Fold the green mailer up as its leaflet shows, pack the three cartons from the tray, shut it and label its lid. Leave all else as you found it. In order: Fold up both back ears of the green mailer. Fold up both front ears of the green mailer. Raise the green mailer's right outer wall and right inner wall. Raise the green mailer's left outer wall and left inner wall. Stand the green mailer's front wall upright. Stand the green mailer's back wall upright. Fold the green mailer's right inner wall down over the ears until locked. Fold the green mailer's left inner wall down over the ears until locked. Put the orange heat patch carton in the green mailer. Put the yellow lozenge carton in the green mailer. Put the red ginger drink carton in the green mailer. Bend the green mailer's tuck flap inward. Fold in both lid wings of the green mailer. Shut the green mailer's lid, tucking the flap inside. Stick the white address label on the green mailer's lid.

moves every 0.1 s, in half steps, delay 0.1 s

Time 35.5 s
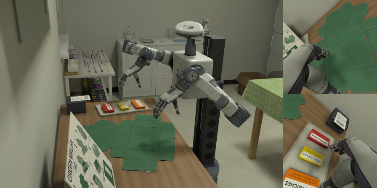C521 R486645666500600500403500476096t515488623i521606624m504606625r487607622l472604602e481600751 L535644566500600500597500523096t515512623i521394624m504394625r487393622l472396602e622647570

hold
R500498500 L500498500
R500492500e500492500 L500492500e500492500
R500482500e500480500 L500482500e500482500
R500472500e500470500 L500472500e502470501
R500464500e500464500 L500464500e502462501
R500456500e500458500 L500456500e500458500
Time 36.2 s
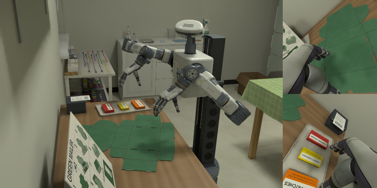C521 R486643666500600500403500476096t515488623i521606624m504606625r487607622l472604602e481597751 L534641566500600500597500523096t515512623i521394624m504394625r487393622l472396602e622643570

R500448500e500452500 L500448500e497452498
R500444500e502448501 L500444500e495448496
R500450500e500452500 L500450500e497452498
R500452500e500454500 L500452500e498454499
R500454500e500454500 L500454500e500454500
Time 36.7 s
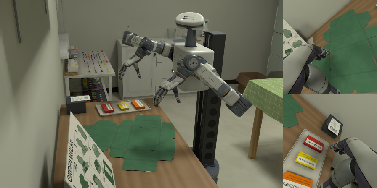C521 R486629666500600500403500476096t515488623i521606624m504606625r487607622l472604602e481585751 L534628566500600500597500523096t515512623i521394624m504394625r487393622l472396602e622631569

R500454500e500454500 L500454500e500454500
R500454500e500454500 L500454500e500454500
R500456500e500456500 L500456500e502456501
R500456500e500456500 L500456500e502456501
R500456500e500456500 L500456500e500456500
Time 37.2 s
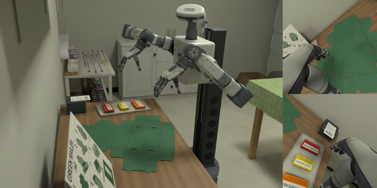C521 R486617666500600500403500476096t515488623i521606624m504606625r487607622l472604602e481573751 L534616566500600500597500523096t515512623i521394624m504394625r487393622l472396602e621619569

R500456500e500456500 L500456500e500456500
R500456500e500454500 L500454500e500456500
R500454500e500454500 L500454500e500454500
R500456500e500456500 L500456500e502456501
R500456500e500456500 L500458500e502456501
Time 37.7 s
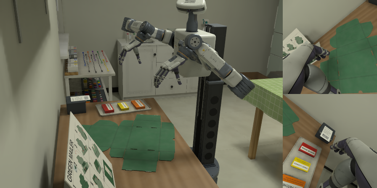C521 R486607666500600500403500476096t515488623i521606624m504606625r487607622l472604602e481561751 L534605566500600500597500523096t515512623i521394624m504394625r487393622l472396602e621608569

R500456500e500456500 L500456500e500456500
R500456500e500456500 L500456500e500456500
R500456500e500456500 L500456500e500456500
R500456500e500454500 L500456500e500456500
R500456500e500456500 L500456500e500456500
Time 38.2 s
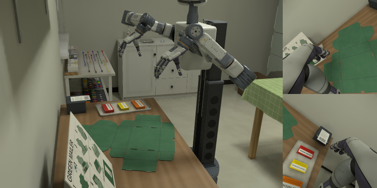C521 R486594666500600500403500476096t515488623i521606624m504606625r487607622l472604602e481550751 L534593566500600500597500523096t515512623i521394624m504394625r487393622l472396602e621596569

R500458500e500458500 L500458500e502456501
R500456500e500456500 L500456500e500456500
R500456500e500454500 L500454500e500456500
R500458500e500456500 L500458500e502456501
R500466500e498462499 L500466500e505462504
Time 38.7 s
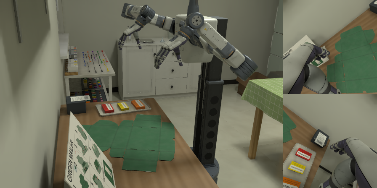C521 R486584666500600500403500476096t515488623i521606624m504606625r487607622l472604602e481538751 L534583566500600500597500523096t515512623i521394624m504394625r487393622l472396602e621585569

R500476500e498470499 L500476500e505470504
R500486500 L500486500e503484502
hold
hold
hold
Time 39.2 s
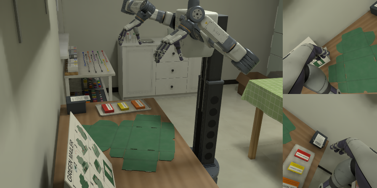C521 R486577667500600500403500476096t515488623i521606624m504606625r487607622l472604602e481532751 L535576566500600500597500523096t515512623i521394624m504394625r487393622l472396602e622579570

B500502499
B500508498
B500516496
B500525494
B500533492
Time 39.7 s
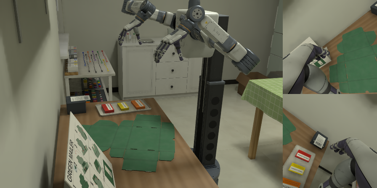C521 R487577665500600500403500477096t515488623i521606624m504606625r487607622l472604602e482532748 L534575565500600500597500523096t515512623i521394624m504394625r487393622l472396602e622579566

B500540490
B500545489
B499551487
B498556486
B498561484
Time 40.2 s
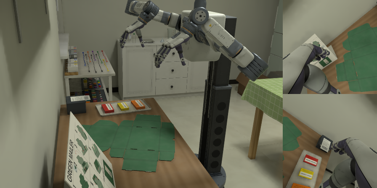C521 R490577647500600500402500481096t515488623i521606624m504606625r487607622l472604602e489532731 L534576545500600500598500519096t515512623i521394624m504394625r487393622l472396602e622579544

B497565483
B495569483
B495570483
B494572482
B493572481
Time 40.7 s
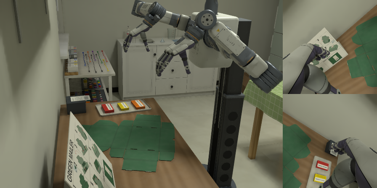C521 R497577619500600500401500487096t515488623i521606624m504606625r487607622l472604602e500532703 L534576515500600500599500513096t515512623i521394624m504394625r487393622l472396602e622579508

B492571482
B491571482
B490569482
B490565483
B490561485
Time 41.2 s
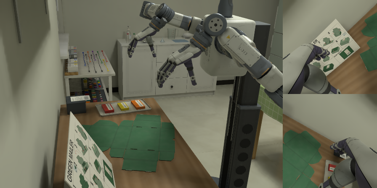C521 R504577589500600500400500494096t515488623i521606624m504606625r487607622l472604602e513532673 L534576482500600500600500506096t515512623i521394624m504394625r487393622l472396602e621579470

B489556486
B490551487
B491546488
B491539490
B493533491
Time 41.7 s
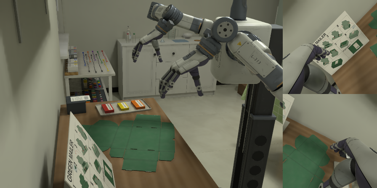C521 R510577566500600500400500499096t515488623i521606624m504606625r487607622l472604602e524532649 L535576458500600500600500501096t515512623i521394624m504394625r487393622l472396602e621579441

B495525493
B495517495
B497510498
hold
hold
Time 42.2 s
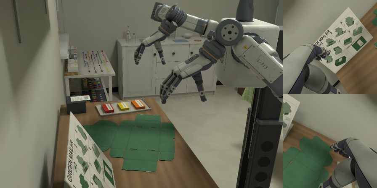C521 R513577556500600500400500501096t515488623i521606624m504606625r487607622l472604602e528532639 L535576447500600500600500499096t515512623i521394624m504394625r487393622l472396602e621579429

hold
hold
hold
hold
hold
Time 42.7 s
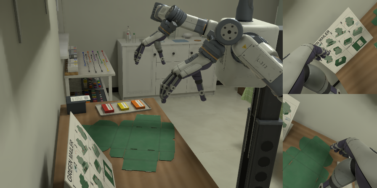C521 R513577556500600500400500501096t515488623i521606624m504606625r487607622l472604602e528532639 L535576448500600500600500499096t515512623i521394624m504394625r487393622l472396602e621579429

R503502500500500497500
R506506499498500493500
R511512496494500488500
R519516492491500483500
R526520489487500478500e497520510
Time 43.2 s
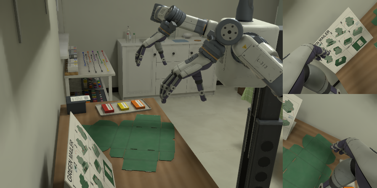C521 R515579555506600497400506501096t515488623i521606624m504606625r487607622l472604602e528533639 L535576447500600500600500499096t515512623i521394624m504394625r487393622l472396602e621579429

R532522487485500471500e498522513
R538522486481500465500e498528516
R545520484479502459500e497536520
R550516480475504453500e498538519
R555510477472506448500e500540520
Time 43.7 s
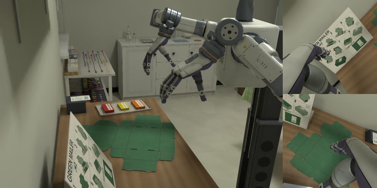C521 R526584551535592482406535499096t515488623i521606624m504606625r487607622l472604602e527540643 L535576447500600500600500499096t515512623i521394624m504394625r487393622l472396602e621579429

R559502475470508444500e500548523
R562490474468508440500e502552527
R561476473464512435500e505554526
R554462476462514431500e508556529
R545446477460518424500e511564531
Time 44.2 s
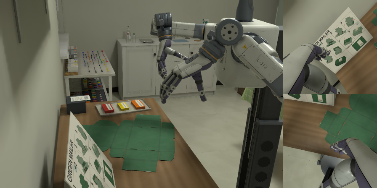C521 R541581544569560459431572490096t515488623i521606624m504606625r487607622l472604602e528552649 L535576447500600500600500499096t515512623i521394624m504394625r487393622l472396602e621579429

R532434481461522420500e516566535
R514422488460524414500e519566532
R491410496458526413500e523566533
R468408506461530410500e529574535
R441408518462532405500e533570535
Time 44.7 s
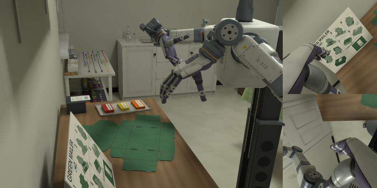C521 R548561539575486435489594468096t515488623i521606624m504606625r487607622l472604602e532568657 L535576447500600500600500499096t515512623i521394624m504394625r487393622l472396602e621579429

R417416533462532401500e538568536
R393432544465534401500e542566534
R372452559468534397500e546564535
R357476572468534393500e552562537
R349506586470532391500e555558534
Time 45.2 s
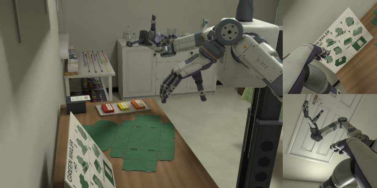C521 R523538548511424436547561436096t515488623i521606624m504606625r487607622l472604602e541584666 L535576447500600500600500499096t515512623i521394624m504394625r487393622l472396602e621579429

R348536598471530393500e559554535
R352566606472528391500e560550533
R369588606472524391500e561544532
R391602603470518394500e559540528
R417602595466512399500e556534522
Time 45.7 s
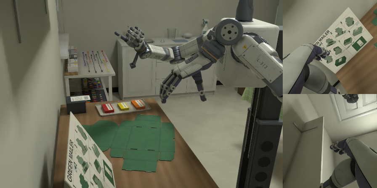C521 R482550573427443462553489416096t515488623i521606624m504606625r487607622l472604602e555597675 L535576447500600500600500499096t515512623i521394624m504394625r487393622l472396602e621579429

R440596585460504401500
R461584571456498406500
R475578559452494411500
R485578549454494412500
R494584544459494416500e535522507
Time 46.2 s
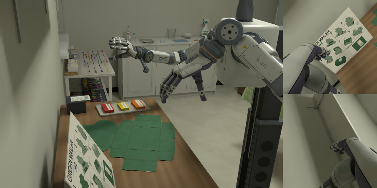C521 R466578595406516470509426433096t515488623i521606624m504606625r487607622l472604602e568603680 L535576447500600500600500499096t515512623i521394624m504394625r487393622l472396602e621578429

R505590536465492418500e534520505
R516596532471490420500e533520503
R526598525480486424500e531520499
R533594520490484434500e524518498
R534586518502484448500e517514498
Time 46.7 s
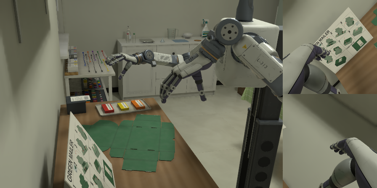C521 R470601603435560454461421452096t515488623i521606624m504606625r487607622l472604602e576608681 L535576447500600500600500499096t515512623i521394624m504394625r487393622l472396602e621579429

R532582517512484461500e512510497
R528578516519482472500e506506495
R525574517523482480500e502506494
R523568520525482484500e499506494
R523562520525482487500e496506495
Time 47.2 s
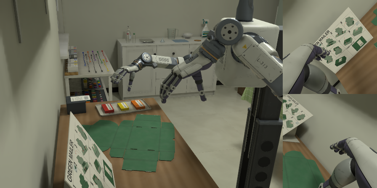C521 R479625608467583455447445436096t515488623i521606624m504606625r487607622l472604602e579611680 L535576447500600500600500499096t515512623i521394624m504394625r487393622l472396602e621578429

R521552519523484490500e496504495
R518544516519486492500e498504496
R516536515516488492500e498502496
R513530512513490492500e498502496
R510522510509492494500e498500496
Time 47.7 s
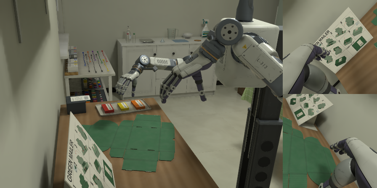C521 R484637612479592466451461422096t515488623i521606624m504606625r487607622l472604602e579612678 L535576447500600500600500499096t515512623i521394624m504394625r487393622l472396602e621579429

R508514506505494496500e498500499
R505506504
hold
hold
hold
Le494508501
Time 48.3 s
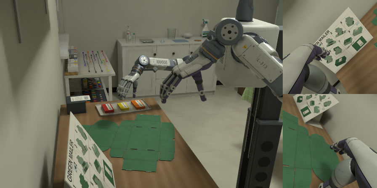C521 R486640614483594470454466418096t515488623i521606624m504606625r487607622l472604602e578612678 L535576447500600500600500499096t515512623i521394624m504394625r487393622l472396602e621579429

Le486518502
Le479524504
Le479524504
Le478522506
R500506500t500507501i500494501m500493500r500493500l500495503 L495508506500504500500t500494501i500506501m500507500r500507500l500505503e480524507
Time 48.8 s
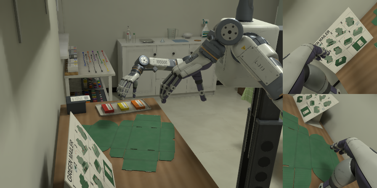C521 R486640614483594470454466418096t515488623i521606624m504606625r487607622l472604602e578613678 L535576447500600500600500499096t515512623i521394624m504394625r487393622l472396602e617582430

R500528500t500512501i500488501m500488500r500488500l500491505 L476532532502514504500t500489501i500512501m500512500r500512500l500509505
R500550500t500513501i500486501m500488500r500488500l500491504 L456560557505526506500t500487501i500514501m500512500r500512500l501509504
R500562500t500512500i500488500m500488500r500488500l501490504 L447574570507534508500t500488500i500511500m500512500r500512500l501510504
R499556502t500512500i500489500m500488500r500488500l501492503 L444576573507536508500t500488500i500511500m500512500r500512500l500508503
R499534502503500500500t500512500i500489500m500488500r500488500l500483502 L445576572507534510500t500488500i500511500m500512500r500512500l500516502
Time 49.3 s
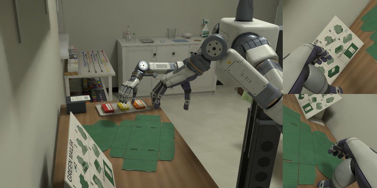C521 R486650614483594470454466418070t515504624i521588626m504590625r488590622l472592608e580615676 L526588459497600504598504480070t515496624i521411626m504410625r488410622l473408608e615588431

R500512500t500512500i500489500m500488500r500488500l500486501 L445574572507534510500t500488500i500511500m500512500r500512500
Rt500511500i500488500m500488500r500488500l500491499 L445576572507534510500t500489500i500512500m500512500r500512500l500510499
Rt500509500i500493500m500489500r500490500 L444576573507534510500t500490500i500507500m500511500r500511500
Rt500503500i500494500m500495500r500495500l500496500 L443576575507534510500t500493500i500506500m500505500r500505500l500504500
Rt500503500m500497500r500497500l500496500 L444576570507534510500t500497500m500503500r500503500l500504500
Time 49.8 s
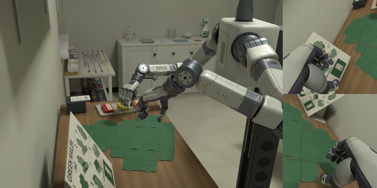C521 R486653614483594471454467418036t515521625i521572626m504571625r488572622l473576609e580616675 L512607478491599511587513452036t515479625i521428626m504429625r488429622l472425609e610586430

Rt500500499 L443576568507534510500t500501500e435526513
Rt500507499i500496499m500497499 L443576568507534510500t500495499i500504499m500503499e431572535
Rt499500500i500499500m500499500 L443574572508534509500t500499500i500501500m500501500
Rt500506499i500497499m500499499 L441576574507534508500t500499500
Rt500499500i500502500m500501500 L443576572506534509500
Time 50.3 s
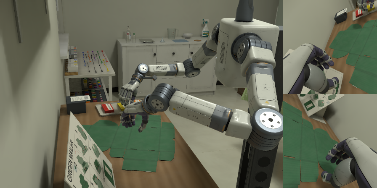C521 R486653614483594471454467418029t515524624i521568625m504569625r488570622l473572609e580616675 L498626496489597520567523430029t515475624i521432625m504431625r488430622l472428609e594595435

L444576573506534509500
Rt500498501 L447574570507534510500
L445574569507534510500
L444574570506532509500
L448568566504530508500
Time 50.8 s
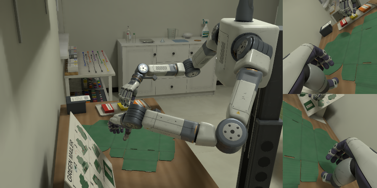C521 R486653614483594471454467418030t515524624i521569625m504569625r488570622l473572609e580616675 L483645514489595530541532415030t515476624i521431626m504431625r488430622l472428609e576612454

L468542541502520507500
L489516514
hold
hold
R501506498 L501506498
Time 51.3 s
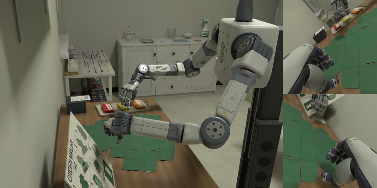C521 R486653614483594471454467418030t515524624i521569625m504569625r488570622l473572609e580616675 L478653522489594532530534411030t515476624i521431626m504431625r488430622l472428609e566616465

R498542499 L499540502
R497576498 L498576503
R498586496 L499586504
R498572496499500502500 L500572503
R500556497 L500556503
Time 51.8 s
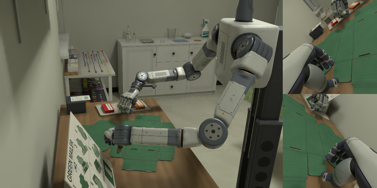C521 R486666613484594471454466418030t515524624i521569625m504569625r488570622l473572609e580620670 L477666522489594533530534411030t515476624i521431626m504431625r488430622l472428609e566619470

R501542498 L500542503
R501522498 L499522502
R500508500 L500508500
hold
R498506499
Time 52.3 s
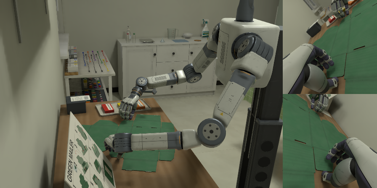C521 R486673613483594470454466418029t515526624i521569625m504569625r488570622l473572609e580623667 L478673523488594532530534411028t515474624i521431626m504431625r488430622l472428609e565620473

Rt500498500
R498506493 L501506506t499502501
R497504485t500497500 L501504516
R496504479 L500504523t499502501
R496504482t501498501 L500504523501500498500t500502500
R498498486 L501498516t501502500
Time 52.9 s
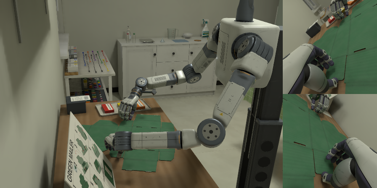C521 R485673611483594471454466418030t514524624i521569625m504569625r488570622l473572609e579623666 L478673525488594532530534411030t514475625i521431626m504431625r488430622l472428609e565621474

R500488490 L501488508
R499476492 L501476508t503499500
R499464492t502502500 L501464508t503497500
R498456486t502504499 L502458514t503495500
R500454477t502506499 L503456522
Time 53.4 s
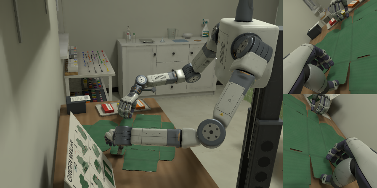C521 R485668608483594471454466418035t514519625i521569625m504569625r488570622l473572609e579622667 L478667527489594532530534411035t514481625i521431626m504431625r488430622l472428609e566621473

R497454468t503507499 L503456532t503492499
R496460459t503509499 L503460540t504491499
R499472479494500501500t504510499 L501472521506500502500t504489498
R503492522485500506500t504512499 L499492479515500504500t504488498
R504518554484500508500t504510499 L496520446518500503500t503490498
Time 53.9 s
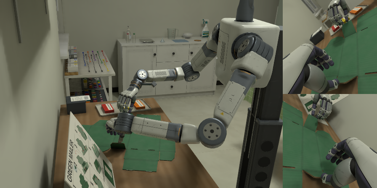C521 R485658603483593469455464418031t515524624i521570625m504569625r488570622l473572609e577621667 L478658533488593534530536412030t516476624i521431626m504431625r488430622l472428609e565619472

R506542558491500506500t500501500 L495542441t500499500
R504558541499500502500t498496500 L497558460502500501500t498504501
R500568520506500495500 L497568480491500498500t498505501
R496556492516500489500 L498556509482500494500
R493528462527500485500 L498528539472500491500e478488506
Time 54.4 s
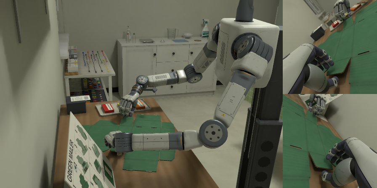C521 R486670613482592466455462420029t515525624i521570625m504569625r488570622l473572609e581623667 L478670523488592537530539413028t516474624i521431626m504431625r488430622l472428609e567621473

R492498448532500484500 L500498553467500490500
R494480452529500485500 L502480547467500490500
R494474458524500488500 L503474542474500491500
R494476458517500491500 L502474544480500493500
R496478456505500496500 L503476545494500498500
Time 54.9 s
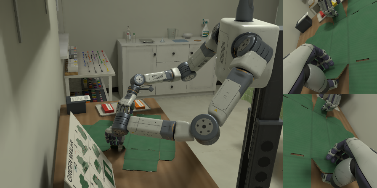C521 R484669602493599489452487413031t515524624i521570625m504569625r488570622l473572609e571619665 L478669533496599512532513406030t515476624i521431626m504431625r488430622l472428609e560617474

R496476459491500506500 L506476542512500504500
R499478459478500513500 L507480540526500509500
R501486456469500517500 L508486542533500513500
R501498456465500519500t501502500 L507498543536500512500
R500508457465500519500 L507508540539500512500t500498500
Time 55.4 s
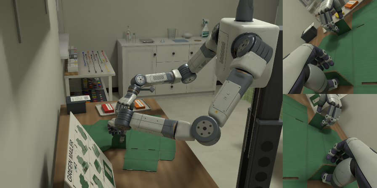C521 R484664591486596475453471416032t514523624i521570625m504569625r488570622l473572609e571622661 L479664545490596527530529409031t515477624i521431626m504431625r488430622l472428609e562620477

R501520466465500519500 L506520535539500512500
R502530471465500519500t501503500 L508532529539500512500t501497500
R501532483468500519500 L507532518534500511500
R500522493471500518500 L505522506532498511500
R503512500478500513500 L501510498523498510500
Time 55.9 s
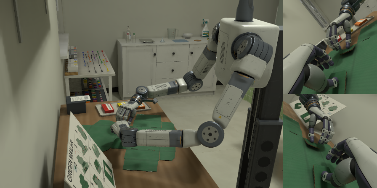C521 R483669583472581449461441429029t515526624i521570625m504569625r488570622l473572609e579630651 L481668553481581556526559424029t515475625i521431626m504431625r488430622l472428609e569628486

L501504498
hold
R500502500500500500500t500499500 Lt500501500
Rt500498500
Rt500497501 Lt500502500
R499494502 L500494497
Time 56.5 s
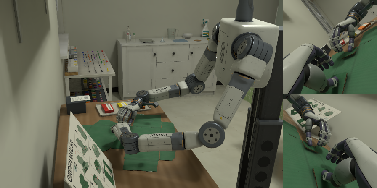C521 R483669583468576443463435434028t515527624i521570625m504569625r488570622l473572609e582633646 L481669553478576562524565428028t515474624i521431626m504431625r488430622l472428609e571630489

R500460513e501490531 L498462489
R503426525503500500500t500497500 L500428477498500499500t500502500
R508412536511498496500t500498500 L504414468491502496500
R518424539517494491500t500500499 L512422461482504494500
R534444541522490487500 L527444455475508493500e500464424
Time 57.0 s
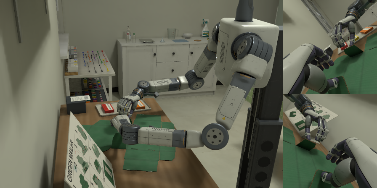C521 R484658587469578445463437432031t515523625i521570625m504569625r488570622l473572609e582629656 L481658549480578560525563427030t515476624i521431626m504431625r488430622l472428609e572628482

R554466538525484487500 L546466452473514492500t500499500
R573484533524480488500 L566486452473520492500
R587500531520478490500 L580500455478522493500
R595516530516480492500 L587516455484522495500
R595528530511482496500 L590528455490518497500
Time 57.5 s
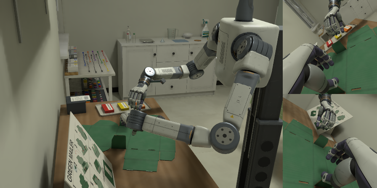C521 R502651598485591461469458415031t515524624i521570625m504569625r488570622l473572609e585619674 L497651536492591541516542411030t515475624i521431626m504431625r488430622l472428609e575620465

R594536529507484498500 L588536457491516498500
R592540527507486498500 L587540455493514500500
R594542529507488498500 L587542455496512499500
R589542528504488498500e557472534 L584542456496512499500
R577544524504490498500 L572546465496510499500
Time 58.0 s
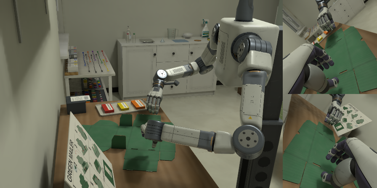C521 R527660606492593465480464409031t515524624i521570625m504569625r488570622l473572609e601614684 L520660524497593536505536407029t515475624i521431626m504431625r488430622l472428609e591617453

R558548516504492498500 L553548473496508499500
R534552508 L532552487
R516552502 L515552494
R506534499500498500500 L504534501
R500514500 L500514500
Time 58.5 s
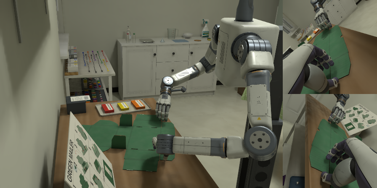C521 R538673608494594467484466407031t515524624i521570625m504569625r488570622l473572609e609612686 L530673519499594534501534406029t515475624i521431626m504431625r488430622l472428609e600617451

hold
Rt499499501 Lt500501500
R498502499
R498502493 L501502506t500502501
R498504483 L502502511500502500500
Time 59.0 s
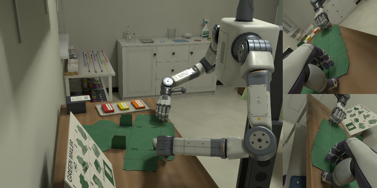C521 R538673609494594467484466407029t515525624i521570625m504569625r488570622l473572609e609613685 L530673519499594534501534406028t515474624i521431626m504431625r488430622l472428609e600617452

R499504479 L502504517t500502501
R499504479t500498500 L501504518t500502500
R499498484 L501498516501500498500
R500488490 L502488511
R499476492 L501476508t500499500
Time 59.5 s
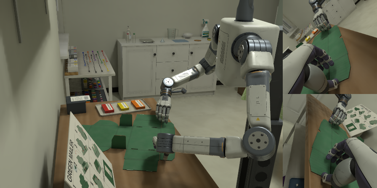C521 R538672605494594467484467407032t514523624i521570625m504569625r488570622l473572609e608614684 L530672522500594534500534406032t515478625i521431626m504431625r488430622l472428609e599618452

R497464490 L501464508t500497500
R498458486t501503500 L502458514e494486485
R499454479t501505500 L501456521t501494500
R497456470t501507500 L501456531t501493499
R496460462 L501460538t501494499
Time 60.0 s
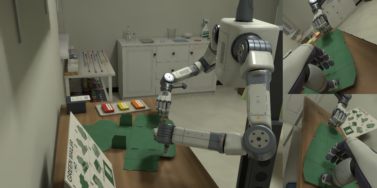C521 R537663601494594467484466407032t515522625i521570625m504569625r488570622l473572609e607612686 L531663526500594534500534406031t515477625i521431626m504431625r488430622l472428609e598615450

R499472482494500501500t500501499 L501472516506500499500t500499500
R502488527486500502500 L499488472514500501500t500501500
R506514558483500502500 L496514442517500501500
R505540559 L496542442
R504562541500500500500 L496562459501500498500
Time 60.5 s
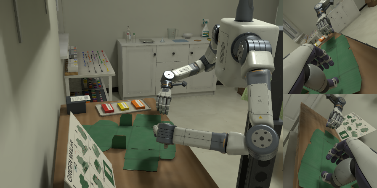C521 R537659603493591460485460410030t515525624i521570625m504569625r488570622l473572609e608611687 L531659524500591541500541409029t515475624i521431626m504431625r488430622l472428609e600614449

R501568518508500499500 L496568482491500498500
R499556492518500496500 L500556510480500500500
R496526462529500495500 L503526540469500501500
R494498448535500494500 L504498554464500501500
R493480450534500495500t500501500 L502480550467500500500
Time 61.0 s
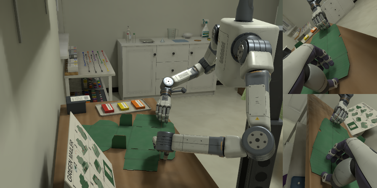C521 R538672604496596473484473405034t515521624i521570625m504569625r488570622l473572609e607614685 L530672523500596527500527404033t515479625i521431626m504431625r488430622l472428609e599617451

R495474454526500495500 L503474545474500501500t501493499
R495474451518500496500t501514499 L504474548482500501500t501486499
R496474449504502498500t501521498 L506474552496500499500t502480498
R497474448486500502500t502529498 L507476553514500498500t502473498
R498480446469498504500t503538497 L508482552531500499500t503464497
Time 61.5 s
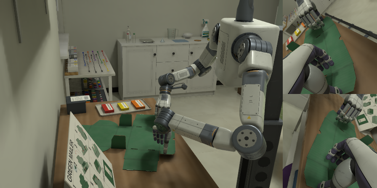C521 R536666595498600491482491402057t513498624i521570625m504569625r488570622l473572609e597616681 L531666532500600510500510400056t513502624i521431626m504431625r488430622l472428609e591617453

R498488443460498507500t504547496 L508490556541502499500t504454496
R499502439452500506500t505557494 L510504560547502498500t505444494
R497518435448498506500t507568492 L509520564552502497500t507434492
R495536434445498506500t507573494 L508540566556502495500t507428493
R494548438442498506500t508582498 L507552563559502495500t507423499
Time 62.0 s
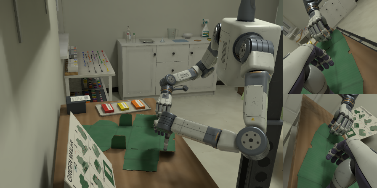C521 R536663587493594468484467407086t510468613i521570625m504569625r488570622l473572609e599618679 L532662540498594533500533406084t510530614i521431626m504431625r488430622l472428609e594619455

R498544443440498507500 L508550556561502496500
R493496500505500496500t505576513i500519500m500519500r500516500l500516500e493496502 L493498500494500498500t507411509
Rt502491498 Lt503486496e481468463
Rt499464506r500514500 Lt499517505
Rt499470504r500507500 Lt499521506
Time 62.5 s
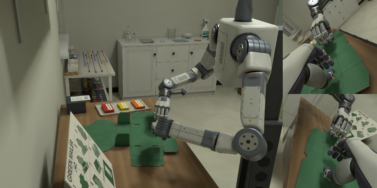C521 R534666586492593463485463408033t516536620i521584626m504584625r487582622l472586610e601620677 L529664540498594535501535406007t516453618i521431626m504431625r488430622l472428609e595621456

Rt500484501m500501500 Lt499514503
hold
hold
R497506508514494498500t500503499i500496500m500496500r500496500l500499500 L499492462
R497510518528488496500t500510499i500495500m500498500 L501488423500498500500
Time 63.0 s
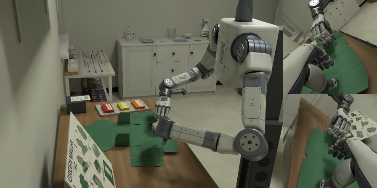C521 R534666586492593464485463408068t515506625i521588625m504588625r487589622l473588609e601620678 L530664541499593538501538407029t515475625i521431626m504431625r488430622l472428609e596622457

R493514522535484494500t500503500i500497500m500497500 L499500399497496500500
R493516520535484494500 L500514402497494498500
R494520518531486496500 L499514439497496498500
R496524515525488497500 L500506477
R499530512514492498500
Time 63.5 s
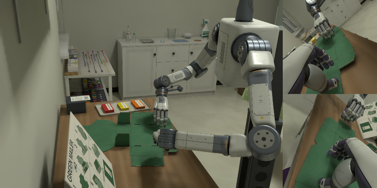C521 R533669592499599489496489401060t515510624i521584625m504585625r487585622l473587609e591618677 L530665521498593536504536407030t515476625i521431626m504431625r488430622l472428609e601614448

R498532503506496499500 L500500500
R500524487503502500500
R498512476503506500500t499501500
R499510469500508500500
R497508465497508500500t500507500
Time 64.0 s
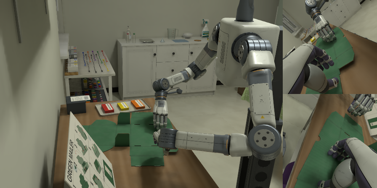C521 R533674591500600497497497400066t515503624i521584625m504585625r487585622l473587609e587620674 L531665520498593536504536407030t515476625i521431626m504431625r488430622l472428609e601614448

R498508466496506499500t500510500
R500506467496506499500t500512500
R500506477t501511501i500496500m500498500
Rt501518500i500492500m500496500
Rt501505500i500501500m500500501
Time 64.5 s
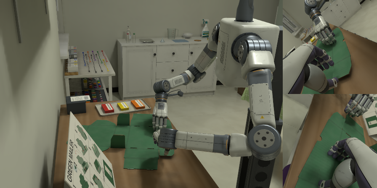C521 R532674584500600498492498400063t514505624i521582625m504584625r487585622l473587609e586623669 L531665520498593536504536407030t515476625i521431626m504431625r488430622l472428609e601614448

Rt501505500m500502500
Rm500502500
hold
R501508498t501504501 L497504500
R501508498498502499500 L495516504
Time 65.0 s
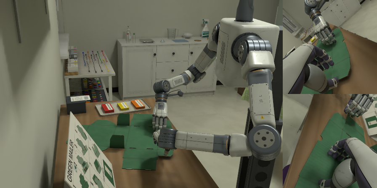C521 R532674584500600497492497400062t515507624i521584625m504584625r487585622l473587609e586623669 L530665520498593536504536407030t515476625i521431626m504431625r488430622l472428609e601614448

R501510498501502498500t501505501 L492530507500502500500
R501512498503500500500 L491538508
Rt502506500 L491536508500502500500
L495522516504502501500
R502510501500500497500t502507500 L499508524
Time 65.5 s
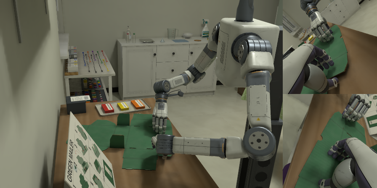C521 R532674583499600500492500400062t515507625i521584625m504584625r487585622l473587609e585623669 L529672522499593536503536407030t515476625i521431626m504431625r488430622l472428609e600618452

L501496528
Rt502508500 L503486530494500498500
L500478533480500500500
L499476537468500499500
Rt502509500 L502478544466500499500
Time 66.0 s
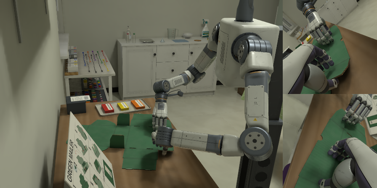C521 R532674584500600500492500400062t515507625i521585625m504584625r487585622l473587609e585623668 L529670529499596529502529404031t515477625i521431626m504431625r488430622l472428609e597619453

L501480548470500500500t501498499
Rm499500501 L500478546490498500500
Rt502510499 L501478541514498501500t501498499
Ri500499501 L503482540532500501500
L504490541537502501500t500497500
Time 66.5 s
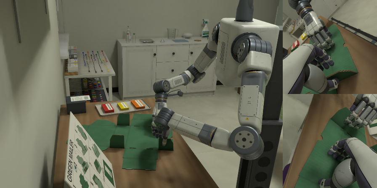C521 R532674584500600500492500400060t515510624i521585625m504585625r487585622l473587609e585623669 L530664540499598521503521402031t515477624i521431626m504431625r488430622l472428609e591619456

L503502540540500500500
Rt500501500i500501500 L501514538540500500500t500496500
Rt500499501m500502501 L501526531540500500500
Rt500497501 L502532524539500502500
Rt500496501m500502501 L500528513536500502500
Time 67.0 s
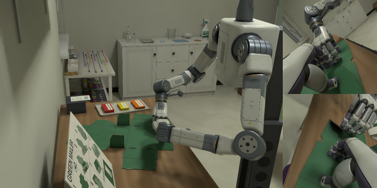C521 R532674583500600499492499400052t516517624i521583626m504583625r487585622l473587609e585623669 L531665550499587550502550413029t515475624i521431626m504431625r488430622l472428609e597626463

R502512501t499494501 L500516503530500500500
Rt499493501m500503501 L498508499517500501500
Rt499492500 Lt500501500
R502512504500500500500t498491500m500504501 L497500500500500500500t500502500
Rt498490500 L499500502
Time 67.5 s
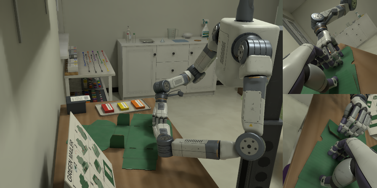C521 R532674583500600499491499400054t516514624i521584626m504582625r487585622l473587609e585623668 L531669552498574567502567426027t515473624i521431626m504431625r488430622l472428609e600631470

Rt498491500m501505501 Lt500503501
Rt498491500
Rm501505500
Rt499493499m500506500 L497502500t500502500
Lt500502500
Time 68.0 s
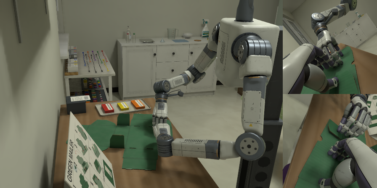C521 R532674583500600499491499400060t515509625i521584626m504583625r487585622l473587609e585623668 L531669552498574567502567426029t515475625i521431626m504431625r488430622l472428609e600631470

hold
Rt500501500 L500502500t500502500
Rt500502501m500502501
Rt500503501m500501501
R502500504t500503501 L498494496491500498500
R503482510t500504500i501499499m500500501 L497480488476500499500t499502500
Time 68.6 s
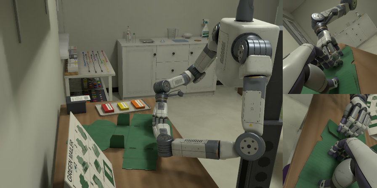C521 R532674583500600499491499400065t514506624i521585626m504587625r487585622l473587609e586623669 L531669552498575566502566425030t515476624i521431626m504431625r488430622l472428609e600631470

R502470524496502499500m500499500 L496472479463500499500
R503470542486504502500m500497500 L497474478460500500500
R506480558479504501500i500501500m500498499 L498482476458500498500
R506486562476504502500 L499492479458500498500t500499500
R504486564476506502500m500499500 L499502479458500498500
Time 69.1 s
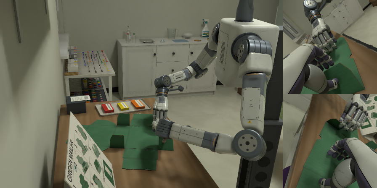C521 R533668592499599489489489401060t515510624i522584625m504585625r487585622l473587609e590619677 L530664545499592539502539408031t514477624i521431626m504431625r488430622l472428609e595623460

R504488561478506503500 L497512480460500500500
R504492558479504504500 L498524486460500500500
R503502552480504503500 L498534493461500498500
R502510547483502502500 L500540500467500497500
R503520542486502502500 L499542502474500501500
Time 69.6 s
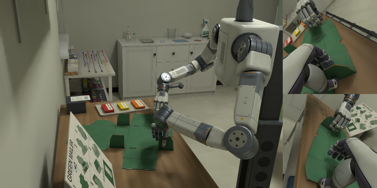C521 R534666605496596472486472405060t515510624i521584625m504584626r487585622l473587609e601610687 L530669541500600508502508400030t515476624i521431626m504431625r488430622l472428609e587620458

R503518530489500502500 L500534503484500501500
R503512512 L500518503493500500500
Li500498500m500499500
L501512496
Li500496501
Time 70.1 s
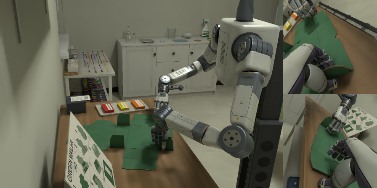C521 R535669611495593464486464408060t515510624i521584625m504584626r487585622l473587609e606610687 L530674541500600496503496400029t515476624i521433625m504432625r488430622l472428609e584622461

hold
L501512496497500500500i500496501m500498501
Li500495501
R497500500
Li500495502
Lm499498501
Li500494502
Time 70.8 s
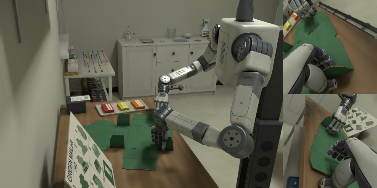C521 R535669611495593465486464408060t515510624i521584625m504584626r487585622l473587609e605610687 L530674541499600496503496400030t515476624i521433625m504431625r488430622l472428609e584622461

hold
hold
Li500493502
hold
Li500492501
Li500492501m501499500
hold
Li500492501
Li500491501
Lm500500501
Li500491502
hold
hold
Lm500501501
Li500490501
Lm500501500
hold
Li500491502
Lm499501500
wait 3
Lm501500500
hold
hold
L501514498
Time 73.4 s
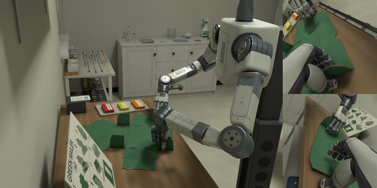C521 R535669611495593465486464408060t515510624i521584625m504584626r487585622l473587609e605610687 L530674541500600496503496400031t515476624i521431625m504431625r488430622l472428609e584622461

hold
hold
hold
hold
hold
Li500492501
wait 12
R497508490488500503500
R495514481475500503500
R496512472478500503500
R496504469489500502500
R497496468498500499500t501499500
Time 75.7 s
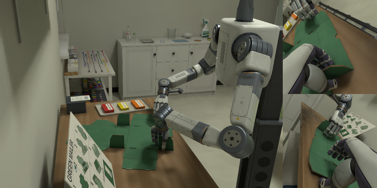C521 R534671608493589455487454412059t515510624i521584625m504584626r487585622l473587609e607615683 L530674541500600496503496400031t515476624i521431625m504431625r488430622l472428609e584622461

R497488468504500498500
R495480466518500496500
R496480462531500496500
R494480455534500495500t500501500
R493482450528500496500
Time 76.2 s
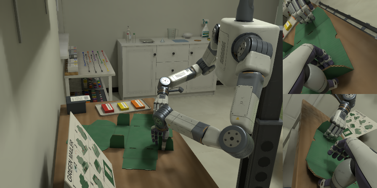C521 R534667599495593463486463408062t515507624i521584625m504584626r487585622l473587609e602614684 L530674541500600496503496400031t515476624i521431625m504431625r488430622l472428609e584622461

R494482452t500503501
R496482456497500500500
R496484459483500502500t500503500
R496490459475500503500
R497500458469500504500 Li501493501
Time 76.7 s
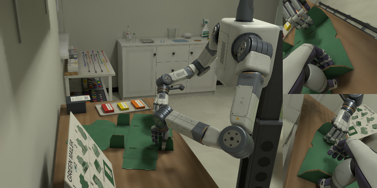C521 R533663588496596471486470406061t515508625i521584625m504584626r487585622l473587609e595617680 L530674541500600496503496400031t515476624i521431625m504431625r488430622l472428609e584622461

R497512460466500505500t500503500
R497522468466500505500t500503500
R497528478466502505500 Li500493502
R500524490466502505500
R500514500471500505500 Lm499499500
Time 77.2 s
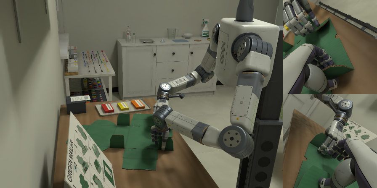C521 R532665578492583445487445418059t515510624i521584625m504584626r487585622l473587609e600625671 L529674541500600496503496400031t515476624i521431625m504431625r488430622l472428609e584622461

R498506503482500504500
R497502500
Rt500499500
hold
Rt500498500
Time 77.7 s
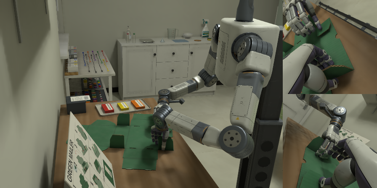C521 R532666578490574434489433426058t515512624i521584625m504584626r487585622l473587609e605628666 L529674541500600496503496400031t515476624i521431626m503430625r488430622l472428609e584622461

Li500492501
Rt500497500
R497502500
hold
Rt500497500
R497502500
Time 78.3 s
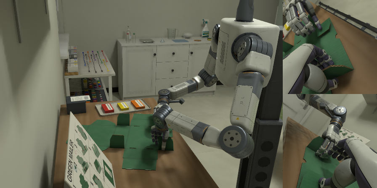C521 R532666578490575434489434426059t515510624i521584625m504584626r487585622l473587609e605628667 L530674541500600496503496400031t515476624i521431625m503430625r488430622l472428609e584622461

hold
hold
R499462514 L488498499
R498422529503500500500e496462555 L472482501500502500500
R494410544514500498500e486444575 L450478507504502501500
R488424552521502496500t500501500e477436573 L437482510507504500500i500505499
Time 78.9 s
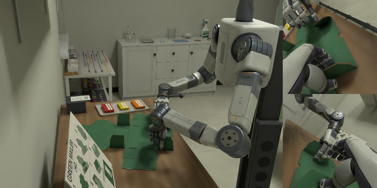C521 R532657582490576436488435425062t515508624i521584625m504584626r487585622l473587609e604625672 L526672541500600496502496400035t515476624i521424627m503430625r488430622l472428609e582621462

R474450563526506495500 L429490511507506500500i500507499
R460474575526508495500t500506500i500493501m500494500r500494500l500494500 L426494511507506500500
R451498588524508495500t500512500i500487501m500488500r500488500l500488500 L434500520507504500500
R450518592518506496500t500512500i500488500m500488500r500488500l500489500 L452506526506502499500
R452530596515506497500t500511500i500494500m500494500r500494499l500496500 L474514531504502501500
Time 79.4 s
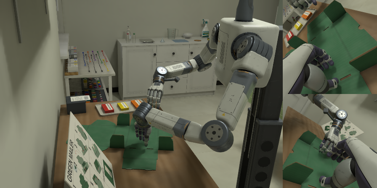C521 R523649601491589455482454413044t515516625i521575626m504576626r487576622l473578609e598611686 L509670545500600502498502400031t515476624i521430626m503430625r488430622l472428609e570621470

R457536596512504497500t500503500i500496500m500496500r500495499l500496500 L491520528m501501500
R460544598511500498500t500503500r500497500 L498526519
R464548593510498497500t500502499i500497499m500497499l500497500 L500528510
R472554579507498498500t501509498i499494499m500496499 L500520503
R478556566506496499500t500501500i499500500m500499500 L503518500t500498500
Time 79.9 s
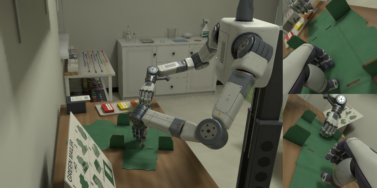C521 R514658624492592463480462410031t515523624i521569625m504570625r488570622l473573609e595608688 L506674550499600504497504400032t515477624i521430626m504431625r488430622l472428609e567622476

R484558543i500502500m500501500 Lt500497500
R489552522
R497534508
Lt499496500
hold
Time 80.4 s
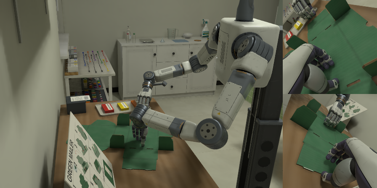C521 R511671634493593464481464409029t515525624i521569625m504569625r488570622l473572609e591612684 L506674550499600503497503400032t516478624i521430626m504431625r488430622l472428609e567622476

Lt499496500
Lt499495500
R496508499501500498500
R493516500504500498500
R491518496e488500499 Lt499495500
R493512490503498500500e491500498
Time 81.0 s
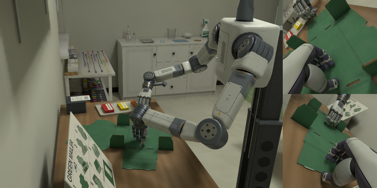C521 R510672634493594466481465408030t515525624i521569625m504569625r488570622l473572609e591612683 L506674550499600503497502400031t515477625i521430626m504431625r488430622l472428609e567622476

R495506484 Lt499494500
R499504479
R498498483
R497490488
R496480492 Lt499494499
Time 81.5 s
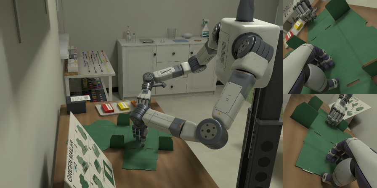C521 R510672631494594467482467407032t514523624i521569625m504569625r488570622l473572609e589612683 L506674550499600502497502400031t515477625i521430626m504431625r488430622l472428609e567622476

R496470492
R497466488
R496464482t501506499
R495462476t501508499 Lt499493499
R496460469t502511499 Lt499493498
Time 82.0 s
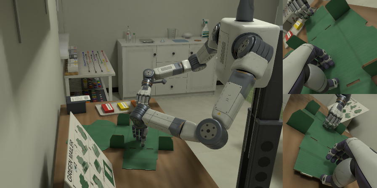C521 R510666629494594468482467407036t514518625i521569625m504569625r488570622l473572609e590610685 L506674550499600502497502400031t515476625i521430626m504431625r488430622l472428609e567622476

R495464461t502513498
R494470455t502515498
R495480476492502501500t503516498
R500492523480500503500t502517497
R502516557476500505500t502514497 Lt500493499
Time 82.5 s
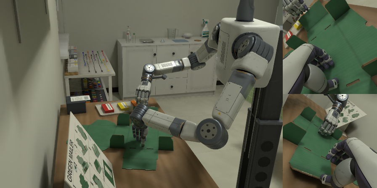C521 R509657622493594468482467407036t515518625i521569625m504569625r488570622l473572609e589608686 L506674550499600502497502400031t515476624i521430626m504431625r488430622l472428609e567622476

R502542567480500503500t499500500
R503568552486500502500t499493501e502520484
R499582534489500502500t499491502
R497568508492500501500t499494501
R496536482 Lt499493500
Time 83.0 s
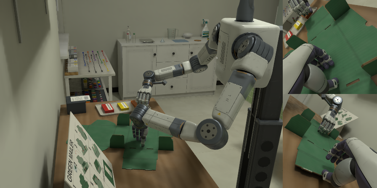C521 R510667634491588453483452414027t516527624i521569625m504569625r488570622l473572609e591613683 L506674550499600502497502400031t515476624i521430626m504431625r488430622l472428609e567623476

R496506469
R497490468
R497472470 Lt499493499
R495452474
R494434468
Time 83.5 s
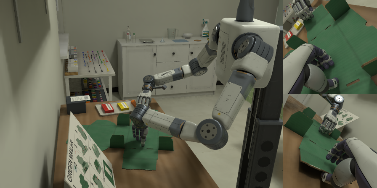C521 R510669627490587451483450415031t515524624i521569625m504569625r488570622l473572609e591616680 L506674550499600502497502400030t515476625i521430626m504431625r488430622l472428609e567623476

R494424455497500500500t500501500
R493424440494500501500e496486512 Lt499492499
R491428426492500501500
R493440414489500502500t501503500
R492452406486500502500
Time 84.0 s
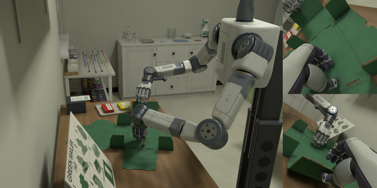C521 R509651615490585449483448416032t515522624i521569625m504569625r488570622l473572609e591612683 L506674550499600502497502400030t515476625i521430626m504431625r488430622l472428609e567623476

R491470400485500503500t501503500
R491490403485500503500
R492506408485500503500t500502500e485536451
R493520414486500502500t500501500e487536448
R494522435489500502500e491530456
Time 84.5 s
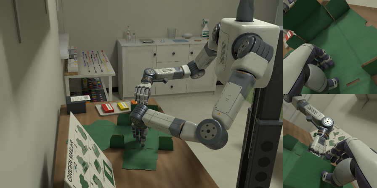C521 R508643590488578439485438423029t515526624i521569625m504569625r488570622l473572609e586620674 L506674550499600502497502400030t515476625i521430626m504431625r488430622l472428609e567622476

R495516464 Lt499493498
R494508491497502500500t500499500
R497504500
hold
Rt500498500
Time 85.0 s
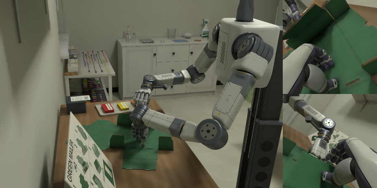C521 R507646580487575435485434427028t515526624i521569625m504569625r488570622l473572609e585624668 L506674550499600502497502400030t515476624i521430626m504431625r488430622l472428609e567623476

hold
Rt500498500
Lt499492500
R496502502t500498500
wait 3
R496476509515500497500 L501496486506500499500
R495450519530500493500t500499501 L498474466508498499500
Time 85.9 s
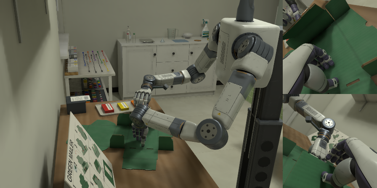C521 R507646581487575435485434427030t515524624i521569625m504569625r488570622l473572609e585624668 L506674550499600502497502400030t515476625i521430626m504431625r488430622l472428609e567622476

R497438520538498493500 L493456437516496499500t500499499
R502450514538498493500 L494454415518496499500t501505500
R505478504538496493500 L495460398523496500500t501507501
R502508497536494492500t500501499 L491468390523494500500
R501538488536492492500t500501499 L489486386523492500500
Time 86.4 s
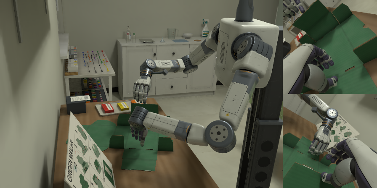C521 R507636585492591460483459410032t515523625i521569625m504569625r488570622l473572609e574610678 L505665534499599515500515401028t515473624i521430626m504431625r488430622l472428609e573619464

R501556483535490494500 L488502388523492500500t500501500
R503572480532492494500t500501500 L490516394520494500500
R503584480526494495500 L493526410517496501500
R502598481520494497500 L494538435511496498500
R499606482516496499500 L497542460506498499500
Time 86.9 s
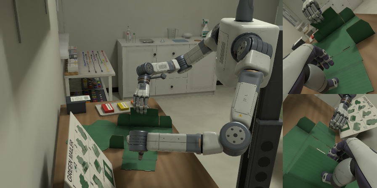C521 R508650583499599488488488401030t515524624i521569625m504569625r488570622l473572609e565610671 L503665507497594533506533406030t515476625i521430626m504431625r488430622l472428609e580616456

R500606487511498498500t501503500r500495500l500499500 L497528485
R500592493508500499500t501508499i500497500m500499500 L498512496
R503576500t501500500i500500501m499500500r500501500l500499500
R507590508t499504500
R506590509500500490500i500501500
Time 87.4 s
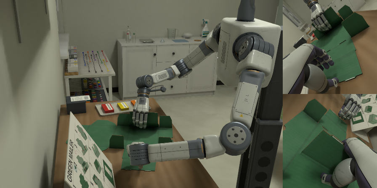C521 R507665578496600498490497400034t516520624i521568625m504569625r488566622l472573609e563615663 L503670502496593536506536407030t515476625i521430626m504431625r488430622l472428609e580616457

R488508503500500497500t499511500l501499500
Rt499515500
Rt499514499m501500500
Rt499512498
Rt498512498
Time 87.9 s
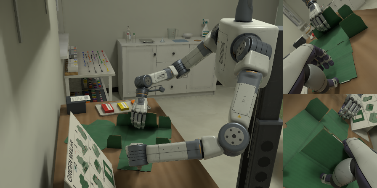C521 R505665578495600500491500400034t516520625i521569625m504569625r487569622l472571609e561615662 L502671503497593536506536407030t515476625i521430626m504431625r488430622l472428609e580617457

R501512498t499511498
R500510500t500511498
Rt500512498
R502506501l501500499
Rt500512498
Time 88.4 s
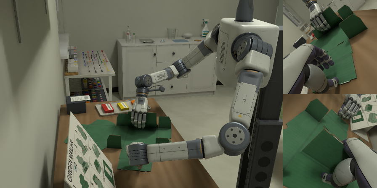C521 R505665578496600499490499400032t514523625i521569625m504569625r487569622l472571609e562614662 L502671502497593535506536407030t515476625i521430626m504431625r488430622l472428609e580617457

R500504500
R500502500
Rt501511497
R500500500
Rl499501501
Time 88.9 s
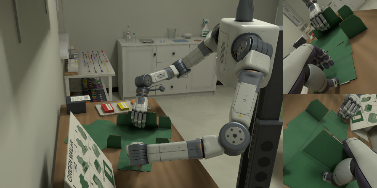C521 R505665579496600499490498400028t514527624i521569625m504569625r487569622l473571608e562614663 L502671502497593536506536407030t515476625i521430626m504431625r488430622l472428609e580617457

R502494501t501506498 L497500498
R503472510495504496500t501504499 L486500492500502500500
R502450517494508495500t501502500 L478500489498504499500
R501438526491508496500t501500500 L476502489498506499500
R503436530490504497500t501498501 L479504491
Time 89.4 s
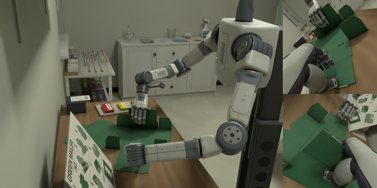C521 R506659580498600497488497401023t515531623i521569625m504569625r487569622l472572609e562613665 L500671501498594535505535407030t515476625i521430626m504431625r488430622l472428609e577616458

R503434532488502499500t501497501 L486512495497502500500
R504434531490500500500t500495501 L494518498497502500500
R503434525490500500500t499496501 L499514502
R501432518492500501500t499496500
R498430506494500501500
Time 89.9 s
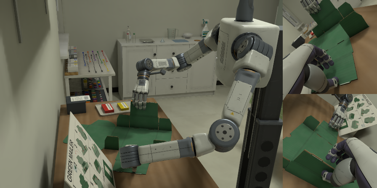C521 R507642587498599488486488402028t516526624i521569625m504569625r487569622l472572609e565607674 L497672500499594534503534406029t516474624i521430626m504431625r488430622l472428609e572615460

R498438499t500499500 Lt499502500
R498462496
hold
Lt498503501
hold
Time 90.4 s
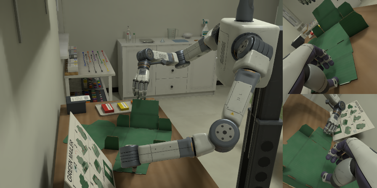C521 R507630588498599486486485402030t515524624i521569625m504569625r487569622l472572609e563604676 L497672500499594534503534406029t516474624i521430626m504431625r488430622l472428609e572615460

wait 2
Lt498503501
R497500498
Lt498504501
R498500499
Lt497504500
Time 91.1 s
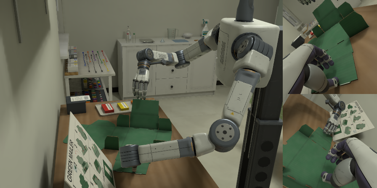C521 R507630588498599485486485402030t515524624i521569625m504569625r487569622l472572609e563604676 L497672500499594533503534406029t516475625i521430626m504431625r488430622l472428609e572615460

hold
R498502499
R499528479503504500500 Lt497504501
R498562450507508498500 Lt497505501
R497588438510508497500
R496598442511508498500 L500510500503500500500
R497608455511504498500 L500502500
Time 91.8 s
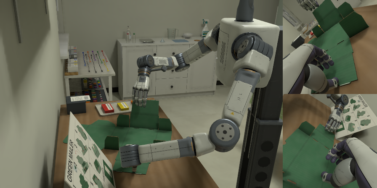C521 R507640580499599489482489402030t515524624i521569625m504569625r487569622l472572609e561608670 L497672500499594533503533406030t515475624i521430626m504431625r488430622l472428609e572615460

R497610468511500498500 L504488501
R497604480508498499500 L506482502500498500500
R498592486506500499500 L512480504t501500500
R499572492504500501500 L520490507502496501500t502497500
R502560494 L523496510502494501500
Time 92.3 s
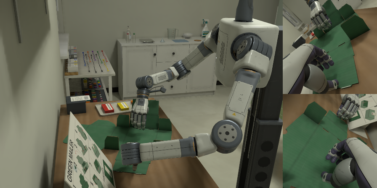C521 R506666573500600498480498402030t515524624i521569625m504569625r487569622l472572609e562617659 L498669500499594534504534406034t513479625i521430626m504431625r488430622l472428609e574615458

R502536504500498500500 L516502509500494500500
R505516516500494500500 L506500505t501499499
R506508525500492500500
R507506528500492500500
R508506529500492500500t500496501
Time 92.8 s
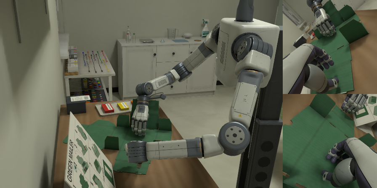C521 R507674574500600499484499401027t515527624i521570625m504569625r487569622l472572609e563618658 L501669502497594534507534406030t515476624i521430626m504431625r488430622l472428609e579616457

R508506529500490500500t499495501
R506506522t499494501
Rt499493501i500499500
R501506508
Rt500492502
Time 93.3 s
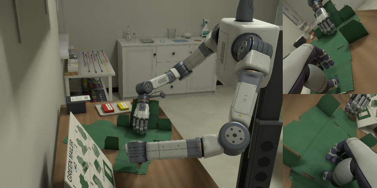C521 R508674578500600498490498401027t515528624i521569625m504569625r487569622l472572609e564617661 L501669502497594534507534406030t515476624i521430626m504431625r488430622l472428609e579616457

Rt500492502
Rt500491502
hold
R503506500510504497500t500491501
R502504494524510495500e478490486
R503502500522508497500
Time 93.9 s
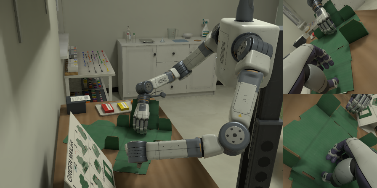C521 R508674578501600503488503401032t515521625i521568625m504569625r487569622l472572609e563617661 L501669502497594534507534406030t515476624i521430626m504431625r488430622l472428609e579616457

R505502514513500500500t500502499i500502500
R506504525504494498500t500506499
R507506530501492498500
R505506529503490500500
R505506529503490500500
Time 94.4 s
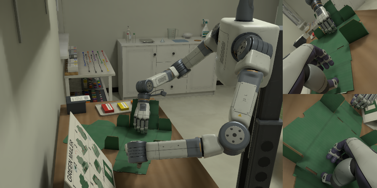C521 R509673582501599510490510401032t515523624i521571625m504569625r487569622l472572609e561614661 L501669502497594534507534406030t515476624i521430626m504431625r488430622l472428609e579616457

R503506522i500497501
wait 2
Ri500496500
hold
R501506506i500496499
R498498503500506500500i500496499
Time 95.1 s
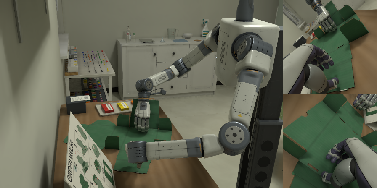C521 R510673585501599510493510401031t515524624i521571626m504569625r487569622l472572609e562613664 L501669502497594534507534406030t515476624i521430626m504431625r488430622l472428609e579616457

R494492501497508500500i500496499
R496492509i500500499
R499496517500500500500i500502500
R501498521502498501500
R503500522500496500500
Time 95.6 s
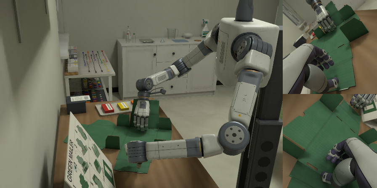C521 R509672586501600509489509401029t515525624i521567625m504569625r487569622l472572609e563613665 L501669502497594534507534406030t515476624i521430626m504431625r488430622l472428609e579616457

R502500524500496500500
R501502521500496500500
R500500513
hold
hold
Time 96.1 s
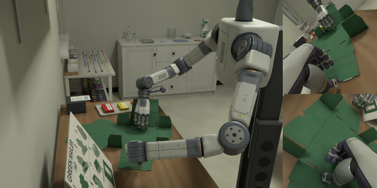C521 R509672591501600509493509401029t515525624i521569625m504569625r487569622l472572609e564612668 L501669502497594534507534406030t515476624i521430626m504431625r488430622l472428609e579616457

hold
hold
R502500501
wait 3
R499504484494504501500 L486510499500504500500
R498508473490508500500 L476518499500508500500
R497518475490508500500 L479522501
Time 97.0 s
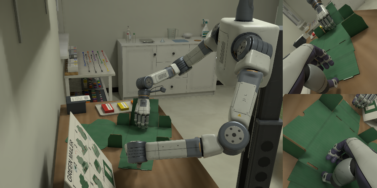C521 R509672591500600508492508401030t515525624i521569625m504569625r487569622l472572609e565612668 L501669502498594534506534406030t515476624i521430626m504431625r488430622l472428609e578616457

R497522488492504501500 L490522503
R501516496 L501514508500500500500
Ri500505501 L502506514
L500506520
Ri500506501m499502501 L500504520t500500501
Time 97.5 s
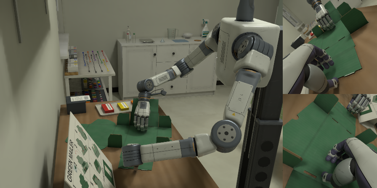C521 R509674587500600502488502401028t515524624i521565624m504568625r487569622l472572609e566614667 L498673503498594534503534406030t515476624i521430626m504431625r488430622l472428609e574617461

Ri500507501 L501494516
Ri500508502 L500486510
L500476507
Ri500508502 L498468509t501495500
Ri500509502m500503502 L500464513t501494499
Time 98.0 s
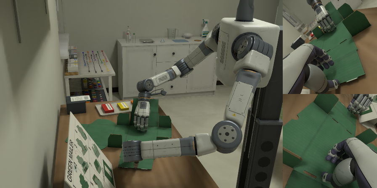C521 R509674587500600502488502401028t515524624i521566624m504568625r487569622l472572609e566614667 L498671506498594534504534406034t515480625i521430626m504431625r488430622l472428609e575617460

L500460520t501492499
Ri500510502 L501460528t501490498e503492490
Rt501501500m500504502 L501462536t502488498e502492491
Ri500511502 L503468542t502486498
L503474540506500499500t502485497
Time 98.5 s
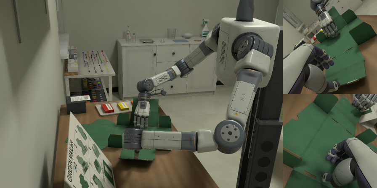C521 R509674587500600501488501401029t515524624i521567625m504568625r487569622l472572609e566614667 L499660510498594533504533406037t514483625i521430626m504431625r488430622l472428609e575615458

L499486502513500500500t502484497
Ri501511502m500504502 L494502458523500500500t502485497
Ri501511502 L491530436523500500500t501496500
Rt499500500i501511502m500504501 L492554438517500501500t499506502
L494574458513500500500t499508502
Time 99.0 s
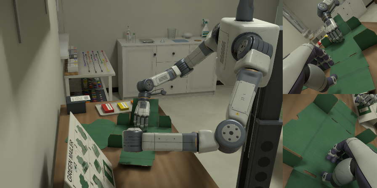C521 R509674587500600501488501401029t516525624i521568625m504569626r487569622l472572609e566614667 L499658507498590544503544410022t516467623i521430626m504431625r488430622l472428609e576615458

L495578476510500500500
Ri500512501 L498556506
L501520526
L503494532
L501480531
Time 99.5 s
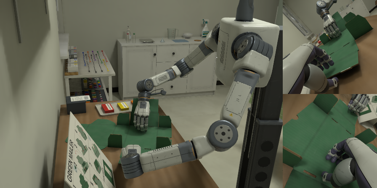C521 R509674587500600501488501401030t515525624i521569625m504570625r487569622l472572609e566614667 L498672504498586550503550414029t515475624i521430626m504431625r488430622l472428609e572618464

Rm500502501 L499460527
L501444528
L503428540503500500500e516492479
L503422552506500499500
L505426566508500499500
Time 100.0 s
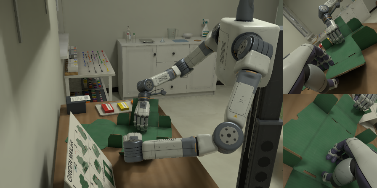C521 R509674587500600501488501401030t515525624i521569625m504570625r487569622l472572609e566614667 L499660513498586550503550414031t515477625i521430626m504431625r488430622l472428609e576618461

Rm500502501 L506434578510500500500
L508446589513500500500
Rm500501501 L507460596514500501500t500497499
Ri499511502 L508480599516500499500
L509496597516500499500
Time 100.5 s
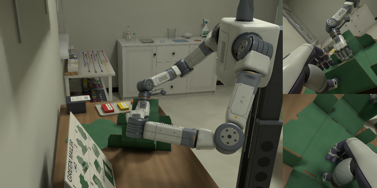C521 R509674587500600501488501401030t515525624i521569625m504570625r487569622l472572609e566614667 L501645531498582557503557418031t515477625i521430626m504431625r488430622l472428609e577620464

L508512592516500499500
Rm500501501 L508522579514500501500e502526544
L504518548
L499510522504500501500
Ri500512502 Lt501500501
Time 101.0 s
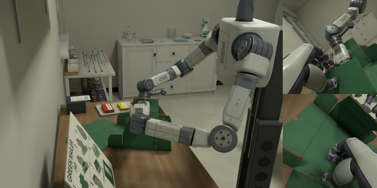C521 R509674587500600501488501401030t515525624i521569626m504570626r487569622l472572609e566614667 L504645554498575566503566425029t515475624i521430626m504431625r488430622l472428609e577627475

hold
Ri501512501 Lt501501501
hold
Lt500502500
hold
Rm500501500 Lt500502500
L497502498t500502500
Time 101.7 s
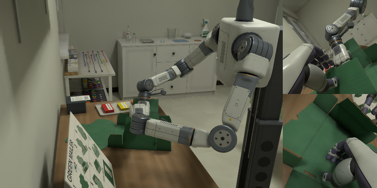C521 R509674587500600501488501401030t515525624i521570626m504570626r487569622l472572609e566614667 L504645555498574567503567426029t515475624i521430626m504431625r488430622l472428609e577627475

Ri500510501
hold
Ri500509501
Rm499500500 Lt499501500
hold
L496482492493500500500
L494446475480498500500
Ri501508502 L492422464468498499500
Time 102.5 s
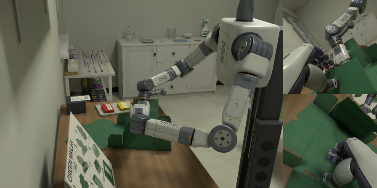C521 R509674587500600501488501401030t515525624i521570625m503569625r487569622l472572609e566614667 L504644554498575566503566425031t515476624i521430626m504431625r488430622l472428609e577626474

Rt501500500m501500501 L494424468466500499500
L495446484464502498500
L498476503464502498500t500499500
R505502506504500501500t500499500i500510501m500501500r500501500 L499508517466502499500
R513476512505498506500m500502500 L503542525467506500500
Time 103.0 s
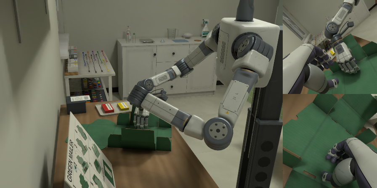C521 R509674587500600501488501401030t515525624i521570626m504569626r487569622l472572609e566614667 L503630548498592540503540409031t515477624i521430626m504431625r488430622l472428609e567615464

R524454521503498515500m500501499 L505568529468510499500
R537440528502496527500i500496499 L509590527470512500500
R550452530500494533500i500492499 L509600524474510501500
R559468525495492536500 L507604520479506501500
R561482519492492537500i500496499 L503604515483504502500
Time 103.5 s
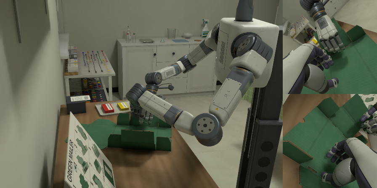C521 R515664592483599503490501400034t515524624i521574626m504570625r487570622l472572609e574610678 L504648553501599514496514401030t515476624i521430626m504431625r488430622l472428609e561615471

R564494511492492537500 L502602511487502500500
R565504504489492537500 L501590508490502500500
R566514500489492537500 L501570508
R552514497491494528500 L502546504496500502500
R527506498
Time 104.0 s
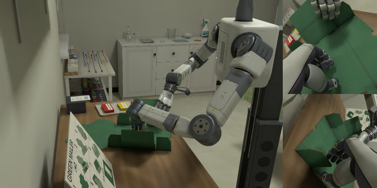C521 R530662594452588493499491400032t515524624i521570625m504571625r487570622l472572609e595606689 L505672556501600503493504400030t515476624i521430626m504431625r488430622l472428609e561620478

R506502499499500504500 L498504499
Lt501500500
R498502499
Rt500504500i500496500m500496500r500494500l500495500
hold
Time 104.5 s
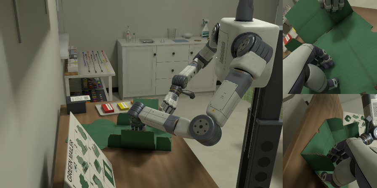C521 R534663594447584491500489401032t515524624i521570625m504571625r487570622l472572609e600606690 L505674556500600502494502400030t515475624i521430626m504431625r488430622l472428609e562620479

Rt500504500m500496500r500494500l500495500
Rt500504500i500496500m500496500r500494500l500494500
Rt500504500m500496500r500494500l500494500
Rt500504500i500496500m500496500r500494500l500494500
Rt500504500i500496500m500496500r500494500l501494500 Lt499501501
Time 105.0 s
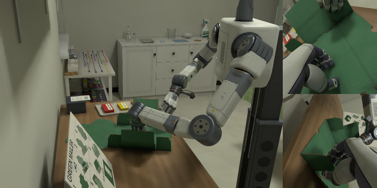C521 R534663594447584491500489401019t515530624i521564625m504564625r487561622l472563609e599606690 L505674556500600502494502400030t515475624i521430626m504431625r488430622l472428609e562620479

Rt499504500i500496500m500496500r500494500l501494500
Rt499504500i500496500m500496500r500494499l500494500
Rt500504500i500496500m500496500l500495500 Lt499501500
Rt500505500i500496500m500496500
Rt500505500i500496500m500496500r500499500
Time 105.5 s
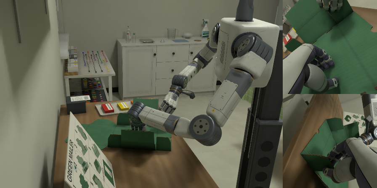C521 R534663594447584491500489401007t515536624i521558625m504558625r487552621l472554610e599606690 L505674556500600502494502400030t515475625i521430626m504431625r488430622l472428609e562620479

Rt500500499i500496500m500495500
Rt500499499i500495500m500495500
Rt500503499i500499500m500501500l500499500
Rt501515496i499496498m500500499r500499499
Rt503525491i499492495m500497497r501497499 Lt499501500
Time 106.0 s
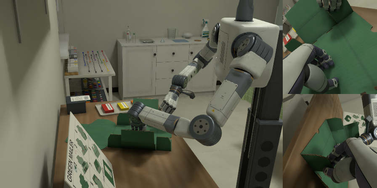C521 R534663594447584491500489401001t515536624i521553626m504552625r487551622l472553610e599606690 L505674556500600502494502400030t515475625i521430626m504431625r488430622l472428609e562620479

Rt503529487i499487493m500493496r501496498
Rt503526488r501495498 L500506500
R496506499i498486494 L500512500
R492512501501498496500i498486494 L499520502
R483510502501498483500 L499522502
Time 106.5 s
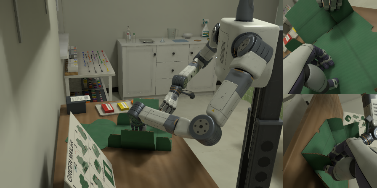C521 R534663594447584491500489401000t515541624i521554625m504553625r487552622l472552610e599606690 L505674556500600502494502400031t515477624i521430626m504431625r488430622l472428609e562620479

R472506504499500469500r501494497
R464504505500502460500 Lt499499500
R461504505504504458500 Lt499498500
R459506504507504458500 Lt498498500
R458508503510504457500 Lt498497500i500501500
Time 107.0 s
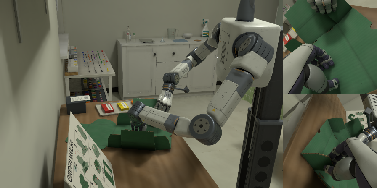C521 R530662594465593490499489401000t515541624i521554625m504553624r487551621l472552610e587603689 L505674556499600501494501400032t515478624i521430626m504431625r488430622l472428609e561620480

R455512503514504458500
R455516503516504462500
R455520503515502467500 Lt498496500
R455524503515500471500 Li500501499
R456528504511500478500t501524489
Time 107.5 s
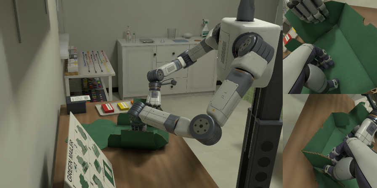C521 R522662595500600502494502400000t516542624i521554625m504553624r487551621l472552610e571605681 L505674556499600501494501400032t515477624i521430626m504431625r488430622l472428609e561620480

R461532505508500483500 Lt498496500
R465538506504500488500m501492496r501498499
R470544507500500493500 Lt497496500i500499501
R475554506r500501501
R482560507501500498500
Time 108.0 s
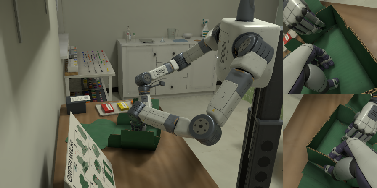C521 R515667595514599507496508400000t516542624i521554625m504554625r488547619l472552610e562607672 L505674556500600501494501400030t516476624i521431625m504431625r488430622l472428609e561620480

R490546503 Lt497495499
R496530505t503526488i499487495m501494497
L499522502504500498500t497495499
hold
hold
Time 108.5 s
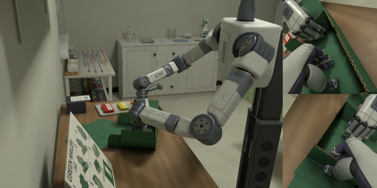C521 R512673595514599506496507400000t517542624i522554625m505554624r488548620l472552610e562609669 L505674556499600501494501400031t515476624i521431626m504431625r488430622l472428609e561620480

L481488475504506491500
L462456448508510483500
L437438432511508478500t500499500
L429446431511508478500t502503501
L420466444509506479500
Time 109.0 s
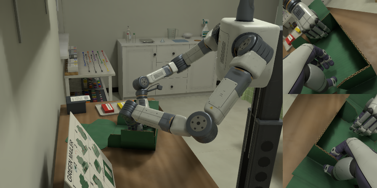C521 R512673595515599506496507400000t517542624i523554625m505554624r488548620l472552610e562609669 L499667548508600505490506401026t512472624i521430626m504431625r488430622l472428609e556616478

L416482461507504480500
L425496483505500484500
L437504497501500488500t501501500
L445508503500500493500
L460506503499500494500
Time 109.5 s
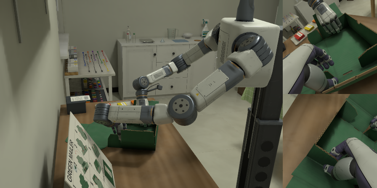C521 R512673595515599506496507400000t517542624i523554625m505554624r488548620l472552610e562609669 L482662540523597511489514402029t514475625i521430626m504431625r488430622l472428609e540604491

L479506501500498497500
hold
L497506498
hold
hold
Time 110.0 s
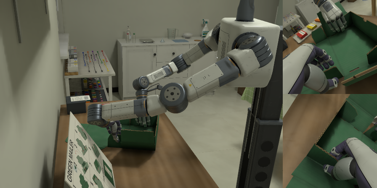C521 R512673595514599506496507400000t517542624i523554625m505554624r488548620l472552610e562609669 L477662540525596512489515402030t515476625i521430626m504431625r488430622l472428609e534598499

hold
L494504501
L494506501
hold
hold
Lt500498500i500503500m500501500r500501500l500501500
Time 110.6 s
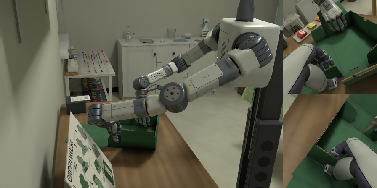C521 R512673595514599506496507400000t517542624i523554625m505554624r488548620l472552610e562609669 L477662540525596512490515402030t515476625i521430626m504431625r488430622l472428609e534597500

Lt500494500i500506500m500505500r500505500l500505500
Li500506500
Lt500495500i500507500m500505500r500505500l500505500
Lt500495500i500506500m500505500r500505500l500505500
Lt500495500i500507500m500505500r500505500l500505500
Lt500495500i500507500m500505500r500505500l500505500
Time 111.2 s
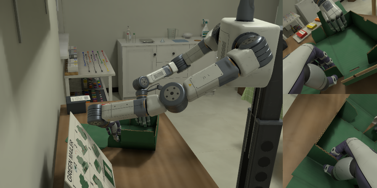C521 R512673595514599506496507400000t517542624i523554625m505554624r488548620l472552610e562609669 L477662540525596512489515402015t515468625i521440626m504438625r488437622l472435609e534597500

Lt500495500i500507500m500505500r500505500l500505500
Lt500495500i500506499m500505500r500505500l500505500
Lt500495500m500505500r500505500l500505500
Lt500499499m500505499r500505500l500505500
Lt501490497i499507498m500501499r500508500l500508500
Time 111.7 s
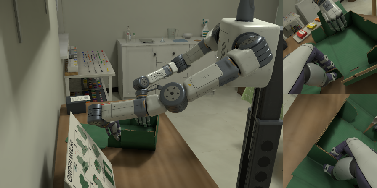C521 R512673595514599506496507400000t517542624i523554625m505554624r488548620l472552610e562609669 L477662540525596512490515402001t515463625i521447626m504446626r488445622l472443609e534598500

Lt502477490i498514494m500504497
Lt504465482i498520491m500507496r501506497
Lt505464480i499520490m500507496r502508496l502502499
L494506501498500499500t505464481l502503499
L495512504497500498500i499521490r501507497
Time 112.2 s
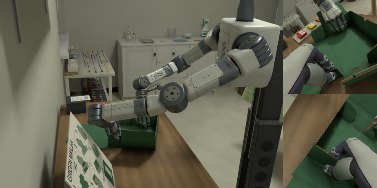C521 R512673595514599506496507400000t517542624i523554625m505554624r488548620l472552610e562609669 L477662540525596512489515402000t515461624i520449626m504448624r487449622l471449610e534598500

L496514505495500504500m501506497l501502499
L502514504493498512500i499520490
L504514501494498518500
L508514499495500519500
L512514501495500519500t504465481r502508496l502501500
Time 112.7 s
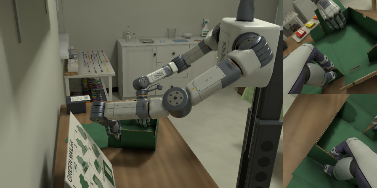C521 R512673595514599506496507400000t517542624i523554625m505554624r488548620l472552610e562609669 L477662541518598508487510401000t516461624i521449626m505448624r487449623l471450609e537602495

L513514502494498521500
L513516500494498521500e532522454
L513516500494500521500e532518459
L518518499495500524500e540522455
L524518498497498530500
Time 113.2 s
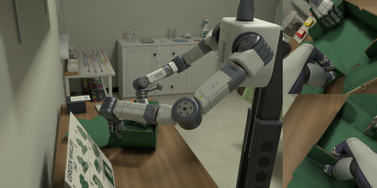C521 R512673595514599506496507400000t517542624i523554625m505554624r488548620l472552610e562608669 L479662541499600503486503401000t515460624i521449626m505448624r487449623l471450609e545607484

L530520493501498536500t504466482i498521490m500505498l502502499
L533522493505500534500
L534524491508502529500
L532528491513504522500
L530532490516504515500
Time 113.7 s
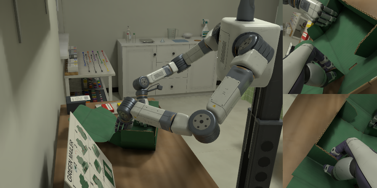C521 R512673595514599506496507400000t517542624i523554625m505554624r488548620l472552610e562609669 L485662541471595506486502401000t515460624i521449626m505448624r487449622l472451609e559613470

L530536490517506511500t505465481m500507496r501506497
L532542491517508508500
L532546491518508506500
L529552492519508505500
L526556492523510503500
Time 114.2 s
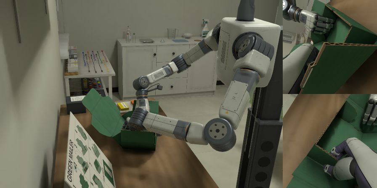C521 R512673595514599506496507400000t517542624i523554625m505554624r488548620l472552610e562609669 L491665540458588522478514403000t514461624i521449626m504449624r487449622l472449610e571618465

L520558493520510500500
L513558492517508498500
L508554496513504500500
L504548495508500503500
L498540493504498505500
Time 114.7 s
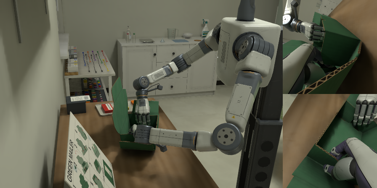C521 R512673595514599506496507400000t517542623i523554625m505554624r488548620l472552610e562609669 L497671540455581538469526409000t511460623i522447626m504448624r487448622l472446610e578622466

L496538492504500505500
L494536491503500502500
hold
hold
R499522504
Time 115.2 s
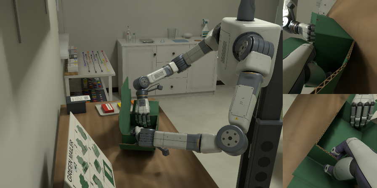C521 R512673595514599506496507400000t517542623i523554625m505554624r488548620l472552610e562609669 L497673540449577538469524408000t511459623i522447626m504447624r487448622l472446610e582624466

R500514503504502498500t501522490i497488495
R502504501t501516493i498491496m500495498
R501502498501502498500t500505498i500497499m500498499
Rt501499500i501500500m500501500r500501500l500501500
Rt501497500i501503500m500503500r500503500l500504500
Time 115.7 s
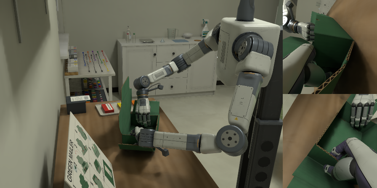C521 R513672595514599507495508400000t516542624i522555625m505555625r488549621l472552610e562608670 L497673540449577538468524408000t511459623i522447626m504447624r487448622l472446610e582624466

Rt500495500i501504500m500505500r500505500l500506500
Rt499489501i500508500m500508500r500512500l500510500
Rt498487501r500510500
Rt498485502i499503500m499503501r500508501l500507500
R495498504t498482502i499504500m499504501r500508501l500508500
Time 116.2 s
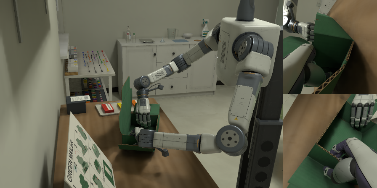C521 R513672595514599507494507400013t516536623i522564626m505564625r488561621l472562609e562608670 L497673540449577539468525409000t511459623i522447626m504447624r487448622l472446610e582624466

R495458504503500500500t498481501i499505500m499505500r499508501l500509500
R493414502t499483501i499505500m500505500
R494394508499500502500t500482499i500515500m500515500r500515500l500515500
R494396521495502506500t501489500i500517500m500517500r500516500l501514500e505454546 L495528496501500496500
R494410544488504516500t501495500r500513499
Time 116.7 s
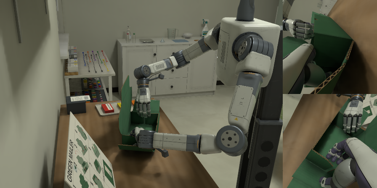C521 R513655597513599507494508400052t514510624i521576626m504576626r487577622l472579610e561603674 L497673540450577540468526409000t511459623i522446627m504447624r487449622l472447610e582624467

R494420564480506523500t500500501l500505500
R495430579478506526500r500502500l500503500
R494438584475506526500t500501500
R496462588472504524500
R497492590468502519500
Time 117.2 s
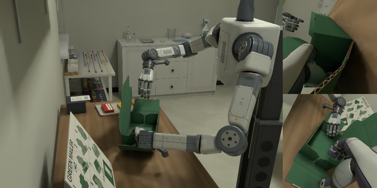C521 R512635614491599489489488401062t515508625i521585626m504585625r487586622l473588610e576591692 L497673540450577540468526409000t511459623i522446627m504447624r487449622l472447610e582624467

R498526594465500513500
R498550592463498509500
R498564572462496507500
R497566553461496505500
R497566538459494504500
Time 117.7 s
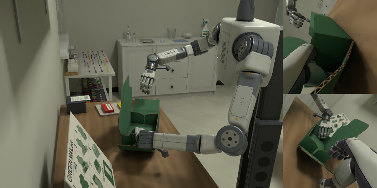C521 R513643634482589458494456410062t515508624i521585626m504585625r487586622l473588610e593589699 L497673540450577540468526409000t511459623i522446627m504447624r487449622l472447610e582624467

R494562528461494505500
R493560522464494505500
R494558518469496504500e474554455
R496550509482498501500e477536467
R495540496498500499500e489516484
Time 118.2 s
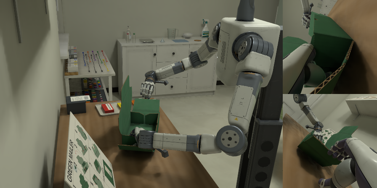C521 R513657640480570431500430429062t515508624i521585626m504585625r487586622l473588610e592606689 L497673540450577540468526409000t511459623i522446627m504447624r487449622l472447610e582624467

R495526484518502496500
R493516472534504495500
R494512468542506494500
R495510471538506493500
R496508482524504495500
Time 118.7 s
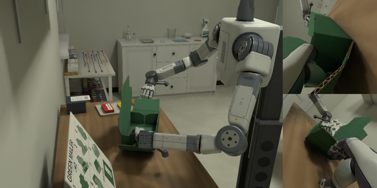C521 R513662635481584449495447415062t515508624i521585626m504585625r487586622l473588610e592604690 L497673540450577540468526409000t511459623i522446627m504447624r487449622l472447610e582624467

hold
hold
hold
hold
R493504500
R491506498
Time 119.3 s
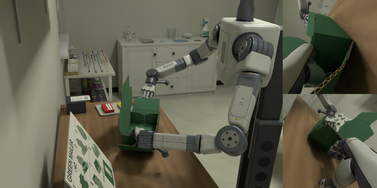C521 R513663634481587455494453412062t515508624i521585626m504585625r487586622l473588610e592602692 L497673540450577540468526409000t511459623i522446627m504447624r487449622l472447610e582624467

R490506497501500498500
hold
R493504500
hold
hold
R494500491485498503500
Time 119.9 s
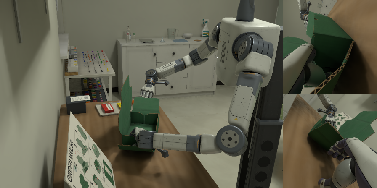C521 R512663634481587455494453412062t515508624i521585626m504585625r487586622l473588610e592602691 L497673540450577540468526409000t511459623i522446627m504447624r487449622l472447610e582624467

R495496484469496504500
R496498479461496505500
R495496476462498504500e491536468
R491488466464496498500e481530468
R482478454470492493500
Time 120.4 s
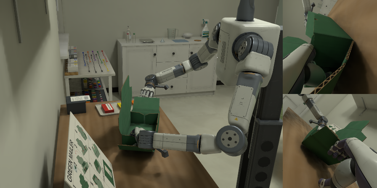C521 R512661629480573435498433426062t515508624i521585626m504585625r487586622l473588610e591610685 L497673540450577540468526409000t511459623i522446627m504447624r487449622l472447610e582624467

R480476440478490493500
R482478434487490498500
R487486425496490499500
R486492419500490500500t500501500e476512479
R486498419500490500500l499501499e473512477
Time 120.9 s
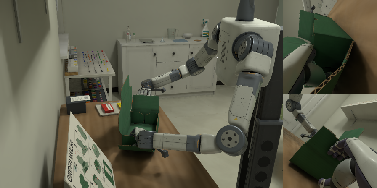C521 R510655616487561422500422438062t515508624i521585626m504585625r487586622l473588610e585615678 L497673539450577540468526409000t511459623i522446627m504447624r487449622l472447610e582624467

R486502426501492498500i500501500r500498500l500498500e472512474
R487508435508496499500t500506500i500498500m500498500
R488512443518500499500t501513500i500494500m500496500l500498500
R491516456528502499500t501520498i500490499m500495500r500499500
R491514468535502497500
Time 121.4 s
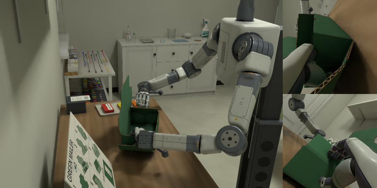C521 R508655598492564424504424435056t515512624i521584626m504582624r487584622l473586610e579617673 L497673540450577540468526409000t511459623i522447626m504447624r487449622l472447610e582624467

R492512481535504497500t500504499i500497500m500499500
R492512484531504499500t500494500i500502500m500502500
R495514484530504500500t499488501i500506501m500504501l500501500
R493514482531502499500t499490501e476472515
R494516488530502497500t499492500i500504500m500502500e473472512
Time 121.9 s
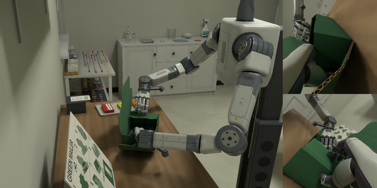C521 R508657593491583444502444417046t516519624i521579625m504580625r487584622l472585609e576612677 L497673540450577539468525409000t511459623i522447626m504447624r487449622l472446610e581624467

R493518492528502499500t499498500r500499500l500499500e474474508
R495520494527502498500
R494520495527502498500t500502500r500495500l500495500
R494522495522502497500t501508500i500496500m500498500r500495500l500495500
R494524498518502499500t501508500
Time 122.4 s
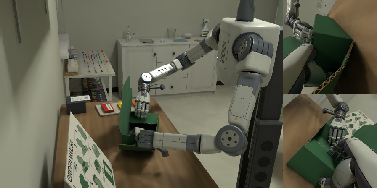C521 R507661591491594467500467406058t515510624i521584625m504583625r487583622l472585609e569606678 L497673540450577539468525409000t511459623i522447626m504447624r487449622l472446610e582624466

R494526498516502499500t500507499i500495500m500497500r500498500l500498500
R496526499516502499500t500505499i500495500m500497500r500497500l500497500
R496524499513500500500t500505499i499495500m500497500r500496500l500497500
R494524498511500498500i499495500m500497500l500497500
R493522500511500498500t500505500i500496500m500497500r500497500l500497500
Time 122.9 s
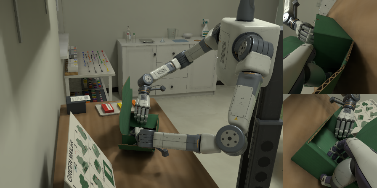C521 R507667592491598483498482402045t515519624i521579625m504579625r487576622l472578609e566605677 L497674540450577539468525409000t511460623i522447626m504447624r487448622l472446610e581624466

R494522501508502499500i500496500m500497500
R496516499506500499500t500506500i500496500r500498500l500498500
R496510499t500507499i500494499m500497499r500498500l500498500
Rt500509499i500494500m500497500r500497500l500497500
Rm500497500
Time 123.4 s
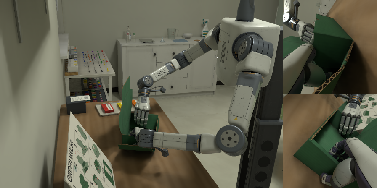C521 R507670592491599489498488401039t515521624i521575625m504575625r487572622l472574609e565605676 L497674540449577538468525408000t511460623i522447626m504447624r487448622l472446610e581624466

Rt500506499i500497499m500499500
Rt500503499i500498499
Rt500502500i500499500
Rt500501500i500499500
Rt500501500i500499500
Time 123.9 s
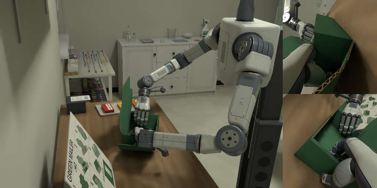C521 R507670592491599489498489401037t515522624i521574625m504573625r487570622l472572609e565605676 L497674540449577539468525409000t511460623i522447626m504447624r487448622l472446610e581624466

R496504499t500499500i500501500m500499500r500502500l500502500
R494504501t500508499i500496500r500499500l500499500
R493504502t501518496i500491498m500497499
R495504504t503532490i500483496m500493498
Rt505540482i499478493m500490497
R494502498t504537483
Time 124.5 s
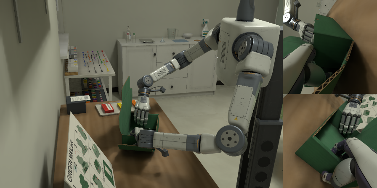C521 R507670593491599489498489401026t516528623i521569624m504569624r487569622l472571609e565604677 L497673540450577539468525409000t511459623i522447626m504447624r487448622l472446610e582624466

R495502496498500499500t504536483i499479493m500492498r500497500l500497500
R494502498496500499500i500478493m501491498r500496500l500496500
R494502498t504535483
R494502501
R496502499497500500500m500492497
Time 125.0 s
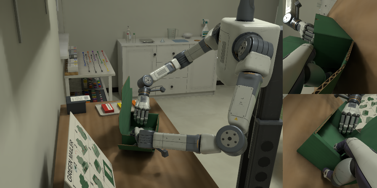C521 R507670595491599487498487401016t516534622i522566624m505565623r488565622l472568609e566604677 L497673540450577539468525409000t511459623i522447626m504447624r487448622l472446610e581624466

R496502499t504535482i498478492m500490497r500496500l500496500
R494504501496498499500
hold
R494502495498500499500t505531483i500481493m500492498r500497500l501497500
Rm500491497r500497500l501497500
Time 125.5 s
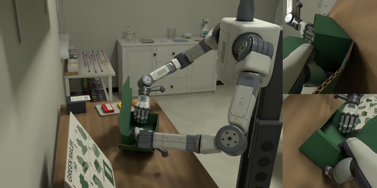C521 R507670596491599485498485401003t515541621i520560623m505559622r488561622l472564609e567604678 L497673539450577539468526409000t511459623i522447626m504447624r487449622l472447610e581624466

Ri500480492
Rt505532482i499480491m500490496r500498500l500498500
hold
hold
R494502495i503480492r501493497
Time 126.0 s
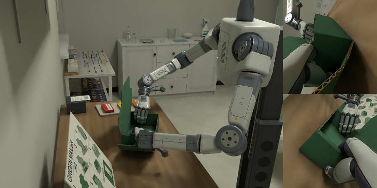C521 R507670596491599486498485401003t514541622i516559623m503558623r488558622l473560609e567604678 L497673539450577539468526409000t511459623i522447626m504447624r487449622l472447610e581624467

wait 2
R495508496503500515500
R496514495507502530500t505527487i504485494m501493497r500496498
R499518494508504539500t503521491i504488496m501494498r500497499
R499518494510502540500t502517494i504490497m501495498r500498499
R502520494510502540500t501515494i501492497m500496498
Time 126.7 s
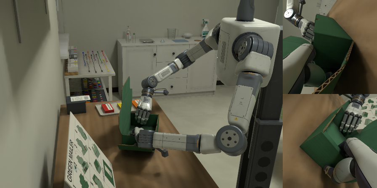C521 R507672596475596490499489401004t515540622i519558624m504558624r487557621l473560609e570605680 L497674540450577539468525409000t510460623i522447626m504448624r487448622l471446610e581624466

R502522494508502539500t500513496i500493498
R502526494508502539500t500511496i500494498m500497498
R501528496511502536500t501510496i500495498r500499500
R500528497507500523500i500496499m500498499
R498532499t501513496m500501501r500499500
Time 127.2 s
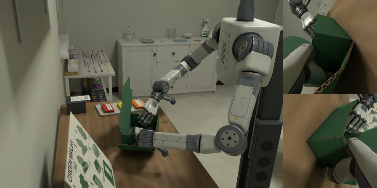C521 R507673595444583497499496400005t515537623i521558624m504557623r487556621l473560609e580609682 L497674540449577538468525408000t510460623i522447626m504448624r487448622l471446610e581624467

R497532500t501513496
hold
Rr500501500
Rt502512496
hold
R497528500500498503500r500499500 L496522495t504482493i498512495m500504498r501503499l501503499
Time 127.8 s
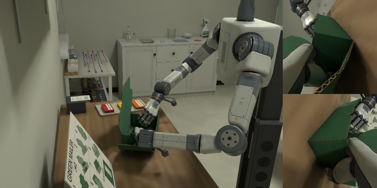C521 R507673595443582499499497400006t515536623i521557624m504558624r487557621l473560609e581610681 L497674540449577538468525408000t510460623i522447626m504448624r487448622l472446610e581624467

R497526500501498498500 L495514494501502496500t499500500i500501500m500501500r500501500l500500501
R494524501500498493500 L492506491t500502500i500498500m500498500r500498500l500498500
R494520501499498492500t502512496i500498499r500501500 L490498490501502498500t501504500i501496500m500496500r500495500l501497500
R494520501499498492500 L493476492495498496500t501500500i500500499m500498500r500499500l500499499
L504446495482492491500t501501499i500497499m500497500r500498500l500497499
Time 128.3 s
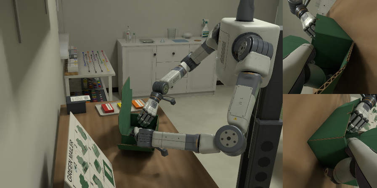C521 R507674595447585498499497400006t514537623i521557624m504558624r487556621l473560609e579609681 L497673539451578538468524408004t509464624i522445627m504446624r487446622l472444611e581624466

Rr500499500 L511422498474486485500t503510500i500484498m500489500r500488499l500488499
R499518502 L516414502473484479500t504523500i500474498m500482500r500474500l500476499
L514414501477486475500t503519501i500479499m500484501r500479499
L512412494480490470500t502511500i500488500m500487501r501487499l501488499
L507416480487492468500t501503500l501496499
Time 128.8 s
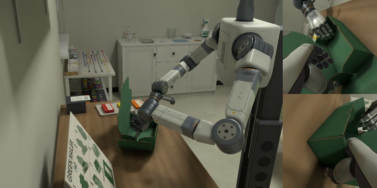C521 R507674595449586498499497400006t515537623i521558623m504558624r487556621l473560609e578608681 L501653537462591514481507402044t514484624i522423625m504427625r487422622l472420610e575614457

L499424462497494468500t501507500i500493500m500490500r500493500l501495500
L490432437506496472500r500494500
L481444415513498477500
L478466400519498482500l500497500
L475492398522500487500
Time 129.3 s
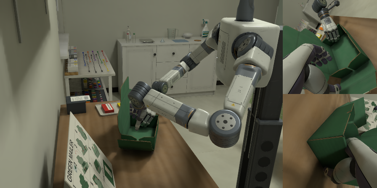C521 R507674595448586498499497400006t515537623i521558623m504558624r487556621l473560609e578608681 L500635523484598515487513402061t515491624i522415625m504415625r488414622l473414609e569604451

L478522397523500490500
L481550400525502494500
L484572405525504497500
L484586415524504498500
L487592435520504497500
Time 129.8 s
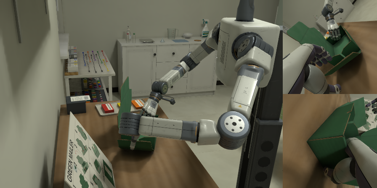C521 R507674595448586498499497400006t515537623i521558623m504558624r487556621l473560609e578608681 L497644498490592537487535407062t515491624i522415625m504415625r488414622l473412609e574604448

L490596454512502497500
L495582481501500498500e479512524
L498562506486498502500
L502538527473496502500
L506522542463496502500
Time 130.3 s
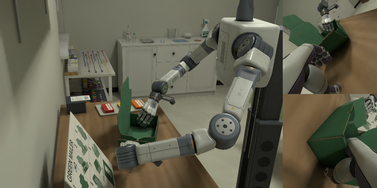C521 R507674595449586498499497400006t515537623i521558623m504558624r487556621l473560609e578608681 L495663492490592539486538408062t515491624i522415625m504415625r488414622l473412609e570608455

L504510541468496503500
hold
hold
hold
L497504500
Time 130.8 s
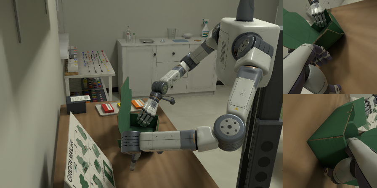C521 R507674595448586498499497400006t515537623i521558623m504558624r487556621l473560609e578608681 L497665497488597522488521403062t515491624i522415625m504415625r488414622l473412609e573608452

hold
hold
L495498504514502498500
L494494508530504497500
L493492510538504496500
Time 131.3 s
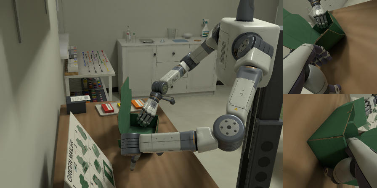C521 R507674595448586498499497400006t515537623i521558623m504558624r487556621l473560609e578608681 L497665498489595529487527405062t515491624i522415625m504415625r488414622l473412609e573609453

L493494512538506496500
L493494515536506495500
L497496518539506495500
L498496519541506496500
L497496523539506495500
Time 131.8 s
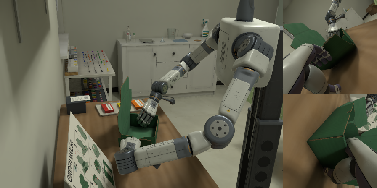C521 R507674595448586498499497400006t515537623i521558623m504558624r487556621l473560609e578608681 L496662502494580560485558420062t515491624i522415625m504415625r488414622l473412609e567613461

L496486535533506490500
L496478548528508486500
L500474560520510487500
L503478568512510494500
L506484575504510498500e508514513
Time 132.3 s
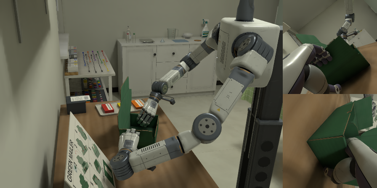C521 R507674595448586498499497400006t515537623i521558623m504558624r487556621l473560609e578608681 L496657513503563577486577438062t515491624i522415625m504415625r488414622l473412609e560615472

L509490580501510498500l500501500
L508496579500510500500
L507502576499510502500t500498500i499501500r500502500l499502500
L506508565492504501500t500493500i499504500m500501500
L505512556483500502500t501489500i500506500m500502500r500502500
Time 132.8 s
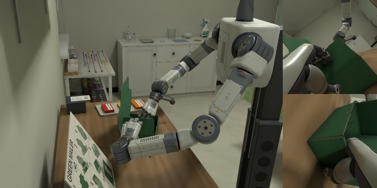C521 R507674595448586498499497400006t515537623i521558623m504558624r487556621l473560609e578608681 L499654534511562577480578440060t515490624i521415625m504416625r488415622l473414609e561619477

L503512540474498505500t500500501i500501500
L501510528467498507500t500504500
L499510517467496507500i500497501e510492470
L499510514470496507500i500497501m500499501
L499510512472496507500t500501500i500499500
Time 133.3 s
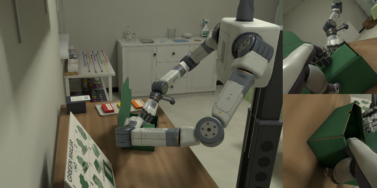C521 R507674595448586498499497400006t515537623i521558623m504558624r487556621l473560609e578608681 L501657541506580560478560423057t515489624i521417625m504418625r488416622l472414609e564619474

L499512512472498507500i500501500
L497514510471498505500
L497516508471498505500t500499500r500501500l500501500
L498518506474496505500i500501500m500501500
L498518506475498506500i500500499r500504500l500503500
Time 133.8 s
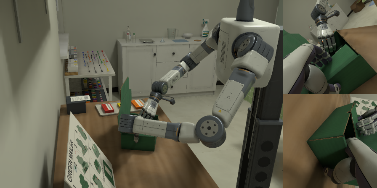C521 R507674595448586498499497400006t515537623i521558623m504558624r487556621l473560609e578609681 L501660543501591540477539411058t515490624i521417626m504416626r488417622l472415609e564617470

L496520505479498504500t500492500i500504500m500502500r500505500l500505500
L496522502482498504500i500503500m500502499
L496526499485498503500t500493499i500504500m500503499r500504500l500504500
L496524502486500502500t500494500i500505500m500503500r500503500l500503500
L496524502489500502500i500505500m500503500r500503500l500503500
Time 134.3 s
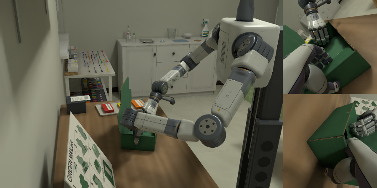C521 R507674595448586498499497400006t515537623i521558623m504558624r487556621l473560609e578609681 L501665542496597522477521405048t515483624i521420625m504420625r488423622l472421609e563616469

L496522502489498502500t500495500i500504500m500503500r500503500l500503500
L497520500490498503500t501493499i500504500m500503500r500503500l500503500
L497518500492500501500t501492499i500505500m500504500r500503500l500503500
L497514500494500501500t501491499i500506500r500503500
Lt500490498i500506499m500504499r500503500l500503500
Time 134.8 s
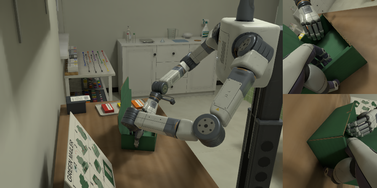C521 R507674595448586498499497400006t515537623i521558623m504558624r487556621l473560609e578608681 L500669542494599514478513403041t515480624i521425625m504424625r488427622l473425609e562616470

Lt500488498i500506499m500504499r500503500l500503500
Lt500492499i500504500m500502500
L498504503t500495500i500502500
Lt500496500i500501500m500499501
L497504500t500498500
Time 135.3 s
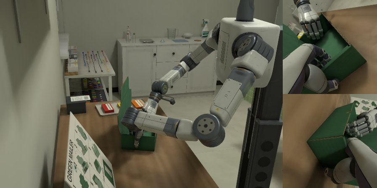C521 R507674595448586498499497400006t515537623i521558623m504558624r487556621l473560609e578608681 L500670542494599513478511403036t515479624i521427625m504428625r488431622l473429609e562616470

Lt499500500i499500500m500501500r500497500l500498500
L495502496t500496500i500502500m500501500r500502500l500502500
L496502495t501490498i500505499m500502499
L495502494t502480495i500511498m500505499
L495502494t502471491i499517496m500508498
L495500496t504463484i499522493m500510497
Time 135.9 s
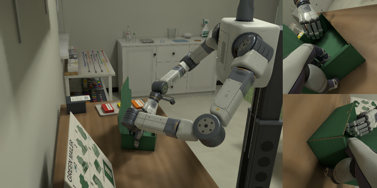C521 R507674595448586498499497400006t515537623i521558623m504558624r487556621l473560609e578609681 L500670541494599513478511403030t515474624i521429625m504429625r488432622l473430609e562616470

L497498498
L497500498503500500500t504467484i500520493
L496500499504500498500t504466484i499523492m500510497r500504500l500504500
L497502498t504465483i499524492m500511497r500505500l500505500
L495500496503502500500i499525491m501512496l500505500
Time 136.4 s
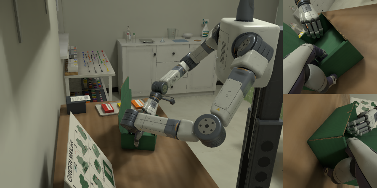C521 R507674595448586497499496400006t515537623i521558623m504558624r487556621l473560609e578608681 L500670539494599514478513403018t516467622i521433624m504434624r488434622l473431609e563616469

L495500496t505465482i500524491m501511496r500503500l500503500
L495500496503500500500t505465482i500523491m501510497r500503500l500503500
L496500499
Li499519492m500508498r500503500l500503500
Lt504469483i497521492m500509497r500503500l500503500
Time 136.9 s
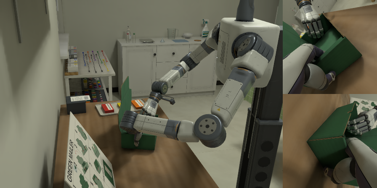C521 R507674595448586497499496400006t515537623i521558623m504558624r487556621l473560609e578608681 L499670537494599516478515404003t516459621i522441623m505441623r488440622l473438609e563615469

L499502502
Lt504467482i499522491m500510496r500503500l500502500
Li503522490l500502500
Lt506466481r500507497
hold
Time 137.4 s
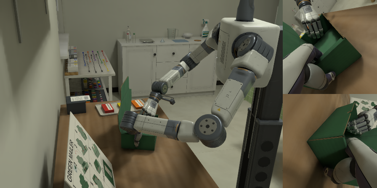C521 R506674595448586497499496400006t515537623i521558623m504558624r487556621l473560609e578608681 L499670537495599516478515404003t515460622i518442624m504442623r488442622l473441609e563615469

hold
L497502500500500503500
L500506500501500516500t502472486i498516493m500508497r501504498
L503512500501498528500t501478491i498513495m500506498r501503499
L504516501499498537500t500482493i499511496m500505498
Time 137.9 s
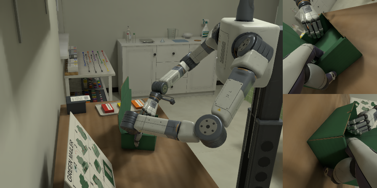C521 R506674595448586497499496400006t515537623i521558623m504558624r487556621l473560609e578608681 L499670538490598517477514404003t516460622i521442624m505443624r487444621l473442609e564616468

L504518501501498541500t499485494i500510496m500504498e547508471
L504522501501498541500t499487495r500503499
L503526500501498538500t499488496i500509497
L502530501499498537500t499489496i500508497m500503498
L502532501499498537500t500489497i500507498
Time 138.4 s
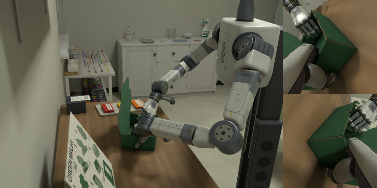C521 R507674595448586498499497400006t514537623i521558623m504558624r487556621l473560609e577608681 L500672538457589517475507403004t515462623i521442624m504443624r487444622l473442609e576618461

L500528500499498524500t501490497m500502499
L500532497t502487495i499505498m500500501
hold
hold
Lt502488496i500504499
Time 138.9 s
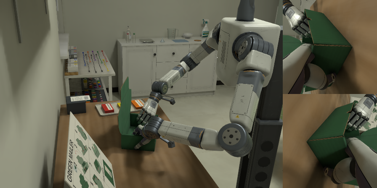C521 R507674595448586498499497400006t514537623i521558624m504558624r487556621l473560609e577609681 L499673538444581515477502403005t514463623i521443624m504443624r487445621l473442609e582619460

L500530497501504506500m500501499
hold
hold
hold
R499516502t501506498i500499500 L500526497t501494498i500502499r500501500
R497514500t500499500i500499500 L498520499t500501500i500501500m500500501r500501500
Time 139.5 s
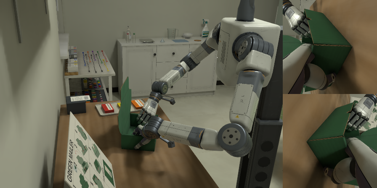C521 R507674595448586498499497400006t514537623i521558624m504558624r487556621l473560609e577609681 L499673538444581515477502403005t514463623i521443624m504443624r487445621l473442609e582619460

R497510500t500498500i500502500m500502500r500502500l500502500 L497516498t500502500i500498500m500498500r500498500l500498500
R496506502t500496500i500505500m500505500r500505500l500505500 L497510498t500504500i500496500m500495500r500495500l500495500
R496504502t500491500i500512501m500510500r500513500l500509500 L498504496t500510500i500489500m500490500r500489500l500489500
R497494500500500497500t501489501i501515502m500509501r500513500l500509500 L500496497502500501500t500511501i500490501m500490501r500490500
R506458502492504487500t501492501i501515502l500508500 L506470495504498488500r500490500l500491500
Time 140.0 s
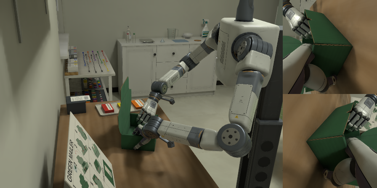C521 R506674595449586498499497400020t514529623i520564624m504566624r487565621l472567609e577608681 L499673538443581516476502403021t514471623i521435624m504435624r487437621l473434609e582619460

R513418502484508475500i500506501m500503501 L515442494507494475500m500497501
R518400503480510467500i500498501 L518426493507492468500i500499500
R518410506480512467500t500493500i500502500m500507500r500506500l500507500 L515430494507490465500m500499500
R513430515483516469500t500491500i500506500m500510500r500509500l500509500 L506434492508490463500
R511448526488522473500 L502438491509490464500t501501500i500498500m500498500r500498500l500498500
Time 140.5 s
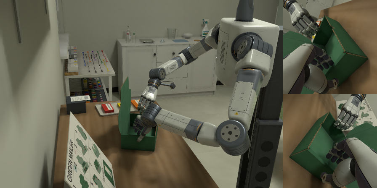C521 R511654596470595489489485402038t515520624i521574625m504573625r487574621l472576610e576600687 L503658537463591517484512402032t514477624i521430625m504430625r487429622l473428609e579614456

R512468537491528478500 L498442483509484469500
R515482547496532482500 L495446476507478475500
R517492553498536483500 L495450466506472479500
R517494553499536484500 L490454460505468484500
R516496555498536486500 L488458456505466486500
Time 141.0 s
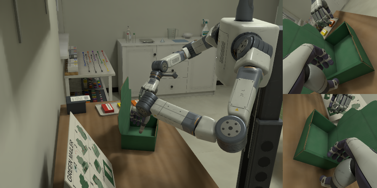C521 R515648607484598490460484410050t515515624i521579625m504580625r487580621l472581609e582592694 L503644531482597519506520402035t515478624i521428625m504428625r487427622l473426609e576609452

R515496557499538484500t500494500i500506500m500505500r500506500l500506500 L488458453504464488500
R507498563501536486500t500483500i500516500m500516500r500516500l500515497 L488458453504464488500
R495502572501536488500 L488456453504464488500
R477506583502534491500t500490500m500509500 L487456455504464488500
R461508594502534491500 L489460459504466488500
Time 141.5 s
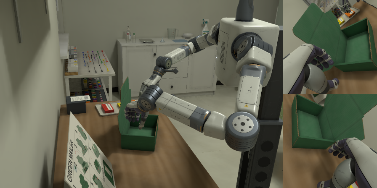C521 R516647623493600493432490428079t515500624i521594625m504594625r487595622l472595607e592584701 L500632519487598518539522410035t515478624i521428625m504428625r487427622l473426609e580602444

R452508599503532492500 L492476474503480492500
R448510604505532494500 L496492489501492498500
R450510602505532494500e496482505 L498500499
R451510604504532495500
R448510604505532496500
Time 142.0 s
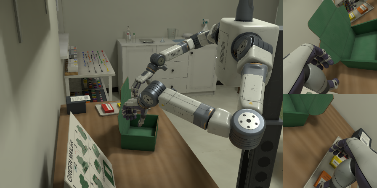C521 R506649647498600497415496448082t515498624i521595625m504595625r487596621l472596607e594578703 L499628514489598518551521416035t515478624i521428625m504428625r487427622l473426609e582598441

R452510596505530496500
R468506561504518495500
R489502524501506498500
hold
R503498500502500501500
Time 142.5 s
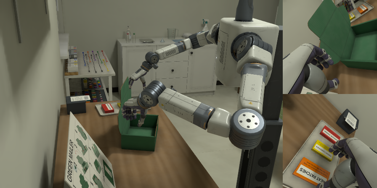C521 R496651666501600499406500465082t515498624i521595625m504595625r487596621l472596607e592578702 L499628514489598518551521416035t515478624i521428625m504428625r487427622l473426609e582598441

R501500498
hold
hold
hold
hold
R503498500 L504498501
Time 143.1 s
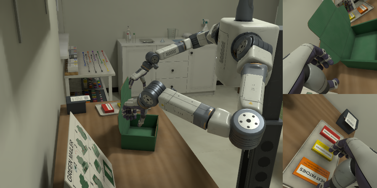C521 R496651665500600500406500465082t515498624i521595625m504595625r487596621l472596607e592578703 L499628514489598518550521416035t515478624i521428625m504428625r487427622l473426609e582598441

R504496501 L506498499
hold
R501500498
hold
hold
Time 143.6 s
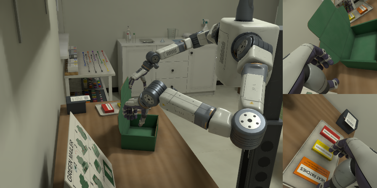C521 R497651666500600500406500465082t515498624i521595625m504595625r487596621l472596607e592578703 L500628514489598518550521416035t515478624i521428625m504428625r487427622l473426609e583598440

R500536503t500501500i500499500m500499500r500498500l500499501
R502572504t500506500i500497500m500498500
R502588504t500501500i500499500m500499500
R500578503t500505500i500497500m500498500
R500566503t500499500i500500501m500499500
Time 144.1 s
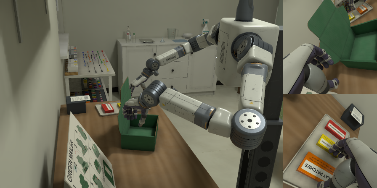C521 R497664666501600500406500465077t515501624i521593625m504594625r487594621l472595607e591583701 L500628514489598518550521416035t515478624i521428625m504428625r487427622l473426609e583598440

R502554501i500501500
R500532500i500501500 L500498500
R500514500
hold
Rt500505500i500496500m500495500r500494500l500491502
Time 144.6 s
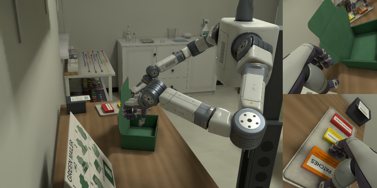C521 R497673666500600500406500465077t515501624i521593626m504593625r487594621l472595607e590589698 L500628514489598518550521416035t515478624i521428625m504428625r487427622l473426609e583598440

R500498500l500489502
Ri500496500m500495500r500494500l500491501
Rt500504500i500496500m500495500r500495500l500494500
Rt500504500i500496500m500495500r500495500l500494500
Rt500504500i500496500m500495500r500495500l500494500
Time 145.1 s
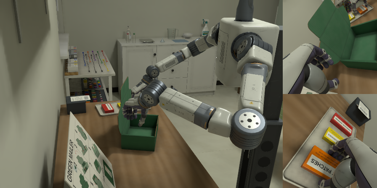C521 R497673666500600500406500465065t515507624i521587626m504586625r487585621l472582609e590589698 L500628514489598518550521416035t515478624i521428625m504428625r487427622l473426609e583598440

Rt500504500i500496500m500495500r500495500l500494500
Rt500504500i500496500m500495500r500495500l500494500
Rt500505500i500496500m500495500r500495500l500494500
Rt500499500i500495500m500501500r500500501l500494500
Ri500495500r500501500l500495500
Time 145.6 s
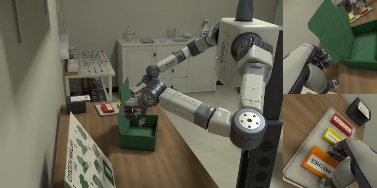C521 R497673666500600500406500465056t515510624i521581626m504580625r487579622l472572609e590589698 L500628514489598518550521416035t515478624i521428625m504428625r487427622l473426609e583598440

Rt500501500i500500499m500499500r500499500l500499500
Rt500507500i500499500m500497500l500508500
Rt501512500i500497500m500496500
hold
Rt500510499i500495499m500496499r500498500l500501500
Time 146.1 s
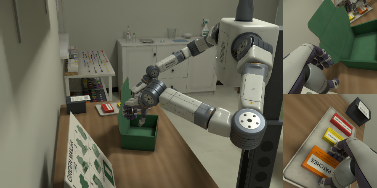C521 R497673666500600500406500465054t515511625i521580626m504580626r487579622l472575609e590589698 L500628514489598518550521416035t515478624i521428625m504428625r487427622l473426609e583598440

Ri500494499
hold
Ri500495500
hold
R501478498
R502438494500502500500
R506414479500506500500
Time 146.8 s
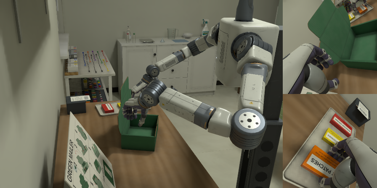C521 R498670666501600500406500465054t516511624i521580625m504579625r487579622l472576609e590588698 L500628514489598518550521416035t515478624i521428625m504428625r487427622l473426609e583598440

R516420457500512500500
R529444432500518500500
R538464411500524500500
R542476399501528498500
R541476393500530500500
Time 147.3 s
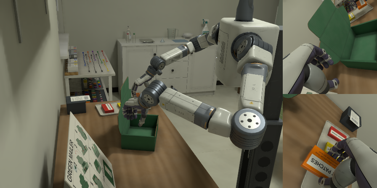C521 R504655651500600500402500480054t516511624i521580625m504579625r487579622l472576609e594583701 L500628514489598518550521416035t515478624i521428625m504428625r487427622l473426609e583598440

R539476396500532500500
R542478396498532499500
R536480397500528500500e463574449
R527484395500522500500t498510499
R512488391500516500500
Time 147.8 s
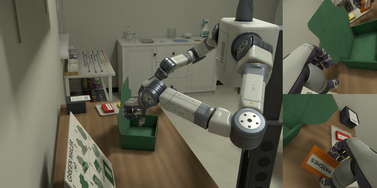C521 R514649624500600500400500506054t516511624i521580625m504579625r487579622l472576609e589599693 L500627514489598518550521416035t515478624i521428625m504428625r487427622l473426609e583598440

R498496390
R488500388
R480504387501500498500
R479504389e438540397
R478502387e440530397
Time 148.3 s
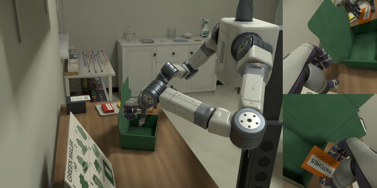C521 R512648595500600500401500511054t514511624i521579625m504579625r487579622l472576609e574618669 L500628514489598518550521416035t515478624i521428625m504428625r487427622l473426609e583598440

R478508393t501510500r501498499e451522402
R481518400e465520408
R482540418e480516427
R482564438e496516446
R485580461e508514466
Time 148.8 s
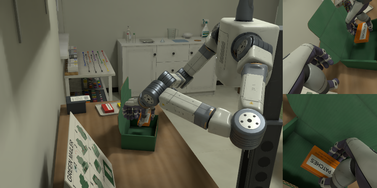C521 R508653572501600500401501511054t515511625i521579625m504579625r488579621l472576609e563624645 L500628514489598518550521416035t515478624i521428625m504428625r487427622l473426609e583598440

R491584476e514514478
R492572487
R496560495
R498538499t500505500i500498500m500498500r500499500
Rt500501500i500499500m500499500r500499500
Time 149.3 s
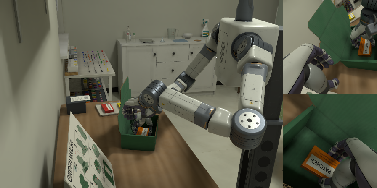C521 R505671565501600500401501511054t515511625i521579625m504579625r488579621l472576609e565627638 L500628514489598518550521416035t515478624i521428625m504428625r487427622l473426609e583598440

Rt500498500i500502500m500502500r500502500l500502500
R502500501t500496500i500504500m500505500r500505500l500505500
Ri500504500
Rt500498500i500504500m500504500r500505500l500505500
Rt500501500l501506500
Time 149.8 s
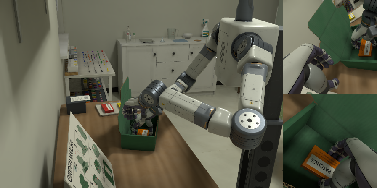C521 R505673566500600500401500511062t515507625i521584626m504584625r488583621l472581609e566627638 L500628514489598518550521416035t515478624i521428625m504428625r487427622l473426609e583598440

hold
Rl501502500
Rl500502500
hold
R500492500
R500452500
R499410502e475484503
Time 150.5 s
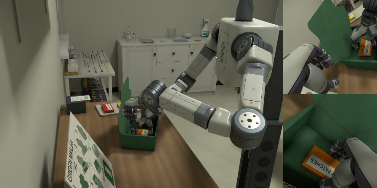C521 R505672566501600500401501511063t515508625i521585626m504585625r488586621l473588609e566627638 L500628514489598518550521416035t515478624i521428625m504428625r487427622l473426609e583598440

R500392510e470478510
R505402524e475480519
R511430551e496484542
R518458579e515488569
R524480601e534486591
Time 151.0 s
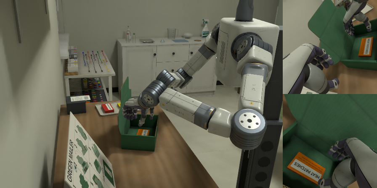C521 R506651571500600500401500511063t515508625i521585626m504585625r488586621l473588609e562623643 L500628514489598518550521416035t515478624i521428625m504428625r487427622l473426609e583598440

R526490611e547480604
R527494616e555470610
R527496616
R521496614
R510496613500496500500t500494500i500506500m500506500r500506500l500505499
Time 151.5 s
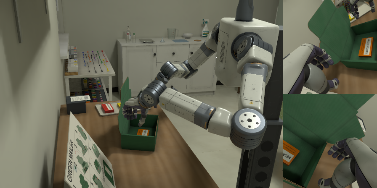C521 R513647601500600500401500511063t515508625i521585626m504585625r488586621l473588609e573617669 L500628514489598518550521416035t515478624i521428625m504428625r487427622l473426609e583598440

R484500603500490500500
R457504596500484500500
R434506590500478500500
R422508586500474500500e500440540
R416508587500472500500
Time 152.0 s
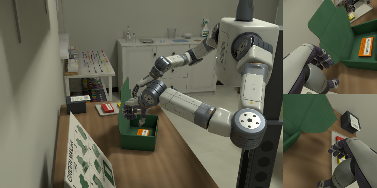C521 R506648624500600500400500500074t515502625i521591626m504591625r488591621l472593608e584602689 L500627514489598518550521416035t515478624i521428625m504428625r487427622l473426609e583598440

R416508587500474500500
R416508587500474500500
R415508586499472502500
R416508584499472502500
R422508579499474502500
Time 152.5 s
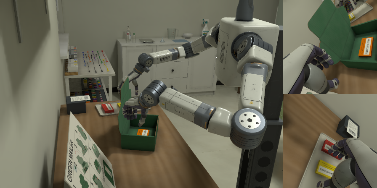C521 R485650647501600500403501476074t515502625i521591626m504591625r488591621l472593608e580592693 L500628514489598518550521416035t515478624i521428625m504428625r487427622l473426609e583598440

R451504548502484501500
R480502520
hold
hold
hold
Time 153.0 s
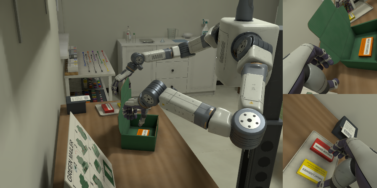C521 R474651657500600500406500465074t515502625i521591626m504591625r488591621l472593608e574592691 L500628514489598518550521416035t515478624i521428625m504428625r487427622l473426609e583598440

R502538501t500501500i500499500m500499500r500499500l500499500
R502574504t500505500i500497500m500498500
R505588504t499500500i500499500m500499500
R502576504t500505500i500497500m500498500
R503568502t500499500i500501500m500501500l500498501
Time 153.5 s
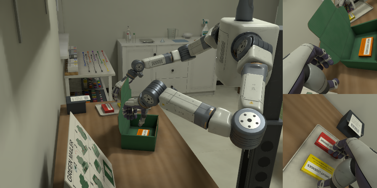C521 R474664658501600500406501465071t515504625i521589626m504590625r488591621l472592608e574596688 L500628514489598518550521416035t515478624i521428625m504428625r487427622l473426609e583598440

R500556500m500501500
R500532500
R500512500l500501500
Rl500502499
Rt500503500i500496500m500495500r500495500l500495501
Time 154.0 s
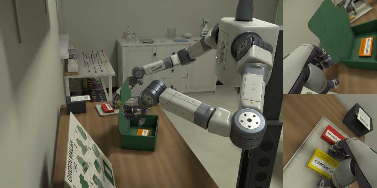C521 R475673658500600500406500465071t515504625i521590626m504590625r488591621l472591609e573601685 L500628514489598518550521416035t515478624i521428625m504428625r487427622l473426609e583598440

Rl500495501
Ri500496500m500495500r500495500l500498500
Rt500502500i500496500m500495500r500495500l499502499
Rt500503500i500496500m500495500r500495500l499503498
Ri500496500m500495500r500495500l499503498
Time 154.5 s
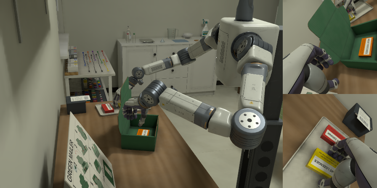C521 R475673658500600500406500465063t515507625i521585626m504584625r488584621l473583611e573601685 L500628514489598518550521416035t515478624i521428625m504428625r487427622l473426609e583598440

Rt500503500i500495500m500495500r500495500l499503498
Rt500503500i500495500m500495500r500495500l499507498
Rt500503500i500495500m500495500r500495500l499508498
Rt500503500i500495500m500495500r500495500
Rt500504500i500495500m500495500r500495500
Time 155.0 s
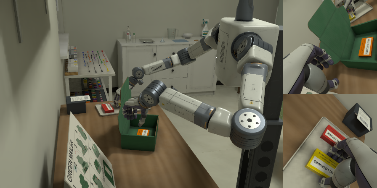C521 R475673658500600500406500465050t515512625i521577626m504576625r488575621l473588610e573601685 L500628514489598518550521416035t515478624i521428625m504428625r487427622l473426609e583598440

Rt500499500i500494500m500499500r500495500
Rt500501500i500499500m500499500r500495500
Rt500507499i500498499m500499499r499500500
Rt500512499i500497499m500497499r499500500
Rm500498499
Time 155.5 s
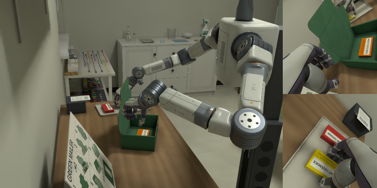C521 R475673658500600500406500465047t516512625i521574625m504573625r487572622l472590609e573601685 L500628514489598518550521416035t515478624i521428625m504428625r487427622l473426609e583598440

Ri500495499m500497499r501499500
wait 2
R502458497500502500500
R510418490500504500500
R527410475500510500500
R547436458498514499500
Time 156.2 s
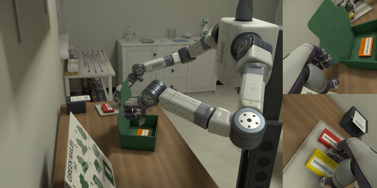C521 R475665658500600500406500466046t516513625i521574625m504573625r488572622l472590609e574598688 L500628514489598518550521416035t515478624i521428625m504428625r487427622l473426609e583598440

R564458438498520499500
R576472430500524500500
R582478422500526500500
R583480420498528499500e526512502
R583480420498528499500
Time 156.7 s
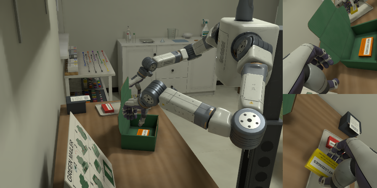C521 R492654642500600500401500483046t516513625i521574625m504573625r488572622l472590609e584595693 L500628514489598518550521416035t515478624i521428625m504428625r487427622l473426609e583598440

R582480422498526499500
R576480420500524500500
R567482415501524498500
R546488407500518497500
R522496399500510497500
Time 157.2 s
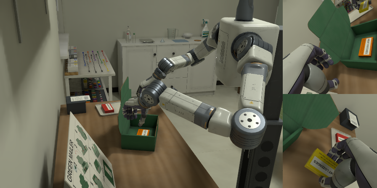C521 R512649622500600500400500506046t516513625i521574625m504573625r488572622l472590609e586604688 L500627514489598518550521416035t515478624i521428625m504428625r487427622l473426609e583598440

R498500390e441564410
R484502385500502500500e432556398
R476502383500500500500e433546393
R477504385e441536392
R479508386t499509499m500497500r500498499e447526394
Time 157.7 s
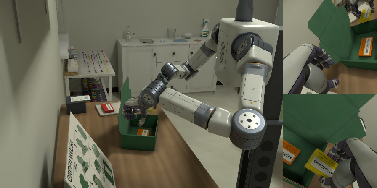C521 R512648595500600500401500512046t516513625i521574625m504573625r488572622l472590609e573620665 L500628514489598518550521416035t515478624i521428625m504428625r487427622l473426609e583598440

R480514394
R479534409
R480554427
R482570451
R487572470
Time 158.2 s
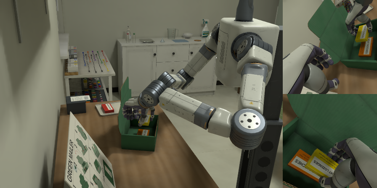C521 R507653571501600500401501511046t515513624i521574625m504573625r488572621l472590609e564625642 L500628514489598518550521416035t515478624i521428625m504428625r487427622l473426609e583598440

R494566488e509508492
R498550496t500507500i500497500m500498500r500499500
R499528502t500502500i500499500m500499500
Rt500499500i500501500m500501500r500501500l500501500
Rt500497500i500503500m500503500r500503500l500503499
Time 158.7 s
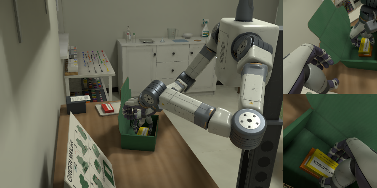C521 R505669565501600500401501511047t515512625i521574625m504573626r488572621l472590609e566627638 L500628514489598518550521416035t515478624i521428625m504428625r487427622l473426609e583598440

Rt500496500i500505500m500505500r500505500l500504498
Rl500501500
Rt500501500i500505500m500506500r500507500l500497501
R500502500t500503500
Rl500494501
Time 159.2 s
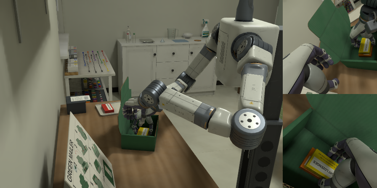C521 R505669565500600500401500511056t515508625i521580625m504579626r488578621l472591609e566627638 L500628514489598518550521416035t515478624i521428625m504428625r487427622l473426609e583598440

Rl500495500
hold
hold
R500452500
R500408503
R503398520
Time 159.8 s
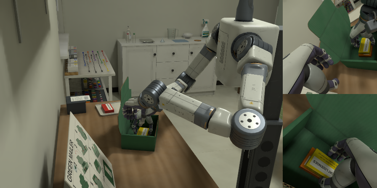C521 R505667566501600500401501511056t515511625i521582625m504582626r488582621l472584609e565627638 L500628514489598518550521416035t515478624i521428625m504428625r487427622l473426609e583598440

R508422542e486482535
R517450571e503482562
R521472591
R524488607
R527492613
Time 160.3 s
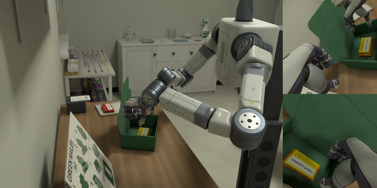C521 R508649578500600500401500511056t515511625i521582625m504582626r488582621l472584609e565623650 L500628514489598518550521416035t515478624i521428625m504428625r487427622l473426609e583598440

R527494616e556466608
R525494612t500494500i500507500m500506500r500507500l500506500e557456606
R512496607500498500500t500490500i500511500m500511500r500511500l500508499e553448596
R492498600500496500500e544444584
R460502585501490498500r500505500l500504498
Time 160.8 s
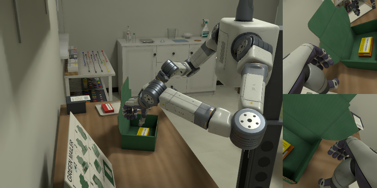C521 R514647607500600499401500511067t515506625i521588625m504588626r488588622l472591609e579614676 L500628514489598518550521416035t515478624i521428625m504428625r487427622l473426609e583598440

R431504571501484498500
R410506559500480500500
R399506556499480502500
R395506556499480502500
R395504556500480500500
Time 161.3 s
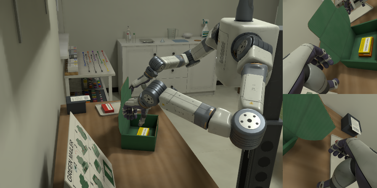C521 R496648625501600500400501497077t515501625i521592625m504593626r488593622l473591608e579603686 L500628514489598518551521416035t515478624i521428625m504428625r487427622l473426609e583598440

R393506554500478500500
R394508553500478503500
R396508554500478503500
R397508552500478500500
R395506556500478500500
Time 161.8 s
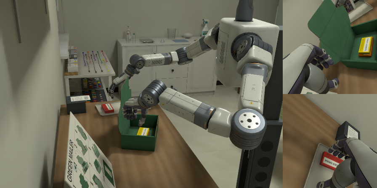C521 R472649638501600500402501480077t515501625i521592625m504593626r488593622l473591608e567600682 L500628514489598518550521416035t515478624i521428625m504428625r487427622l473426609e583598440

R401508550500480503500
R439506531500488503500
R477502510
hold
hold
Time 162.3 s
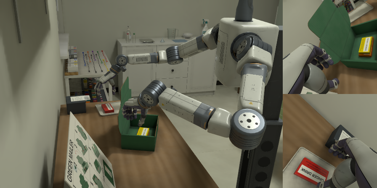C521 R450651649501600499406500465077t515501625i521592625m504593626r488593622l473591608e553596672 L499628514489598518550521416035t515478624i521428625m504428625r487427622l473426609e583598440

hold
hold
hold
R500502500
hold
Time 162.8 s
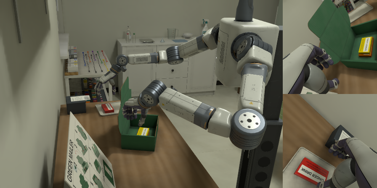C521 R451651649500600500406500465077t515501625i521592625m504593626r488593622l473591608e553596672 L500628514489598518550521416035t515478624i521428625m504428625r487427622l473426609e583598440

hold
hold
R502538501
R503572502
R503588502
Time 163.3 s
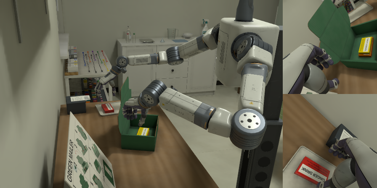C521 R451656649500600500406500465077t515501625i521592625m504593626r488593622l473591608e553597672 L500628514489598518550521416035t515478624i521428625m504428625r487427622l473426609e583598440

R500576503
R502568501
R502556501
R500532500
hold
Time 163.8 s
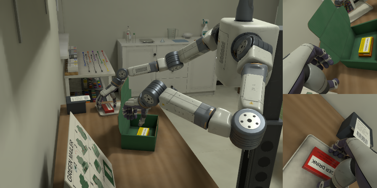C521 R451673650500600499406500465077t515501625i521592625m504593626r488593622l473591608e552603664 L500628514489598518550521416035t515478624i521428625m504428625r487427622l473426609e583598440

hold
Rt500504500i500495500m500495500r500495500l500495501
Rl500495501
Rt500504500i500495500m500495500r500495500l499497500
Rt500504500i500495500m500495500r500495500l499501499
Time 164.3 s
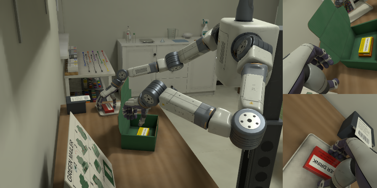C521 R451674650500600500406500465069t515504625i521588625m504588626r488589622l474584611e552604663 L500628514489598518550521416035t515478624i521428625m504428625r487427622l473426609e583598440

Rt500504500i500495500m500495500r500495500l499503498
Rt500504500i500495500m500495500r500495500l499503498
Rt500504500i500495500m500495500r500495500l499508498
Rt500504500i500495500m500495500r500495500
Rt500504500i500495500m500494500r500495500
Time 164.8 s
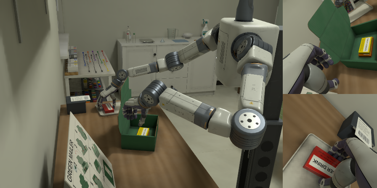C521 R451674650500600500406500465056t515510625i521580625m504581626r488581622l473586610e552604663 L500628514489598518550521416035t515478624i521428625m504428625r487427622l473426609e583598440

Rt499500500i500499500m500494500r500495500
Rt500503500i500499500m500499500r500495500
Rt500508499i500498500m500500499r500499500
Rt500511499i500496500
Rm501499499r500499500
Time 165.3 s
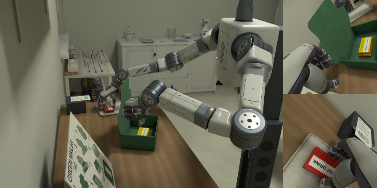C521 R451674650500600500406500465053t516510625i521578625m504578626r488577622l472590609e552604663 L500628514489598518550521416035t515478624i521428625m504428625r487427622l473426609e583598440

Ri500494499m501496499
hold
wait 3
R499498502
hold
hold
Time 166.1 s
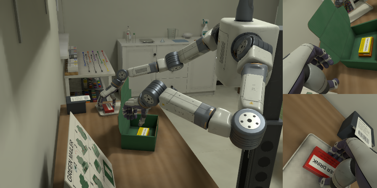C521 R451674650500600500406500465051t516511624i521578625m504578625r488577622l472590609e552604663 L500628514489598518550521416035t515478624i521428625m504428625r487427622l473426609e583598440

hold
R505456496e510482530
R512418494500502500500
R532412487500506500500
R558434474500512500500
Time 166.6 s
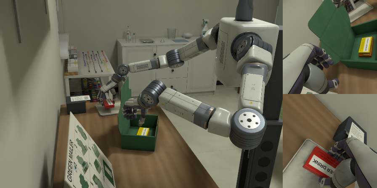C521 R453663649500600500406500466051t516511624i521578625m504578625r488577622l472590609e554601669 L500628514489598518550521416035t515478624i521428625m504428625r487427622l473426609e583598440

R581460463501516498500
R595474454498520499500
R602482449498522499500
R604482449498522499500i500496500m499498500r500498499
R603482450500520500500
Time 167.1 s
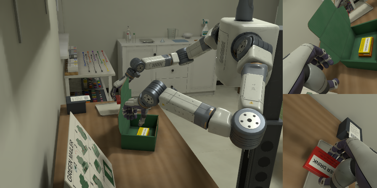C521 R475654639500600500402500482051t516511624i521578625m504578625r487577622l472590609e570601683 L500628514489598518550521416035t515478624i521428625m504428625r487427622l473426609e583598440

R604484449498520499500
R602484449498522499500
R602484449500522497500
R603484448501520498500e529514502
R595484444501518498500e519520492
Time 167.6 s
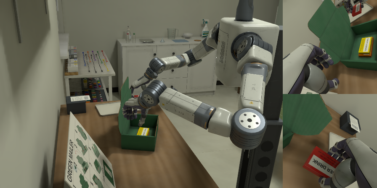C521 R499650628500600500400500499052t516511624i521578626m503578625r487577621l472590609e582603687 L500628514489598518550521416035t515478624i521428625m504428625r487427622l473426609e583598440

R572488435498516499500e501536473
R546494420498512499500e479552449
R517500402500506497500
R491500390t499509500r501499500
R479502386
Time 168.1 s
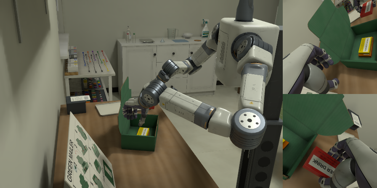C521 R515648607500600500401500512052t516511624i521578626m503578625r487577621l472590609e581613679 L500627514489598518550521416035t515478624i521428625m504428625r487427622l473426609e583598440

R477504385
R479504386e443530394
R479506386e449520396
R478520397e462514408
R477538415e477512422
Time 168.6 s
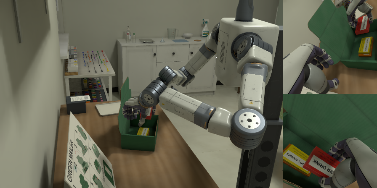C521 R509649578501600500401501511052t515511625i521578626m503578625r488578621l472590609e566623651 L500627514489598518550521416035t515478624i521428625m504428625r487427622l473426609e583598440

R480554440
R485560461
R491556483
R498548493t499507500r500499500
R500530500t500502500i500499500m500499500
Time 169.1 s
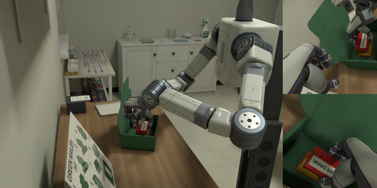C521 R505663566501600500401501511052t515511625i521578626m503578625r488578622l472590609e564626638 L500628514489598518550521416035t515478624i521428625m504428625r487427622l473426609e583598440

R500510500t500499500i500501500m500501500r500501500l500501500
Rt500497500i500504500m500504500r500503500l500503499
Rt500496500i500505500m500505500r500505500l500504499
Rl500501500
Rt500500499i500504500m500504500r500505500l500497501
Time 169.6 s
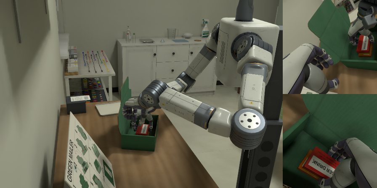C521 R505665566501600500401501511060t515507625i521582626m503582625r488582622l472592608e566627638 L500628514489598518550521416035t515478624i521428625m504428625r487427622l473426609e583598440

Ri500502500l500495501
Rt500502500
Rm501500500
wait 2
R500458503 L497470518500484500500
R503418510500500503500e477484510 L493440532500468500500
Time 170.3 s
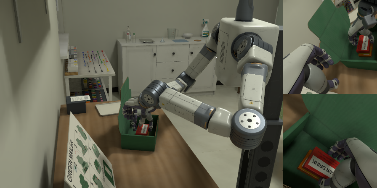C521 R505665566501600500401501511061t515509625i521585626m504585625r488585622l472587609e566627638 L500628514489598518550521416035t515478624i521428625m504428625r487427622l473426609e583598440

R505410529501500506500 L493420542500460500500
R510436556501500508500 L492424544500460500500
R515460582499500512500 L490422546500460500500
R520480603498500516500 L490426546500460500500
R521490614498500519500e560476619 L489432554500462500500
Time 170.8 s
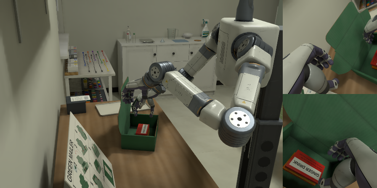C521 R507648576494600500401494511061t515509625i521585626m504585625r488585622l472587609e565624648 L497610523484598514574521436035t515478624i521428625m504428625r487427622l473426609e574598444

R521490614500500520500t500504500i500496500m500495500r499495500l500495500e563464621 L483442568500462500500
R517488606500500520500e565456610 L479458584502464501500
R512486597500500523500t500504500i500496500m500495500r500495500l500496500e566452598 L475468599502464501500
R497476576499500527500t500501500i500499500m500499500 L473476608500464503500
R486468555499498532500t500505499i500497499m500498499 L473478608500466503500r500503500l499502500
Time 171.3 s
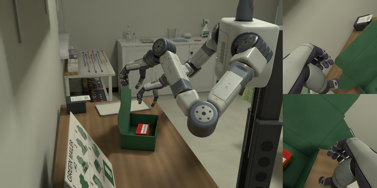C521 R510645603476597499403476511053t515512625i521581626m504580626r487581622l472582609e581615677 L493597542480598508591522464035t515478624i521428625m504428625r487427622l473426609e551601465

R475462539499498537500t500501500i500499500m500499500 L473490595500470503500t500493499i500503500m500502500
R471460531498500539500t500506500i500496500m500498500 L476504575500476503500t500498500l500502500
R471460525498500539500t499499500i500500501m499500500 L479528547500484503500t500492498i500504499m500502499
R469458524500500540500 L482546524t500502500i500499500m499500500
R468458526498498542500i500501500m500501500 L483558509t500502501i500499501m500500501
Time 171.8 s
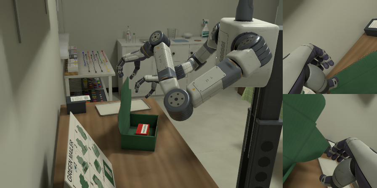C521 R504636613450587498414451511046t515517625i521578625m504578625r488580622l472582609e590608686 L487595562477597503596524486029t515474624i521431625m504430625r487430622l472428609e538601490

R469462524498498539500t500499500e515488514 L485558503i500499501m500500501
R479478517499500524500 L492540501
R492492507
hold
hold
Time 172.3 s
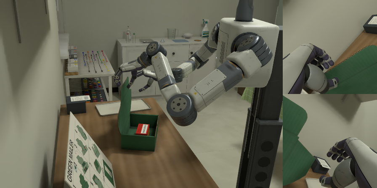C521 R497627619428569496431429511049t515515624i521578626m504579625r488580622l472582609e593606689 L483607565476597503596524488030t515476624i521431626m504430626r487430622l473428609e541605490

L500500500
Lt500495500i500506500m500506500r500505500l500505500
hold
Lt500495500i500506500m500506500r500505500l500505500
Lt500495500i500506500m500506500r500505500l500505500
Li500506500m500506500r500505500l500506500
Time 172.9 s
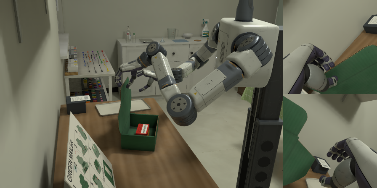C521 R497627619428569497431429511049t515514624i521578626m504579625r488580622l472582609e593607689 L483607565476597503596524488021t515471625i521436626m504436626r487435622l473432609e541605490

Lt500495500i500507500m500506500r500505500l500506500
Lt500495500i500507500m500506500r500505500l500506500
Lt500495500i500507500m500506500r500505500l500506500
Lt500495500i500505499m500506499r500505500l500506500
Lt500495500r500505500l500505500
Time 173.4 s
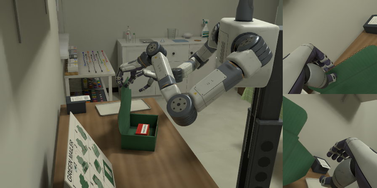C521 R497627619428569497431429511049t515514624i521578626m504579625r488580622l472582609e593607689 L483607565476597503596524488004t515464625i521445626m504445626r487442622l473441610e541605490

L506502499501498508500t500496499i500504499m500502499r500509500l500507500
L520502497503498522500t501490496i499507498l500503499
L531506496505498534500t501484494i499509497m500503498r501503499e531522466
L534510495505498539500t502482493i499507497m500503498r501504498l501502499
L535514494505500539500l501501500
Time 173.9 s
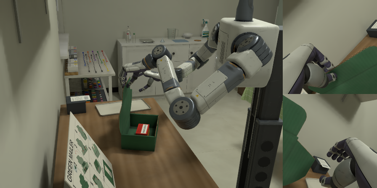C521 R497627619428569497431428511049t515514624i521578626m504579625r488580622l472582609e593606689 L486607564464593504592537489000t515464625i521450626m504449625r486449623l472447609e544608487

L536520495505500539500t501485494r501504498
L536526495505498539500r502505498l501503499
L536534495505498539500
L534544495505500539500e557532468
L529554495507500538500e557528471
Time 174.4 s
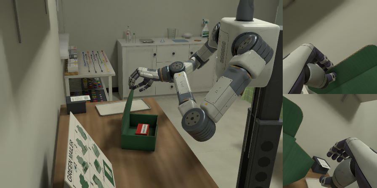C521 R497627619428569497431428511049t515514624i521578626m504579625r488580622l472582609e593606689 L493608563436577507576564491000t515463624i521449625m504449625r487449623l472446610e556616479

L521558496507500538500i500509497e554526478
L517560498507498538500e548524486
L511558498507500538500i499510496m501505498l499500500
L507554500504500538500t501487496m501504498r500504498l500501500
L503550500504500538500
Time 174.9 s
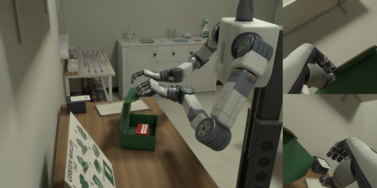C521 R497627619428569497431428511049t515514624i521578626m504579625r488580622l472582609e593606689 L500617563414550510550587495000t515462624i522449626m504448625r487449623l473449609e568622474

L497548500505500536500
L494546501507500538500
L492544501505500536500
L492536501504502528500
L493524502500502513500
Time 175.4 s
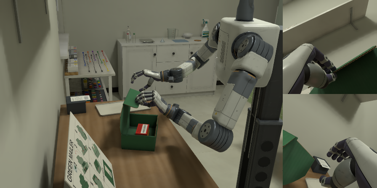C521 R497627619428569497431428511049t515514624i521578626m504579625r488580622l472582609e593606689 L500626563401513511513599499002t515464625i521448626m504446625r487449623l473450609e570625478

Lt502484494i499510496r501504499
hold
hold
L497502500500500500500
hold
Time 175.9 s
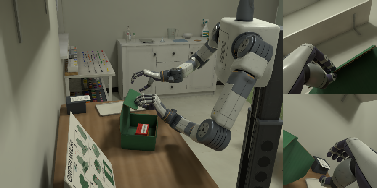C521 R497627619428569497431428511049t515514624i521578626m504579625r488580622l472582609e593606689 L499628563401505511505600499002t515464624i521447626m504446625r487448623l473450609e569626480

L497504500
hold
L500500500500500500500
hold
L497504500
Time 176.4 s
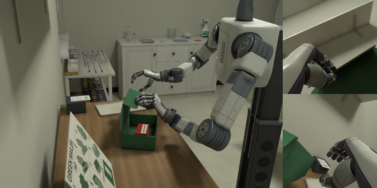C521 R497627619428569497431428511049t515514624i521578626m504579625r488580622l472582609e593606689 L499626563401503511503600499000t515463624i521448626m504447625r487449623l473450609e569626480

hold
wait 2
Lt501491497i500507498m500503499r501503499
Lt500498500i500501500m500501500r500501500
Lt500502500i500498500m500498500r500498500l500498500
Lt500504500i500495500m500496500r500496500l500496500
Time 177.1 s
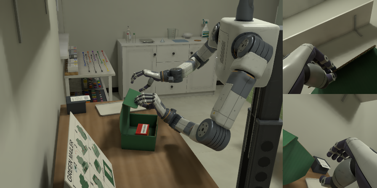C521 R497627619428569497431428511049t515514624i521578626m504579625r488580622l472582609e593606689 L499626563401503511503600499001t515463624i521447626m504447625r487448623l473450609e569626481

Lt500508500i500490499m500490500r499490499l500489500
Lt500510500i500486498m500488499r500486499l499485500
Lt500506500i499486498m500487499r501487498l500489500
Li499490498m500491499r502489498l500491500
Li500499500r502493498
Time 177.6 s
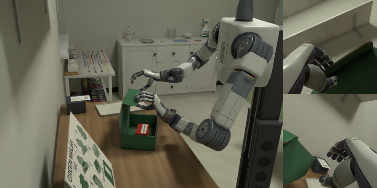C521 R497627619428569497431428511049t515514624i521578626m504579625r488580622l472582609e593606689 L499627563401503511503600499026t515473624i521431625m504432625r487433622l473435609e569626481

Li500504501m500501500r501500499l500497500
Li500505501m500504501r499504501
Li500506501m500505501r499505501
Lm500505500
Li500505500r500502500l500501500
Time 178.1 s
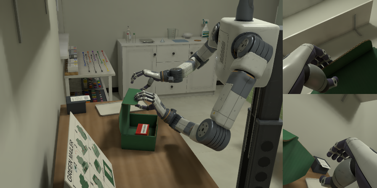C521 R497627619428569497431428511049t515514624i521578626m504579625r488580622l472582609e593606689 L499627563401503511503600499028t515473624i521431626m504430626r488431622l473430609e569626481

L510496497500500490500t500505500i500499499m500498499r500496500l500496500
L540484490500502477500i500497499m500496500
L557476478499502469500t500508500i501492499m500491500r500492500l500492500
L542474459497502468500t500508500i501490499m500491500r500492500l500491500
L509480439499504469500i500491499
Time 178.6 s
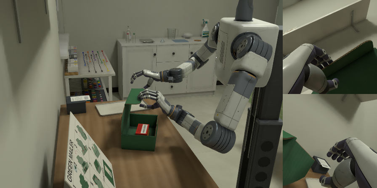C521 R497627619428569496431429511049t515514624i521578626m504579625r488580622l472582609e593606689 L505625561402517512517599499037t515479624i521428625m504427626r487427622l473425609e574625474

L474492422501506468500e506446416
L451502410501506468500i499499501e499432412
L443504406500506467500i500502501e500424414
L443504406500506467500e505422421
L443504406501506466500e507418428
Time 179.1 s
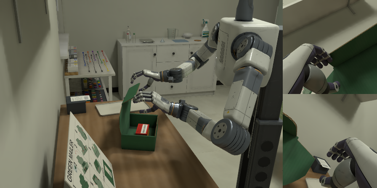C521 R497627619428569497431429511049t515514624i521578626m504579625r488580622l472582609e594606689 L500624541412544516544590497050t515485624i521420625m504421625r487421622l473418609e577611454

L443506406501506466500e510416434
L443506406500504467500e508416443
L451504420501504473500
L471502453501502483500
hold
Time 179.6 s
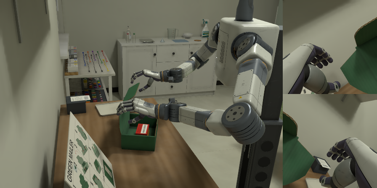C521 R497627619428569497431428511049t515514624i521578626m504579625r488580622l472582609e593606689 L486626518428567521567574495049t515485624i521421626m504421625r487421622l473418609e579591438

hold
L502500501
R497500500 L499502502
R470504497 L474504508
R436508494500498500500 L443508519
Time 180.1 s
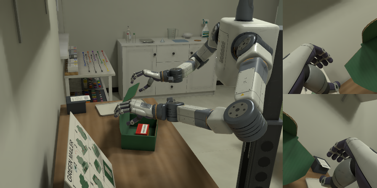C521 R497627619428569497431429511049t515514624i521578626m504579625r488580622l472582609e593606689 L485626517430569521569572494049t515485624i521421626m504421625r487421622l473418609e579589437

R423510489 L428510528
R430510487 L434510530500498500500
R455506480e465514473 L460504530
R478500476 L484500528
R495498476 L501500521
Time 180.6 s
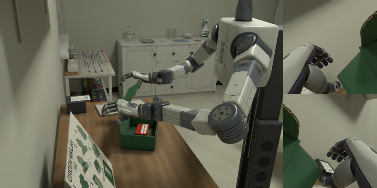C521 R481629616428569496431429511049t515514624i521578626m504579625r488580622l472582609e584611682 L471629523430569520569572495049t515485624i521421626m504421625r487421622l473418609e569596445

R504500485 L509502514e493500502
R511502488 L516502509
R521502489t504500500 L522500507
R530500487t506500501 L532502507t505501501
R535500487t507500501 L538500506t507501501
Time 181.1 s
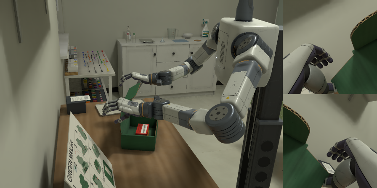C521 R482629613428569496431428510049t510515624i521578626m504579625r488580622l472582609e583613680 L472629526430569520569572495049t511484624i521421626m504421625r487421622l473418609e568596446

R535500484t508500501 L537500508t508501501
R531502479t509500500 L533502513t509501500
R528500473t511500500 L534502521t510500500
R527502468497500500500t511500500e501514486 L533502525503500500500t510500500
R523502467489500502500t509500500 L529502527511500498500t508501500
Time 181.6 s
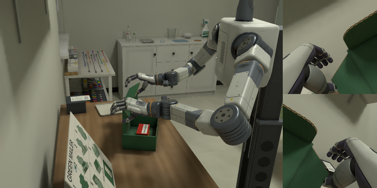C521 R490629609428569496431428510049t513515624i521578626m504579625r488580622l472582609e587615679 L481629527430569520569572494049t513485624i521421626m504421625r487421622l473418609e572597445

R515504467479500501500 L524504528522500497500t506501500
R507506470470500497500 L514506528530500490500
R501506473464498491500t502499500 L507506528531502483500t502501500e495504506
R493506482469498481500t500499501 L499506522525504474500
R490506490475498471500t499499501 L493506512518504466500t500501500
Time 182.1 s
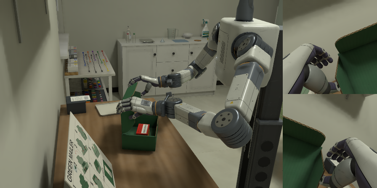C521 R494629601430569482429433522048t520515624i521578626m504579625r488580622l472582609e588618676 L487629534435568533574567507050t519486624i521421626m504421625r487421622l473418609e573600446

R489508494480494467500 L490508507513504462500t499500500
R488508496483490467500t500499500 L489508504511508463500
R488508496484484468500t500499500 L491508506508516466500t500500501
R490506497486478472500e472456534 L491508506506522469500
R492506497490472477500t500499500e474450538 L492506507504528475500
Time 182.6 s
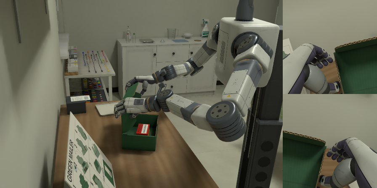C521 R492632598452580465413459527049t516515625i521578626m504579625r488580622l472582609e583614678 L485632537460580545591541507049t516485624i521421626m504421625r487421622l473418609e567593445

R494506495493468482500e478448536 L494504508502532481500t501501500
R494504491494466488500e480450530 L497504510502536487500
R496504489497462490500 L499502512500538490500
R497502490499460494500 L500502513500540493500
R497502490499460494500t503500499 L500502513499540494500
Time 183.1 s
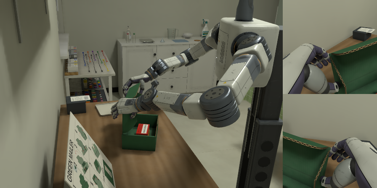C521 R491633596477584450403474502049t514514625i521578626m504579625r488580622l472582609e576601687 L485633540488583554594526480050t515486625i521421626m504421625r487421622l473418609e560579443

R498500493498474496500 L498500506500526497500
L497498500
R501500498 Lm500501500
Lt502499500
Rt503501501
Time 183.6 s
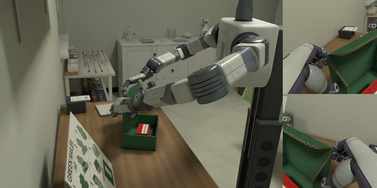C521 R491634595489584446404476483050t514514624i521578626m504579625r488580622l472582609e572593689 L485633541500584555589524462051t515486625i521421626m504421625r487421622l473418609e552565446

Rt503502501 Lt502498499
hold
Rt503502500
Rt503502500 Lt503498500
R510502497500500507500 L510502503502500507500
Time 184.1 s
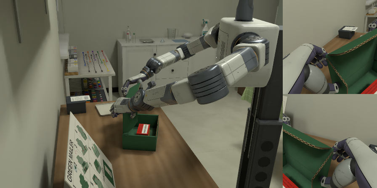C521 R491634595489584446404476483049t515514624i521578626m504579625r488580622l472582609e572593689 L486633541500584555589524462050t514486624i521421626m504421625r487421622l473418609e552565446

R521504496501498516500 L524506501503500515500
R531506496501498521500 L534508498504498521500t503498501
R531506496502498524500 L534506495505498524500
R528508496502498524500t502501500 L530508497505498524500
R524512498500500523500 L525510497505498524500
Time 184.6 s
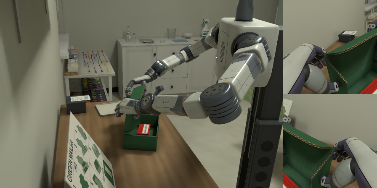C521 R496634594478582447409464482048t516515624i521578626m504579625r488580622l472582609e579598690 L491634541490582557586537463047t515484624i521421626m504421625r487421622l473418609e563580441

R522514497500500523500 L521514499505500524500t502501500
R522514497499500524500t501500500 L521514499505500524500t502502500
R524514495501498526500t501499500 L524514498505502524500
R522516497501498526500 L524516498505502526500
R521518496501500526500 L523518500505502526500t501501500
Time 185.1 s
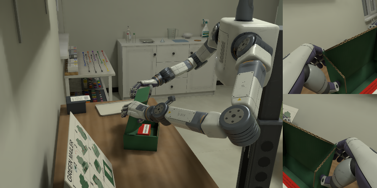C521 R501637594462576447419445480048t516516624i521579626m504579625r488580622l472582609e593608687 L496637540473576560576555465048t516484624i521421626m504421625r487421622l473418609e579597441

R522518497501500526500t500499500 L523522500505500526500
R520520497501500526500 L521522499503500525500t500501500
R520522497502498527500 L518524499503500525500
R518522499502498527500 L517522501505502526500i499502500
R517522498501498526500 L517524501505502526500
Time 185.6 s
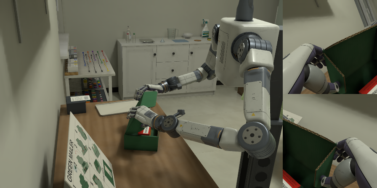C521 R506641593446566447433428479049t515515624i521579626m504579625r488580622l472582609e611621676 L501640540457566562561572466050t516486624i521420626m504421625r487421622l473418609e596613448

R515524497501500526500t501499501i500499499 L517524501505502524500
R514524498501500526500 L514524501505502524500
R514524498502498524500i499498499 L514524501505502524500e538538549
R511522498500498523500e534524425 L513524500505502524500i501502499
R507516498501500516500t501500500i500498500e521516446 L509516502503500515500t500499500
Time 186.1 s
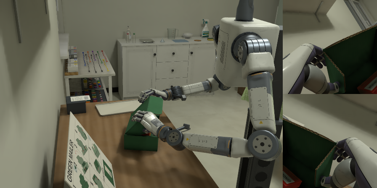C521 R510646593433553447452416477050t515514625i521580625m504579625r488580622l472582609e627631656 L505645539445552565543585468050t515486624i520421626m504421625r487421622l473418609e608624459

Re508508473
Li500502500
Ri500498501 L499502502500500500500t501499500
R500500500t501501499
L499494492t501510500i500491500m500490500r500490500l499491500
Ri500499500 L497480468500500497500t501520500i500482500m500483500r500483500l500487498
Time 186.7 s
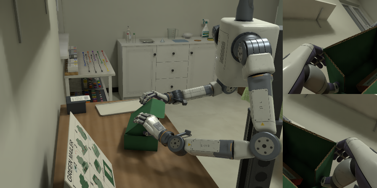C521 R511647593430548447458413476050t515514625i521578626m504579625r488580622l472582609e629633649 L506647539442548566537588469049t515486624i521421625m504421625r487421622l473418609e611627463

L495468454499498492500t502521499i500483500
L499468459495494484500t500510499i500492500l500494498
Rt502501500 L503474477494492475500t499500500i500499500
L505480494493490470500t499496500
L504482501492488464500
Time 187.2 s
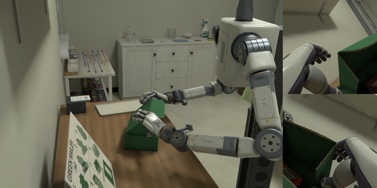C521 R511647593430548447458413476050t515515624i521579626m504579625r488580622l472582609e629633649 L506642531445556563547582468086t515505624i521404625m504405625r487404622l473405607e611619453

Ri500497499 L505484504492486464500
Rt501501501 L506486502491486466500
L506486502491488466500
L505484504492488464500
L505486504492486464500
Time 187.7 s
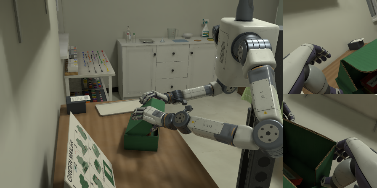C521 R511647593430548447457413476049t515515625i521579625m504579625r488580622l472582609e629633649 L508638531459575552573561470083t515502624i521404625m504405625r487404622l473405607e602606441

Ri501497500 L506488502492486464500
L506488502491488463500
L504486501491488463500
L503486502492488464500
Ri500496500 L505488504491488466500
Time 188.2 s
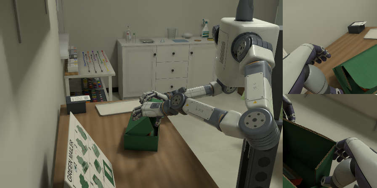C521 R511647593430548447457413476049t515515625i522579625m504579625r488580622l472582609e629633649 L510635532481588543592531476083t515502624i521404625m504405625r487404622l473405607e589596437

L505488504491488466500
Rt501500499i499496500 L506488502492488464500e452492514
L504488501492488464500
L504490508490488467500
L506492525488492473500
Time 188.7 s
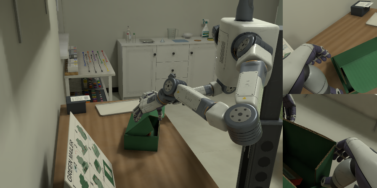C521 R510647593430548447457413476049t515515624i521579626m504579625r488580622l472582609e629633649 L512633532505593536599500486083t515502624i521404625m504405625r487404622l473405607e578594440

L508496546483496482500
L508498569478498493500
L510502583476502499500
Rt501501501 L510506583478504503500
L512510577484502505500
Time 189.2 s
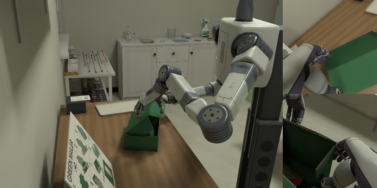C521 R510647593430548447458413476050t515514624i521579626m504579625r488580622l472582609e629633649 L515632544517596521598485491083t515502624i521404625m504405625r487404622l473405607e560601456

L513516565491502506500e462520567
L511516548496502505500
Rt502501500 L506512525
hold
hold
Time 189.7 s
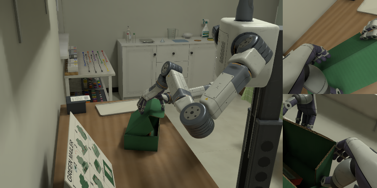C521 R511647593430548447457413476049t515515625i521579626m504579625r488580622l472582609e629633649 L517635558514598513599488491083t515502624i521404625m504405625r487404622l473405607e551606471

hold
R500502500 L501504498501502506500t500496501i500502500m500501500r500502500l500501500
L501508496502502514500t500489501i500505501m500502500r500505500l500503501
R500504500500502500500 L502510494503504520500t500495500i500502500m500501500
L503512492501502521500t500485500i500507501m500504500r500504500l499500500
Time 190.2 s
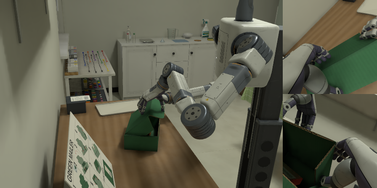C521 R510647593430548447457413476049t515515625i521579626m504579625r488580622l472582609e629633649 L517636558509599513599492490078t515499625i521406626m504405625r487406622l473409608e553607469

R494508501500502500500 L502512497503502522500t501472497i500515500m500509499r500503500l499499500
R489512502 L500512497502500524500t501467495i500518499m500511499r500504500l499500500
R484514501t500500499i501496499 L498512499503500525500t501480497i500511499r500504500l499502500
R484512501 L500514500503500525500t500493498i500507499m500506500r500506500l499502500
Ri500499499 L500514500503500525500t500504501i500499500m500499500r500501500l500501500
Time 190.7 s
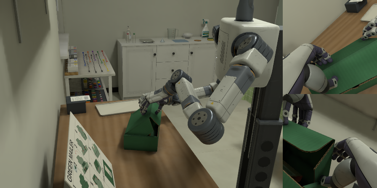C521 R509649593429548448457413477047t516516624i521577625m504579625r488580622l472582609e628634648 L517638557489598515599512489037t516471622i521421625m504417624r488413622l473412609e559610465

L497512500503500525500i500500501m500499500r500501500l501501500
Rt500497501i500502501 L496512502503500525500t500506501i500496501m500496500r500497500l501499500
R496502499t500496501i500503501 L496514502503500525500t500501500i500499500m500499500r500499500l500501500e522510491
Rt499495501 L497518500502500527500t501501501i500499500m500499501r500499500l500500501e523510493
Rt499494501 L498518499504500528500t501498501i500504500m500505501r500505500l499503500
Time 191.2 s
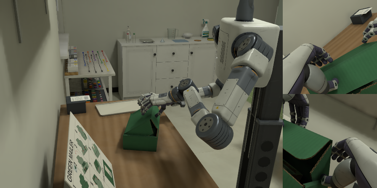C521 R508650593429548448457413477045t516518624i521577625m504579625r488580622l472582609e627634647 L516640558468593518593534489045t515478623i521420626m504416624r487414622l473412609e565613463

L501520498504500531500t501497500m500506500r500508500l500507500
Rt500493500 L503522500504498531500t500503500i500503499m500505500r500505500l500503499
L506528499504498531500t500506500m500504500r500505500l500503500
Rt501492500 L507532500504500528500t499507501l500503500
L511536498503500520500m500502500
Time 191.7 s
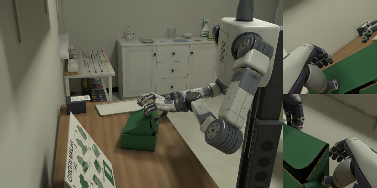C521 R508650593429548448457412477046t514518624i521578625m504579625r488580622l472582609e627634647 L517644558445581521581557491043t516480624i521424625m504422625r488421622l473418609e574617462

Rt501491501 L511534498t500501500m500499500r500504500l500503500e513508502
L508524499t500494499i500503500m500501500r500506500l500505500
Rt501491500 Lt501492499i500505500r500501500
Rt501491500 Li500507499m500505499
Rt501490500 L500516500m500506499l500499500
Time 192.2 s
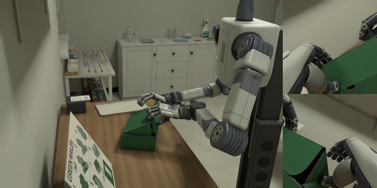C521 R508650593429548448458412477047t515517624i521578625m504579625r488580622l472582609e627634647 L519648557437575522575566491047t515482624i521421625m504419625r487419622l473424609e577619462

hold
R500508500t501489500 L500510500r500503499
R500512500 L500500500
R500514500 L496498499500500497500
Rt501487500 L489498502
L483502502t500496500
Rt501484501 L480502503
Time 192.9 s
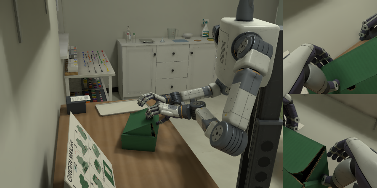C521 R508650593429548448458412477045t515519624i521578625m504579625r488580622l472582609e627634647 L518648557438575522576565491044t516481624i521423625m504422625r487421621l473423609e577619462

L483504502t500494499m500502500
Rt501483500 Li500501500
Rt501482500 Lm500500501
hold
Rt501481500 Lt501497500i500500501
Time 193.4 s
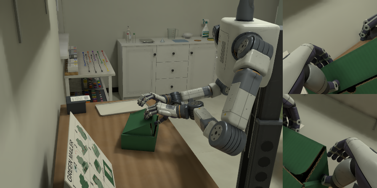C521 R508650593429548448458412477045t515519624i521578625m504579625r488580622l472582609e627634647 L516648558438575522576565491042t515481624i521426625m504424625r487422621l473423609e576619462

Rt501480500 Lt501498500
L494508501t501499500i499500500m500500499
Rt501479499 L496514499
L496518499t501499500
Rt501479499 L497518500498498496500
L506512502491496486500t500499500
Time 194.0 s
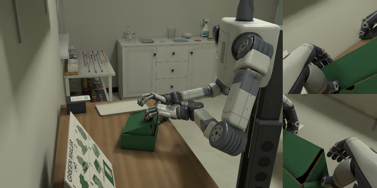C521 R508650593429548448458412477047t515517624i521578625m504579625r488580622l472582609e627634647 L516650558438576522576565491044t515482624i520424625m504423625r487422621l473423609e577619463

Rt502480499 L515504504485494473500t500501500i500499500m500499500r500499500l500499500e482504517
L521500506481492465500t500502500i500497500m500497500r500496500l500496500e475506526
L525502507479492464500t500505500i500496500m500496500r500494500l500494500
L522512504484496468500t500514500i501486500m500487500r500486500l500487499
L517524501491500473500t500513500i501487500m500487500r500490500
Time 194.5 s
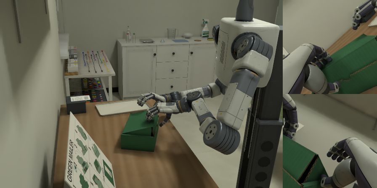C521 R508650593429548448458412477047t516517623i521578625m504579625r488580622l472582609e627634647 L522651558457590507589544488056t515486624i520416625m504415625r487417621l473417609e573621467

L511534498496500479500i501489500m501489500r500494500
Rt501480499 L504538498498500486500l500497499
Rt501481499 L500532500499500492500
L500522500i500501500m500501500
L500516500i500502500m500502500
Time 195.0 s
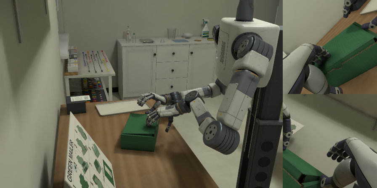C521 R508650593429548448458412477047t516517623i521578625m504579625r488580622l472582609e627635647 L525658558469595504594531487081t515498624i521403625m504402625r487408621l473407608e573622469

Rt501483499 L500514500i500503500m500503500
R500512500t501482499 L497510500i500504500m500505500
Rt501484499 Li500504500m500506501
Li500504500m500506501
Rt501486500 Lm500507501
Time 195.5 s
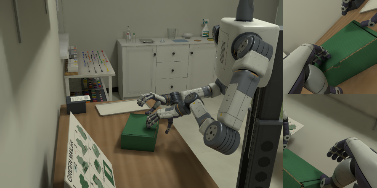C521 R507650593429548448458412477046t516517622i521578625m504579625r488580622l472582609e627635647 L524660558469595504594531487078t515498624i521407625m504403625r487408621l473406608e574622469

Rt500484500
Rt500486500 Lm499507500
Rt500485500
Rt500486500 Lm500507500
Rt500485500 Lm500506500
Rt500486500
Rt500485500
Rt500486500 Li500499500m500505500
Rt499485501
Rt500486501
Rt499485501
Rt500486500
hold
Rt499485500 Lm501504500
Lm501503500
Rt499486500
Rt499485501
Rt500486500
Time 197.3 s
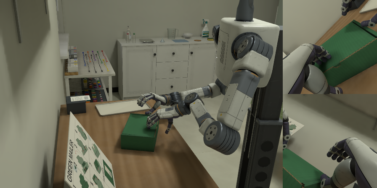C521 R508650593429548448458412477046t516517621i521578625m504579625r488580622l472582609e627635647 L525660558469595504594531487075t515498624i521408625m504408625r487408621l473406608e574622469

Rt499485501
Rt500486500
Rt500485501 Lm500502500
Rt500486500 Lm500502501
hold
Rt499485500
Rt500486500 Lm500501500
Rt499485501 L500504500
Rt500486501
Rt499485501
Rt500487500 Lm500501500
Rt500486500
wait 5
Rt500486500
Rt500485500
hold
Rt500486501
Rt499485501
Rt500486501
Rt500485500
Rt500487500
Rt500485500
Rt500486500
Rt500485501
Rt500486501
Rt500485501 Lm500501501
Rt500487500
Rt500486500
R500498513t500487500 L496486495e491492496
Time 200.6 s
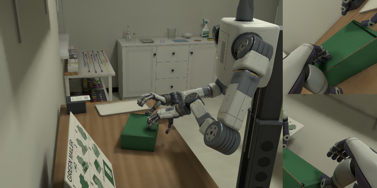C521 R508650593429548448458412477046t516517621i521578625m504579625r488580622l472582609e627635647 L525660558469595505594531487076t515498624i521408625m504407626r487408621l473406608e574622469

R502478534t500485500 L496462489e485484486
R495466556501504498500t499488500 L491446486498506499500
R482464569501508498500t499500502 L488450483497512498500m500500499
R466474577504512495500t499507503 L480466480494522495500
R449482584505516494500t500504503i500499500m500499500r500499500l500499500 L473480477492530494500t500498500i500503500m500501499r500502500l500501500
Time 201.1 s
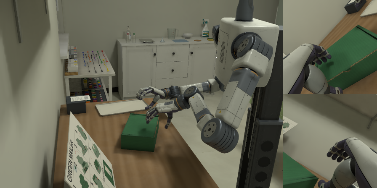C521 R505644605428550451455413478058t515506622i521578625m504579625r488580622l472582609e627632655 L523651555471596505594530481075t515498624i521408625m504408626r487408621l473406608e571618465

R437486593506520492500t500510501i500489500m500488500r500488500l500488500 L468486476492536491500t500487500i500514500m500512500r500513500l500511502
R434490596506520492500t500510500 L470490477492538491500l500511501
R436490594506520492500t500511500i500495500m500495500r500495500l500495500 L470490480492538491500t500488500i500513500m500512500r500512500l500514501e476432456
R436490594506520492500t500511500i500497500m500497500r500497500l500497500 L470490480490538493500t500490500i500511500m500512500r500512500l500512500e476432462
R436492594508520493500t500504499i500496499m500498499 L470490480490538493500t500491500i500505500m500510500r500505500l500505500e477434467
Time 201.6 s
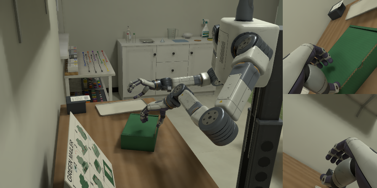C521 R489641629425557466446418482034t515520624i521569625m504569625r488570622l472572609e618627667 L516647549479598505584520450047t515484624i521424625m504422625r487423621l473422609e565603453

R436492594508522493500t501518496i499487497m500492498 L470490477492538491500t500496500i500505500m500505500r500505500l500504500
R435492592505522494500t500505499i500497499m500499499 L470490477492536491500t500497500m500503500
R432494589505520494500t501516496i500494498m500497499 L470490477492536491500t500500499i499500500m500501500
R429506574504516498500t499494502i500507502m500503501 L470492480492538491500t501492498i500503499m500503499
R424522553504512505500i500506502 L470490480492538491500t500501500i500499500m500501500
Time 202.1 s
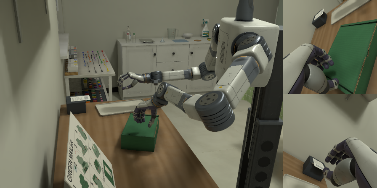C521 R472640653424562482439422488011t516536621i521560623m504564624r488567622l472569609e605621676 L509645543488599502564510424032t515477624i521430625m504431625r487430621l473428609e559587447

R419542524502508511500 L471490478490538493500t500494500i500504500m500502500
R412558503498504519500 L470490477490538493500t501488498i500507499m500503499
R431552488498502516500e417538391 L469492479492538491500t501483496i500510498m500504499
R467530487 L470492480492536491500t499505501i500497500m500498500
L473490479492538491500i500493502m500496501
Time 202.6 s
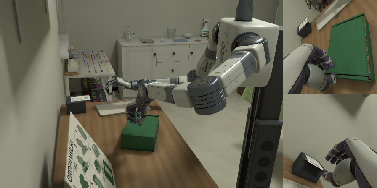C521 R453650657417554485447416491025t514527624i521567625m504567625r488567622l472569609e585629657 L500643537495600498536500407011t516462621i521439624m504435624r487430621l473428609e552574448

L476488482490538493500t499512503
L473488482490538493500
L472490481489538492500
L477492485493530492500
hold
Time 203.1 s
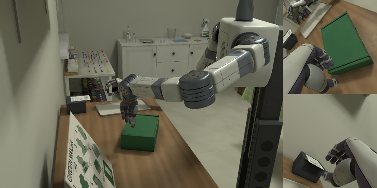C521 R453650657417554486447416491025t514527624i521567625m504567625r488567622l472569609e584630655 L494640532500600490503490401030t515476625i521431626m504431625r487430621l473428609e546572453

hold
hold
hold
hold
hold
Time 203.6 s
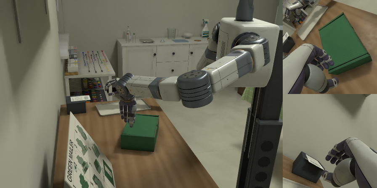C521 R453650657417554486447416491025t514527624i521567625m504567625r488567622l472569609e584630655 L493639532500599490499490401030t515476625i521431626m504431625r487430621l473428609e544572455

L498500499
L498502499
hold
hold
hold
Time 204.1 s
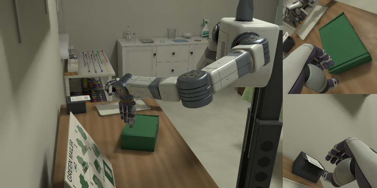C521 R453650657417554486447416491025t514527624i521567625m504567625r488567622l472569609e584630655 L493640532500599490500490401030t515476625i521431626m504431625r487430621l473428609e544572455

hold
B501498501
B503489508
B506475520
B509461530
B510454535
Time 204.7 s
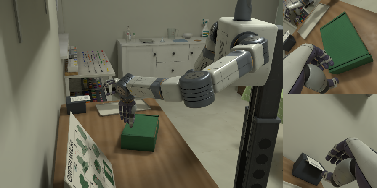C521 R448650656417554483448416489025t514527624i521567625m504567625r488567622l472569609e580630658 L493640532500600490503490401030t515476625i521431626m504431625r487430621l473428609e546572457

B509456532
B505468523
L500500493 B502485511
hold
hold
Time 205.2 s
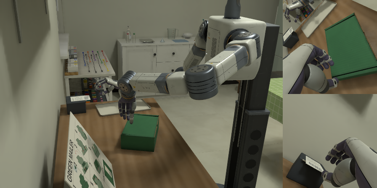C521 R437651659419554476449416485025t514527624i521567625m504567625r488567622l472569609e568630673 L492639540501599490512490401030t515476625i521431626m504431625r487430621l473428609e553572469

hold
hold
hold
hold
hold
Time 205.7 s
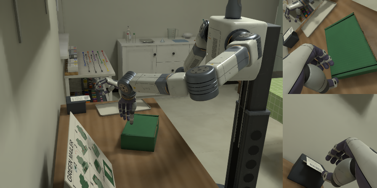C521 R438650659419554476448416485025t514527624i521567625m504567625r488567622l472569609e568630672 L492639539501599490511490401030t515476625i521431626m504431625r487430621l473428609e553572469

hold
hold
hold
R476526499498500506500
R452550494496500512500
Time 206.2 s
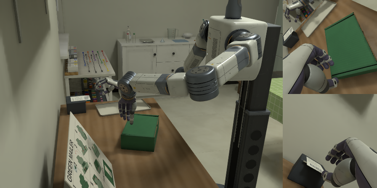C521 R438650659419553476449415485025t514527624i521567625m504567625r488567622l472569609e568630672 L493639539501599490511490401030t515476625i521431626m504431625r487430621l473428609e553572469

R442550484496500512500
R447532484
R454516488500500503500
R462506491
R475502493
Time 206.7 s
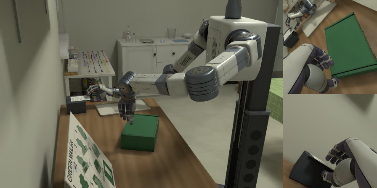C521 R424659655415546474456411486025t514527624i521567625m504567625r488567622l472569609e547622660 L492640539501599490512490401030t515476625i521431626m504431625r487430621l473428609e553572469

hold
hold
Rt501504500i500495500m500496500r500495500l500495500
Rt501505500l500494500
R500500500i500494500m500496500r500495500l500494500
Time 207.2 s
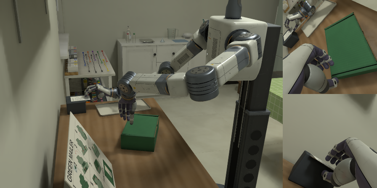C521 R422659655415547475455412486021t515529624i521564626m504565625r488565622l472566609e540617659 L493639539501599490511490401030t515476625i521431626m504431625r487430621l473428609e553572469

Rt500504500i500494500m500496500r500495500l501494500
Rt500503500i500494500m500496500r500495500l500494500
Rt500503500i500494499m500496500r500495500l500494500
Rt500504500i500494499m500496500r500494500l500494500
Rt500504500i500495500m500496500r500494500l500495500
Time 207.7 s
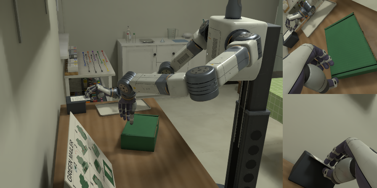C521 R422659655415547475455412486008t515534624i521555625m504558625r488557622l472557610e540617659 L493640539501599490512490401030t515476625i521431626m504431625r487430621l473428609e553572469

Rt500504500i500501500m500496500r500495500
Rt500504500m500496500
Rt500499500m500495500
Rt500504498i500495499m500500499r500498499l501498500
Rt501510496i500492498m500499498r500497499
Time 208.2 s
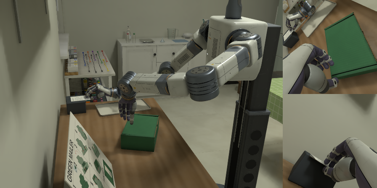C521 R422659655415547475455412486003t515536625i521555625m504554626r488552622l472553610e541618659 L493639539501599490512490401030t515476625i521431626m504431625r487430621l473428609e553572469

Rt501515495i499491497m500498498r500497499
hold
Rt501512496i499492497m500497499r501496498
hold
hold
hold
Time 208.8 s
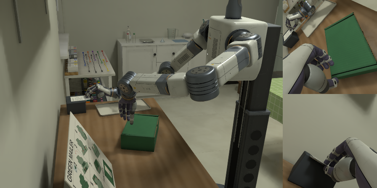C521 R422659654415547475456411486000t515540623i521553625m504554625r487552622l473551610e541617659 L493639539501599490512490401030t515476625i521431626m504431625r487430621l473428609e553572469

Re502500507
Re503498515
hold
Re501496516
Re501494518
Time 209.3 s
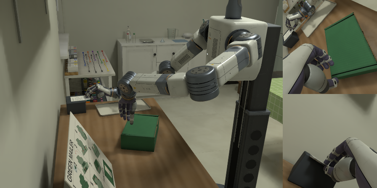C521 R422659654415547475456411486000t515540623i521553625m504554625r487551622l473551610e541617661 L493639539501599490511490401030t515476625i521431626m504431625r487430621l473428609e553572469

hold
Re499492514
hold
Re496490515
Re495490516
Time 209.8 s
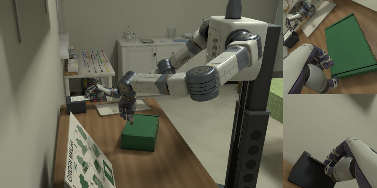C521 R422658654415547475456411486000t515540623i521553625m504554625r487551622l473551610e540616665 L493639539501599490512490401030t515476625i521431626m504431625r487430621l473428609e553572469

hold
Re494490511
Re493486512
hold
Re493488510
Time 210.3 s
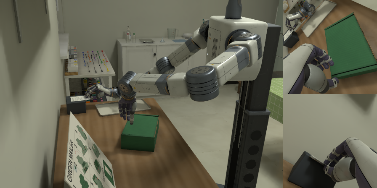C521 R422659654415546475456411486000t515540623i521553625m504554625r487551622l473551610e539613668 L493639539501599490512490401030t515476625i521431626m504431625r487430621l473428609e553572469

hold
Re491486508
Rt501510497i499491497e490484507
R508500503
R521496509
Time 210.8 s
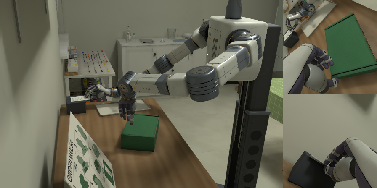C521 R422658654415546475456411486000t515540624i521553625m504554625r487551622l473551610e537610670 L493639539501599490512490401030t515476625i521431626m504431625r487430621l473428609e553572469

R538490513
R552478517t502511496i500489496m501496499l500498500e555492592
R558464519e558484592
R562456517r499500500e565480590
R568448517e572474587
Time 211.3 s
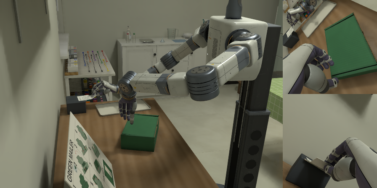C521 R433653658415547475455412486000t515541624i521551625m504553625r488548620l473549610e547608688 L493639539501599490511490401030t515476625i521431626m504431625r487430621l473428609e553572469

R579438512e576466585
R581438496e571468572
R579450469e558478549
R570462441e545492527
R565472418e534508508
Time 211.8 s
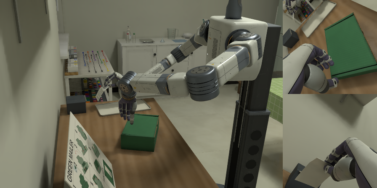C521 R450640658415547475455412486000t515541624i521551625m505553625r487549621l473549610e565601707 L493639539501599490512490401030t515476625i521431626m504431625r487430621l473428609e553572469

R562478406e525520497
R562480402e520526490
R561480403e515528484
R562480402e513532480
R561480403500502500500e511536473
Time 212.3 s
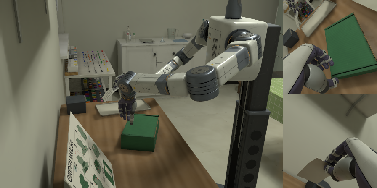C521 R469634633415547475455412486000t515541624i521551625m505553625r487549621l473549610e572606707 L493639539501599490512490401030t515476625i521431626m504431625r487430621l473428609e553572469

R563484404500504500500e509544464
R564488403500508500500e509556449
R565496398500514500500e513570430
R562498402500520500500e516576409
R565504398500524500500e522578391
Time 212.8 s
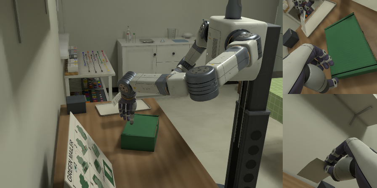C521 R485631608414547482454412490000t515541624i521551625m505553625r487549621l473549610e575619696 L493639539501599490511490401030t515476625i521431626m504431625r487430621l473428609e553572469

R565504398500524500500
R563504397502524501500
R562504399502526501500
R562506399500526500500
R556512410500522500500e528526378
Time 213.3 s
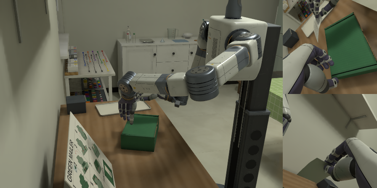C521 R501632583412547502453412501000t515541624i521551625m505553625r487549621l473549610e583636665 L492640539501599490511490401030t515476625i521431626m504431625r487430621l473428609e553572469

R547524428500518500500e522514406
R534538453500512500500
R524550475
R519556492500502500500
R521554496
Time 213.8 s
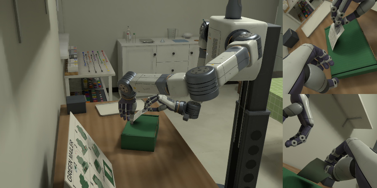C521 R511640570412547512454412506000t515541624i521551625m505553625r487549621l473549610e589640643 L492640539501599490511490401030t515476625i521431626m504431625r487430621l473428609e553572469

R524548495e501500498
R525544497e496500502
R518534499e496500502
R508516499
Rt503510497r501500500
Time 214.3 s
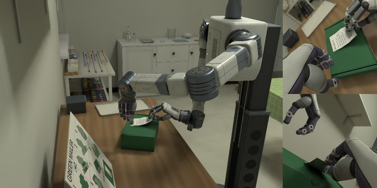C521 R516651569412547512454411506000t515541624i521551625m505553625r487549621l473549610e590640642 L492640539501599490511490401030t515476625i521431626m504431625r487430621l473428609e553572469

hold
hold
R498500499500502500500 L503518542
R500502497500506500500 L509536584
R498502496498508499500 L512548610500500500500
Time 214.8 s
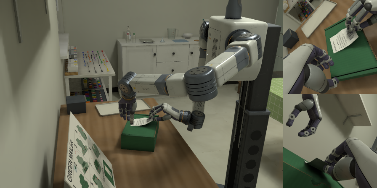C521 R516651569413547513454412506000t516540624i521551625m505553625r488549621l473549610e590640642 L493640541501599490512490401030t515476625i521431626m504431625r487430621l473428609e552573470

R497502498498508499500 L511546601e458520556
R498500496500506500500 L508544582e463516552
R500500497 L507540563e476520542
R498500499500502500500 L507538540
L506532522
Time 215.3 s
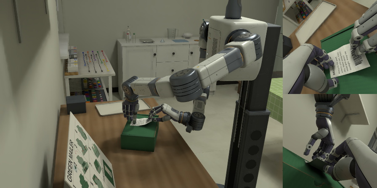C521 R516651568413547518454412509000t516540624i521551625m505553625r488549621l473549610e590640638 L495652564502599490512490401030t515476625i521431626m504431625r487430621l473428609e542579483

R497500500 L512520507499500502500
R494502501 L524514498i500498500
R489502502 L532514494i500496501
R488502503 L532514491
L523520493i501495501
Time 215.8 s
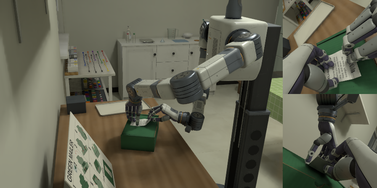C521 R515651568414547518454412510000t516540624i521551625m505553625r488549621l473549610e590640637 L499655567500600490512490401028t515476625i520434625m504432625r487430621l473428609e542581484

L512526494i501495501
Li502495501m500499501
R494502501 Li502494502
Li503493502
Li503492502m500497502
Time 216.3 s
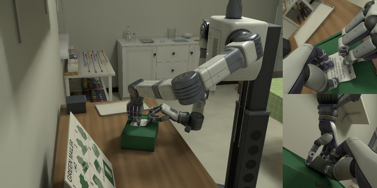C521 R515651568414547518454412510000t516540624i522551625m505553625r488549621l473549610e589640637 L500655567499600491513491401028t515476625i520434624m504432625r487430621l473428609e543581483

Li503491502
R497502500 Lm499496502
R497502500500500500500 Li502490503
Lm500496502
Li502489503m500495502
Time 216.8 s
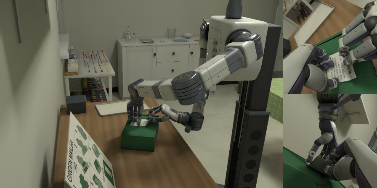C521 R515652568414547518454412510000t516540624i522551625m505553625r488549621l473549610e590640637 L500655567500600491513492401028t515476625i521433625m504432625r487430621l473428609e543581482

R497502500 Li502489502
Li502489502m500495501
Li502488502
hold
hold
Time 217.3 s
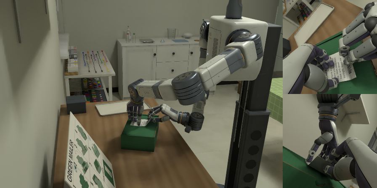C521 R515652568414547518454412510000t516540624i522551625m505553625r488549621l473549610e590640637 L500655567500600492513492401030t515476625i521432625m504430625r487430621l473428609e544581482

Rt501505498i499495498m500498499 Li502488502
Rt499500500i500499500m500499500 Li501488502
Rt500498500i500502500m500502500r500502500l500502500
Rt500496500i500504500m500505500r500505500l500504500
Rt500490500i500511499m500511500r500512500l500513500 Lm500498501
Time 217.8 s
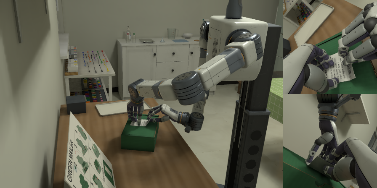C521 R515652568414547518454412510000t516539624i522553626m505554625r488550621l473550609e590640637 L500655567500600492513492401031t515476625i521431625m504429625r487430621l473428609e544581482

Rt499489500i500511500m500508500r500512501l500513500
Rt499488500i500507500l500508500
Rt499490500l500506500
Rt499493501 Lm500499501
Rr500501500
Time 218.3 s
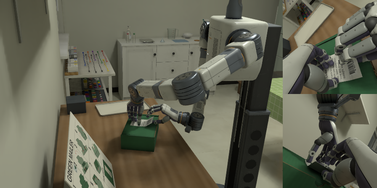C521 R515652568414547518454412510021t515527623i521563625m505563625r488563622l473564610e590640637 L500655567500600492513492401031t515476625i521431625m504429625r487430621l473428609e544581482

R501500498t499498501 Li501489502
R512500497t499500501 Lm501500501
R525498494
R537496491t499504500
R544494488500500500500t499504499 L506528492494500498500
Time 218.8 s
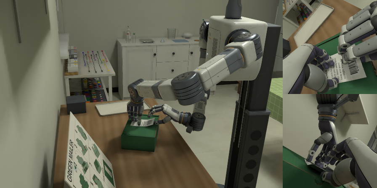C521 R517652568414547518454412510024t516524625i521563625m505563625r488564622l473566610e591640637 L501655568500600492512492401030t515476625i522432625m504431625r487430621l473428609e544581482

R545496487t499505499 Li499487502m499497501
R539496485t499506498
Lm499496501
R505500496 Li498486502m499496501
Rt500501500
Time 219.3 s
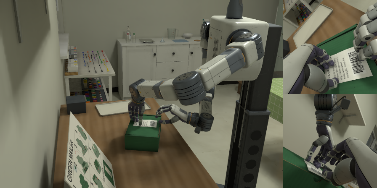C521 R526651566413547518454412510018t515530624i521563625m505563625r488564622l473566610e596640636 L502655567501600492512492401030t515476625i522431625m504431625r487430621l473428609e544581482

hold
R494502501 Li498486501m500496501
hold
R508506513500496500500
R529510537500488500500e511502561 Li498486502
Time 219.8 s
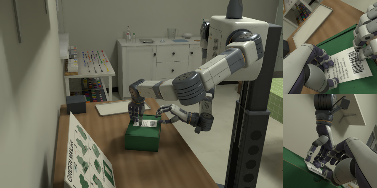C521 R526651566414547518454412510017t515531624i521563625m505563625r488564622l473566610e596640636 L502655567501600492512492401030t515476625i521431625m504431625r487430621l473428609e544581482

R542518557500486500500e515500587
R535524567500488500500 Lm500497502
R512530560500492500500
R490532550
R481526535 L504524491
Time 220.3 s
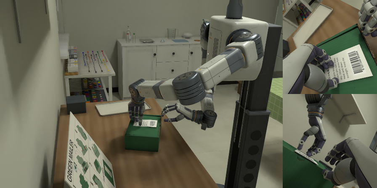C521 R534656580412546509454411506017t515531624i521563625m505563625r488564622l473566610e599640654 L502655568501600492512492401030t515476625i521431625m504431625r487430621l473428609e544581482

L524520488496496499500m500496503
R492504504 L541518486i499486502
L554518488494496498500
L562518492i501490502m501498501
L562520492i502494501m501500500
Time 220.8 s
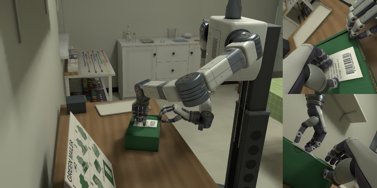C521 R531658583412547510454412506017t515531624i521563625m505563625r488564622l473566610e598639658 L507655566500600492515492401035t515476625i517424626m504428627r487430621l473428609e547581478

L560520490i503499501
L557520488i504503500m500503499
L547520488i504506500m500503498
L529518492i504508499e502500497
L513518492i503510499e496496502
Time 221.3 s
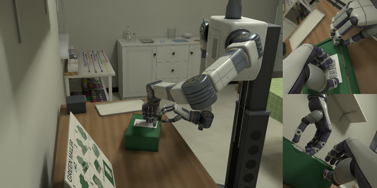C521 R531658583412547510454412506017t515531624i521563625m505563625r488564622l473566610e598639657 L519655565500600492516492402036t515476625i519420627m504430626r487430621l473428609e552581473

Li503510499
Li502510499
Li502510498
Li501509498
R500502497 Li500506499
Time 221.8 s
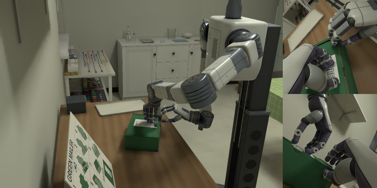C521 R531658583412547510454412506017t515531624i521563625m505563625r488564622l473566610e598639657 L521656565501600491515491402030t515476625i523431625m504430625r487430621l473428609e551580473

L502512494497500498500i500503500
R500502497 Li500500501
L503510492i500498501m499500502
Li499497501
Li499496501
R500496503t500493500i500506500m499507500r500506500l500506500 L500506493t500505500i499491501m500495502r500495500l500495500
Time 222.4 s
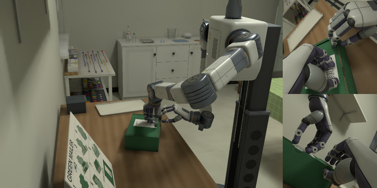C521 R532658583412547510454412506017t515531624i521563625m505563625r488564622l473566610e598639657 L521656565501600491515491402028t515476625i522435625m503431625r487430621l473428609e551580473

R509468524t500484500i500516500m499517500r500511500l500516500 L498478486t500510499i499483500m500488501r500490500l500490500
R515440549r500512500l500513500e508486562 L493446477t500509500i499483500m500486501
R510428573m500509500r500510500l500509499e503478582 L481430463i499492500m501492500
R497430586e497470590 L473436447i500501500m501500499
R484438593e494464594 L465450431
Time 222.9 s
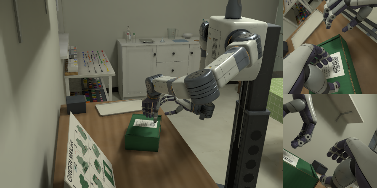C521 R534647594412547510453412505049t514515624i521579625m504579625r488578622l473581609e600637668 L518646559501599490515490402053t515486625i521418626m504418626r487420621l473418609e553575470

R477438596e490456596 L461454420
R476442595e488448594 L459458418m500501500
R478444591e488444589 L459458418
R487464560 L461458420
L464462425
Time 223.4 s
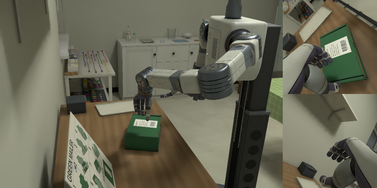C521 R528632617412547509453412505049t515515624i521579625m504579625r488579622l472582609e597625692 L509634539502599490515490402051t515486625i521421625m504420625r487420621l473418609e561567461

L476476449
hold
hold
hold
L499500502
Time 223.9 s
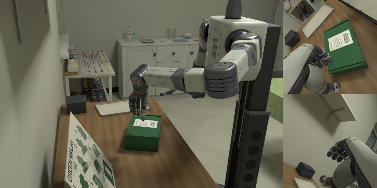C521 R528631618412547510454412506049t515515624i521579625m504579625r488579622l472582609e597623694 L505630531502599490515490402051t515486625i521421625m504420625r487420621l473418609e565565459

R500500500
R500500500
R500500503
hold
hold
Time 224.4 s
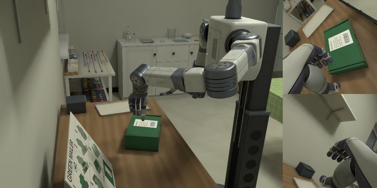C521 R528631619412547510454412506049t515515624i521579625m504579625r488579622l472582609e597623695 L504630531502599490515490402051t515486625i521421625m504420625r487420621l473418609e564565459

hold
hold
hold
hold
hold
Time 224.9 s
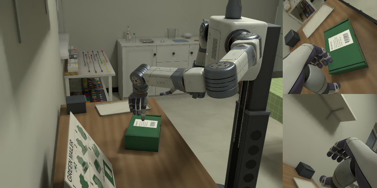C521 R528631619412547510454412506049t515515624i521579625m504579625r488579622l472582609e597622695 L504630531502599490515490402051t515486625i521421625m504420625r487420621l473418609e564565459

hold
hold
hold
hold
hold
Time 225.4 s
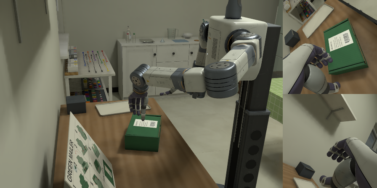C521 R528631619412547510454412506049t515515624i521579625m504579625r488579622l472582609e597622695 L505630531502599490515490402051t515486625i521421625m504420625r487420621l473418609e564565459

done
